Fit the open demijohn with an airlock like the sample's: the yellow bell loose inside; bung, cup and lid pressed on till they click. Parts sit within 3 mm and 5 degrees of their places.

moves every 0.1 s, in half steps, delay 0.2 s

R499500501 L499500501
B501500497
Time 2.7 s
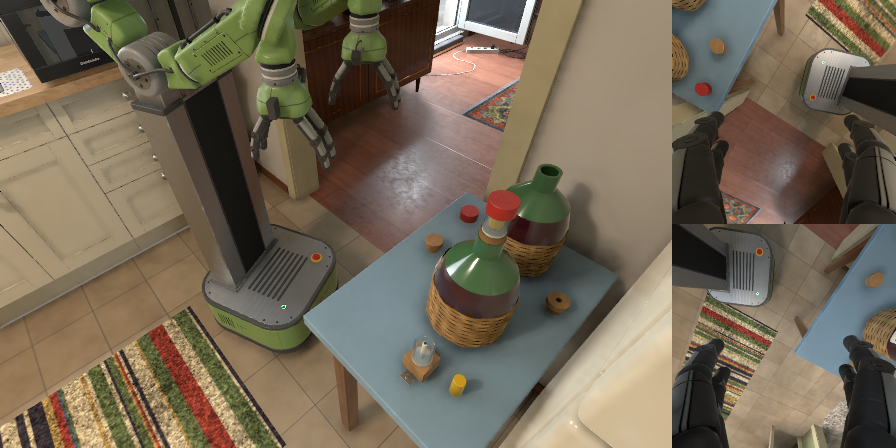C545 R469605403500600500595500468126t518426647i518574647m482574647r482426647e404570434 L507605455500600499404500530126t518574647i518426647m482426647r482574647e462571511

B503500491
B506500481
B509499470
B512499460
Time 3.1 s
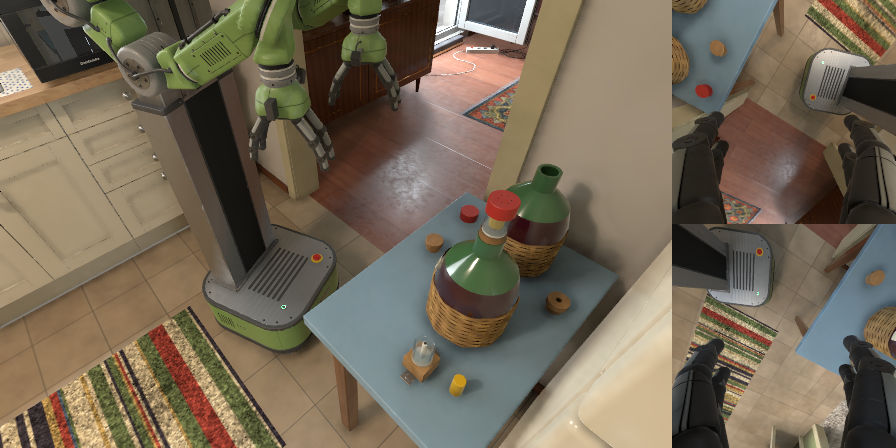C545 R468605402500600500594500467126t518426647i518574647m482574647r482426647e404570434 L507605453500600498405501531126t518574647i518426647m482426647r482574647e462571510

B515498451
B517498443
B519498435
B521498429
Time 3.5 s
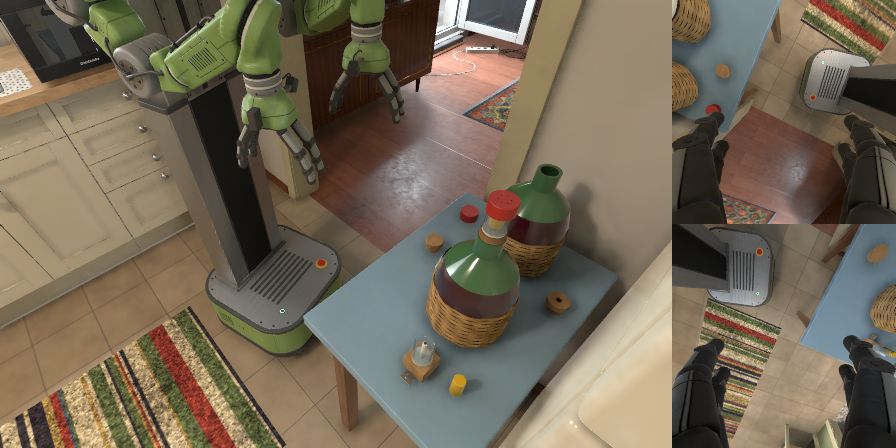C545 R462605394500600500590500456126t518426647i518574647m482574647r482426647e402570433 L507605439500600498409500542126t518574647i518426647m482426647r482574647e469571502

B523498424
B524497419
B525497416
B526496414
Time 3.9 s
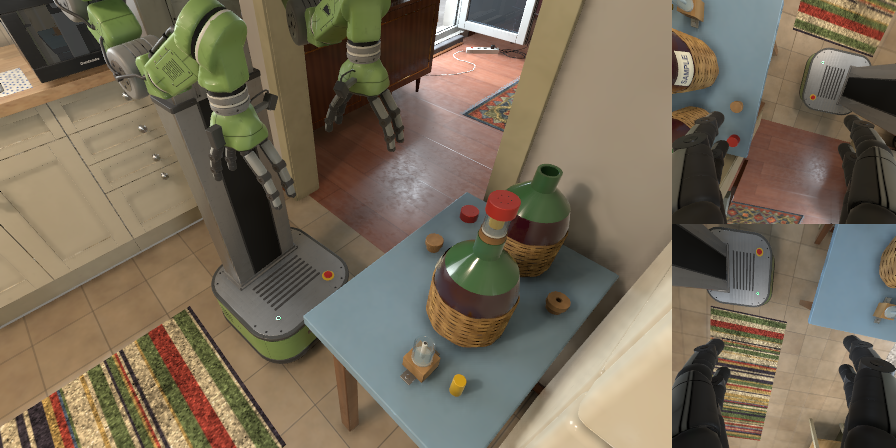C545 R450605381501600500579500438126t518426647i518574647m482574647r482426647e399570431 L503605416499600499420500560126t518574647i518426647m482426647r482574647e478571486

L497498500 B526497414
B525497414
B525497416
B524497420
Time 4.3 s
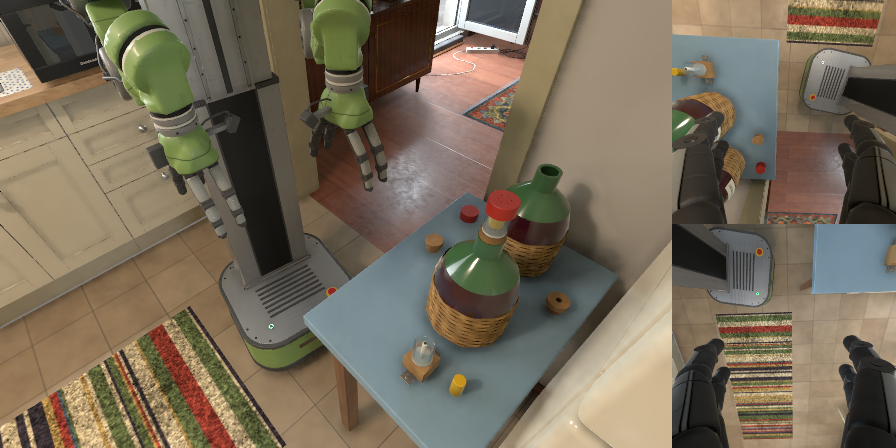C545 R432605369501600500561500421126t518426647i518574647m482574647r482426647e395570430 L493605390499600499437500578126t518574647i518426647m482426647r482574647e485571465

B523497424
B521497429
B519498435
B516499444
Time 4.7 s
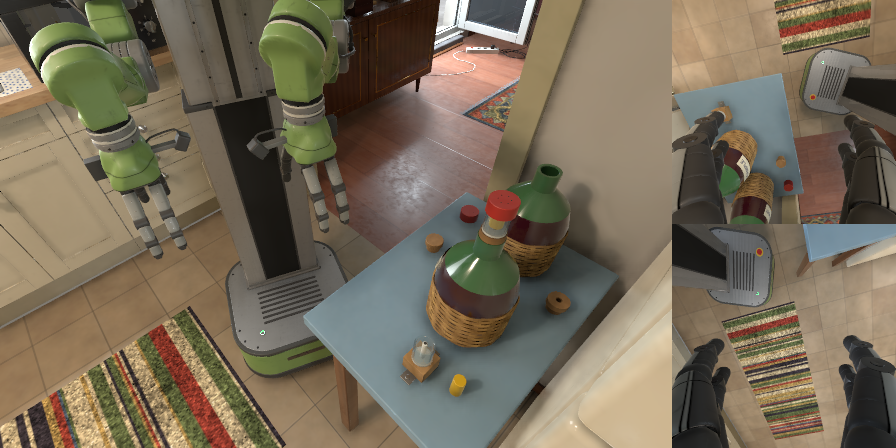C545 R413605362501600500542500409126t518426647i518574647m482574647r482426647e392570430 L477605369499600499456500590126t518574647i518426647m482426647r482574647e487571443

B514499452
B512499461
B509499470
B506499480
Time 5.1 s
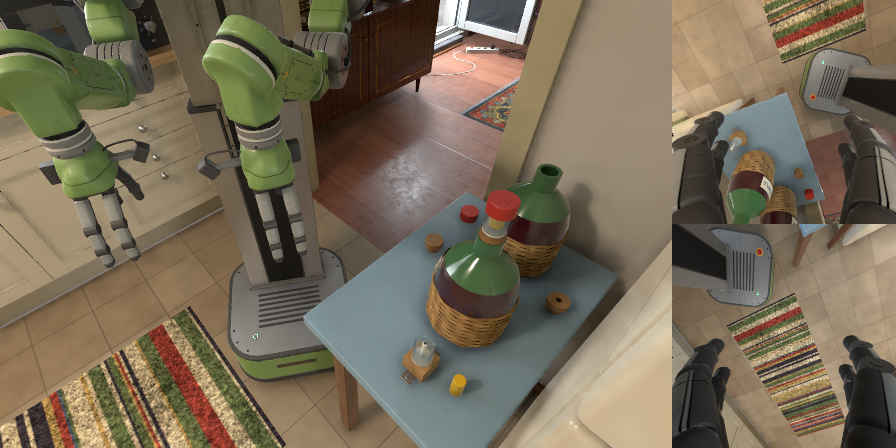C545 R400605360501600500527500404126t518426647i518574647m482574647r482426647e389570431 L464605357499600499470500596126t518574647i518426647m482426647r482574647e485571428

B503500490
hold
hold
hold
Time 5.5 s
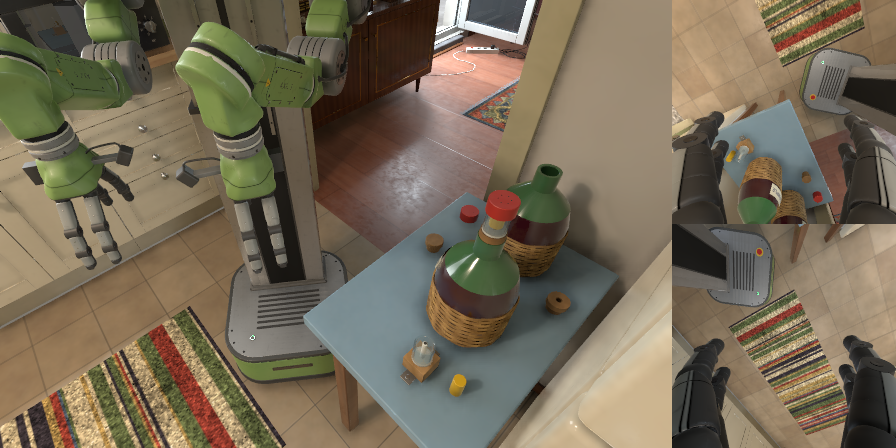C545 R395605359501600500522500403126t518426647i518574647m482574647r482426647e388570431 L459605353499600499475500597126t518574647i518426647m482426647r482574647e483571422

R501498501
hold
hold
hold
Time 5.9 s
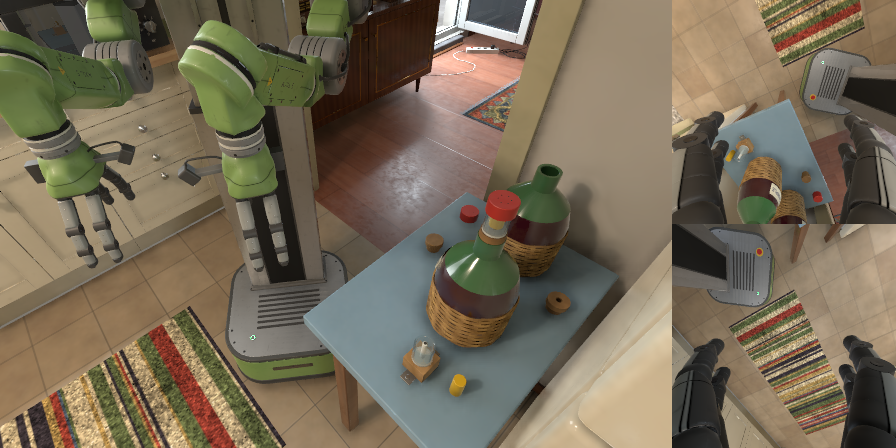C545 R396605360501600500523500403126t518426647i518574647m482574647r482426647e388570431 L460605354499600499475500597126t518574647i518426647m482426647r482574647e484571422

hold
hold
L501478501494512500500t500495500i500505500m500505500r500495500
L501458496486524503500t500490500i500510500m500510500r500490500
L507430482473538504500t500488500i500512500m500512500r500488500
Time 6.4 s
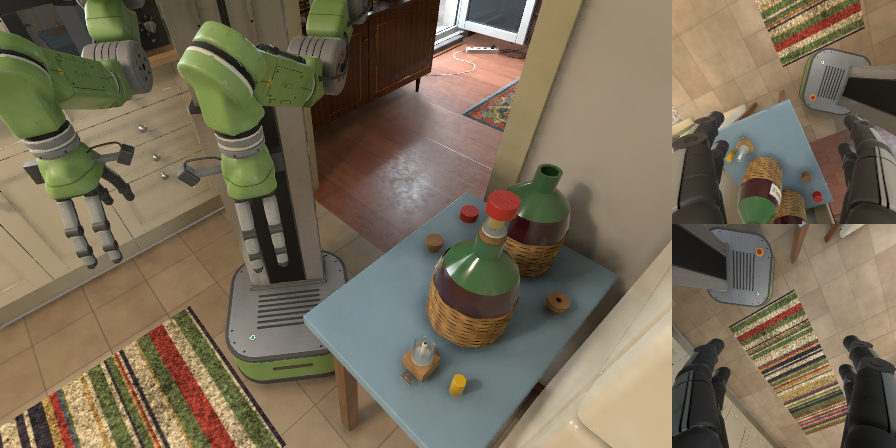C545 R396605360501600500523500403126t518426647i518574647m482574647r482426647e388570431 L460605354499600499475500597126t518574647i518426647m482426647r482574647e484571422

L517418463463546503500t500490500i500511500m500511500r500489500e501506496
L526426435456550498500t500493500i500511500m500511500r500489500
L533450414456548493500t500495500i500511500m500511500r500489500
L543468401466544486500t500495500i500511500m500511500r500489500
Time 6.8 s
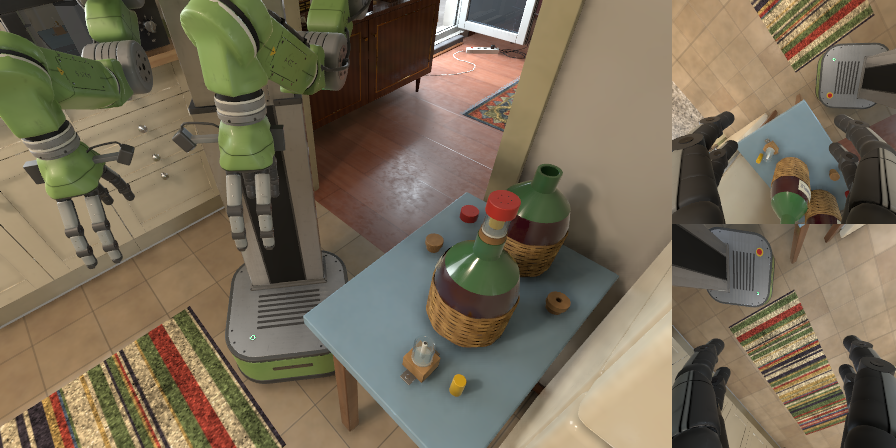C545 R396605360501600500523500403126t518426647i518574647m482574647r482426647e388570431 L461595351496599487494513599110t518563647i518437647m482437647r482563647e484570423

L555478403480542480500t500494500i500511500m500511500r500489500
L575482422490538476500t500493500i500511500m500511500r500489500
L594482447493536473500t500492500i500511500m500511500r500489500
L606480482496532473500t500491500i500512500m500512500r500488500
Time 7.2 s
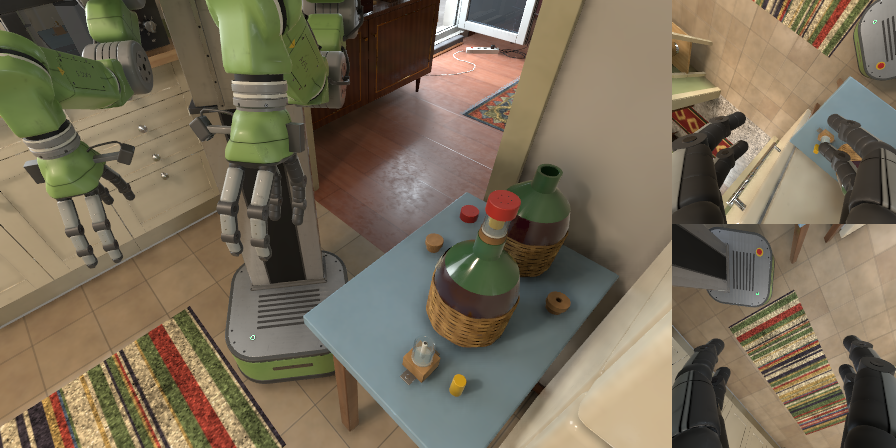C545 R396605360501600500523500403126t518426647i518574647m482574647r482426647e388570431 L470584330494593463532537587087t518555647i518451647m482451647r482549647e484574413

L613480512499530473500t500491500i500512500m500512500r500488500e523490503
L614480530502530473500t500491500i500505500m500505500r500495500e523496509
L613482534504532473500t500492500i500505500m500505500r500495500e521494510
L612482533504530473500t500489500i500504500m500504500r500496500e521492507
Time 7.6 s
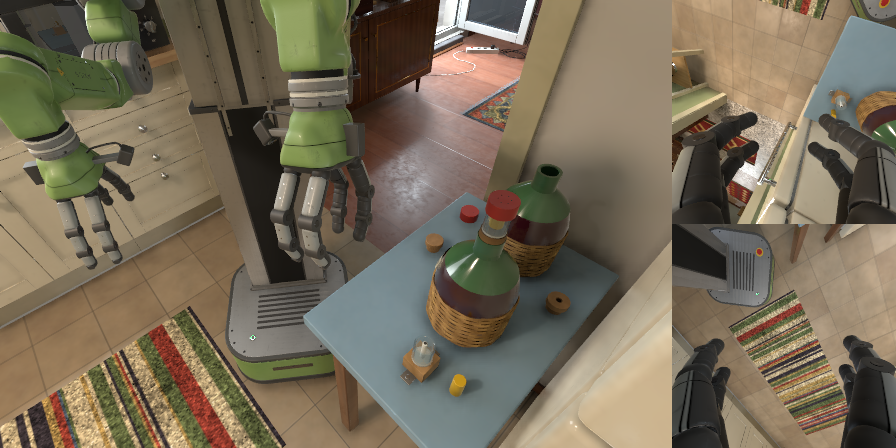C545 R396605359501600500523500403126t518426647i518574647m482574647r482426647e388570431 L490580324501592461558531575064t518544647i518464647m482464647r482535647e488570409

L610484534507530473500t500495499i500510498m500510498r500490498e523492503
L612484536507530473500t500480494i500532489m500532489r500468489e524492501
L612482536509530475500t500497500i500499500m500499500r500501500e527490499
L612484536510530473500t500499501i500492502m500492502r500508502e528490494
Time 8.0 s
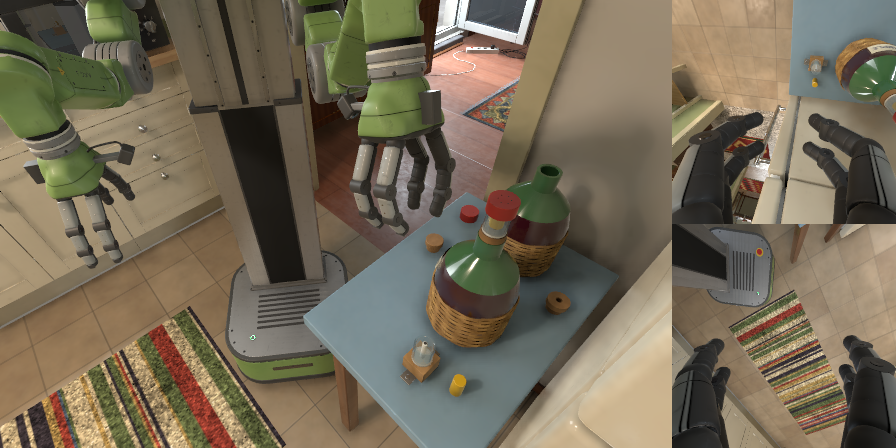C545 R396605360501600500523500403126t518426647i518574647m482574647r482426647e388570431 L514577330509592462578516560046t518533647i518471647m482471647r482529647e493569411

L612486536511530475500e531492492
L612492536511530475500e533494493
L612498536513532476500e534496494
L610506534514532475500
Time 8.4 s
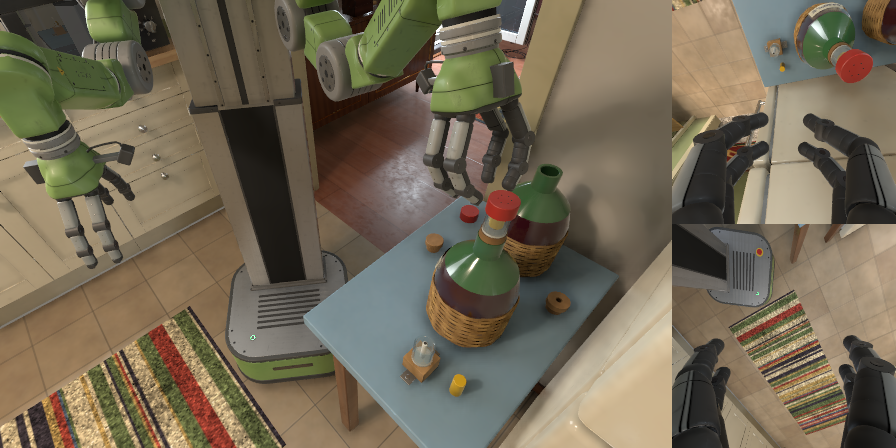C545 R396605360501600500523500403126t518426647i518574647m482574647r482426647e388570431 L537574337518592465591498542040t518529646i518473646m482473646r482527646e499567410

L609514536514534475500
L607524534516536476500
L605532534516536476500
L602546531518538476500
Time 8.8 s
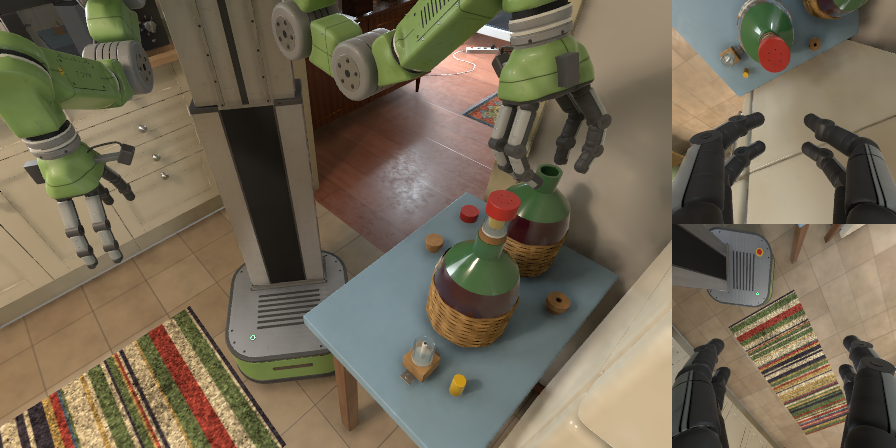C545 R396605360501600500523500403126t518426647i518574647m482574647r482426647e388570431 L560575344525592469596480519042t518529647i518471647m482471647r482529647e506566409

L595558530518540476500
L586572527520544477500
L576582526520546477500
L564594521520548477500
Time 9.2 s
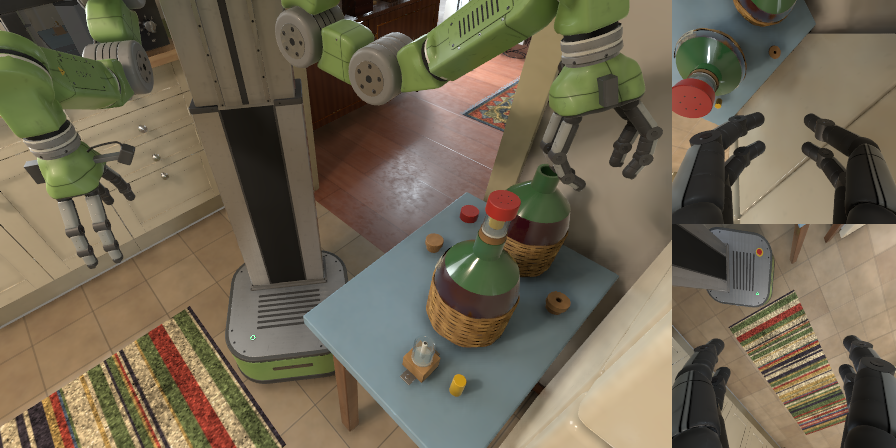C545 R396605360501600500523500403126t518426647i518574647m482574647r482426647e388570431 L579582350531591473594466493042t518529647i518471647m482471647r482529647e513569409

L554602517521550479500
L542606514523552480500
L534610511526556486500
L524614507533558504500
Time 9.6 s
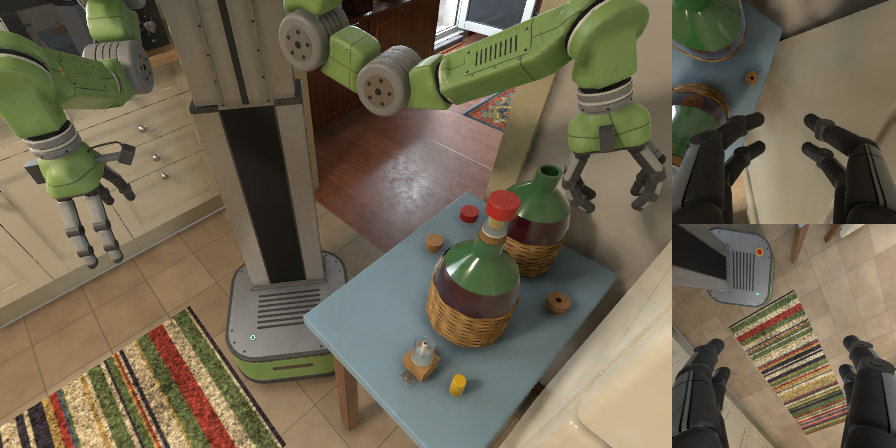C545 R396605360501600500523500403126t518426647i518574647m482574647r482426647e388570431 L596602355535590475577457453043t518529647i518471647m482471647r482529647e516576412

L521612501541558521500
L516608499542558534500
L511598500537556537500
L504574501525544528500
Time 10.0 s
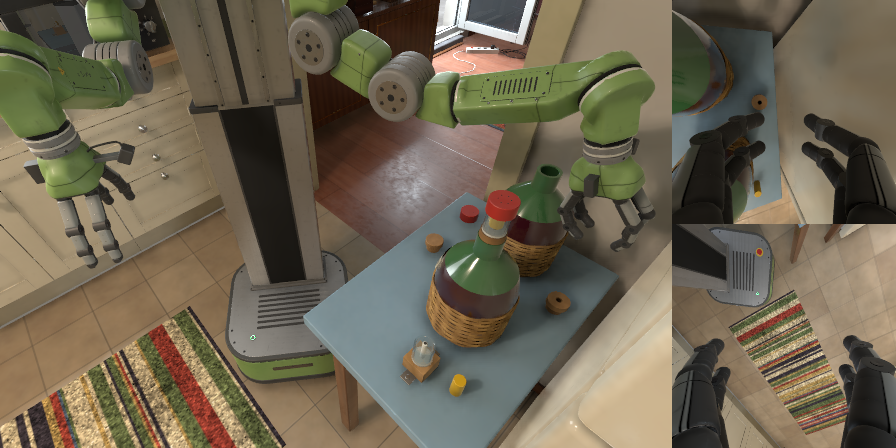C545 R396605360501600500523500403126t518426647i518574647m482574647r482426647e388570431 L602622357528594481555468423043t518529647i518470647m482471647r482529647e523577409

L499548501514530517500
L496522501504516507500
hold
hold
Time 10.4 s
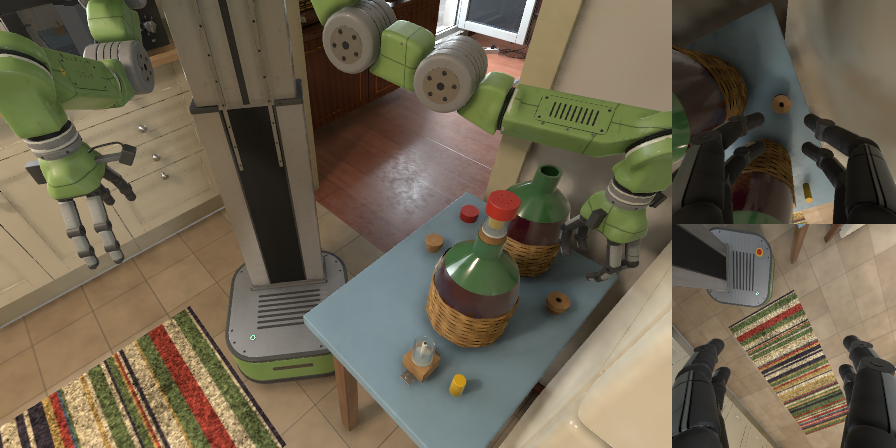C545 R396605359500600500523500403126t518426647i518574647m482574647r482426647e388570431 L604642357501600500526499403043t518529647i518470647m482471647r482529647e538567399

hold
hold
hold
hold
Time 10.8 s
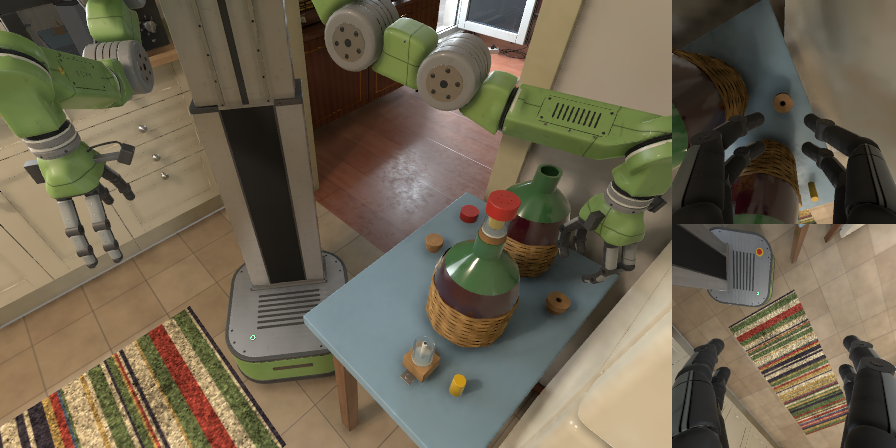C545 R396605360501600500523500403126t518426647i518574647m482574647r482426647e388570431 L603643357500600500524500403043t518529647i518470647m482471647r482529647e539567399

L497496503
hold
hold
hold
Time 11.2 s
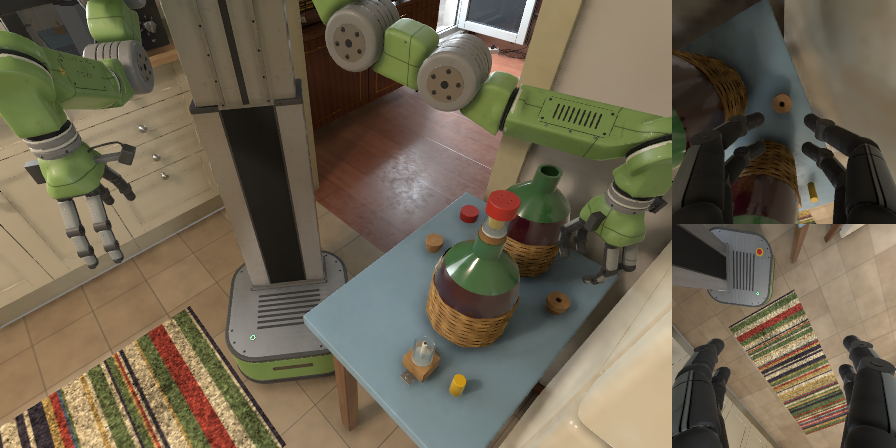C545 R396605360500600500523500403126t518426647i518574647m482574647r482426647e388570431 L603643357500600500524500403043t518529647i518470647m482471647r482529647e539567399

hold
R499504501 L499500501
R499514501e500514500 L499512501e503508497
R497530503e500530500 L499528501e503522497
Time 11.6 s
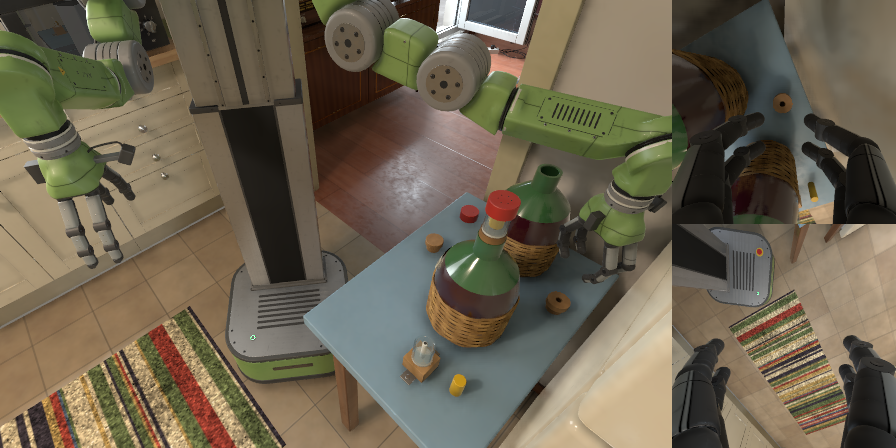C545 R396605360500600500523500403126t518426647i518574647m482574647r482426647e388570431 L603643357500600500524500403043t518529647i518470647m482471647r482529647e539567399

R497546503e500544500 L496546501e503536497
R499548501e500548500 L496546501e501542499
R499546501e500546500 L499544501e501544499
R499544501e500544500 L499542501e501546499
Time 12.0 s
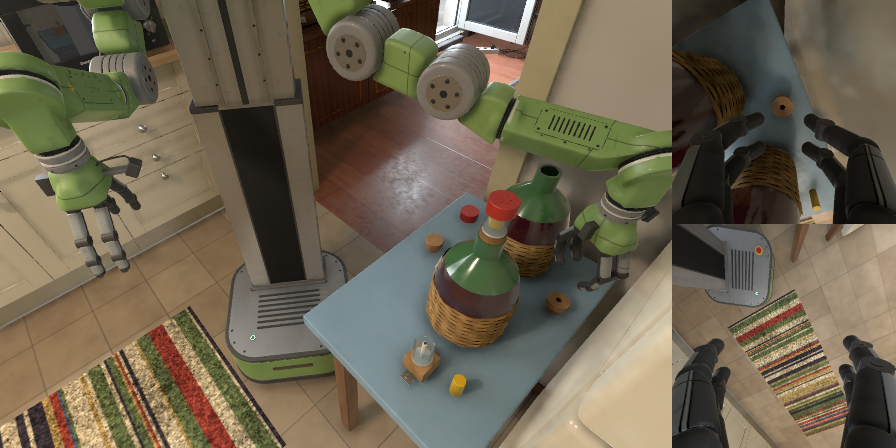C545 R396612360500600500523500403126t518426647i518574647m482574647r482426647e388576431 L603650357500600500524500403043t518529647i518470647m482471647r482529647e539571398

R497544503e500544500 L497542503e501546499
R497542503e501544499 L497542503e501544499
R497542503e501544499 L499542501e501544499
R499540501e500542497 L499538501e501544499
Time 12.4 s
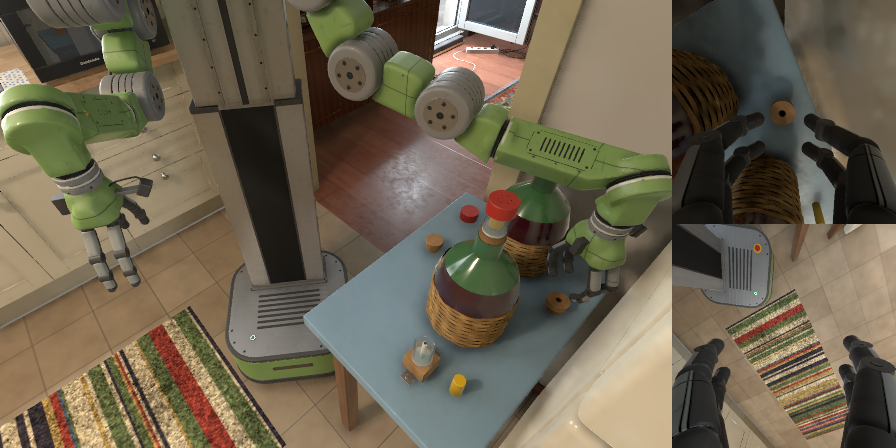C545 R396622360500600500523500403126t518426647i518574647m482574647r482426647e388585431 L603659357500600500524500403043t518529647i518470647m482471647r482529647e539580398

R499528501e500530497 L499526501e499540499
R499512501e500514497 Le500522500
hold
hold
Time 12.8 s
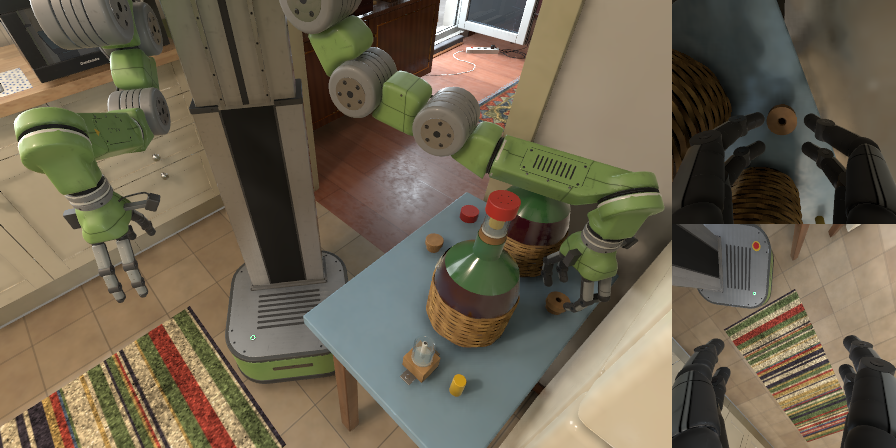C545 R396628360500600500523500403126t518426647i518574647m482574647r482426647e388594431 L603666357500600500524500403043t518529647i518470647m482471647r482529647e539589399

hold
hold
L497510503
L499522504501500499500
L497530506
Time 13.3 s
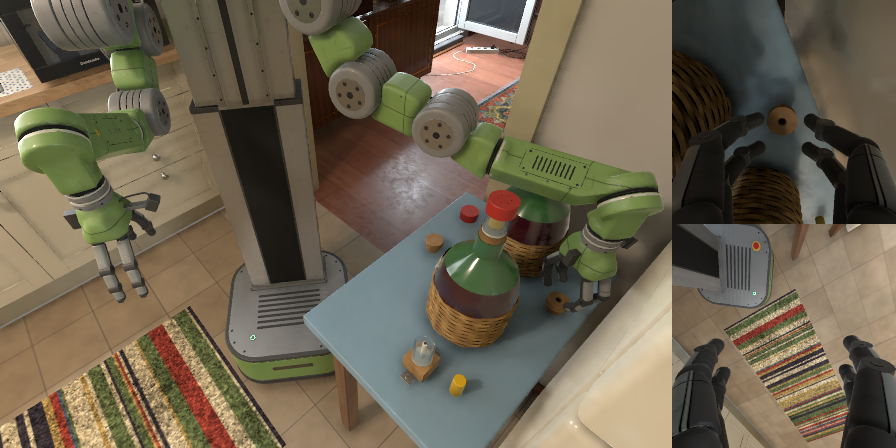C545 R396629360500600500523500403126t518426647i518574647m482574647r482426647e388594431 L603666357500600500524500403043t518529647i518470647m482471647r482529647e539590399

L499528504t500497500i500503500m500503500r500497500
L499528504500500500500t500495500i500505500m500505500r500495500
L499522501t500495500i500505500m500505500r500495500
L499514501t500495500i500505500m500505500r500495500
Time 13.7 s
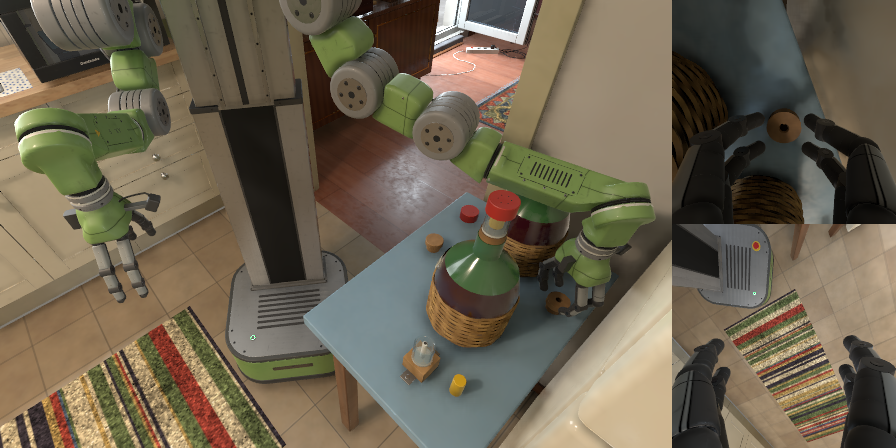C545 R396629360500600500523500403126t518426647i518574647m482574647r482426647e388594431 L603672358500600500524500403042t518529647i518471647m482471647r482529647e540591398

Lt500495500i500505500m500505500r500495500
Lt500495500i500505500m500505500r500495500
Lt500498500i500505500m500502500r500495500
Lt500501500i500501500m500499500r500495500
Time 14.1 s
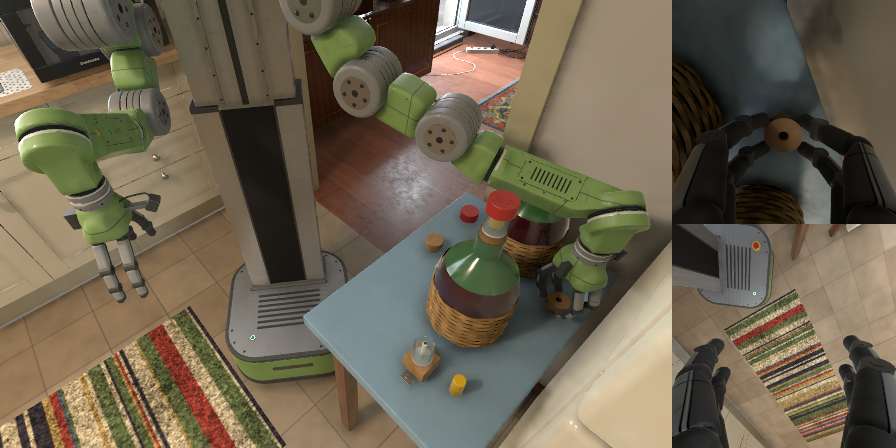C545 R396629360500600500523500403126t518426647i518574647m482574647r482426647e388594431 L603675358500600500524500403029t518522647i518477647m482477647r482523647e540592398

Lt500494498i500508497m500509497r500492497
Lt500484494i500521492m500523492r500480492
Lt500477490i500532485m500533485r500470485
Lt500482493i500525489m500526489r500476489
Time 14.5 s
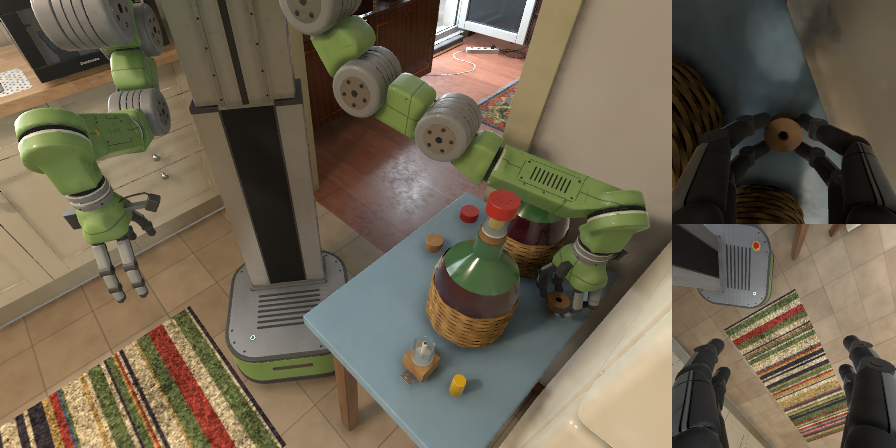C545 R396629360500600500523500403126t518426647i518574647m482574647r482426647e388594431 L603675358500600500524500403027t518522647i518478647m482477647r482520647e540592398

Lt499485494m500523490r500475489
Li500523490m500522491
Lt498485494m500523490
L497496503t498484493i500524489r500474488
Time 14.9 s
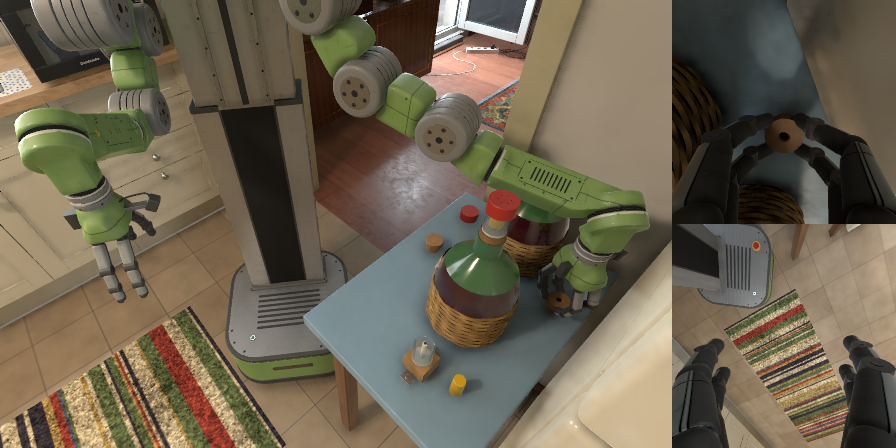C545 R396629360500600500523500403126t518426647i518574647m482574647r482426647e388594431 L603675358500600500524500403020t520518646i518482646m482482646r482519646e540592398

hold
Lt499483493i500525489m500525489r500473487
Li500526489r500472487
Lt499482492i500527488m500526488
Lt498482492i501527487
R499496501 L497494500
R499488501e500486500 L497486500e501488499
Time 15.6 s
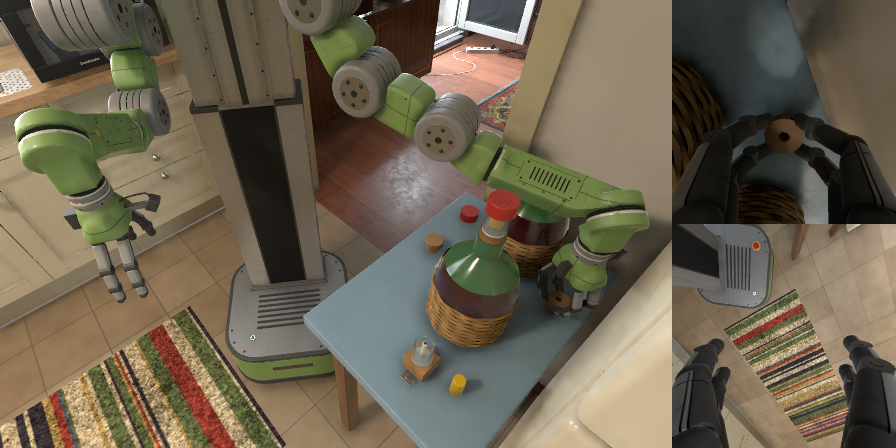C545 R396629360500600500523500403126t518426647i518574647m482574647r482426647e388594431 L603675358500600500524500403019t520517645i518482646m482482646r482519646e540592398

R497474503e500474500 L499472501i501528487m501527487r501472487e501472499
R497460503e500460500 L499458501i501528486m501528486r501471486e501456499
R499450501e500450497 L497448503t498481491i501529486m501528486r501470485e501450499
R497440500e500444497 L497438503i501530486m501529486r501470485e500448500
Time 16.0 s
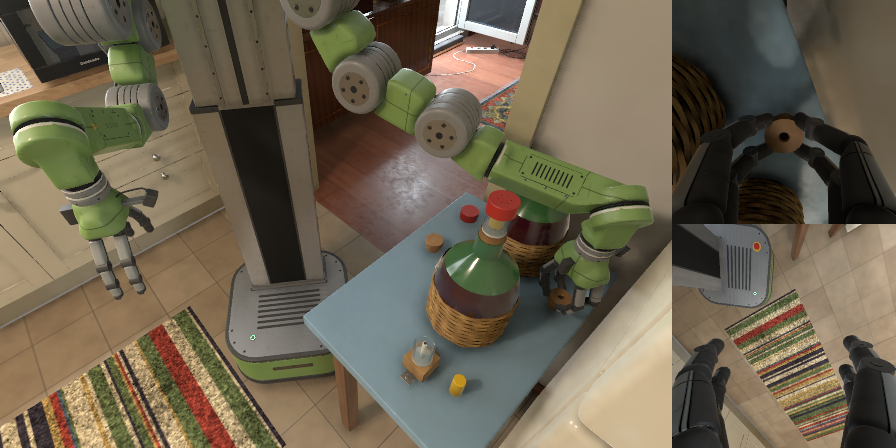C545 R396625360500600500523500403126t518426647i518574647m482574647r482426647e388591431 L603671358500600500524500403019t520517646i518482645m482482646r482519646e540590398

R499438501e500446500 L499436501t498480491i501530486m501529486r501469485e500448500
R497442503e500450500 L499442501i501530485m501530485r501469484e500450500
R497450503e500454500 L497450503t498479490i501531485m501530485r501468484e501450499
R497452503e500454500 L497450503i501531485m501531485r501468484e501450499
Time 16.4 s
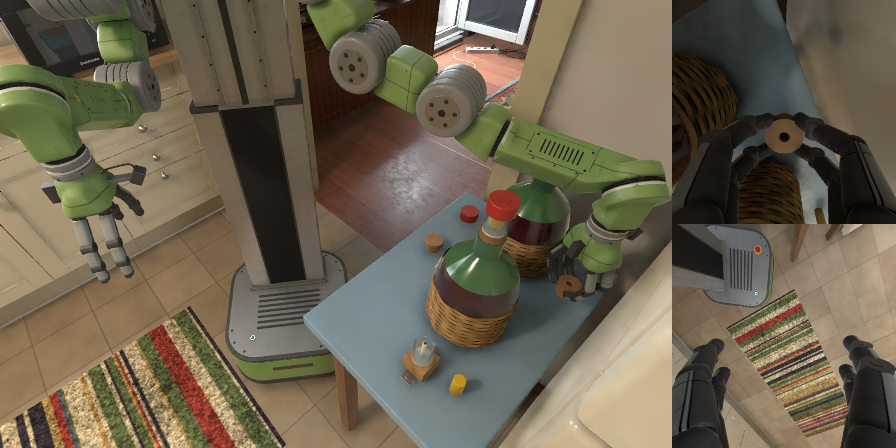C545 R396613360501600499523499403126t518426647i518574647m482574647r482426647e388580431 L603660358500600500524500403019t520517645i518482645m482482646r482519646e540579398

R499452501e500454500 L497450503i501531485m501531485r501468484e501450499
R499452501e500454500 L499450501i501531485m501531485r501468484e501452499
R499452501e501454499 L499452501i501531485m501531484r501468484e501452499
R497454503e500454500 L499450501i501531485m501531484r501468484e501452499
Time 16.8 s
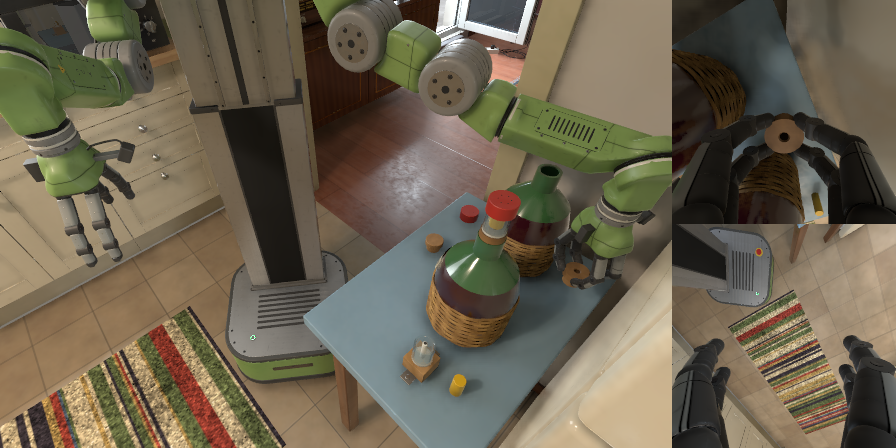C545 R396603360500600499523499403126t518426647i518574647m482574647r482426647e388570431 L603650358500600500524500403019t520517645i518482645m482482646r482518646e540569398

R497456503e500454497 L497454503i502531485m502531484r502468484e501452499
R496464501e500460500 L497462503i502531485m502531484r502468484e503454497
R497476500e500474500 L496476501i502531485m502531484r502468484e503468497
R499490501 L497488500i502531485m502531484r502468484
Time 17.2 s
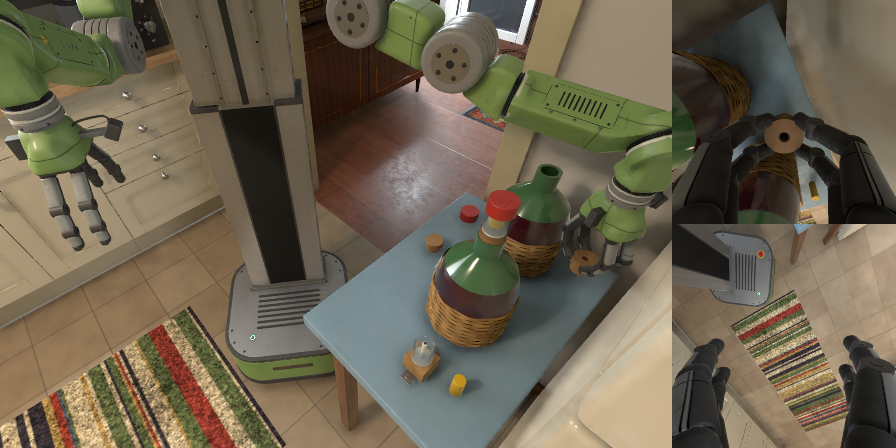C545 R396594360500600500523500403126t518426647i518574647m482574647r482426647e388560431 L603640358500600500524500403019t520517645i518482645m482482646r482518646e540559398

Li502531485m502531484r502468484
Li502531485m502531484r502468484
Li502531485m502531484r502468484
Li502531485m502531484r502468484
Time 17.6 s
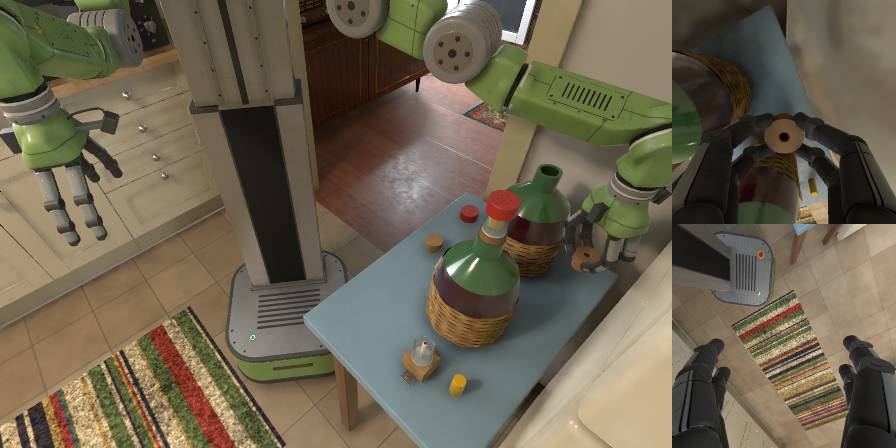C545 R396592360500600500523500403126t518426647i518574647m482574647r482426647e388557431 L603639358500600500524500403019t520517645i518482645m482482646r482518646e540555398

L497492503500502500500i502531485m502531484r502468484
L497476503500508500500i502531485m502531484r502468484
L497454506500516500500i502531485m502531484r502468484
L497428511500524500500i502531485m502531484r502468484
L494410523500530500500t497479490i502531484m502531484r502468483
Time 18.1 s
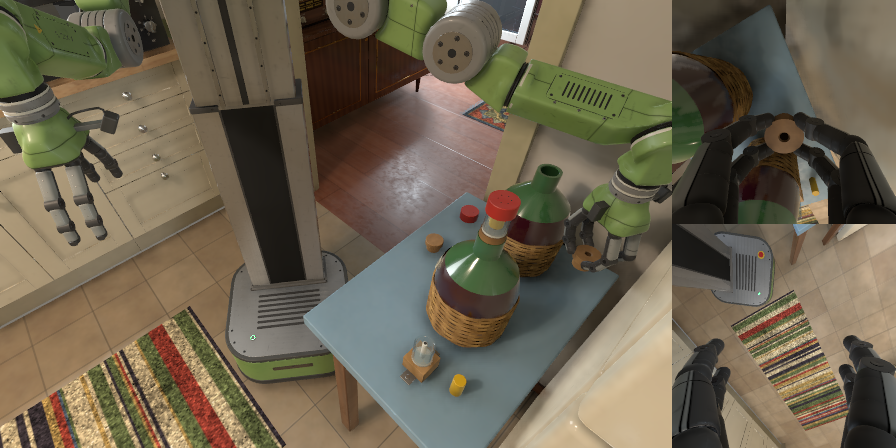C545 R396592360500600500523500403126t518426647i518574647m482574647r482426647e388557431 L603637358500600501521500402019t520517645i518482645m482482646r482518646e540555398

L490402538500532500500i502531484m502531484r502468483
L486408557500532500500i503531485m503531484r502468484
L481422575501528501500i503531485m503531484r503468484
L478440589500526503500i503531485m503531484r503468484
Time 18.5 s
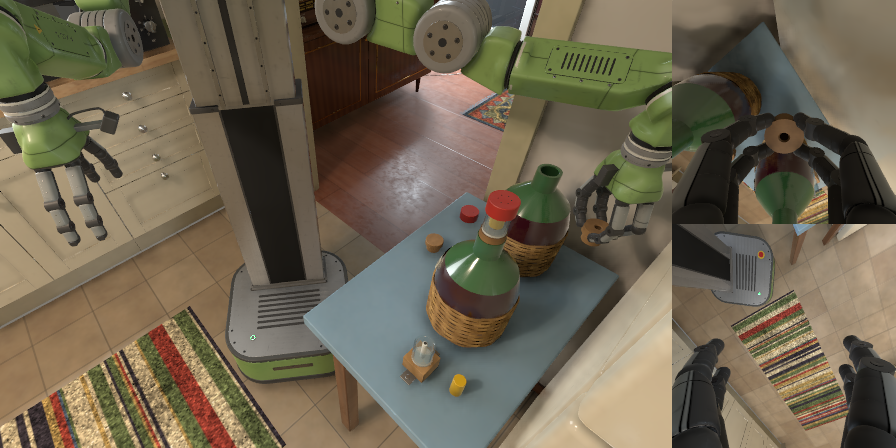C545 R396592360500600500523500403126t518426647i518574647m482574647r482426647e388557431 L603623361501600500505500400019t520517645i518482645m482482646r482518645e536552402

L477460599500522503500i503531485m503531484r503468484
L476476603501520501500i503531485m503531484r503468484
L476490603501518501500i503531485m503531484r503468484
L477498590501516501500i503531485m503531484r503468484
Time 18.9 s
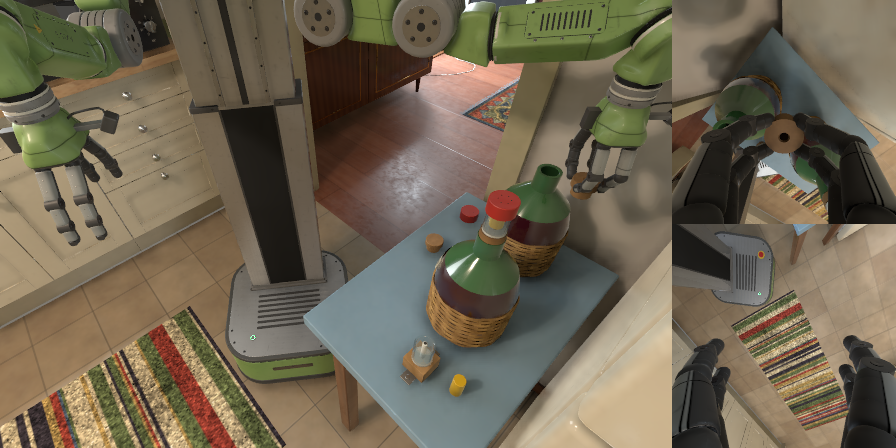C545 R396592360500600500523500403126t518426647i518574647m482574647r482426647e388557431 L599608379501600499484499401019t519517645i518482645m482482646r482518645e528550412

L483500568501512501500i503531485m503531484r503468484
L489500545i503531485m503531484r503468484e487510516
L494500523501502501500i503531485m503531484r503468484e497508506
Li503531485m503531484r503468484e501504501
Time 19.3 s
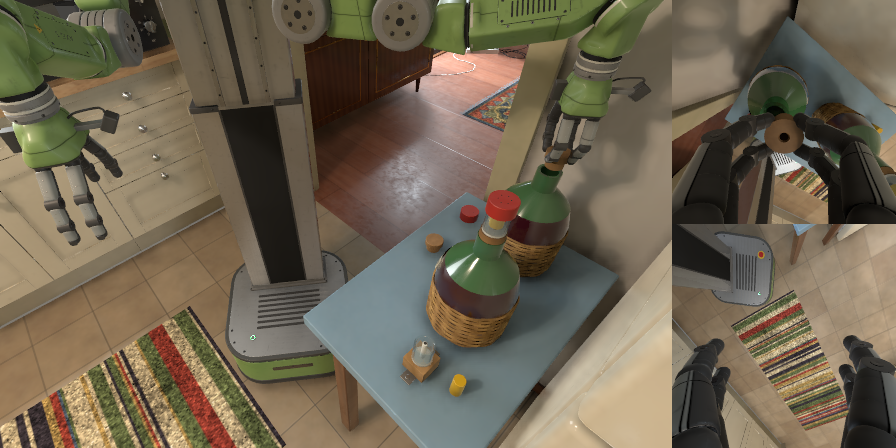C545 R396592360500600500523500403126t518426647i518574647m482574647r482426647e388557431 L595607395501600499474499404019t519517645i518482645m482482646r482518645e521550421

Li503531485m503531484r503468484
Li503531485m503531484r503468484
L500498500i503531485m503531484r503468484
L506502500i503531485m503531484r503468484
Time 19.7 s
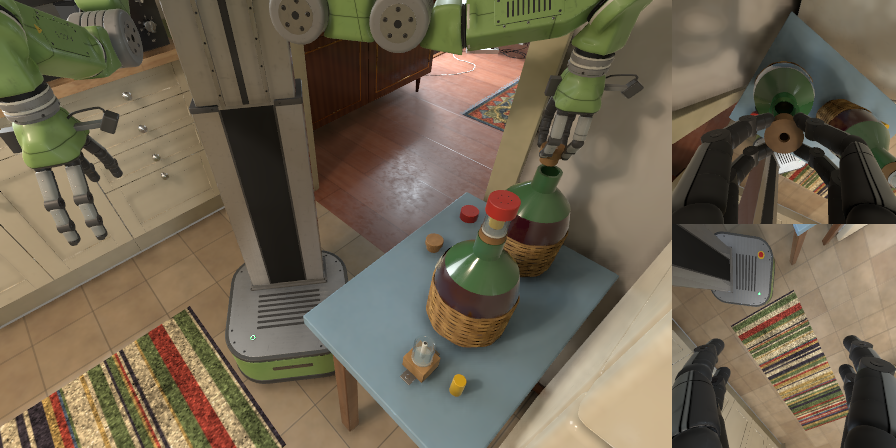C545 R396592360500600500523500403126t518426647i518574647m482574647r482426647e388557431 L594607399500600500472500404019t519517645i518482645m482482646r482518645e520551422

L510506499i503531485m503531484r503468484
L511510497i503531485m503531484r503468484
L508514497i503531485m503531484r503468484
L503514500i503531485m503531484r503468484
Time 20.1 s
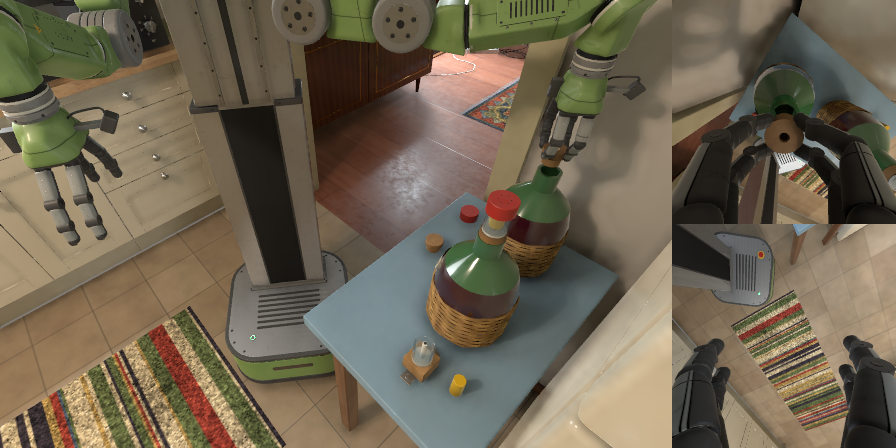C545 R396592360500600500523500403126t518426647i518574647m482574647r482426647e388557431 L595608399500600500472500404019t519517645i518482645m482482646r482518645e522552421

L499516501i503531485m503531484r503468484
L496518501i504531485m503532484r503468484
L496520501i504531485m504532484r504468484
L496520501i504531485m504531484r504468484
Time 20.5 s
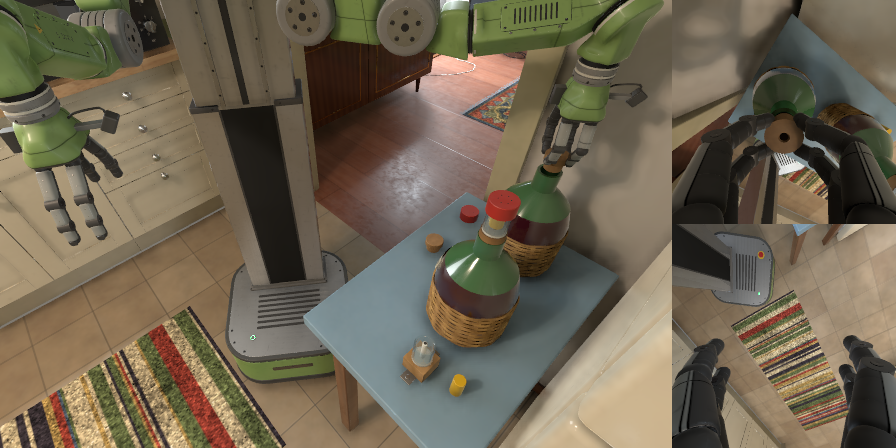C545 R396592360500600500523500403126t518426647i518574647m482574647r482426647e388557431 L597611398500600500472500404019t519517645i518482645m482482646r482518645e523553421

L499518501i504531485m504532484r504468484
L499512501i504531485m504532484r504468484
L499506501i504531485m504532484r504468484
L497506503i504531485m504532484r504468484
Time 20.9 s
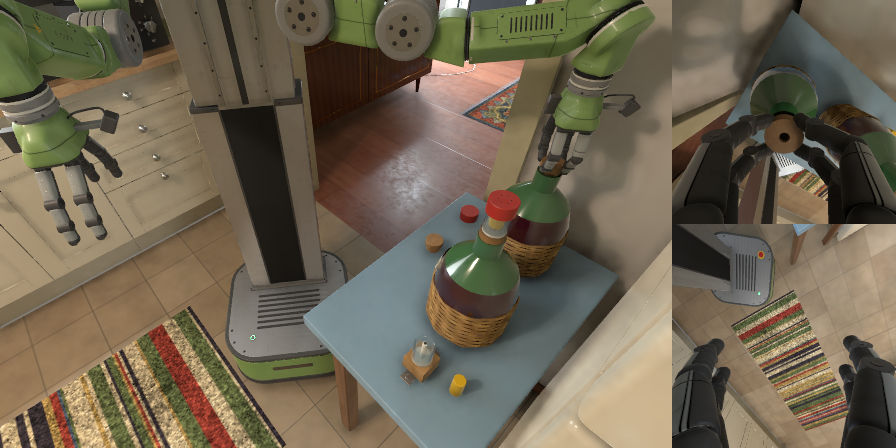C545 R396592360500600500523500403126t518426647i518574647m482574647r482426647e388557431 L596616398500600500472500404019t519517645i518482645m482482646r482518645e523555421

L497508503t497482492i504526488m504527487r504473487
L497512503t497484493i504524490m504525489r504475489
L496518504t497481491i504527487m504528486r504472486
L494524503t497479490i504531485m504531484r504468484
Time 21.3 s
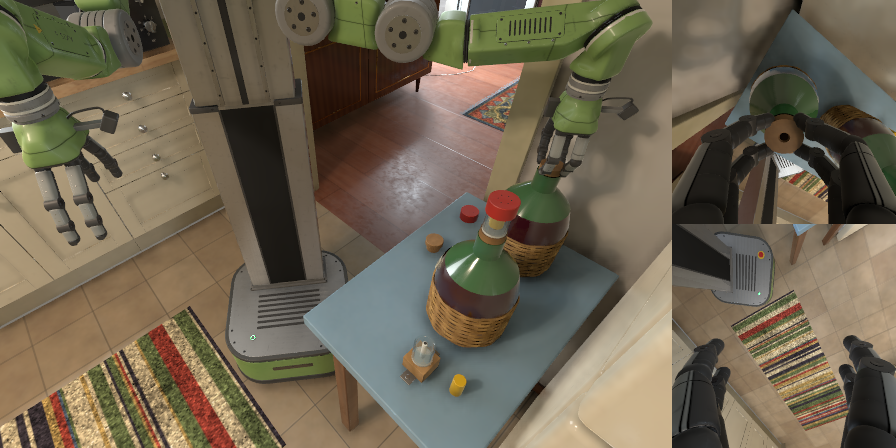C545 R396592360501600500523500403126t518426647i518574647m482574647r482426647e388557431 L596617398500600500472500404019t519517645i518482645m482482646r482518645e523556421

L493532504t498478490i504531485m504532484r504468484
L493536504t499478490i500532484
L493542507
hold
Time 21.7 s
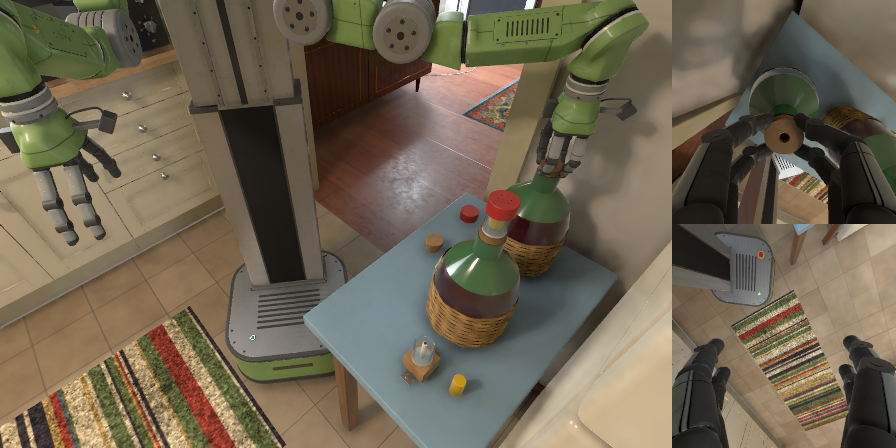C545 R395592360501600500523500403126t518426647i518574647m482574647r482426647e388557431 L596617398501600499472500404019t519517645i518482645m482482645r482518645e522556421

hold
L493542504
hold
L493538504501500504500
L496526504503500506500
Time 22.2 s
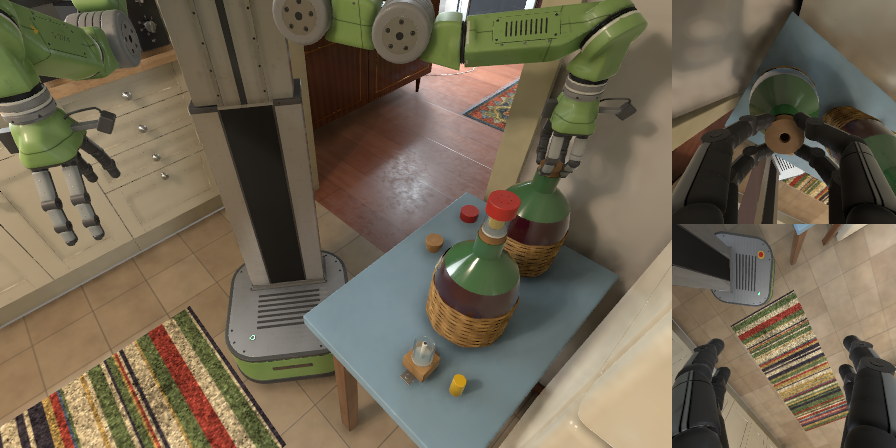C545 R395592360501600500523500403126t518426647i518574647m482574647r482426647e388557431 L596617399502600499472500404019t520517645i518482645m482482645r482519645e523556421

L497514503
L499502501
L499492501500500503500
L499492501
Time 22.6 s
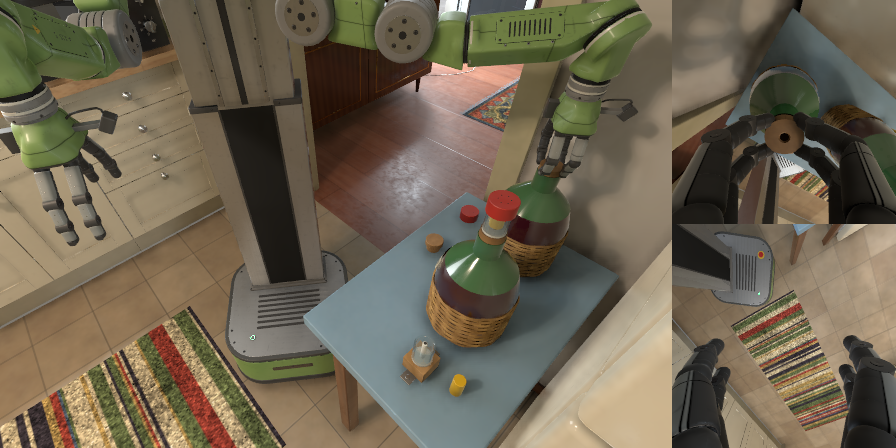C545 R396592360501600500523500403126t518426647i518574647m482574647r482426647e388557431 L596617399500600500471500404019t520517645i518482645m482482645r482518645e523556421

L499492501
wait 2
L499496501t499486494i500522491m500521491r500478491
L499498501t500497499i500506499m500505499r500494499
Lt500501500i500499500m500499500r500501500
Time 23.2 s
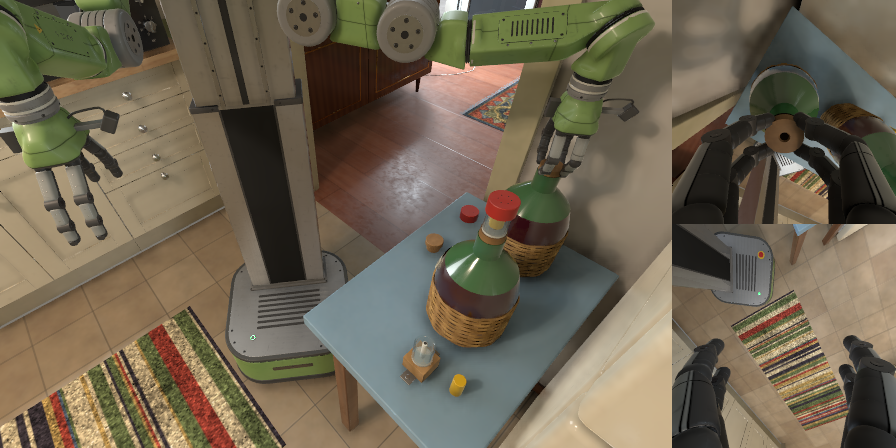C545 R396592360500600500523500403126t518426647i518574647m482574647r482426647e388557431 L596617399499600500471500404019t520517645i518482645m482482646r482519645e523555421

Lt500501500i500499500m500499500r500501500
Lt499502499i500498499m500498499r500502499
Lt499502500i500498500m500498500
Lt499507500i500494500m500493500r500506500
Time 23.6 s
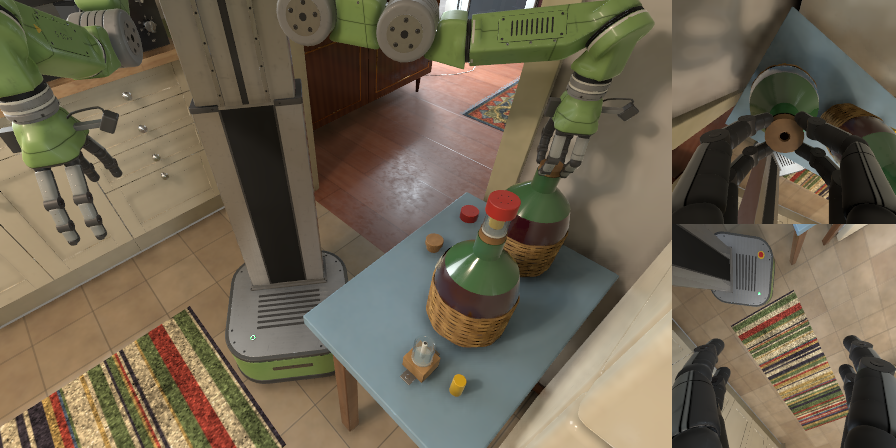C545 R396592360500600500523500403126t518426647i518574647m482574647r482426647e388557431 L596617399499600500471500404022t521519646i518480646m482481646r482520646e523555421

Lt499509501i500492501m500492501r500508501
Lt498508501m500491501r500508501
L499496501t499503501i500497501m500496501r500503501
L499480501m500499500
L497458500500502497500m500501500
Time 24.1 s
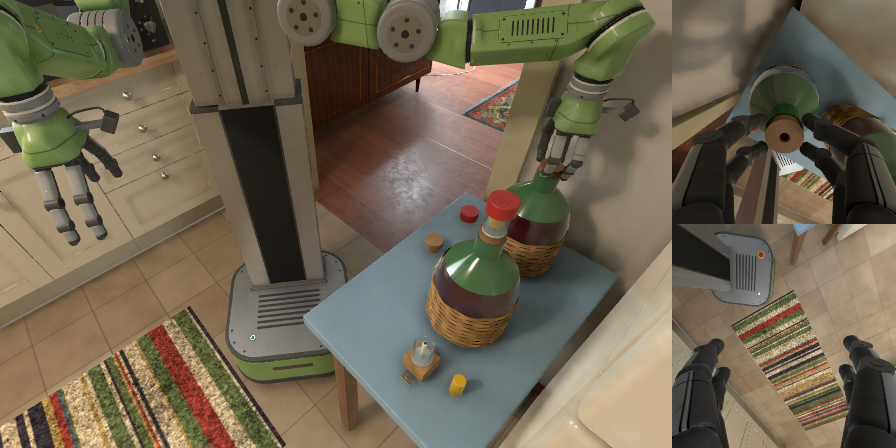C545 R396592360500600500523500403126t518426647i518574647m482574647r482426647e388557431 L596617399499600500471500404039t519528646i518473646m482473647r482528646e523555421

L492430494496508490500r500499500
L484412484493514482500e463490506
Re500498500 L473410467493520476500e455508503
L465422450493524476500e456526498
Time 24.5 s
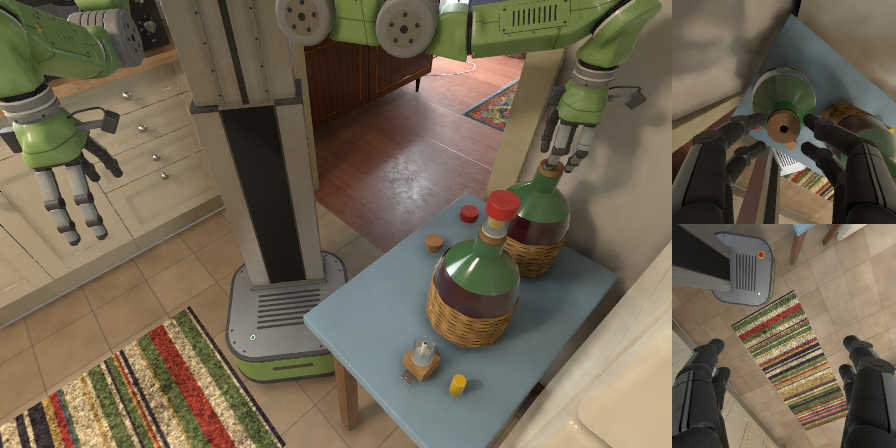C545 R396592360500600500523500403126t518426647i518574647m482574647r482426647e388557431 L596609398501600499469500405040t519528647i518472647m482471647r482529647e522553421

L459440433494530480500e465524493
L454458422496534487500e470510490
L449472412499536493500e479498484
Re500498500 L448476408500538497500e490502476
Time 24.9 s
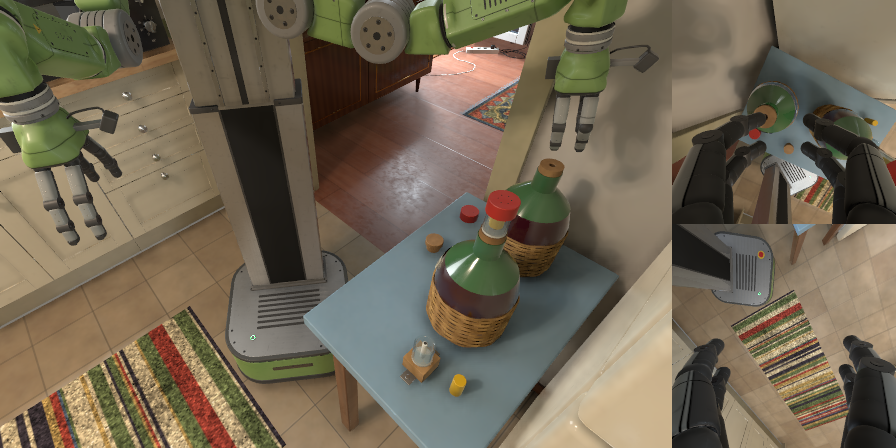C545 R396592360501600500523500403126t518426647i518574647m482574647r482426647e388557431 L591593388518598493454502411040t519528647i518472647m482472647r482528647e513556421

L442480411500540500500e493500476
L438478415500540500500e492492477
L432478421501538499500e487490479
L427476423501538499500e486492477
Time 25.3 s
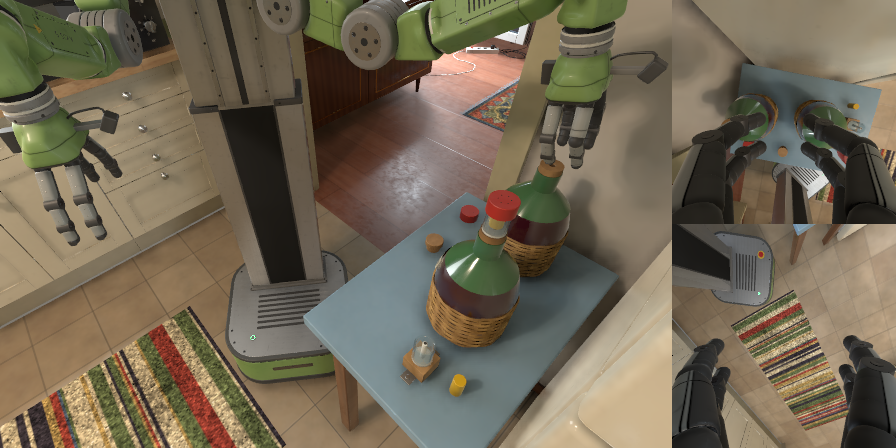C545 R396592360500600500523500403126t518426647i518574647m482574647r482426647e388557431 L580588369519598488432504427040t519528647i518472647m482472647r482528647e509556417

L421476429500538500500e485496479
L417476433500538500500e483496480
L414478439500538500500
L411478445501540499500
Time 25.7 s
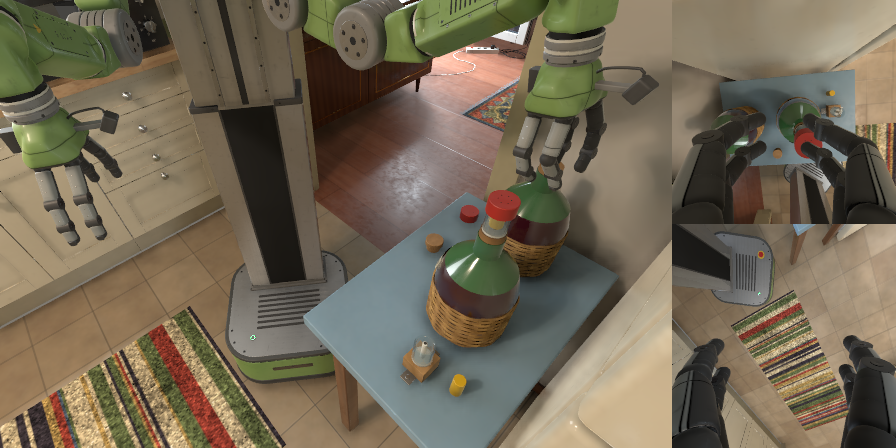C545 R396592360500600500523500403126t518426647i518574647m482574647r482426647e388557431 L568584355516598485417506445040t519528647i518472647m482472647r482528647e506554412

L408484450501540499500e477496489
L405492453500538500500e479506487
L408512456500538500500
L414532459500536500500
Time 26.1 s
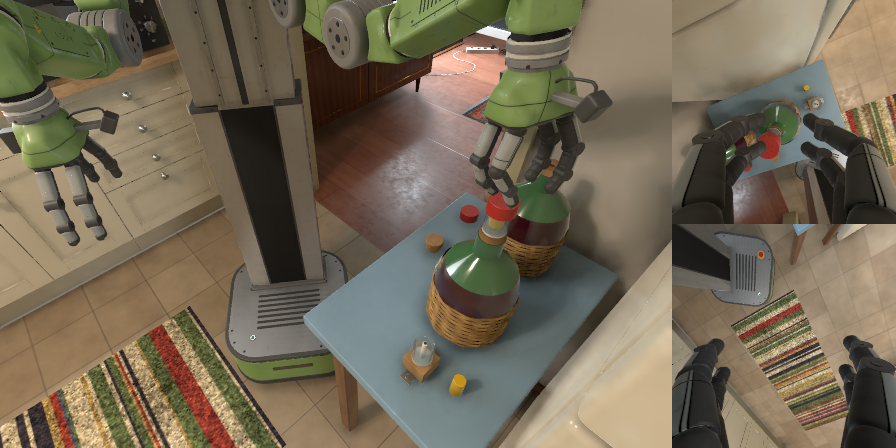C545 R396592360500600500523500403126t518426647i518574647m482574647r482426647e388557431 L550580342513598483405508470040t519528647i518472647m482472647r482528647e502553409

L429564469501532499500
L449586477499526499500
L472604489499520499500
L487610496499516499500
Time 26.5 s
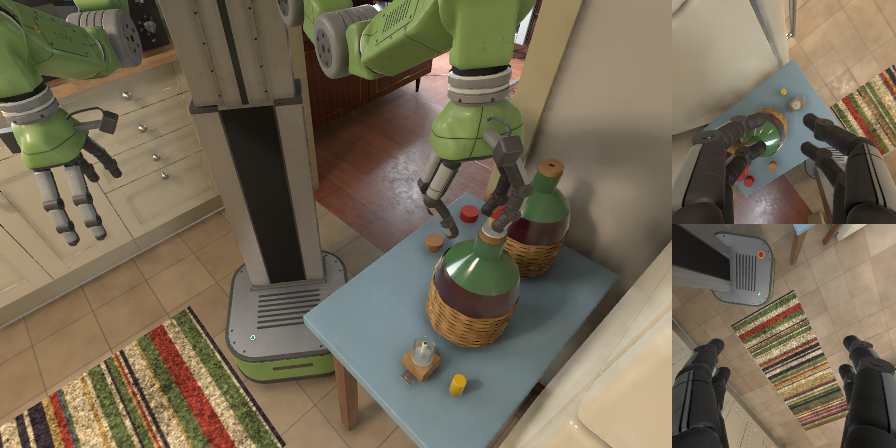C545 R396592360500600500523500403126t518426647i518574647m482574647r482426647e388557431 L530586332509598481400509498040t519528647i518472647m482472647r482528647e497557408

L496612501500512500500
L499612501500512497500
L500612503500510497500e494530517
L500612503501510499500
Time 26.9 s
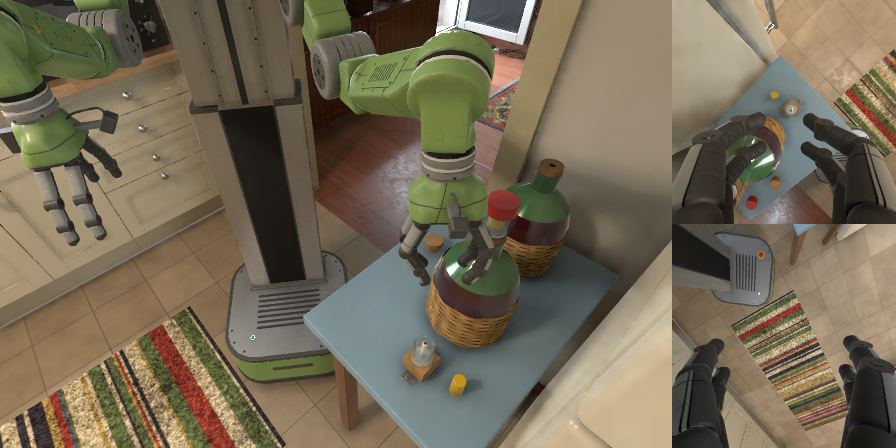C545 R396592360501600500523500403126t518426647i518574647m482574647r482426647e388557431 L526608330508598480401510511040t519528647i518472647m482472647r482528647e495568411

L500612503511510503500
L503612500520512506500
L503606500523512509500
L503596500521510507500
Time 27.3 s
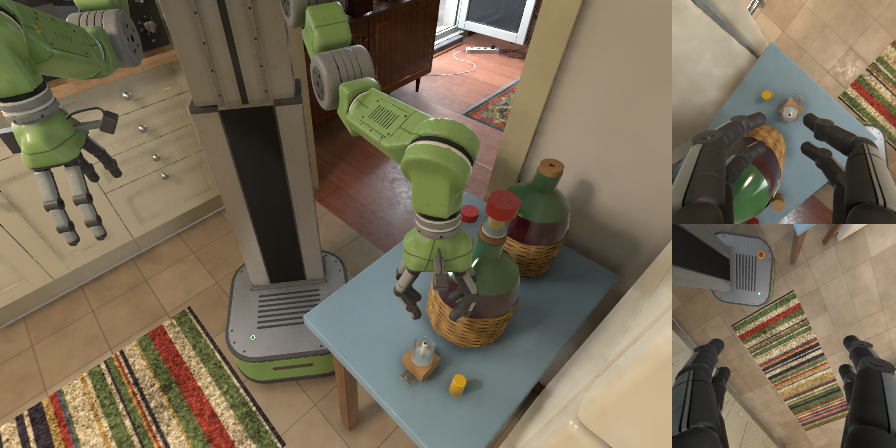C545 R396592360501600500523500403126t518426647i518574647m482574647r482426647e388557431 L526632330506598484402509519040t519528647i518472647m482472647r482528647e495574412

L500574500516508504500
L499548501508506503500
L499522504503502503500
hold
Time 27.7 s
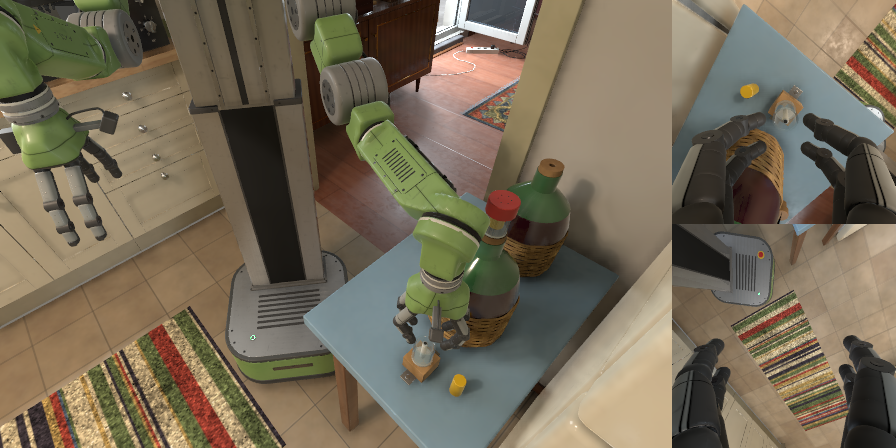C545 R396592359500600500523500403126t518426647i518574647m482574647r482426647e388557431 L526652329501600499404501527040t519528647i518472647m482472647r482528647e499574401

hold
hold
L500498500
hold
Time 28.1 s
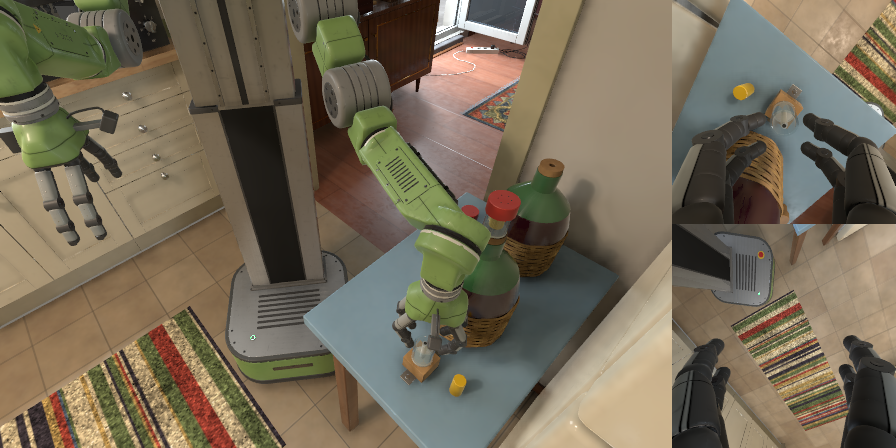C545 R396592360501600500523500403126t518426647i518574647m482574647r482426647e388557431 L526655330499600500404499528040t519528647i518472647m482472647r482528647e499575400

L500500500
L500500500
L500498500
hold
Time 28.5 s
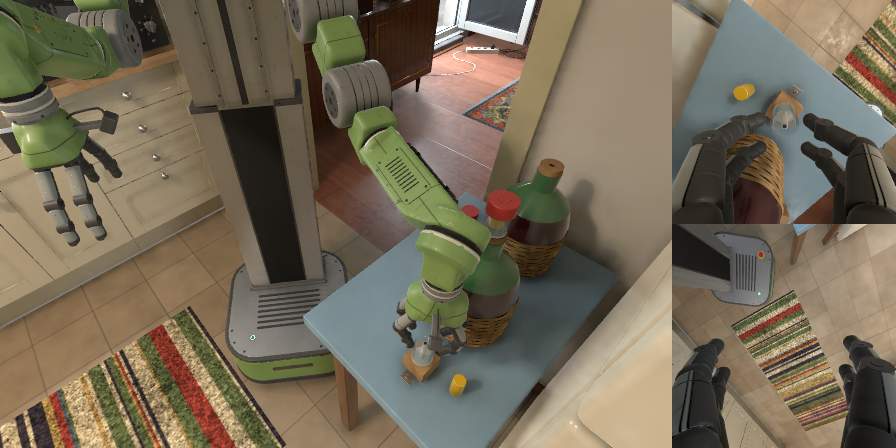C545 R396592359501600500523500403126t518426647i518574647m482574647r482426647e388557431 L526655330499600500404499528040t519528647i518472647m482472647r482528647e499575400

hold
hold
L500512503
L499524504500502497500
L497534503
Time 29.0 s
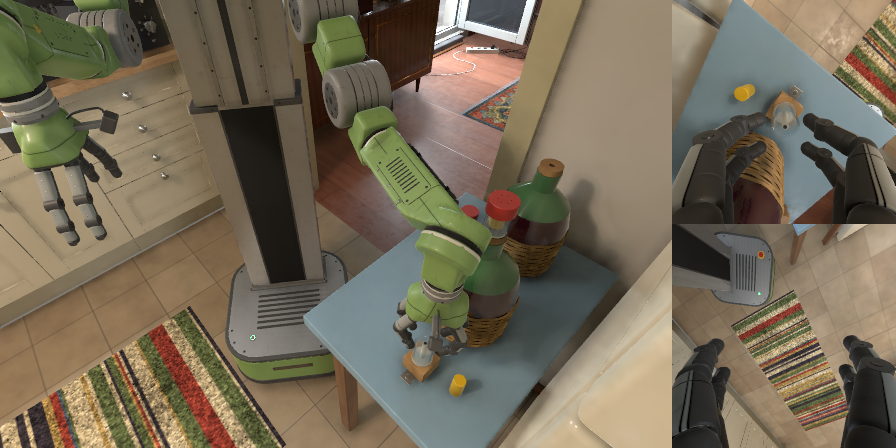C545 R396592360501600500523500403126t518426647i518574647m482574647r482426647e388557431 L526655329499600500404499528040t519528647i518472647m482472647r482528647e500574400

L497534503
L499534501
L500534503t500497500i500504500m500503500r500497500
L500532500t500495500i500506500m500505500r500494500
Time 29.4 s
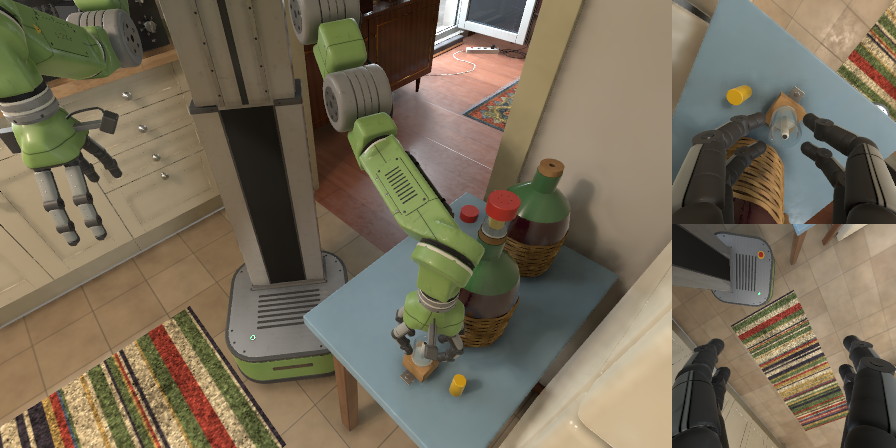C545 R396592360501600500523500403126t518426647i518574647m482574647r482426647e388557431 L526662330500600500404500529040t519528647i518472647m482472647r482528647e500576398

L500528503t500495500m500505500
L499514501t500495500i500506500m500505500r500494500
Lt500495500i500506500m500505500r500494500
Lt500495500i500506500m500505500r500494500
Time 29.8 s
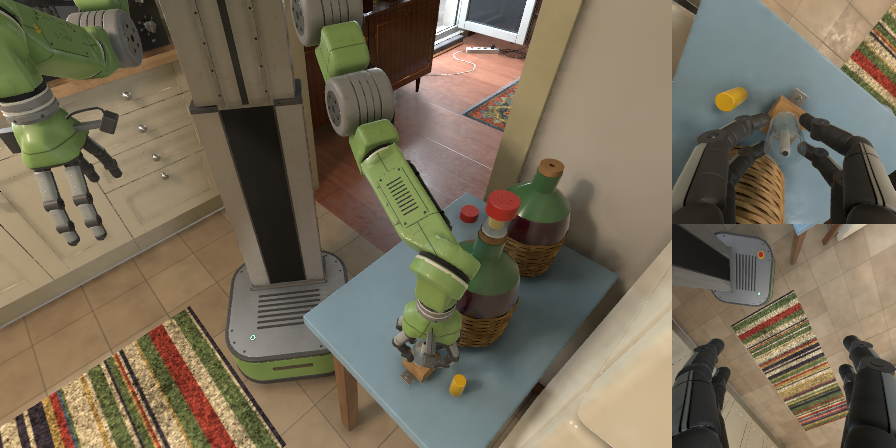C545 R396592360501600500523500403126t518426647i518574647m482574647r482426647e388557431 L526669330500600501404500529030t519523647i518477647m482476647r482523647e500577396

Lt500495500i500506500m500505500r500494500
Lt500499500i500501500m500506500r500499500
Lt500496498i500507497m500506498r500493497
Lt500488495i500519492m500517493r500482492
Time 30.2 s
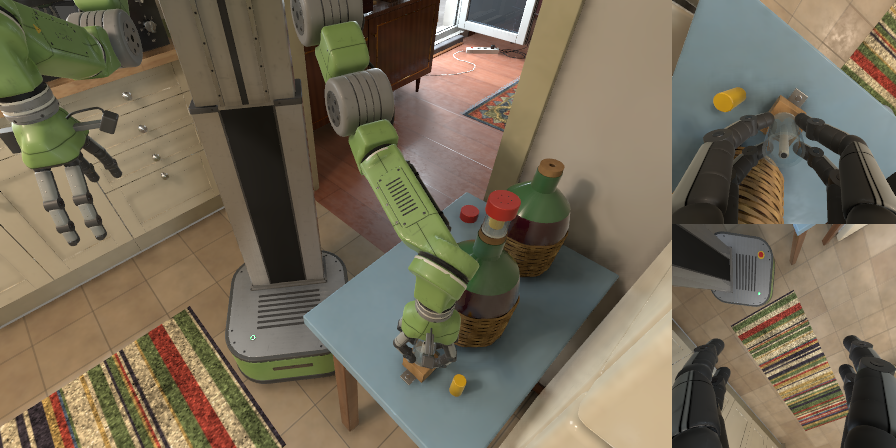C545 R396592360501600500523500403126t518426647i518574647m482574647r482426647e388557431 L526669330500600500404500529021t519519647i518481648m482480647r482519647e500577397

Lt500481492i500527487m500525488r500472487
Lt500486495i500522491m500519492r500478491
hold
Lt499488495
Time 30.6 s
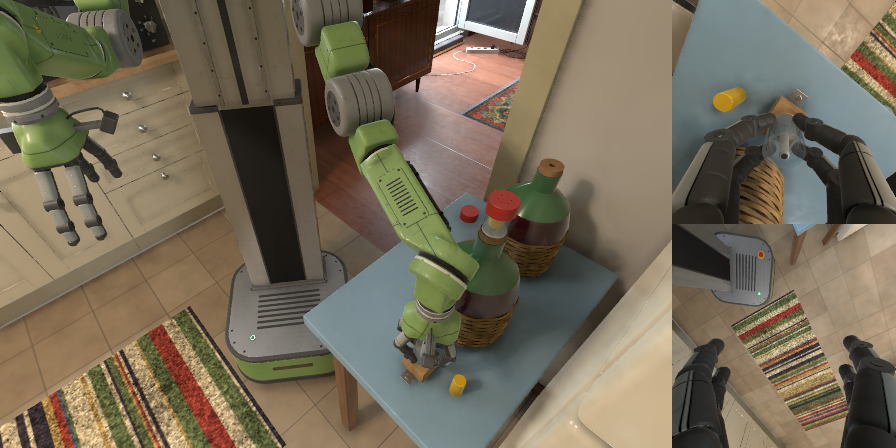C545 R396592360501600500523500403126t518426647i518574647m482574647r482426647e388557431 L526669330500600500404500529017t519516646i518484646m482484646r482517646e500577397

hold
hold
L500500503
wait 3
L499476501
L499452501500498500500
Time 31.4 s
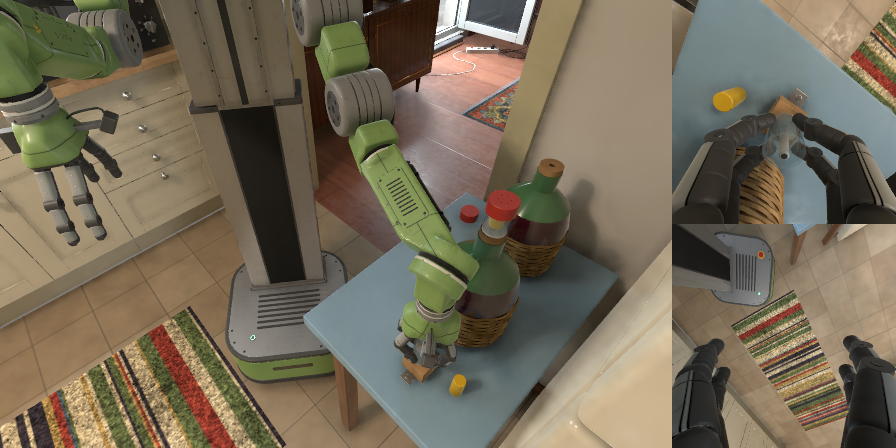C545 R396592360501600500523500403126t518426647i518574647m482574647r482426647e388557431 L526669330500600500404500529016t519516646i518484646m482484646r482517646e500577397

L500424503500494500500
L501406504500490500500t499486494i500523490m500520491r500477490
L508390503500484500500t499484493i500526488m500523490r500474488
L518386504501480501500t499482492i500528486m500525488r500472486
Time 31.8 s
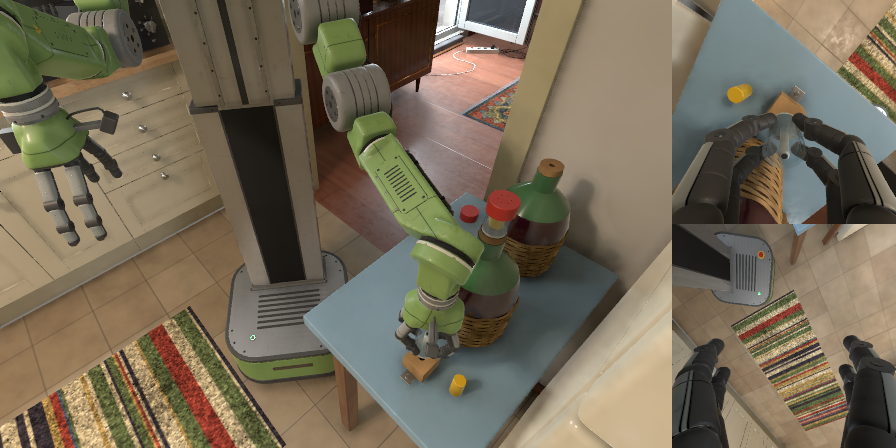C545 R396592360500600500523500403126t518426647i518574647m482574647r482426647e388557431 L526658330501600500403501526015t519516646i518484646m482484646r482516646e499576399

L535388507501474501500
L554394511501470501500
L573408514501466501500
L589422519503462500500
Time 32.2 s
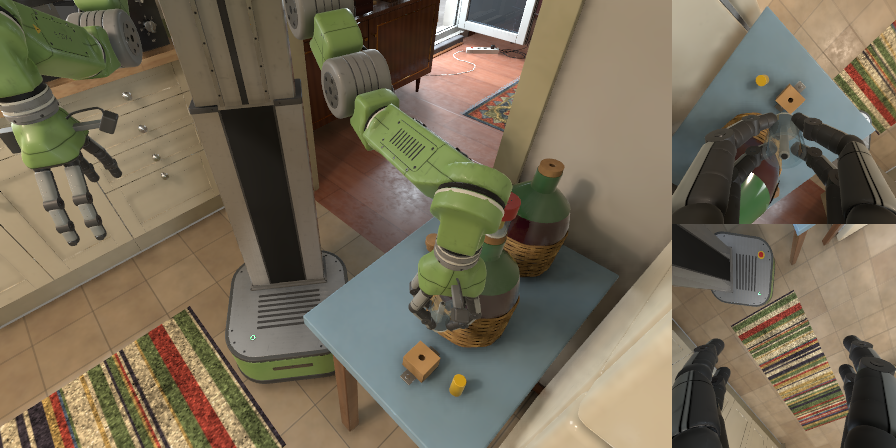C545 R396592360501600500523500403126t518426647i518574647m482574647r482426647e388557431 L531636331500600499401500511015t519515646i518484646m482485646r482516646e500571402

L599440520501460499500
L605454523500458500500
L605466529500458500500
L606470533501460499500
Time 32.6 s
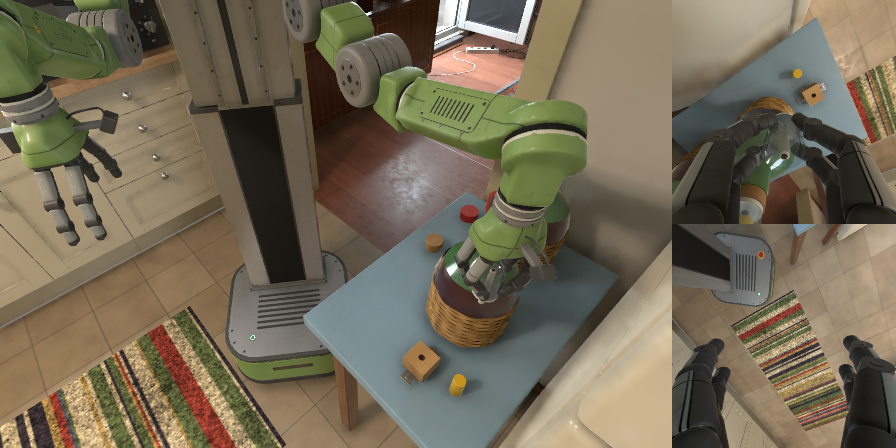C545 R396592360501600500523500403126t518426647i518574647m482574647r482426647e388557431 L549621335500600500401500484015t519515646i518484646m482485646r482516646e507565400

L600470544501460499500
L595470555500460500500
L583470570500460500500
L573470579501460499500
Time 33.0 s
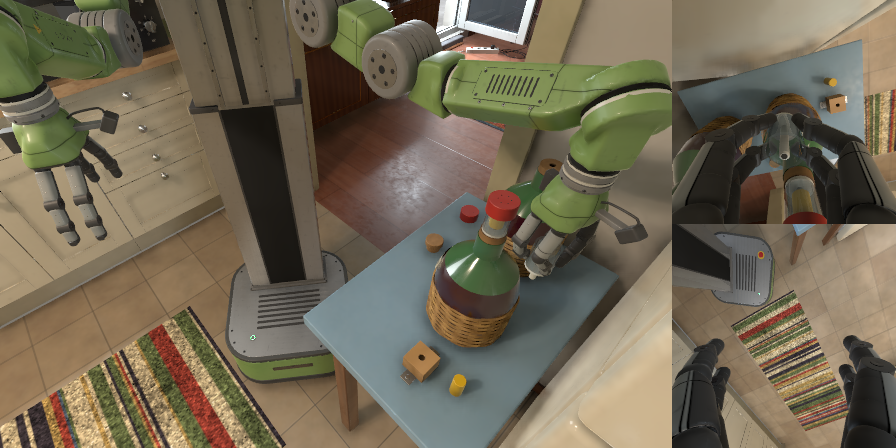C545 R396592360501600500523500403126t518426647i518574647m482574647r482426647e388557431 L568616341499600500408500460015t519515646i518484646m482485646r482516646e517560398

L559470591500460497500
L549470598500458497500
L535472603500460500500
L528472608501460501500
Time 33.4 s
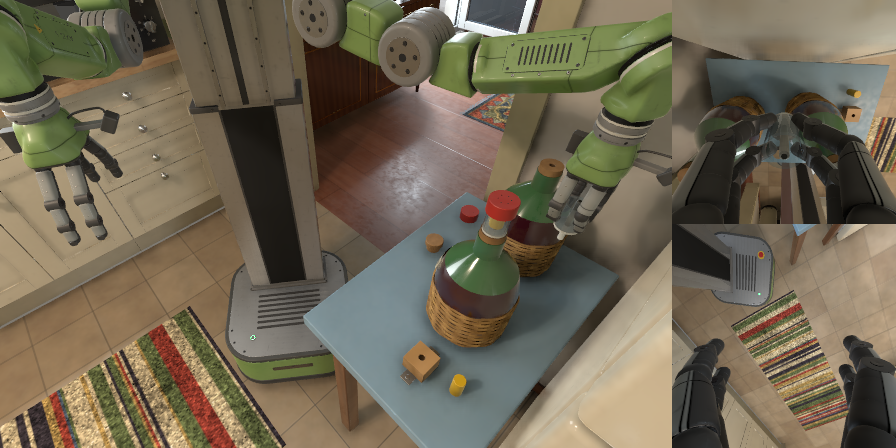C545 R396592360500600500523500403126t518426647i518574647m482574647r482426647e388557431 L586610359500600499426499433015t519515646i518484646m482485646r482516646e524558403

L522474608503460500500
L521474606501460499500
L517476602501462499500
L515478592501464501500
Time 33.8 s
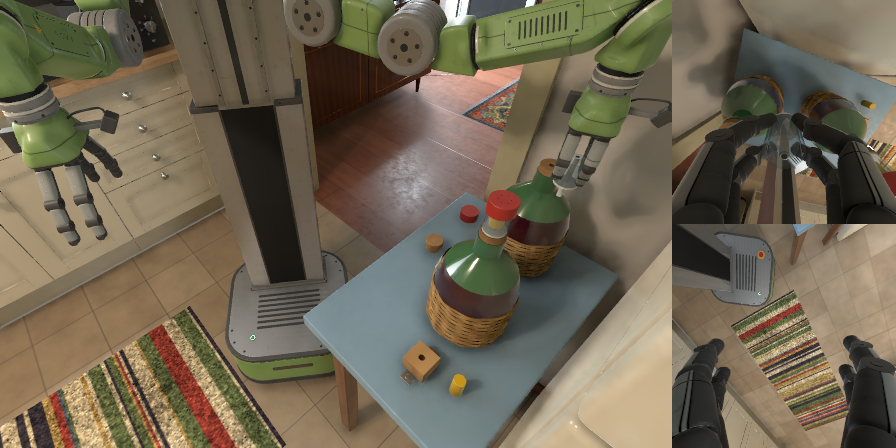C545 R396592360500600500523500403126t518426647i518574647m482574647r482426647e388557431 L592604380500600500449500414015t519515646i518484646m482485646r482516646e524558413

L512484572501472501500e501482524
L507488550501480501500e500484517
L501494524e499492507
L500496508e500498503
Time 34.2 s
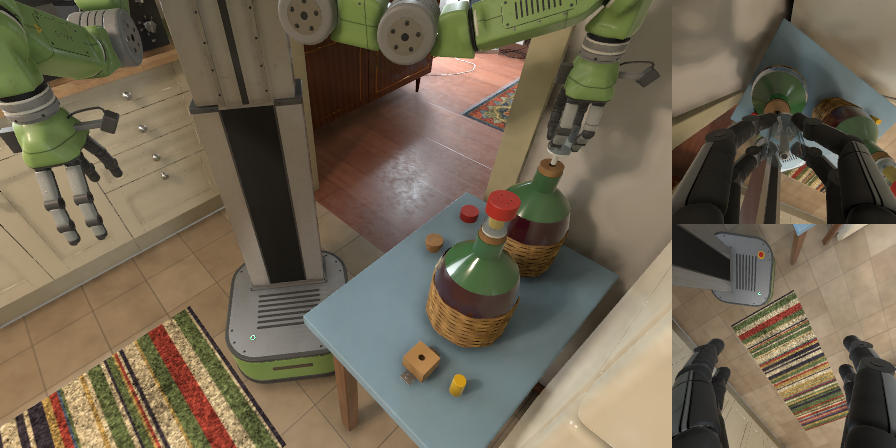C545 R396592360500600500523500403126t518426647i518574647m482574647r482426647e388557431 L595600397500600499469499405015t519515646i518484646m482485646r482516646e524556420

Le500498500
hold
hold
Li501528486m501525488r501472487
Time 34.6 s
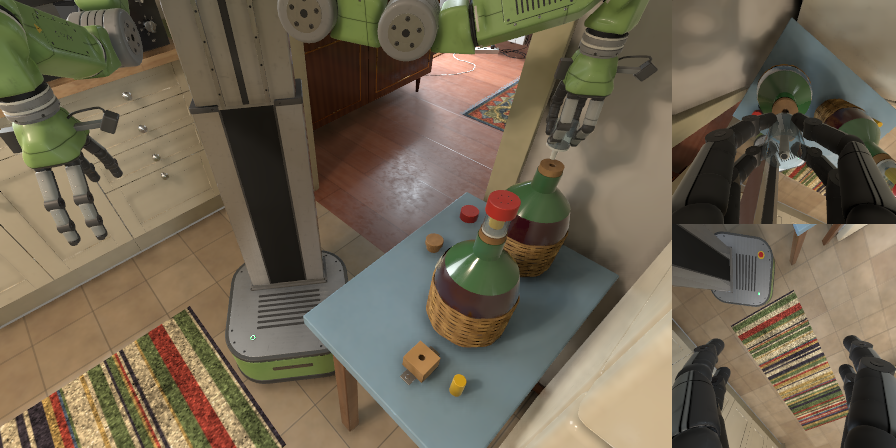C545 R396592360500600500523500403126t518426647i518574647m482574647r482426647e388557431 L595600399499600500472500404015t519515646i518484646m482485646r482516646e524555421

L496498501i501528486m501525488r501472487
Li501528486m501525488r501472487
Li501528486m501525488r501472487
Li501528486m501525488r501472487
Li501528486m501525488r501472486
Li501528486m502525488r501472486
L500500500i502528486m502525488r502472486
L506504497i502528486m502525488r502472486
L506510497i502528486m502525488r502472486
L501512499i502528486m502525488r502472486
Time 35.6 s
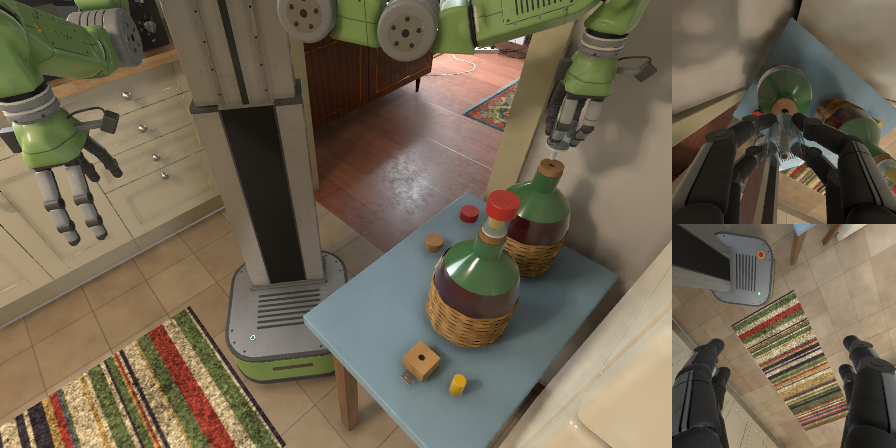C545 R396592360500600500523500403126t518426647i518574647m482574647r482426647e388557431 L595600399499600500472500404015t519515646i518484646m482485646r482516646e524555421

L499516501i502528486m502525488r502472486
L499518501i502528486m502525488r502472486
L499522501i502528486m502525488r502472486
L497520500i502528486m502525488r502472486
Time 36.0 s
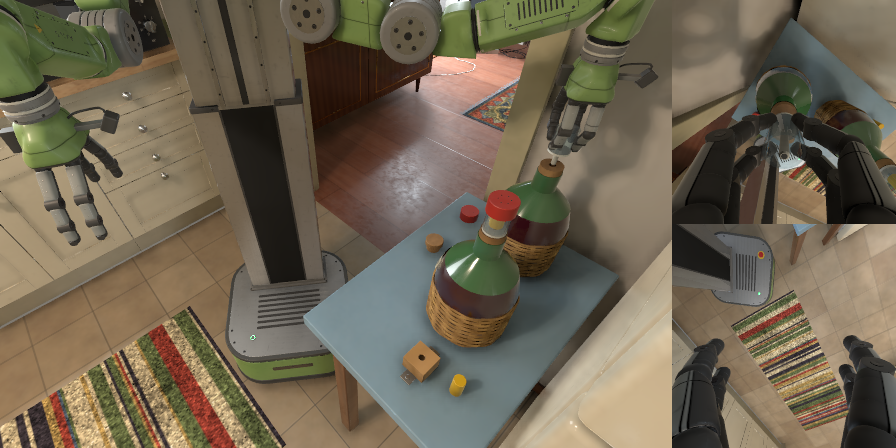C545 R396592360500600500523500403126t518426647i518574647m482574647r482426647e388557431 L596603398499600500472500404015t519515646i518484646m482485646r482516646e524556420

L496520501i502528486m502525488r502472486
L497518503t498483492i502528486m502525488r502472486
L499514501i502528486m502525488r502472486
L499508501i502528486m502525488r502472486
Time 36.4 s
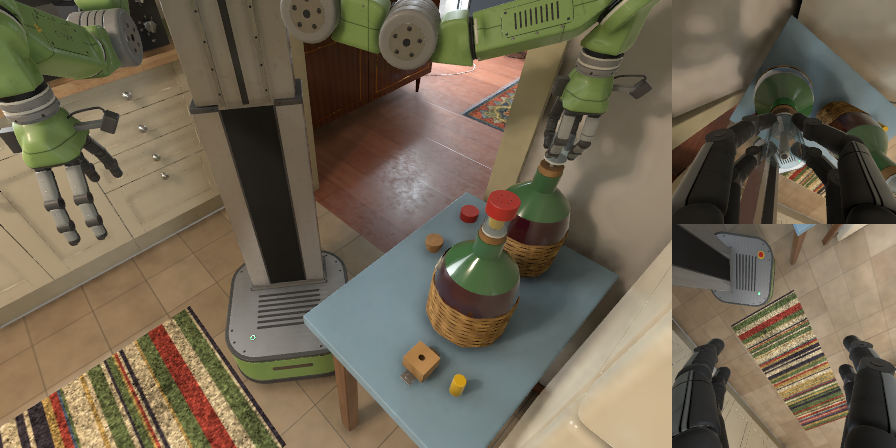C545 R396592360500600500523500403126t518426647i518574647m482574647r482426647e388557431 L596608398499600500472500404015t519515646i518484646m482485646r482516646e524559421

L499506501i502528486m502525488r502472486
L497508503i502528486m502525488r502472486
L496508501i502528486m502525488r502472486
L494514503i502528486m502525488r502472486
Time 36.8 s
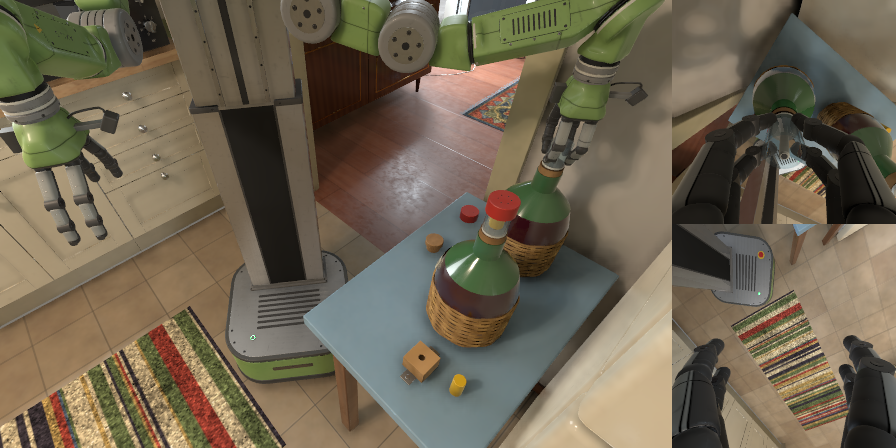C545 R396592360500600500523500403126t518426647i518574647m482574647r482426647e388557431 L596610398499600500472500404015t519515646i518484646m482485646r482516646e524560421

L494520503500500500500i502528486m502525488r502472486
L494528503i502528486m502525488r502473487
L493534504i502528486m502525488r502473487
L493540504
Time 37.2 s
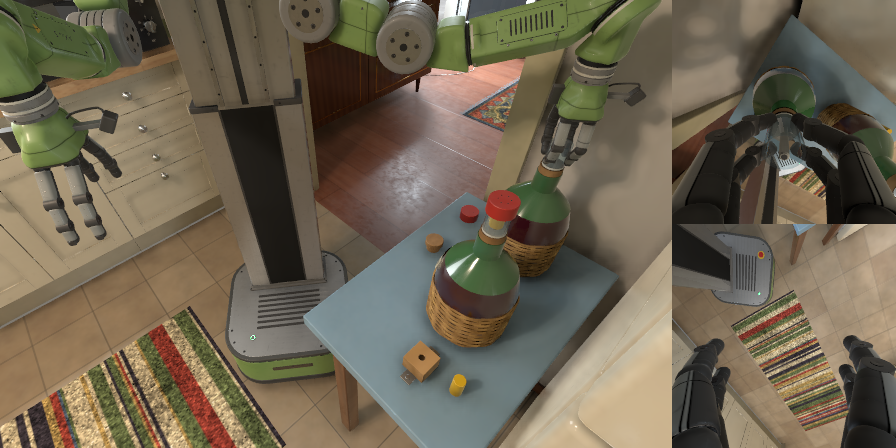C545 R396592360501600500523500403126t518426647i518574647m482574647r482426647e388557431 L596611399501600500472500404014t519515646i518485646m482485645r482516646e523561421

L493544504
hold
hold
L494528503503500508500
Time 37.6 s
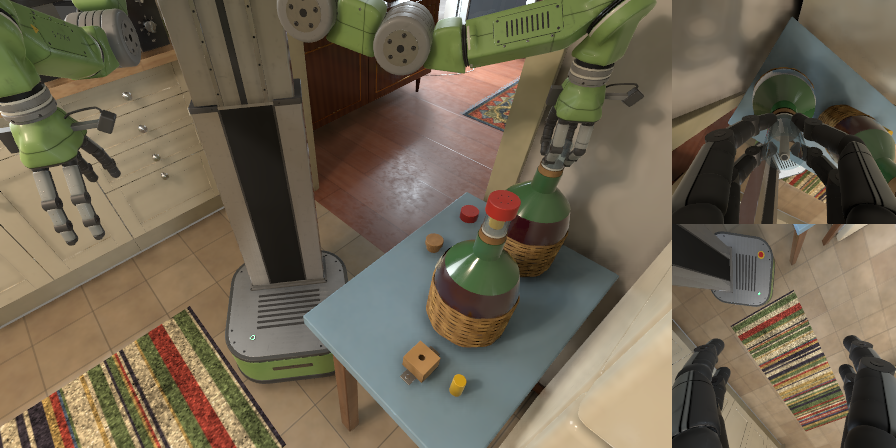C545 R395592360501600500523500403126t518426647i518574647m482574647r482426647e388557431 L596611399502600499472500404014t519515645i518485645m482485645r482516645e523561421

L497516503503500511500
L499504501
L499494501
L499492501
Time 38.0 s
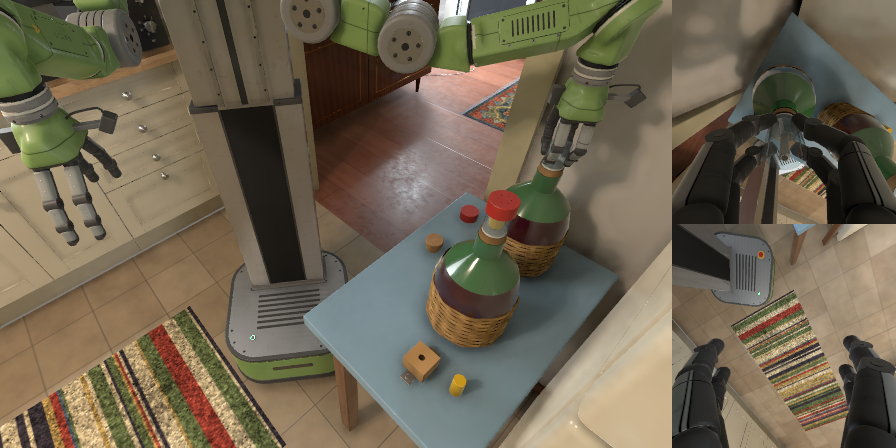C545 R396592360501600500523500403126t518426647i518574647m482574647r482426647e388557431 L596611399498600500472500404014t519515645i518485646m482485645r482516645e524560421

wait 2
L499496501t499486494i500521490m500520491r500478490
L499498501t500495499i500508498m500507498r500492498
Lt500501500i500499500m500499500r500501500
Lt500501500i500499500m500499500r500501500
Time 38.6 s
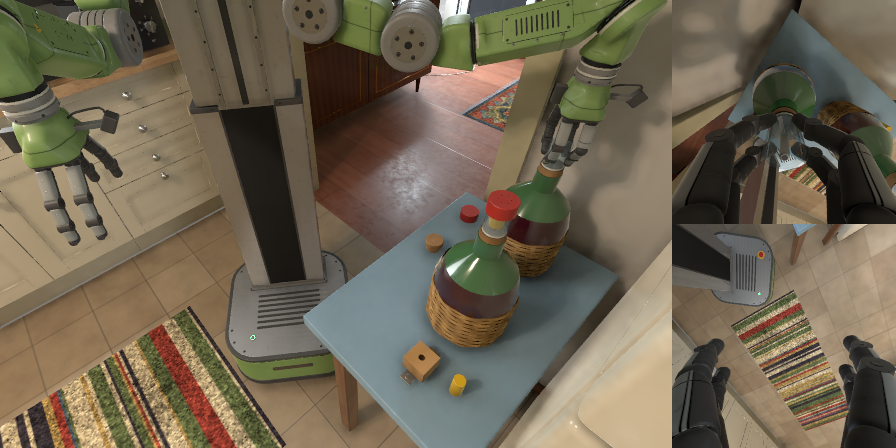C545 R396592360500600500523500403126t518426647i518574647m482574647r482426647e388557431 L596611399497600500472500404015t519515645i518485646m482485645r482516646e525559420

Lt500502499i500499499m500498499r500502499
Lt500502500i500498500m500498500
Lt499506500i500493500m500494500r500506500
Lt499509500i500490500m500491500r500508500
Lt499508501i500491501m500490501r500509501
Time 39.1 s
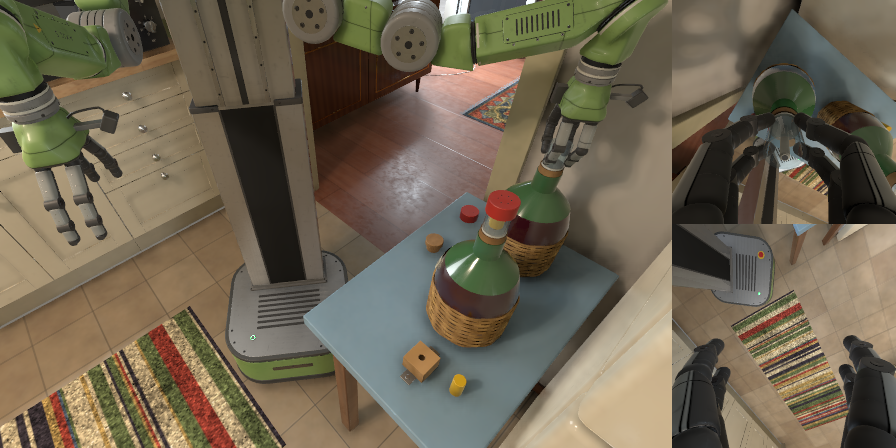C545 R396592360500600500523500403126t518426647i518574647m482574647r482426647e388557431 L596611399497600500472500404020t520518646i518482646m482482646r482519646e525559420

Lt500504501i500496501m500495501r500504501
L499496501m500499501
L499478501r500499500
L497456500
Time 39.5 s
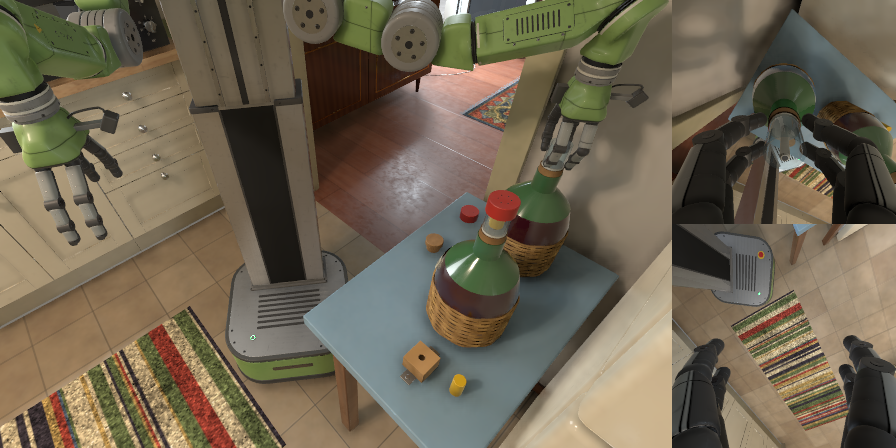C545 R396592360500600500523500403126t518426647i518574647m482574647r482426647e388557431 L596611399497600500472500404038t519527646i518473647m482473646r482528647e525559420

L494432500497498492500
L493418496496498484500
L490416487492498475500
L487422476487500467500
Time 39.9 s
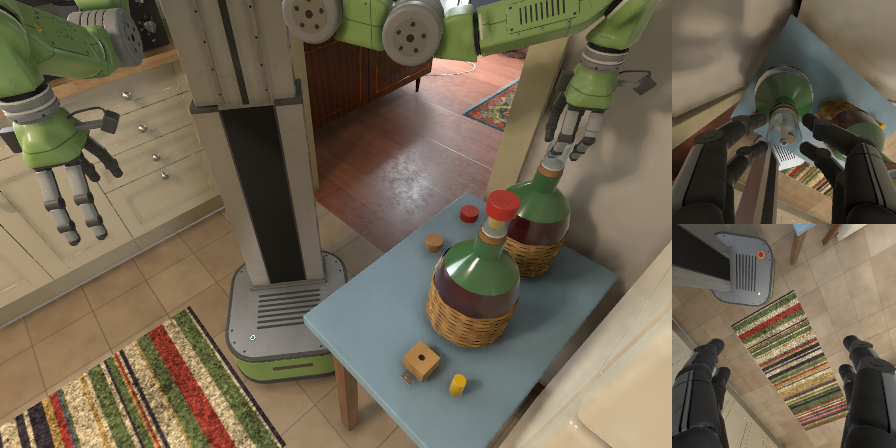C545 R396592360500600500523500403126t518426647i518574647m482574647r482426647e388557431 L597603398499600500472500404037t519527647i518473647m482473647r482527647e525556420

L482438462487504465500
L478454446487508465500
L473478425486514469500
L471496408485516476500
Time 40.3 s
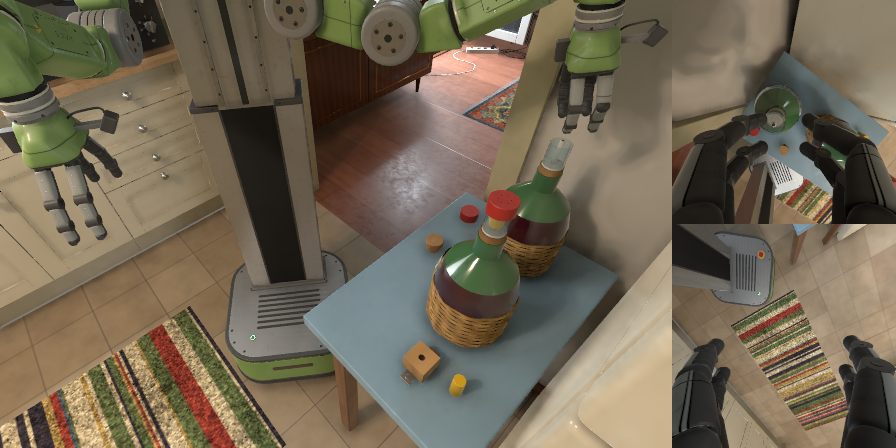C545 R396592360500600500523500403126t518426647i518574647m482574647r482426647e388557431 L595587393521598492472499404037t519527647i518473647m482474647r482527647e516557422

L466510398489518489500
L465520394493518496500
L461524395494520500500
L454526397496520501500
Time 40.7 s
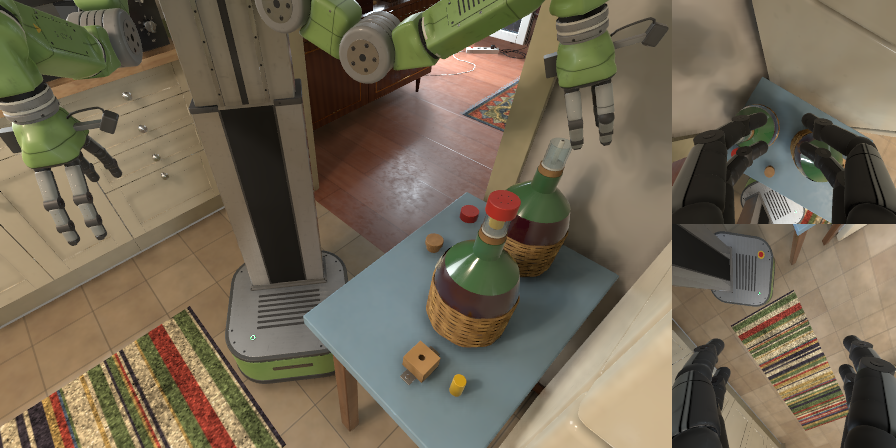C545 R396592360500600500523500403126t518426647i518574647m482574647r482426647e388557431 L590585375535592481461496408037t519527647i518474647m482474647r482527647e508564420

L445524399494518503500
L438524404494518503500
L431524411494518503500
L425524413494518503500
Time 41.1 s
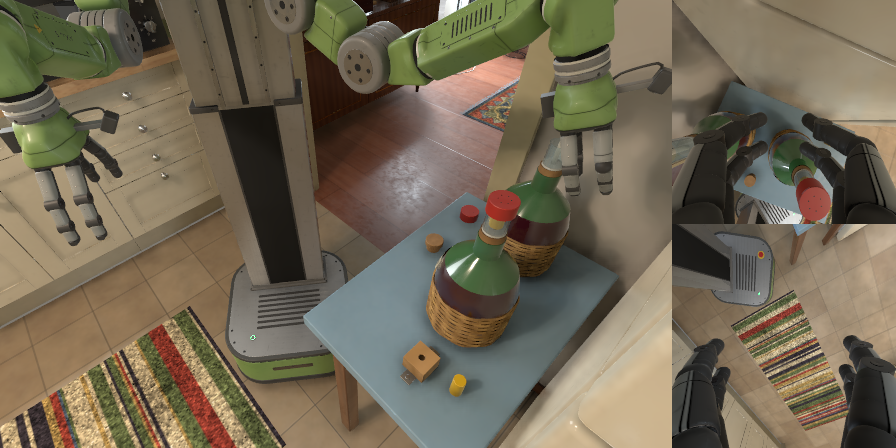C545 R396592360500600500523500403126t518426647i518574647m482574647r482426647e388557431 L581590353532591474450493414037t519527647i518474647m482474647r482527647e508566414

L420524419494518503500
L417526425496518501500
L417536430497518503500
L420548436496516504500
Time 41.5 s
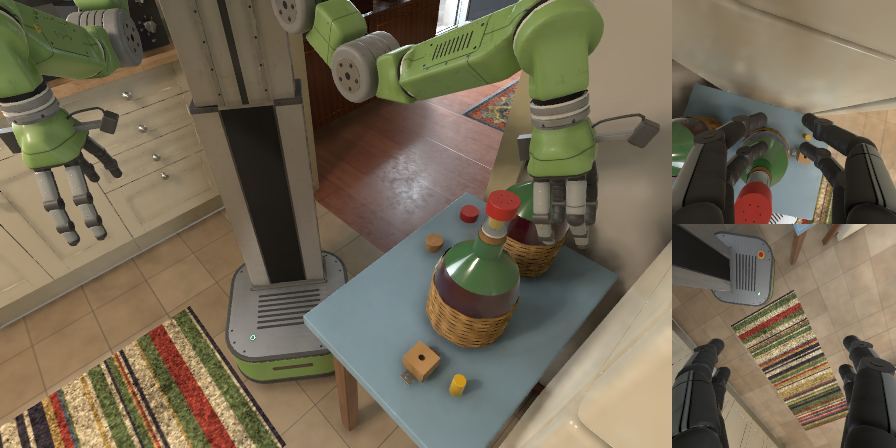C545 R396592360500600500523500403126t518426647i518574647m482574647r482426647e388557431 L566596334527591468440490421037t519527647i518474647m482474647r482527647e505568410

L428568445496512504500
L441584455496510504500
L459600467496504504500
L473610479496500504500
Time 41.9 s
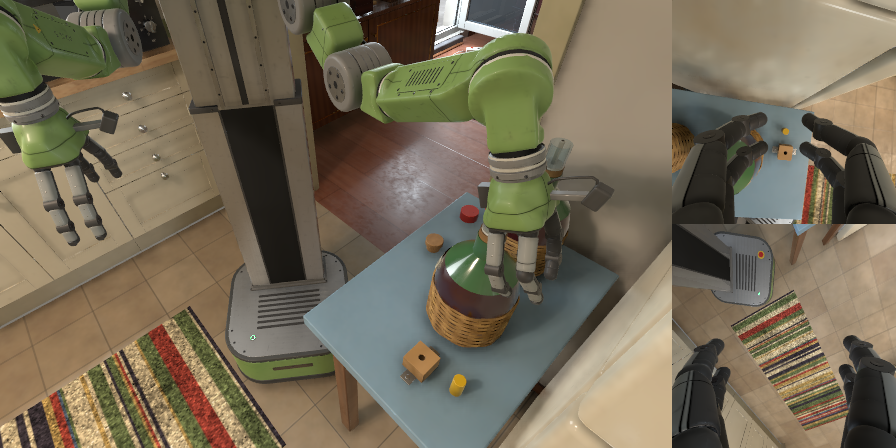C545 R396592360500600500523500403126t518426647i518574647m482574647r482426647e388557431 L550606320522591464432488428037t519527647i518474647m482474647r482527647e501571407

L486616491496496504500
L494618500497492503500
L499618504503488494500
L500618503509486489500
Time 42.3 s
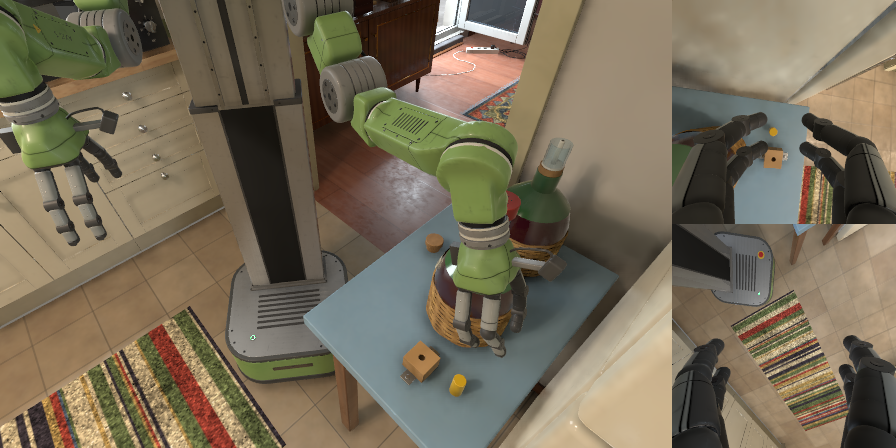C545 R396592360501600500523500403126t518426647i518574647m482574647r482426647e388557431 L543628314518591462431484429037t519527647i518474647m482474647r482527647e499577408

L500614503513486484500
L500604503513488484500
L500580503510490487500
L500554503506494492500
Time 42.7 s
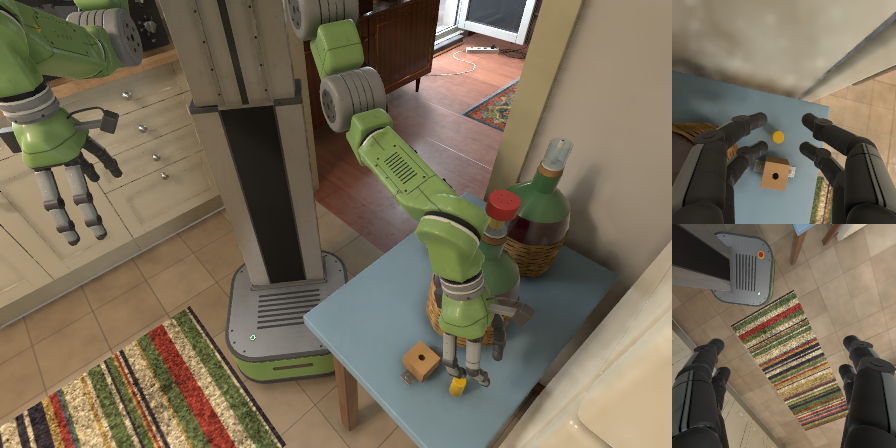C545 R396592360501600500523500403126t518426647i518574647m482574647r482426647e388557431 L543652315527591469437492423037t519527647i518474647m482474647r482527647e498580404

L500526503
hold
hold
hold
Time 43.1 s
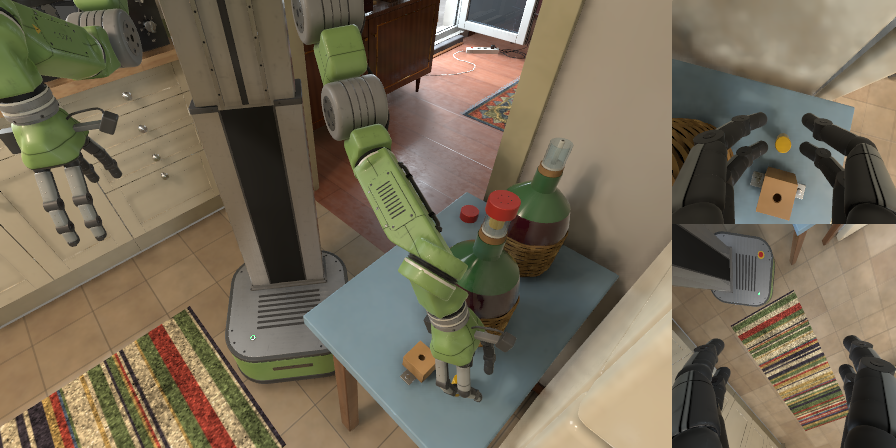C545 R396592359501600500523500403126t518426647i518574647m482574647r482426647e388557431 L543664315534591475441500420037t519527647i518474647m482474647r482527647e498580399

hold
hold
L501500501
L503500503
hold
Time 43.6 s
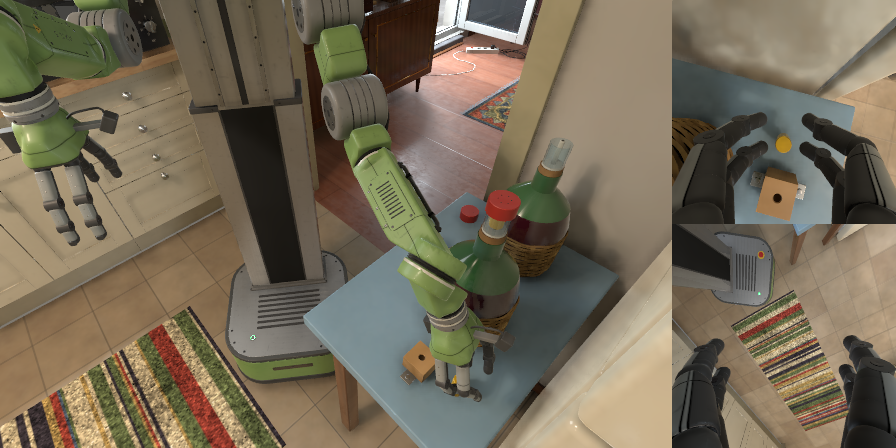C545 R396592360501600500523500403126t518426647i518574647m482574647r482426647e388557431 L543664315534591475441500420037t519527647i518474647m482474647r482527647e498580399

hold
hold
L497510500500498500500
L497522500t500497500i500504500m500503500r500497500
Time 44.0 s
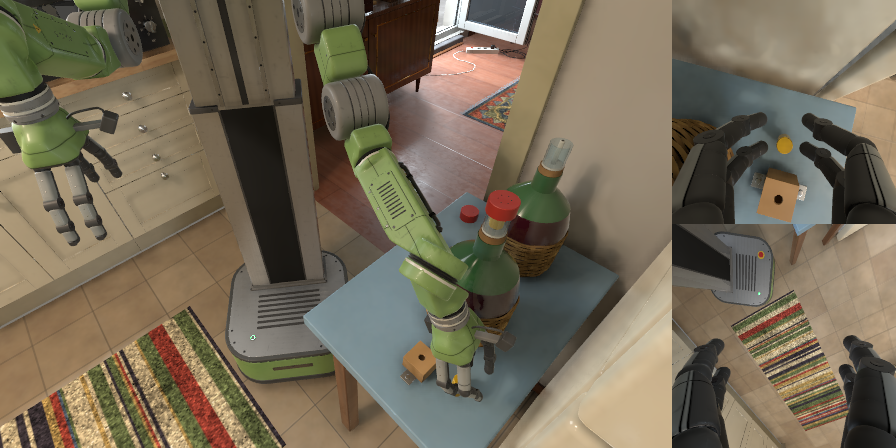C545 R396592360501600500523500403126t518426647i518574647m482574647r482426647e388557431 L544664315534591475441500420037t519527647i518474647m482474647r482527647e499580399

L497528500t500491500i500509500m500509500r500491500
L499524501t500488500i500512500m500512500r500488500
L499514501t500496499i500506498m500506498r500494498
Lt500498500i500502500m500502500r500498500
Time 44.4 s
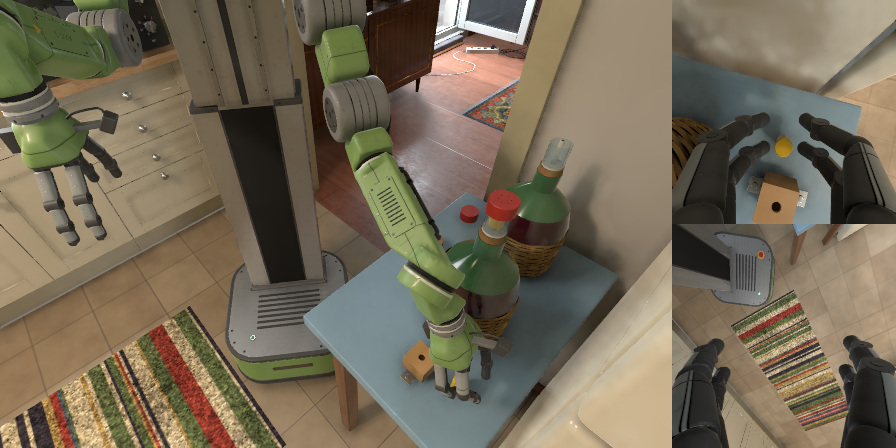C545 R396592360501600500523500403126t518426647i518574647m482574647r482426647e388557431 L543669315534591475441500419027t519521647i518478647m482478647r482522647e499580397

Lt500499500i500502500m500502500r500498500
Lt500493498i500508498m500509498r500491498
Lt500490497i500514495m500515495r500485495
Lt500489496i500516493m500518493r500482493
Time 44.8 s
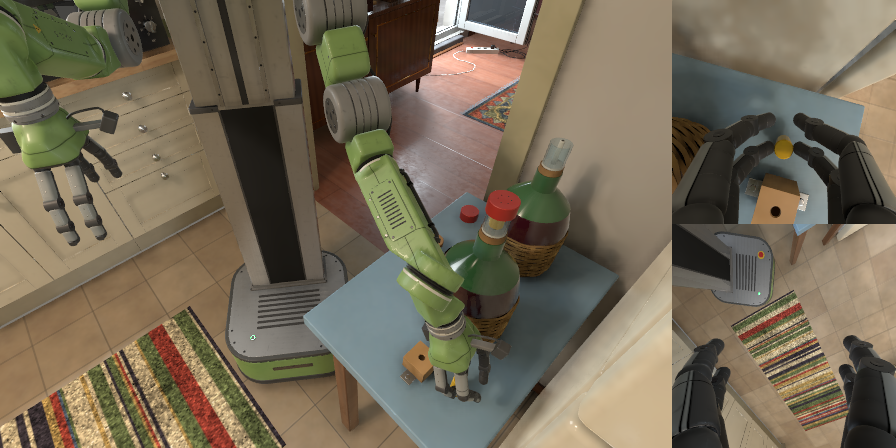C545 R396592360501600500523500403126t518426647i518574647m482574647r482426647e388557431 L543670315534591475441500419017t519517647i518484647m482482647r482519647e499580396

Li500511495
Li500506498
Lt500506503i500491505m500503500r500497500
Lr500496500
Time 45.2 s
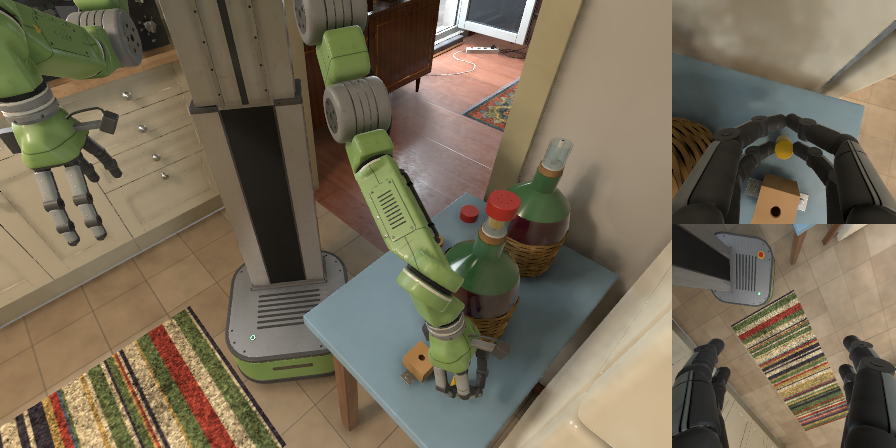C545 R396592360501600500523500403126t518426647i518574647m482574647r482426647e388557431 L543670315534591475441500419000t519508644i518495642m482484647r482517646e499580396

L500494503m500504500r500495500
L500478503m500505499r500494499
L499454501499502499500i500498500m500506499r500493499
L500422500499508499500m500507498r500493498
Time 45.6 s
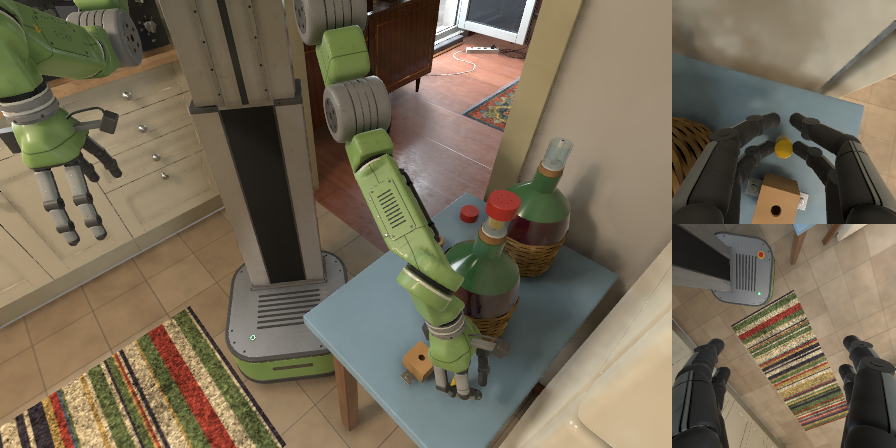C545 R396592360501600500523500403126t518426647i518574647m482574647r482426647e388557431 L543670315534591475441500419010t519513647i518487647m482482648r482517648e499580396

L499400501501512499500m500508498r500492498
L500384503501512499500m500509497r500492497
L500382503500512500500
L500380500500514500500m500510497r500491497
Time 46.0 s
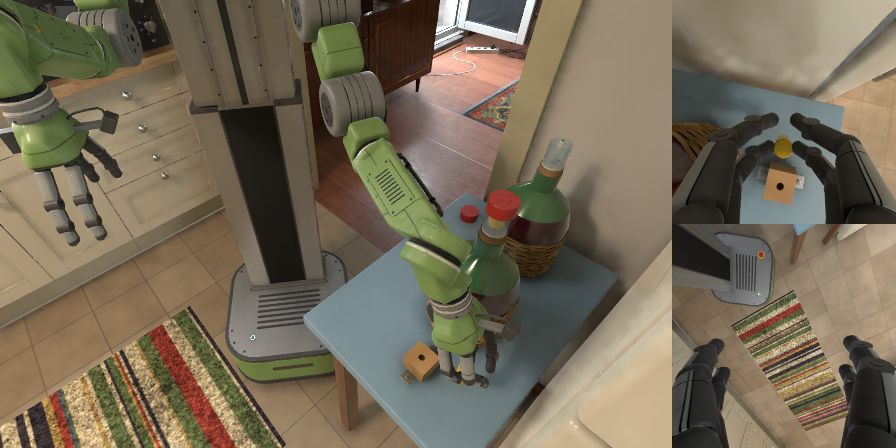C545 R396592360500600500523500403126t518426647i518574647m482574647r482426647e388557431 L543653315533590473437500423012t519514647i518486647m482482648r482517648e498580402

L500378500501514501500m500510496r500491496
L503380503503514500500m500511496r500490496
L506378506500512500500m500512496
L514382514500508500500m500512496r500489496
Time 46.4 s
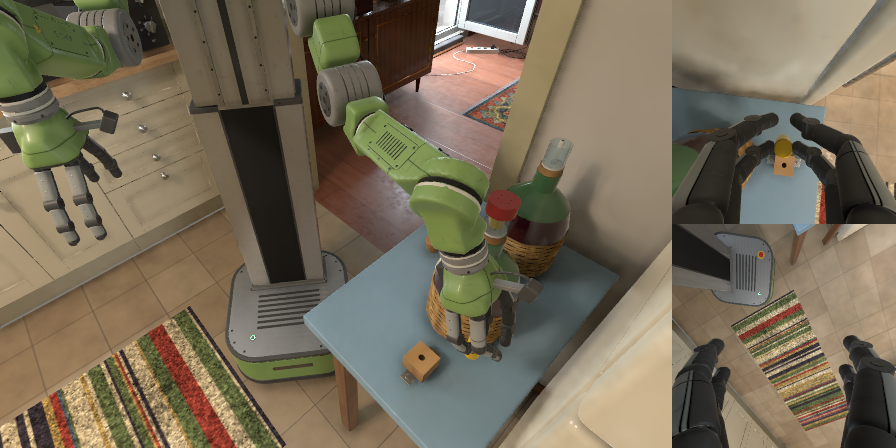C545 R396592360501600500523500403126t518426647i518574647m482574647r482426647e388557431 L543629315530590470429500429012t519514647i518486647m482483648r482517648e497577406

L528388526500506500500r500488496
L548402543503500500500m500513495
L563418555503496500500r500487495
L576440568501492501500m500514495
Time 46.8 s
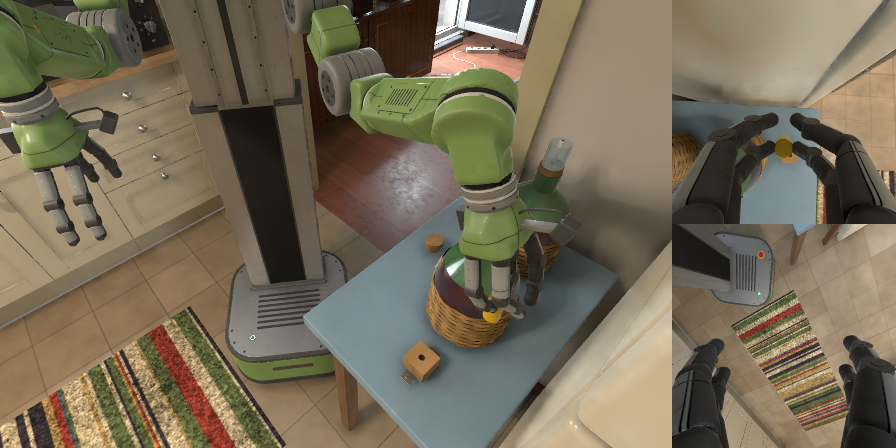C545 R396592360501600500523500403126t518426647i518574647m482574647r482426647e388557431 L547606318528590468425500434012t519514647i518486647m482483648r482517647e498572406

L585458574500488500500m500514495r500486495
L586474581501486499500m500515494
L583480584501486499500r500485494
L576486588500486500500
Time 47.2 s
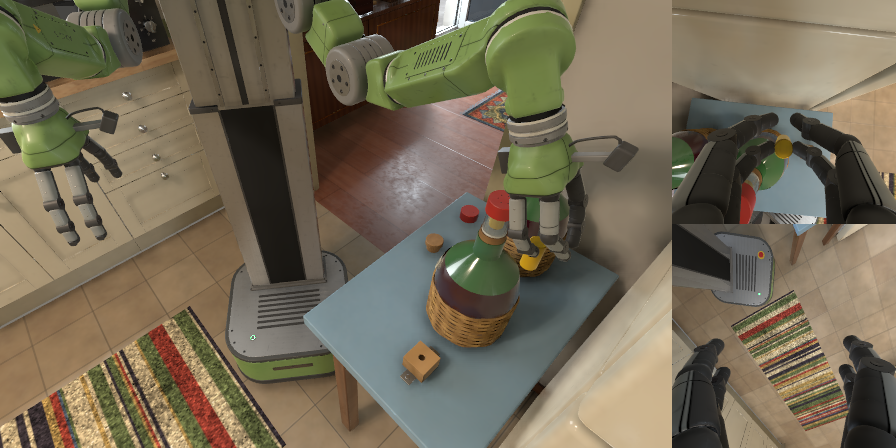C545 R396592360501600500523500403126t518426647i518574647m482574647r482426647e388557431 L560596330529591469429500430012t519514647i518486647m482483647r482517647e502568409

L570484594500486500500m500516494r500484494
L565484599501486499500
L556484605501486499500m500517493r500483493
L548484608501486499500
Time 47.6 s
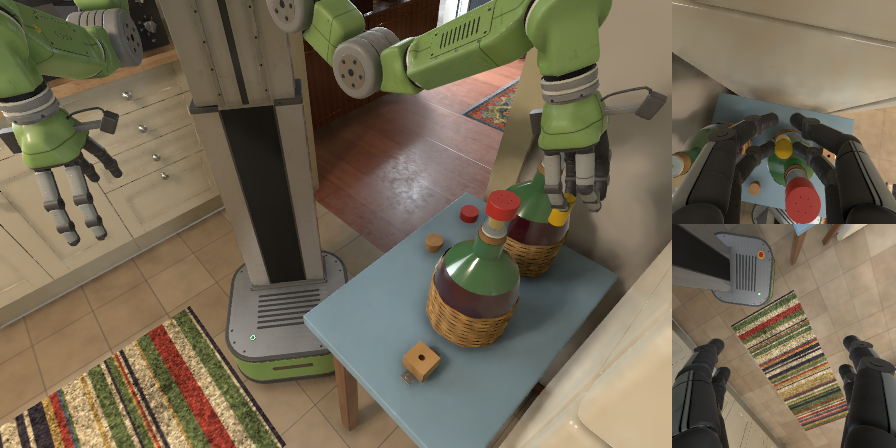C545 R396592360501600500523500403126t518426647i518574647m482574647r482426647e388557431 L578592350533590473437499423012t519514647i518486647m482483647r482517647e506568414

L541484612501484499500r500482493
L536484613501484499500m500518493
L531486613501486499500r500481493
L529486609501486501500m500519492r500481492
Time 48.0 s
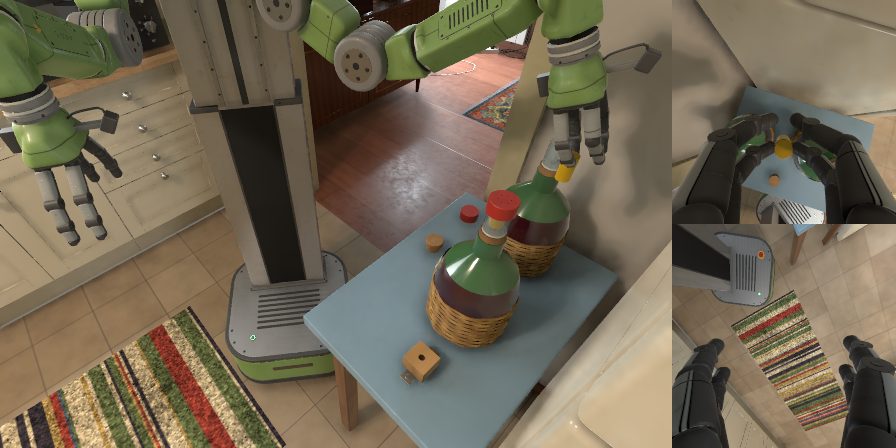C545 R396592360501600500523500403126t518426647i518574647m482574647r482426647e388557431 L588589373536590476445500417012t519514647i518486647m482484647r482517647e506567420

L527488600501486501500r500480492
L520490579500488500500
L511494554501492499500m500520492
L506496528r500479491
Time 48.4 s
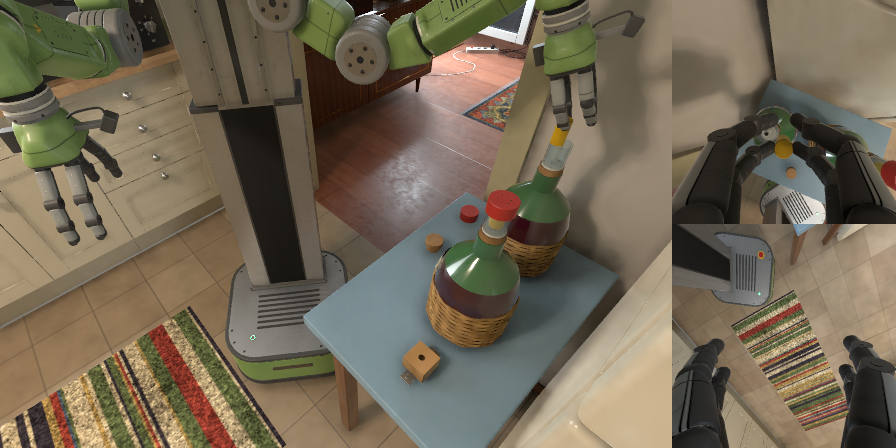C545 R396592360501600500523500403126t518426647i518574647m482574647r482426647e388557431 L594586394537590479453499412012t519514647i518486647m482484647r482517647e506566426

Lm500521491
Lr500478491
hold
Lm500522491
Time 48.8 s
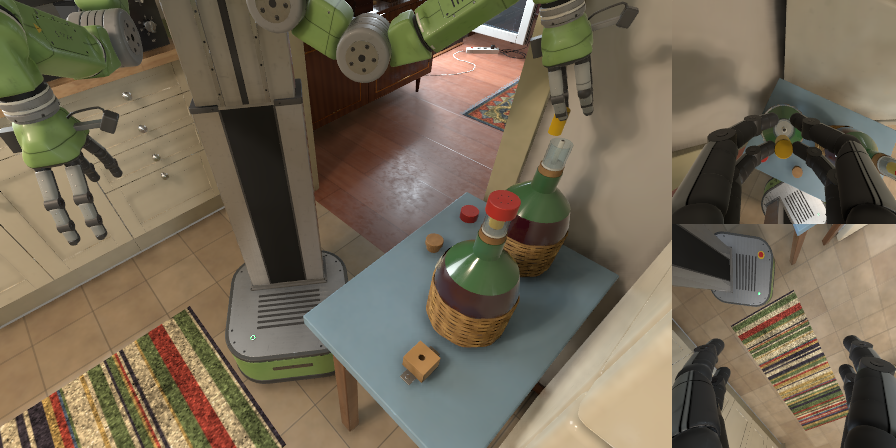C545 R396592360500600500523500403126t518426647i518574647m482574647r482426647e388557431 L595586399538590481455500411012t519514647i518486647m482484647r482517647e506566427

Lm500522490r500477490
hold
L496496501m500523490r500476490
hold
Lm500524490
L499500501r500475489
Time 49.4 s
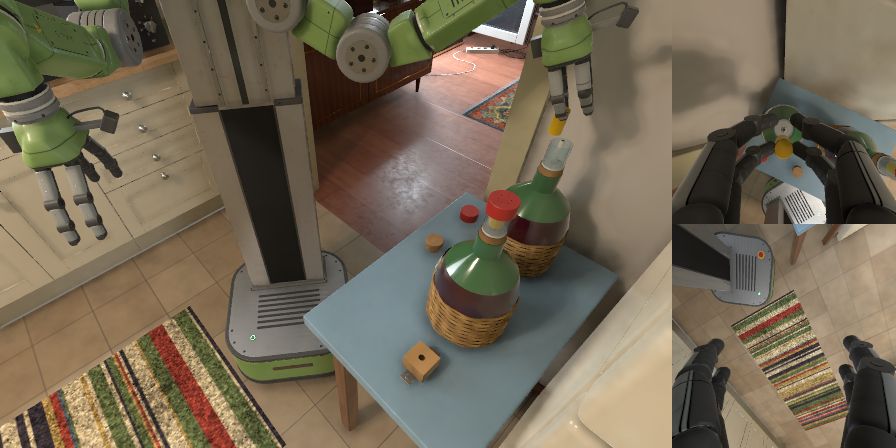C545 R396592360500600500523500403126t518426647i518574647m482574647r482426647e388557431 L595586399538590481455500411012t519514647i518486647m482484647r482516647e506566427

Lm500524489
L504502499499498501500m500525489
L514506494497498503500r500474488
L520512492497500503500
L521518493496500501500m500526488
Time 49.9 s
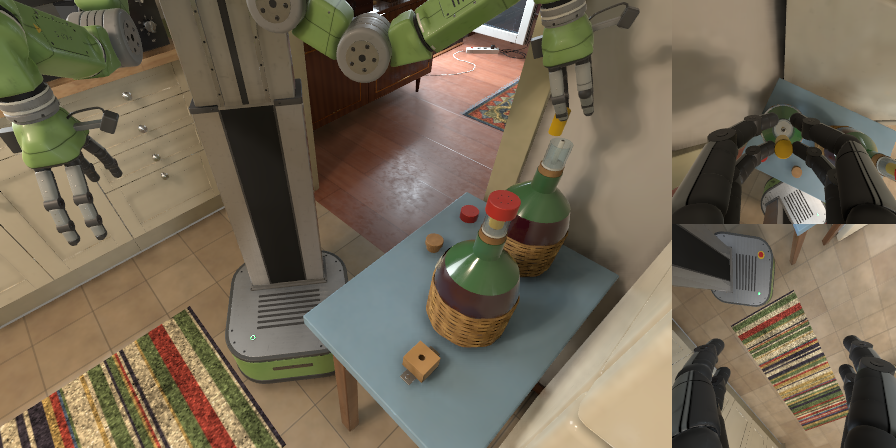C545 R396592360501600500523500403126t518426647i518574647m482574647r482426647e388557431 L596586399538591481456499410012t519514647i518486647m482484647r482516647e506566427

L516524496496500501500r500473488
L507528499
L500530500m500527488r500473487
L496532501r500472487
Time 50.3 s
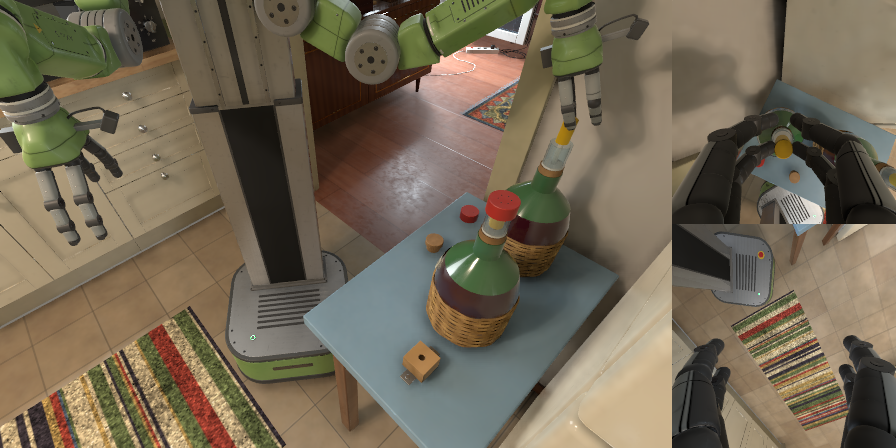C545 R396592360500600500523500403126t518426647i518574647m482574647r482426647e388557431 L600591397536591479456496410012t519514647i518486647m482484647r482516647e509567427

L496530501m500528487
L497528500
L497520500r500472486
Lr500471486
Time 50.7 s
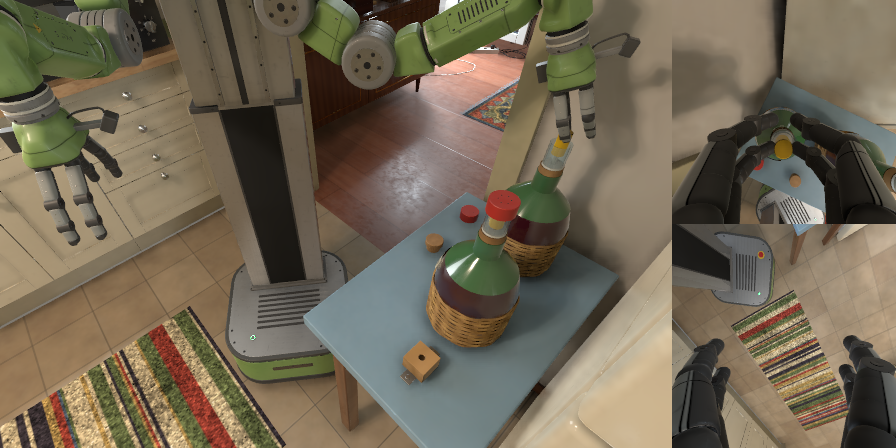C545 R396592360500600500523500403126t518426647i518574647m482574647r482426647e388557431 L600597397536591479456496410012t519514647i518486647m482484647r482516647e508569427

L499500501m500529486
Le500490500
hold
Lm500530486r500470485
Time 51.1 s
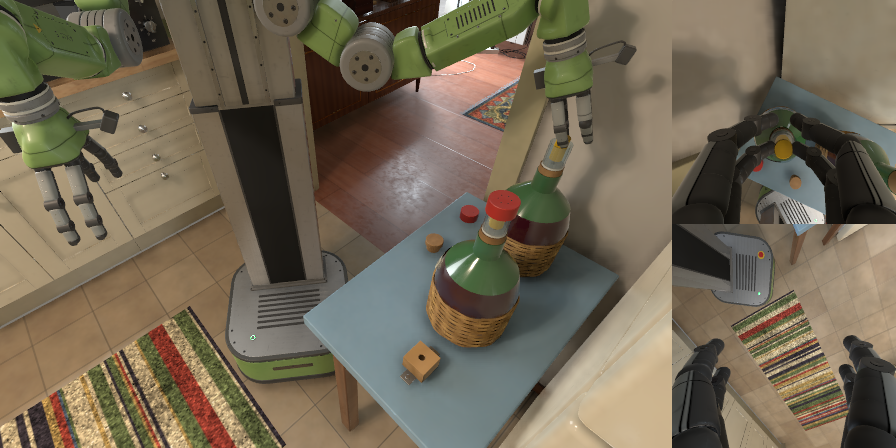C545 R396592360500600500523500403126t518426647i518574647m482574647r482426647e388557431 L600599397536591478456496410012t519514647i518486647m482484647r482516647e507570427

Lm500530485
hold
Lm500531485r500469485
Lr500469484
Lt500506500i500494500m500525486r500474486
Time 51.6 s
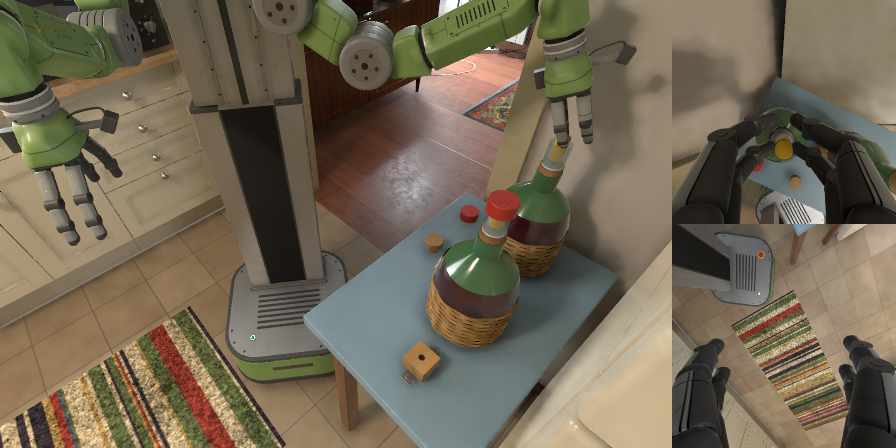C545 R396592360500600500523500403126t518426647i518574647m482574647r482426647e388557431 L600599397536591479456497410012t519514647i518486647m482484647r482516647e507570427

Lt500511500i500489500m500519488r500481488
Lm500517489r500482488
Lm500516490r500484489
Lm500514492r500485491
Lm500513493r500487493
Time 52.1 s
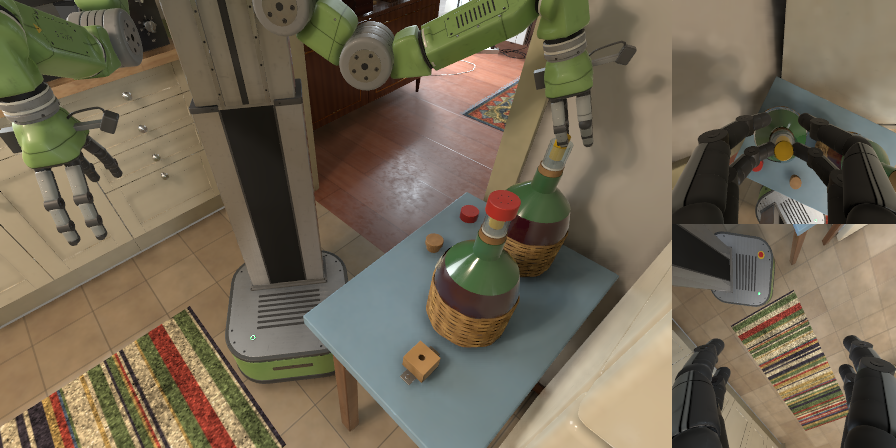C545 R396592360500600500523500403126t518426647i518574647m482574647r482426647e388557431 L600599397536591479456496410031t519524647i518477647m482484644r482516644e507570427

Lm500512495r500489495
Lm500511496r500490496
Lm500509497r500492497
Lm500508498r500493498
Lm500506499r500494499
Lm500505499r500496500
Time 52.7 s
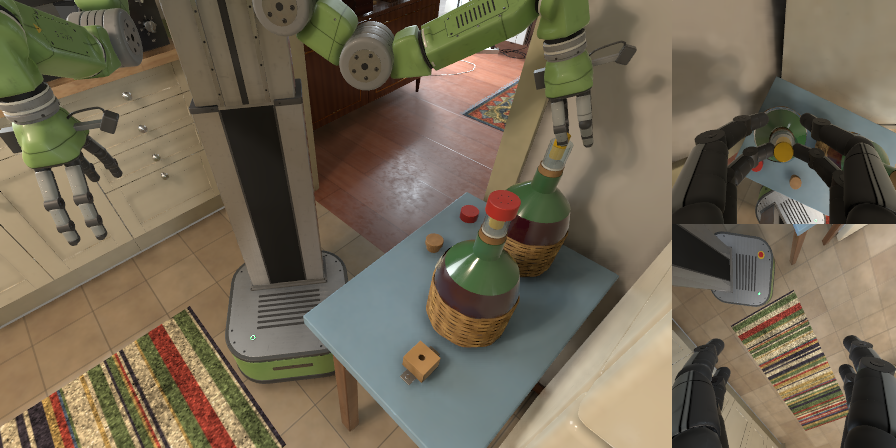C545 R396592360500600500523500403126t518426647i518574647m482574647r482426647e388557431 L600599397536591478456496410033t519525647i518475647m482483643r482517643e507570427

Lm500503500r500497501
Lm500502500r500498501
Lm500501501r500499501
Lm500499501r500501501
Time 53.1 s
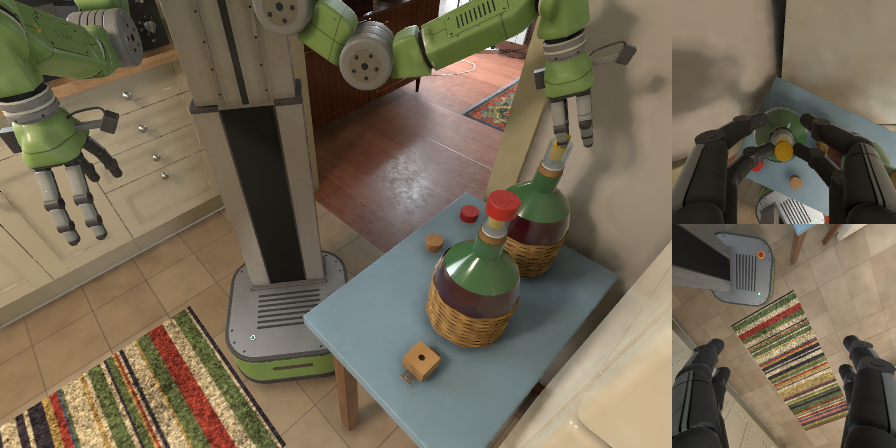C545 R396592360500600500523500403126t518426647i518574647m482574647r482426647e388557431 L600599397536591478456496410033t519525647i518475647m482483644r482518644e507570427

Lt500503500i500497500m500495501r500505501
Lm500493501r500507501
Lm500492501r500507500
Lm500491502r500506501
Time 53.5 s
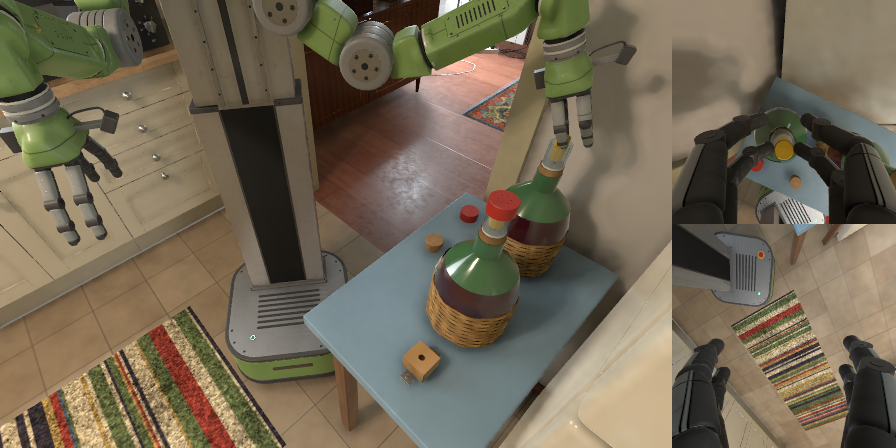C545 R396592360500600500523500403126t518426647i518574647m482574647r482426647e388557431 L600599397536591478456496410036t519526647i518474647m482481645r482520646e507570427

Lm500493501r500504500
Lm500497500
hold
hold
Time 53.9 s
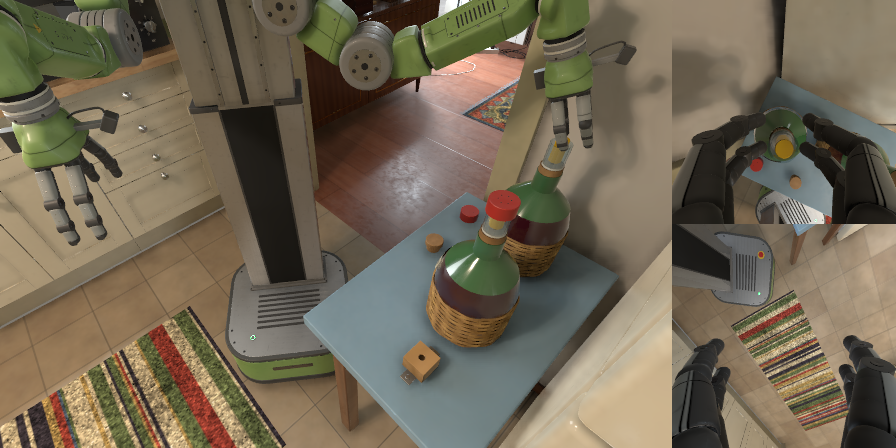C545 R396592360500600500523500403126t518426647i518574647m482574647r482426647e388557431 L600599397536591479456496410039t519528647i518472647m482472647r482527647e507570427

L499480501499496501500t500503500i500497500m500498500r500503500
L496458504499490501500t500504500i500496500m500496500r500504500
L491432514496476504500
L482426527494462506500
L466458551493448507500
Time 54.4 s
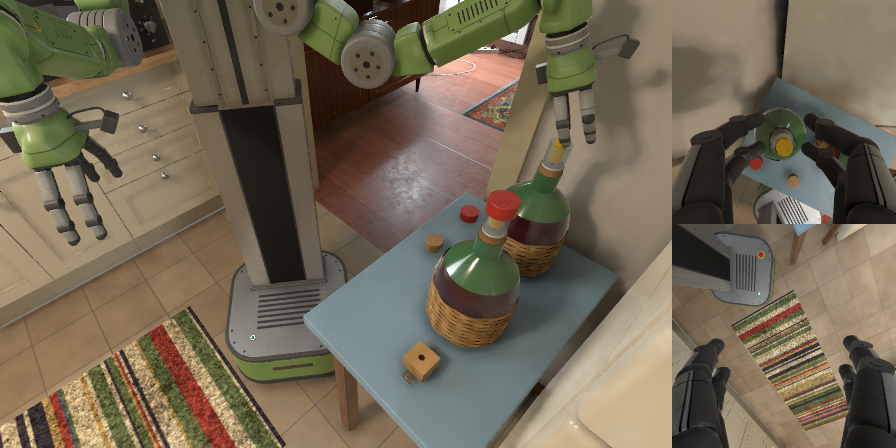C545 R396592360500600500523500403126t518426647i518574647m482574647r482426647e388557431 L600595397536591479459496409043t519530647i518470647m482470646r482530646e508569427

L450504572494440508500
L446542579493436510500
L450562575489434508500
L455576568487436507500
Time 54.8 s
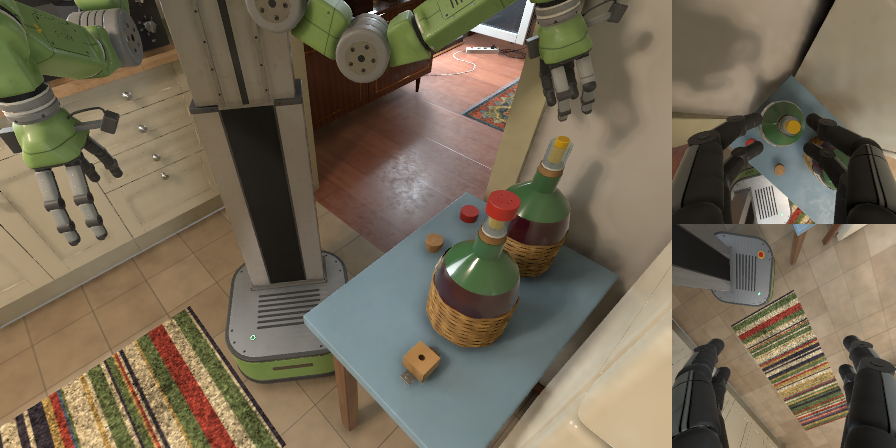C545 R396592360500600500523500403126t518426647i518574647m482574647r482426647e388557431 L594587406538592487490490401047t519531647i518468647m482468646r482532646e504567428

L460582562486440506500
L464588555483440506500
L467594549483440506500
L472596540484442504500
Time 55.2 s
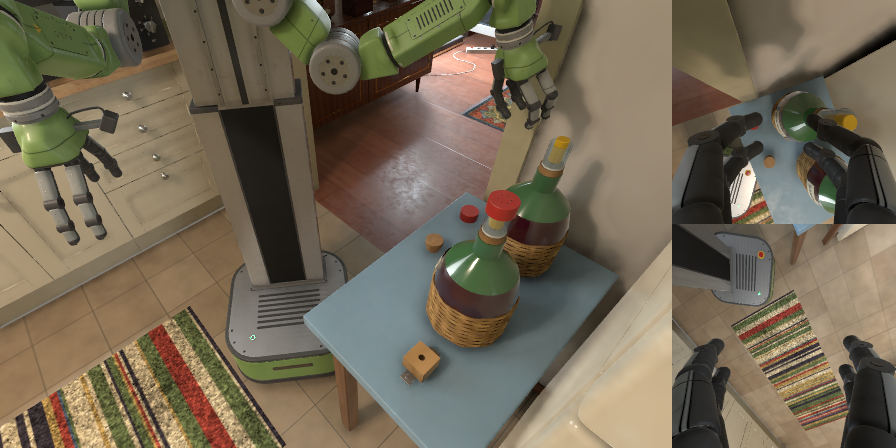C545 R396592360500600500523500403126t518426647i518574647m482574647r482426647e388557431 L584602421537593495535481408047t519531647i518468647m482468646r482532646e491574431

L476602532483446503500
L483604525483448500500
L487606518483448500500
L491606511483450503500
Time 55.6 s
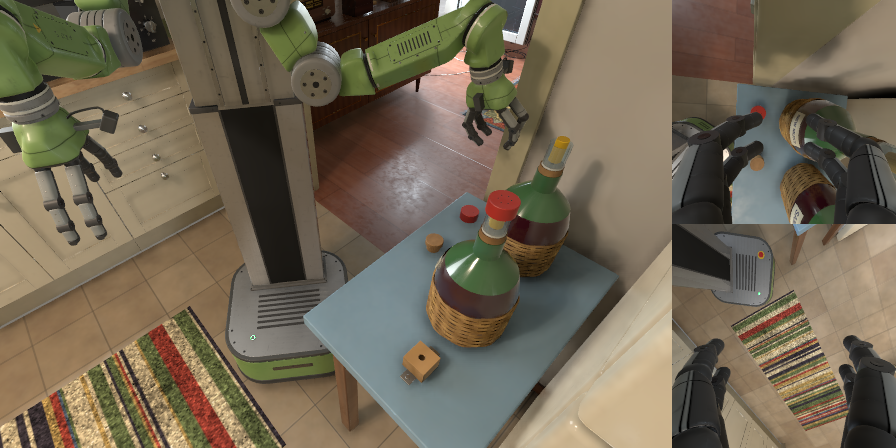C545 R396592360501600500523500403126t518426647i518574647m482574647r482426647e388557431 L579622429535593499569473433047t519531647i518468647m482468646r482532646e481580432

L496608507484452507500
L500606503487454521500
L503606500489454537500
L506600500491454542500
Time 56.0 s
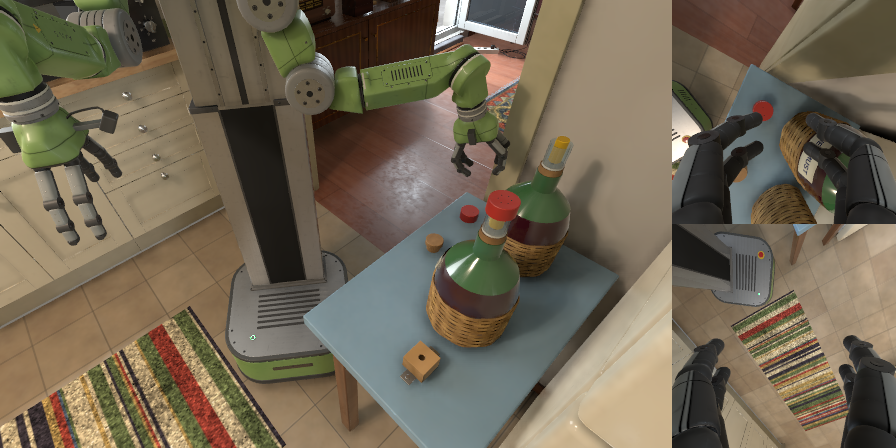C545 R396592360501600500523500403126t518426647i518574647m482574647r482426647e388557431 L577644432533594500588469464047t519531647i518468647m482468646r482532646e479584432

L506592500494458540500
L503568500497468528500
L500544500499480516500
L497520500500490506500
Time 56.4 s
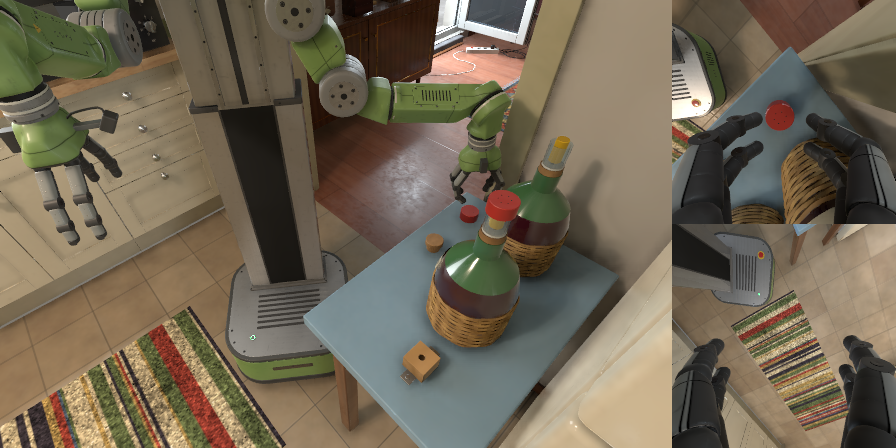C545 R396592360501600500523500403126t518426647i518574647m482574647r482426647e388557431 L577663432510599500599490493047t519531647i518468647m482468646r482532646e497586432

hold
hold
L499498501
L499502501
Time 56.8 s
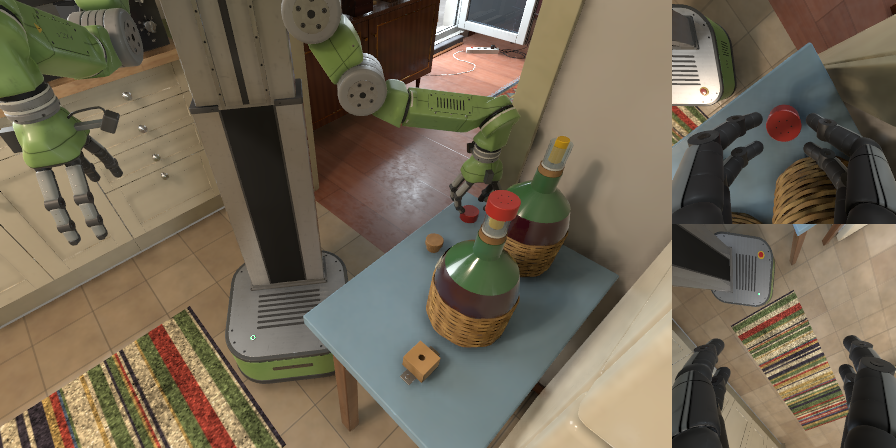C545 R396592360500600500523500403126t518426647i518574647m482574647r482426647e388557431 L577672432500600500600500506047t519531647i518468647m482468646r482532646e503586432

L500514500
L500528500t500497500i500503500m500502500r500497500
L500534500t500495500i500505500m500505500r500495500
L499530501t500495500i500505500
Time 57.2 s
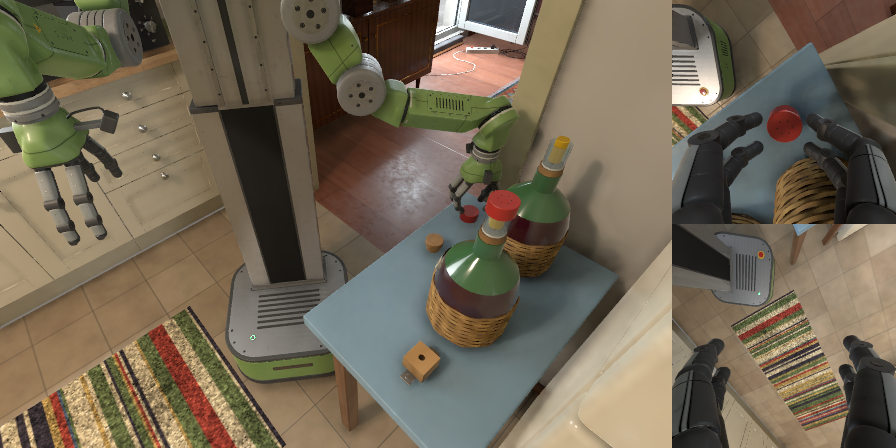C545 R396592360500600500523500403126t518426647i518574647m482574647r482426647e388557431 L577673432500600500600500506047t519531647i518468647m482468646r482532646e504586432

L499518501t500495500i500505500m500505500r500495500
Lt500495500i500505500m500505500r500495500
Lt500495500i500505500r500495500
Lt500495500i500505500m500504500r500495500
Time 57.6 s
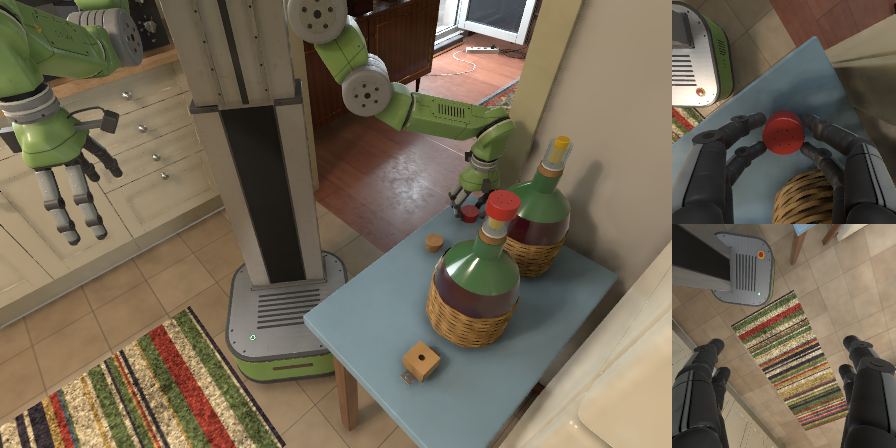C545 R396592360500600500523500403126t518426647i518574647m482574647r482426647e388557431 L577679432500600500600500506037t519526647i518473647m482473646r482527646e506586432

Lt500499500i500501500m500501500r500499500
Lt500490497i500515495m500514496r500486496
Lt500481492i500529488m500528489r500473489
Lt500474488i500538481m500537482r500463482
Li500536482m500535483r500464482
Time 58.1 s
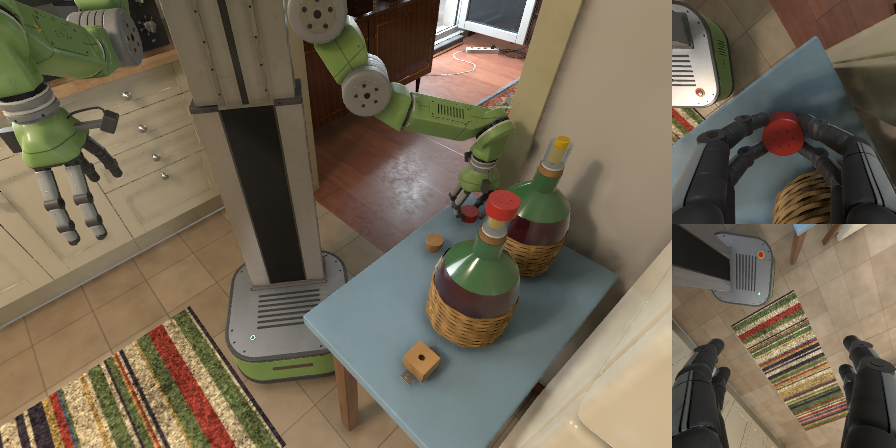C545 R396592360500600500523500403126t518426647i518574647m482574647r482426647e388557431 L577679432500600500600500506029t519522647i518477647m482476647r482524647e506586432

Lt499476489i500534483r500464482
L499496499
L499480499500502500500
L499458501500506500500
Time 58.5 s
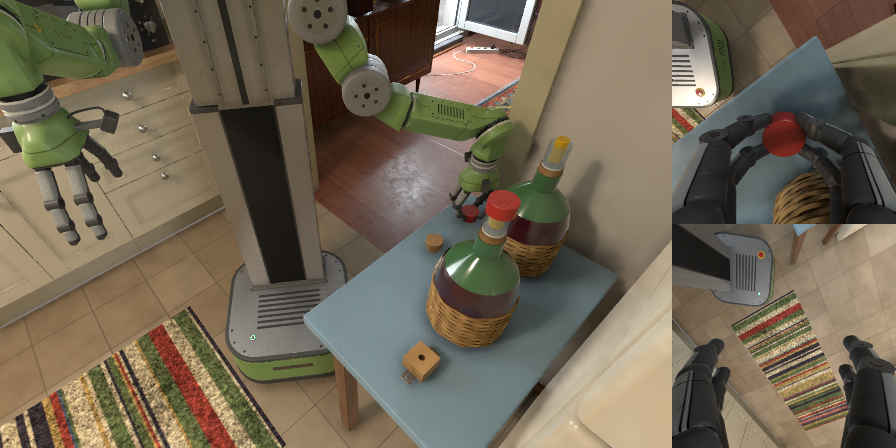C545 R396592360500600500523500403126t518426647i518574647m482574647r482426647e388557431 L577679432500600500600500506024t520519646i518479646m482478646r482522646e506586432

L499434501501516499500
L497416500500528500500
L496408496500536500500
L496406493500538500500
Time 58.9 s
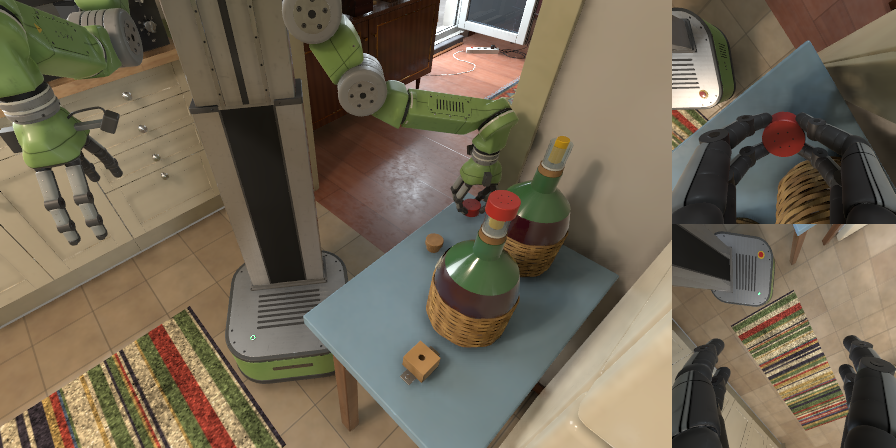C545 R396592360500600500523500403126t518426647i518574647m482574647r482426647e388557431 L577673432500600500600500503024t520519646i518479646m482478646r482522646e503586432

L493412487501538501500
L490416482500538503500
L486424477500538503500
L483430472499540501500
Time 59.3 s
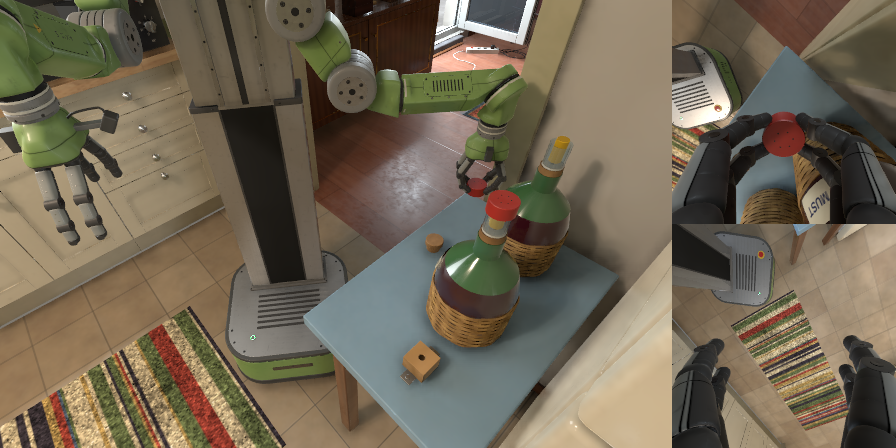C545 R396592360500600500523500403126t518426647i518574647m482574647r482426647e388557431 L576653431501600501597499475024t520519646i518479646m482478646r482522646e499583432

L480436469500540500500
L479442467500538500500
L477446466500538503500
L477452463500538503500
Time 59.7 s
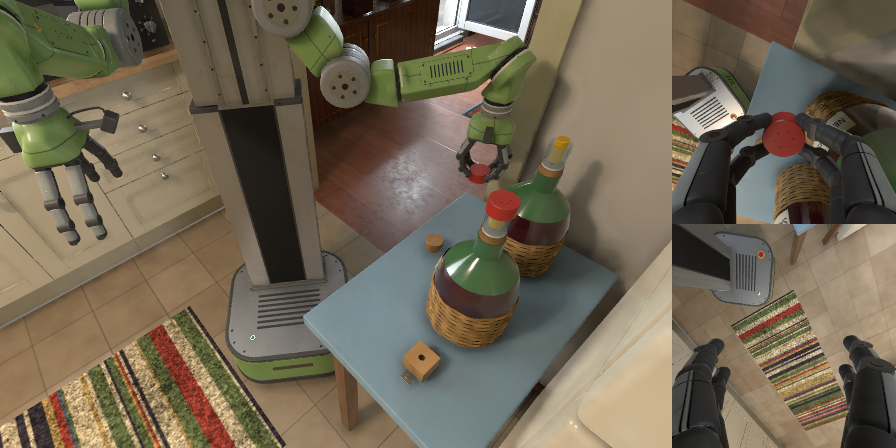C545 R396592360500600500523500403126t518426647i518574647m482574647r482426647e388557431 L573638425501600500587500450024t519519646i518479646m482478646r482522646e496580431

L476456462499538501500
L475460460499538501500
L478460460500538500500
L480458460500538500500
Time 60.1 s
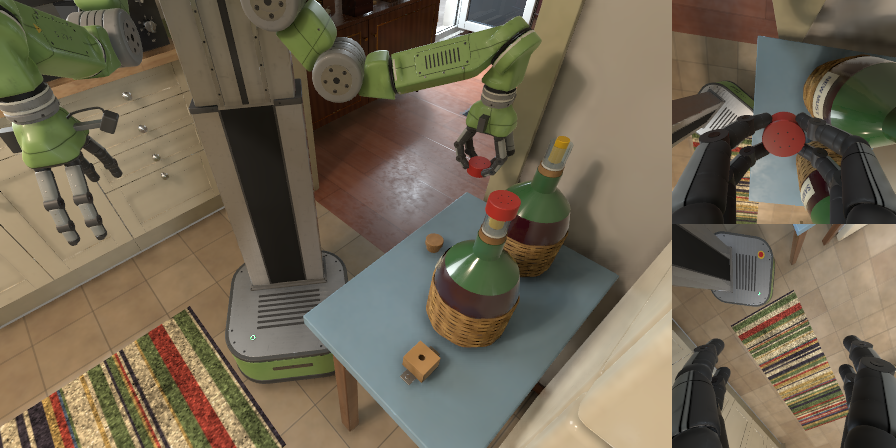C545 R396592360500600500523500403126t518426647i518574647m482574647r482426647e388557431 L568628417500600500570500428024t519519646i518479646m482478646r482522646e493577431

L486454460499538501500
L492452463499538501500
L500446463500538500500
L510440465500538500500
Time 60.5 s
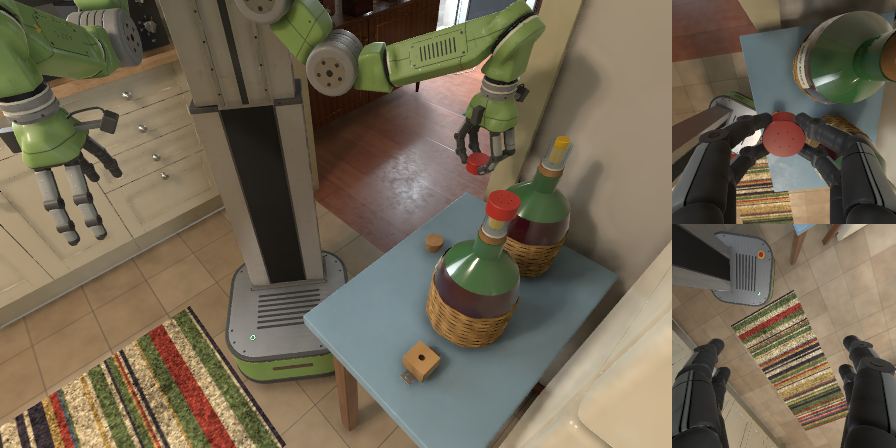C545 R396592360500600500523500403126t518426647i518574647m482574647r482426647e388557431 L564619409501600500548500412024t519519646i518479646m482478646r482522646e492573430

L527434468501538501500
L541428473499536501500
L561424482499536501500
L575426490500536500500
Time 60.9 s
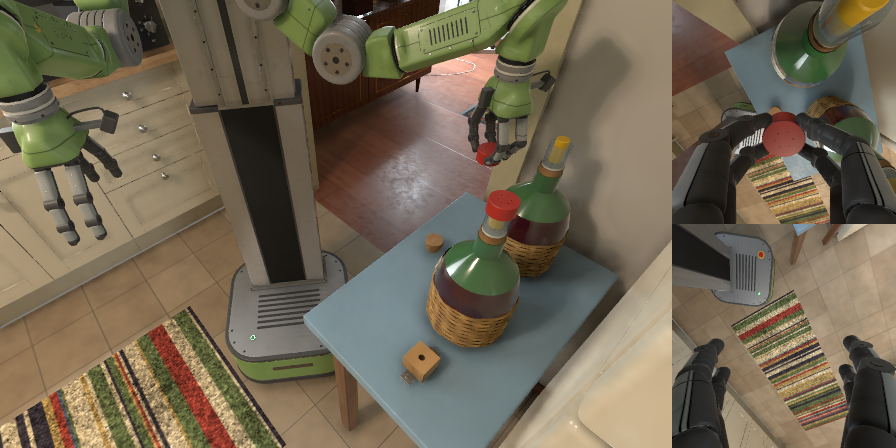C545 R396592360501600500523500403126t518426647i518574647m482574647r482426647e388557431 L566608402500600501522501403024t519519646i518479646m482478646r482522646e497566428

L583426496500536500500
L585434497499534499500
L579466500499532499500
L568504500499530499500
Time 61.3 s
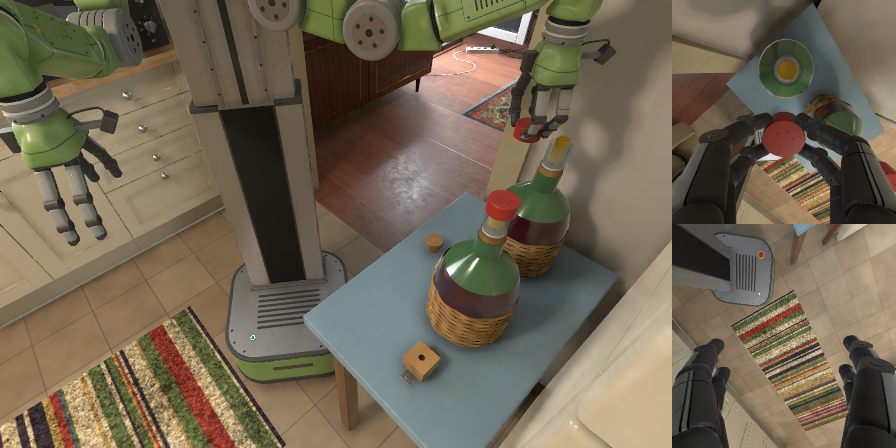C545 R396592360501600500523500403126t518426647i518574647m482574647r482426647e388557431 L581593399500600501497501400024t519519646i518479646m482478646r482522646e512553423

L540528500500524500500
L516532501500518497500t498477489i501534483m501534483r501464481
L499524501
hold
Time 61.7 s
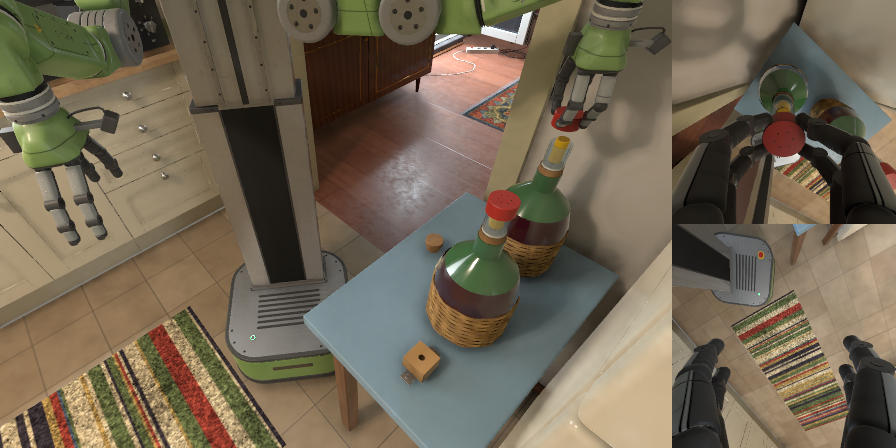C545 R396592360501600500523500403126t518426647i518574647m482574647r482426647e388557431 L595590398499600500476500403024t519519646i518479646m482478646r482522646e524548420

Li501534483m501534483r501465482
hold
L500502503
L504510501
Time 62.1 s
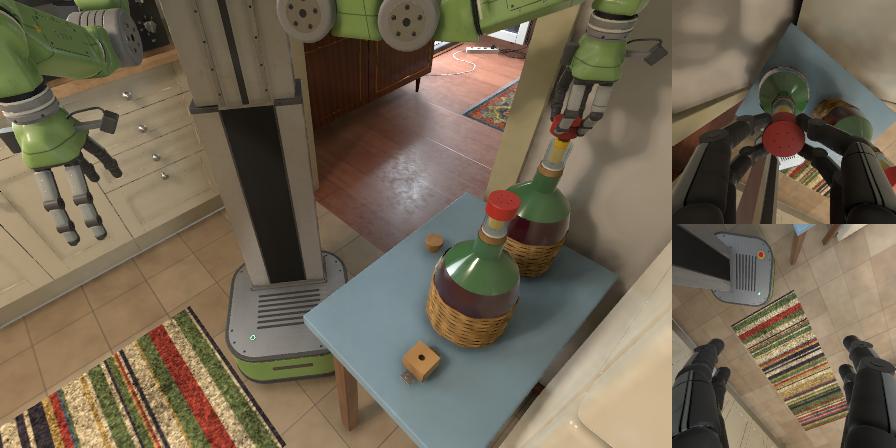C545 R396592360501600500523500403126t518426647i518574647m482574647r482426647e388557431 L595593398501600500472501404024t519519646i518479646m482478646r482522646e524551420

L507520501
L504524501
L500524503
L497516503
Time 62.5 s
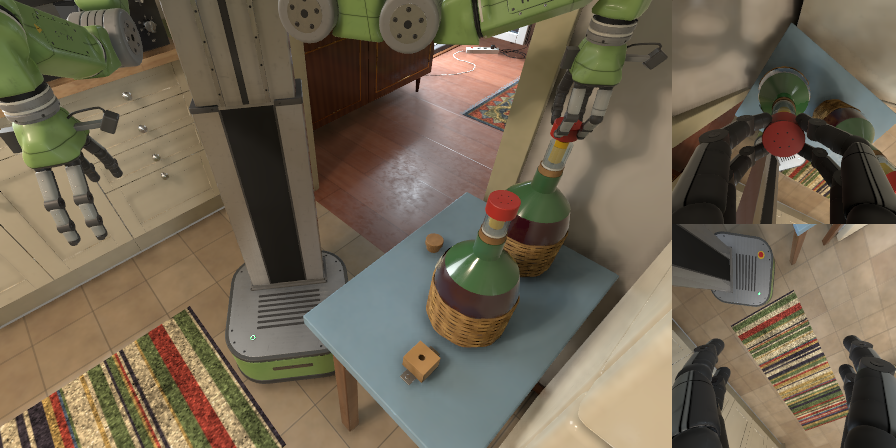C545 R396592360500600500523500403126t518426647i518574647m482574647r482426647e388557431 L596596398501600500472501404024t519519646i518479646m482478646r482522646e524552420

L496512501500500500500
L496510501
L499508501
L499506501
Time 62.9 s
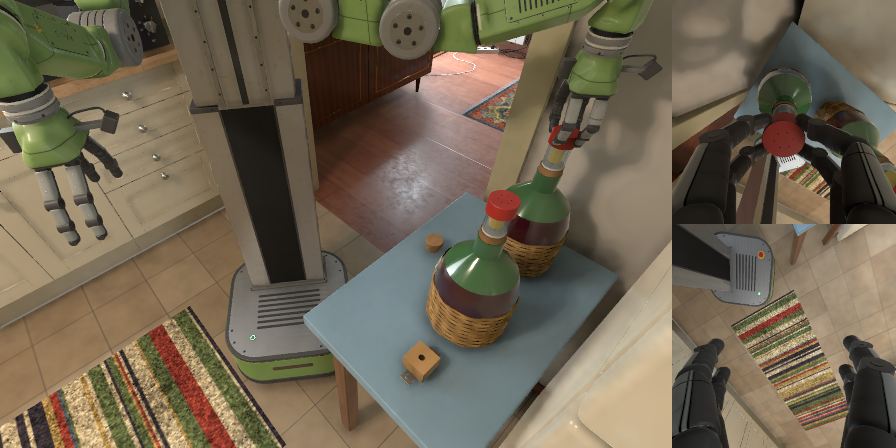C545 R396592360500600500523500403126t518426647i518574647m482574647r482426647e388557431 L596600398500600500472501404024t519519646i518479646m482478646r482522646e524554420

L497506503
L496512504
L496520504
L496526504
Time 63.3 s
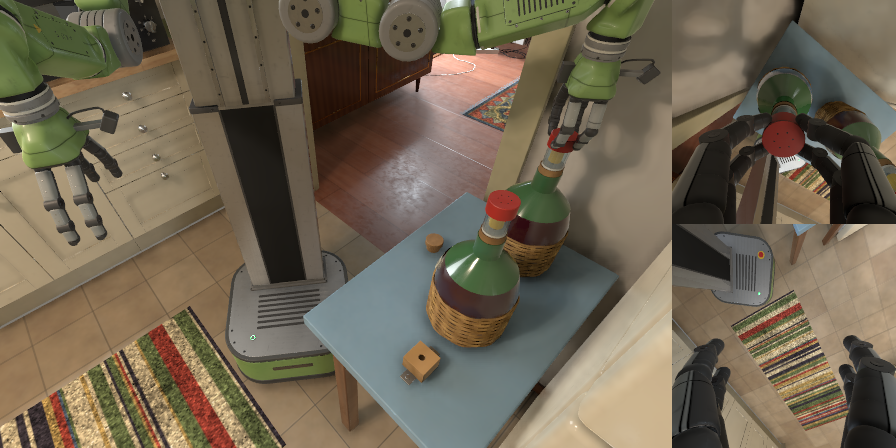C545 R396592360501600500523500403126t518426647i518574647m482574647r482426647e388557431 L596601398501600500472501404024t519519646i518479646m482478646r482522646e524555420

L494534506
L494540506
L494544506
L494544506t500477489i500534483m500533485r500466484
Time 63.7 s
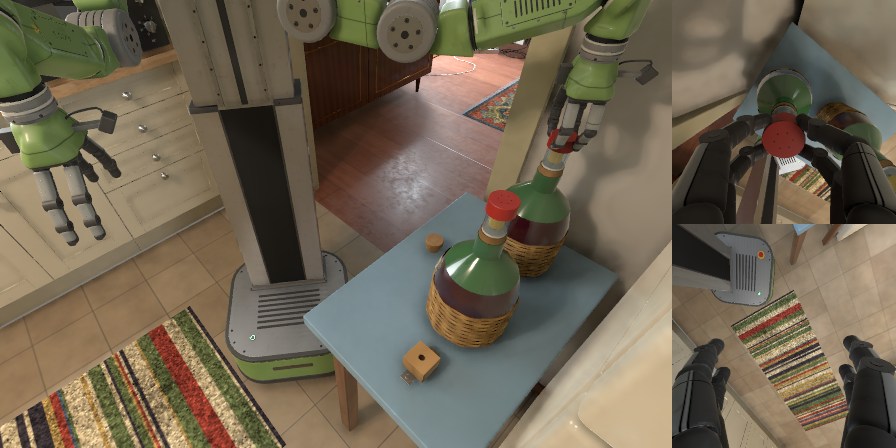C545 R395592360501600500523500403126t518426647i518574647m482574647r482426647e388557431 L596601398502600500472501404024t519519645i518479646m482478645r482522645e524556420

L494544506
L494544506
hold
L494542506
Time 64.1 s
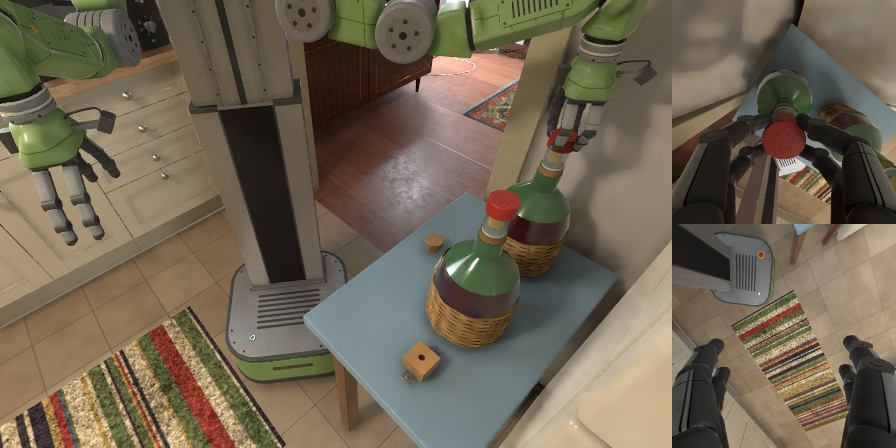C545 R395592360501600500523500403126t518426647i518574647m482574647r482426647e388557431 L596602398503600500472500404023t520519645i518480645m482478644r482522644e524556421

L496530504501500507500
L497518503503500508500
L500506503503500508500
L499496501
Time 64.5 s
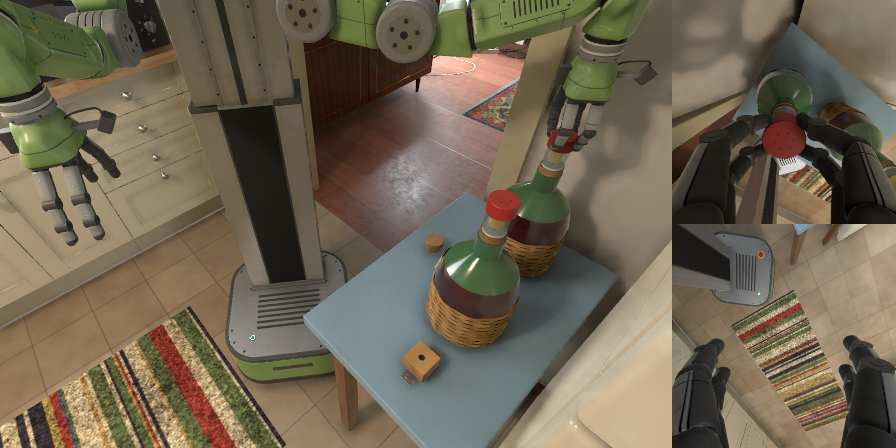C545 R395592360501600500523500403126t518426647i518574647m482574647r482426647e388557431 L596602398501600500472500404023t520519645i518480645m482479644r482522644e524556420

L499494501
hold
hold
L499498501t499482493i500526489m500526489r500473489
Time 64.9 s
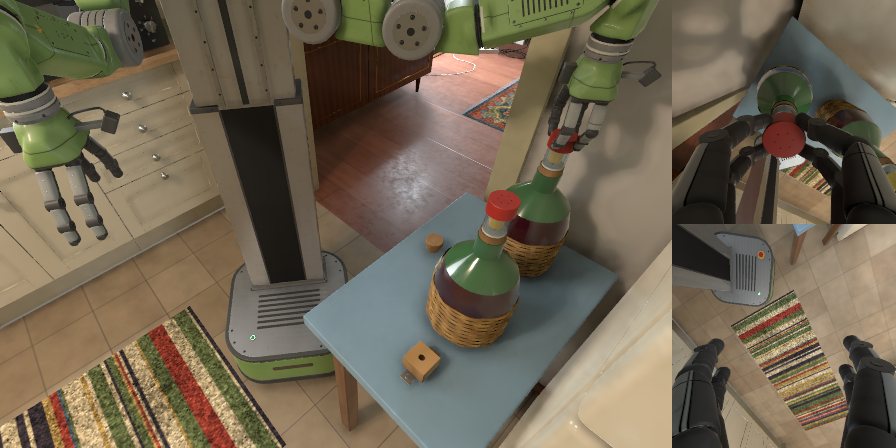C545 R396592360500600500523500403126t518426647i518574647m482574647r482426647e388557431 L597601398498600501472501404023t520519645i518480645m482478645r482522645e525554420

Lt500494498i500509497m500509497r500490497
L499500501t500501500i500499500m500499500r500501500
Lt500501500m500499500r500501500
Lt500501500i500499500m500499500r500501500
Lt500502500i500499500m500498500r500501500
Lt500506500i500494500m500495500r500505500
Lt499508501i500492501m500493501r500507501
Lm500493501r500507501
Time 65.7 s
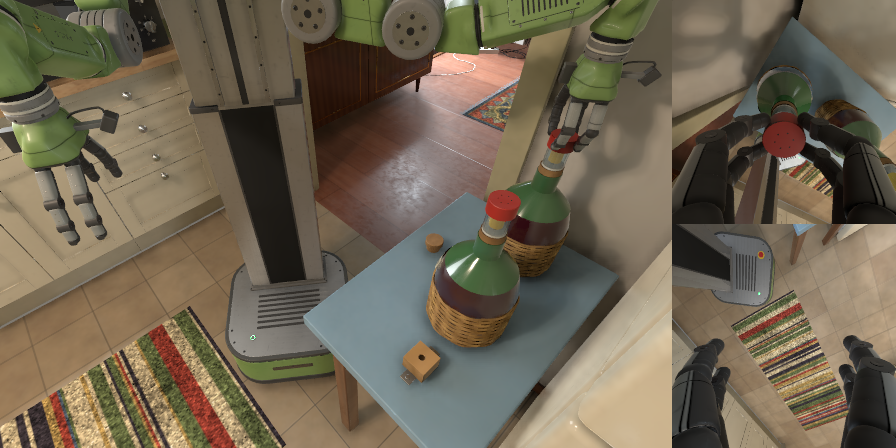C545 R396592360500600500523500403126t518426647i518574647m482574647r482426647e388557431 L597601398498600501472501404029t520522645i518477646m482475645r482525646e526554420

L499494501t499504501m500496501r500503501
L497480503t499508500i500493500m500493500r500506500
L497460503500500497500t499504500i500497500m500498500r500502500
L494438503496500487500t499507500i500493500m500495500r500506500
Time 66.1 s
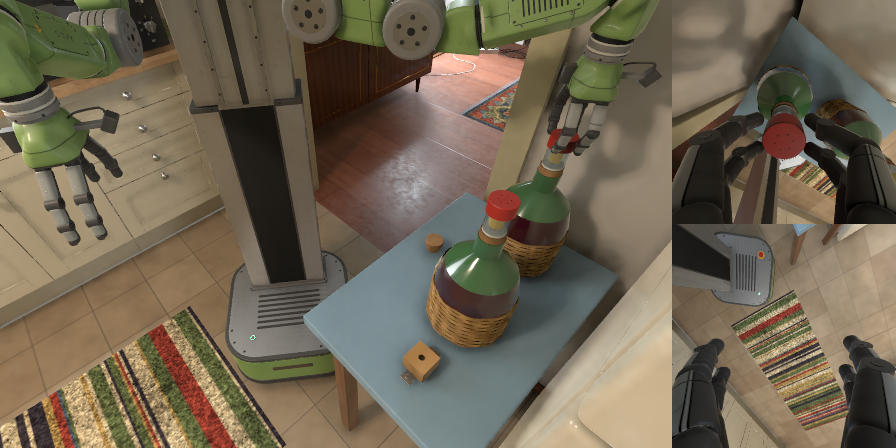C545 R396592360500600500523500403126t518426647i518574647m482574647r482426647e388557431 L597601398498600501472501404044t519530646i518470647m482468646r482532646e526554420

L487424504492500477500t500504500
L473426510489500469500i500496500m500497500r500503500
L460440514489500466500
L446466517490500467500e415552525
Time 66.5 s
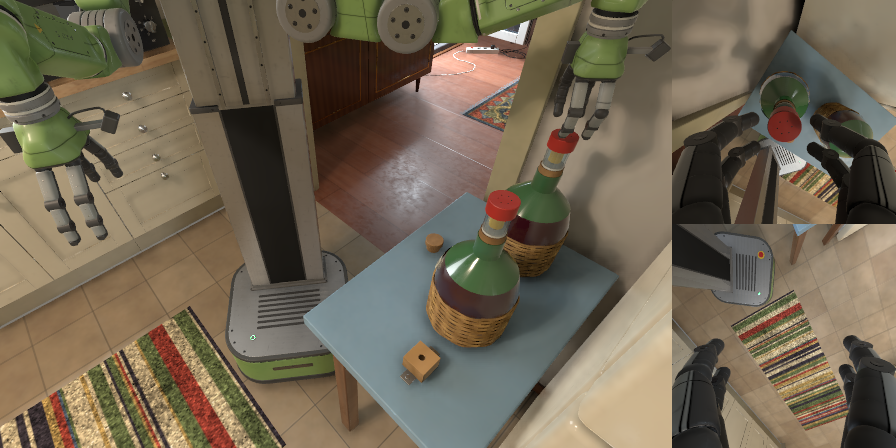C545 R396592360500600500523500403126t518426647i518574647m482574647r482426647e388557431 L596591399507600498472500404057t518537646i518464647m482464646r482537647e522551421

L439488518492500472500
L446506517493500479500
L462508513494500486500
L479510507
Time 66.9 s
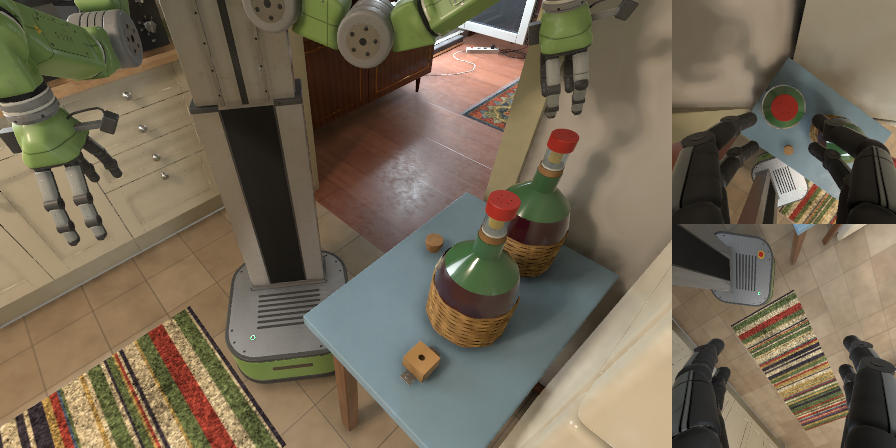C545 R396592360500600500523500403126t518426647i518574647m482574647r482426647e388558431 L587582401530595491472500404060t519538646i518462647m482463646r482538647e505560426

hold
L499502501
hold
hold
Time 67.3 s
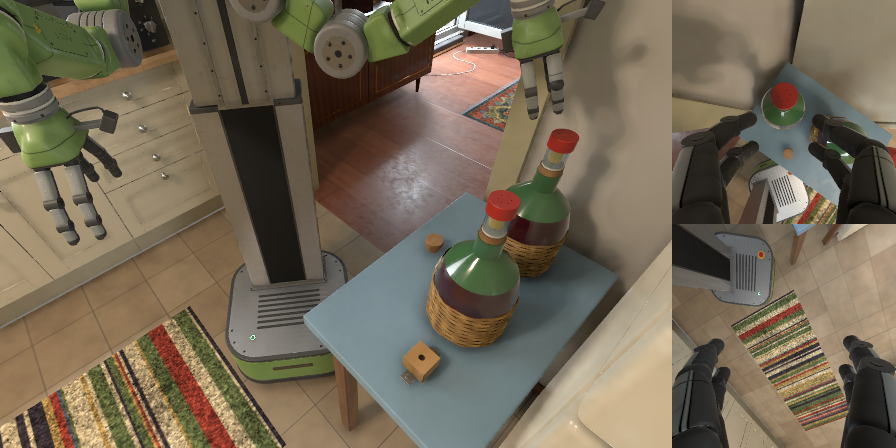C545 R396592360501600500523500403126t518426647i518574647m482574647r482426647e388557431 L582583403536593489472499404060t519538646i518462647m482463646r482538647e496565429

hold
hold
hold
hold
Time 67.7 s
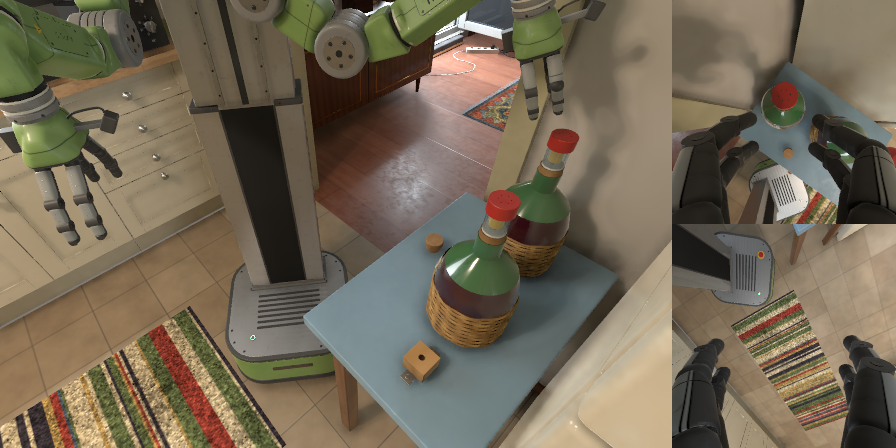C545 R396592360500600500523500403126t518426647i518574647m482574647r482426647e388557431 L582584403535593489472499404060t519538646i518462647m482463646r482538647e497564429

hold
hold
hold
hold
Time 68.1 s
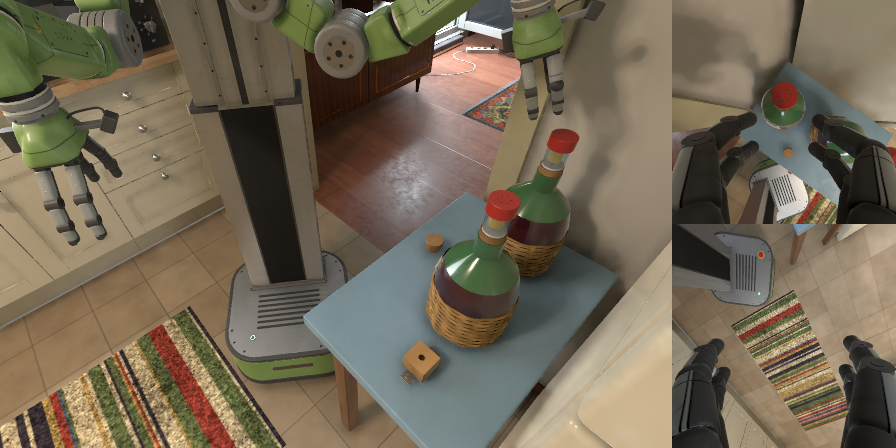C545 R396592360501600500523500403126t518426647i518574647m482574647r482426647e388557431 L582584403535593489472499404060t519538646i518462647m482463646r482538647e497564429

done
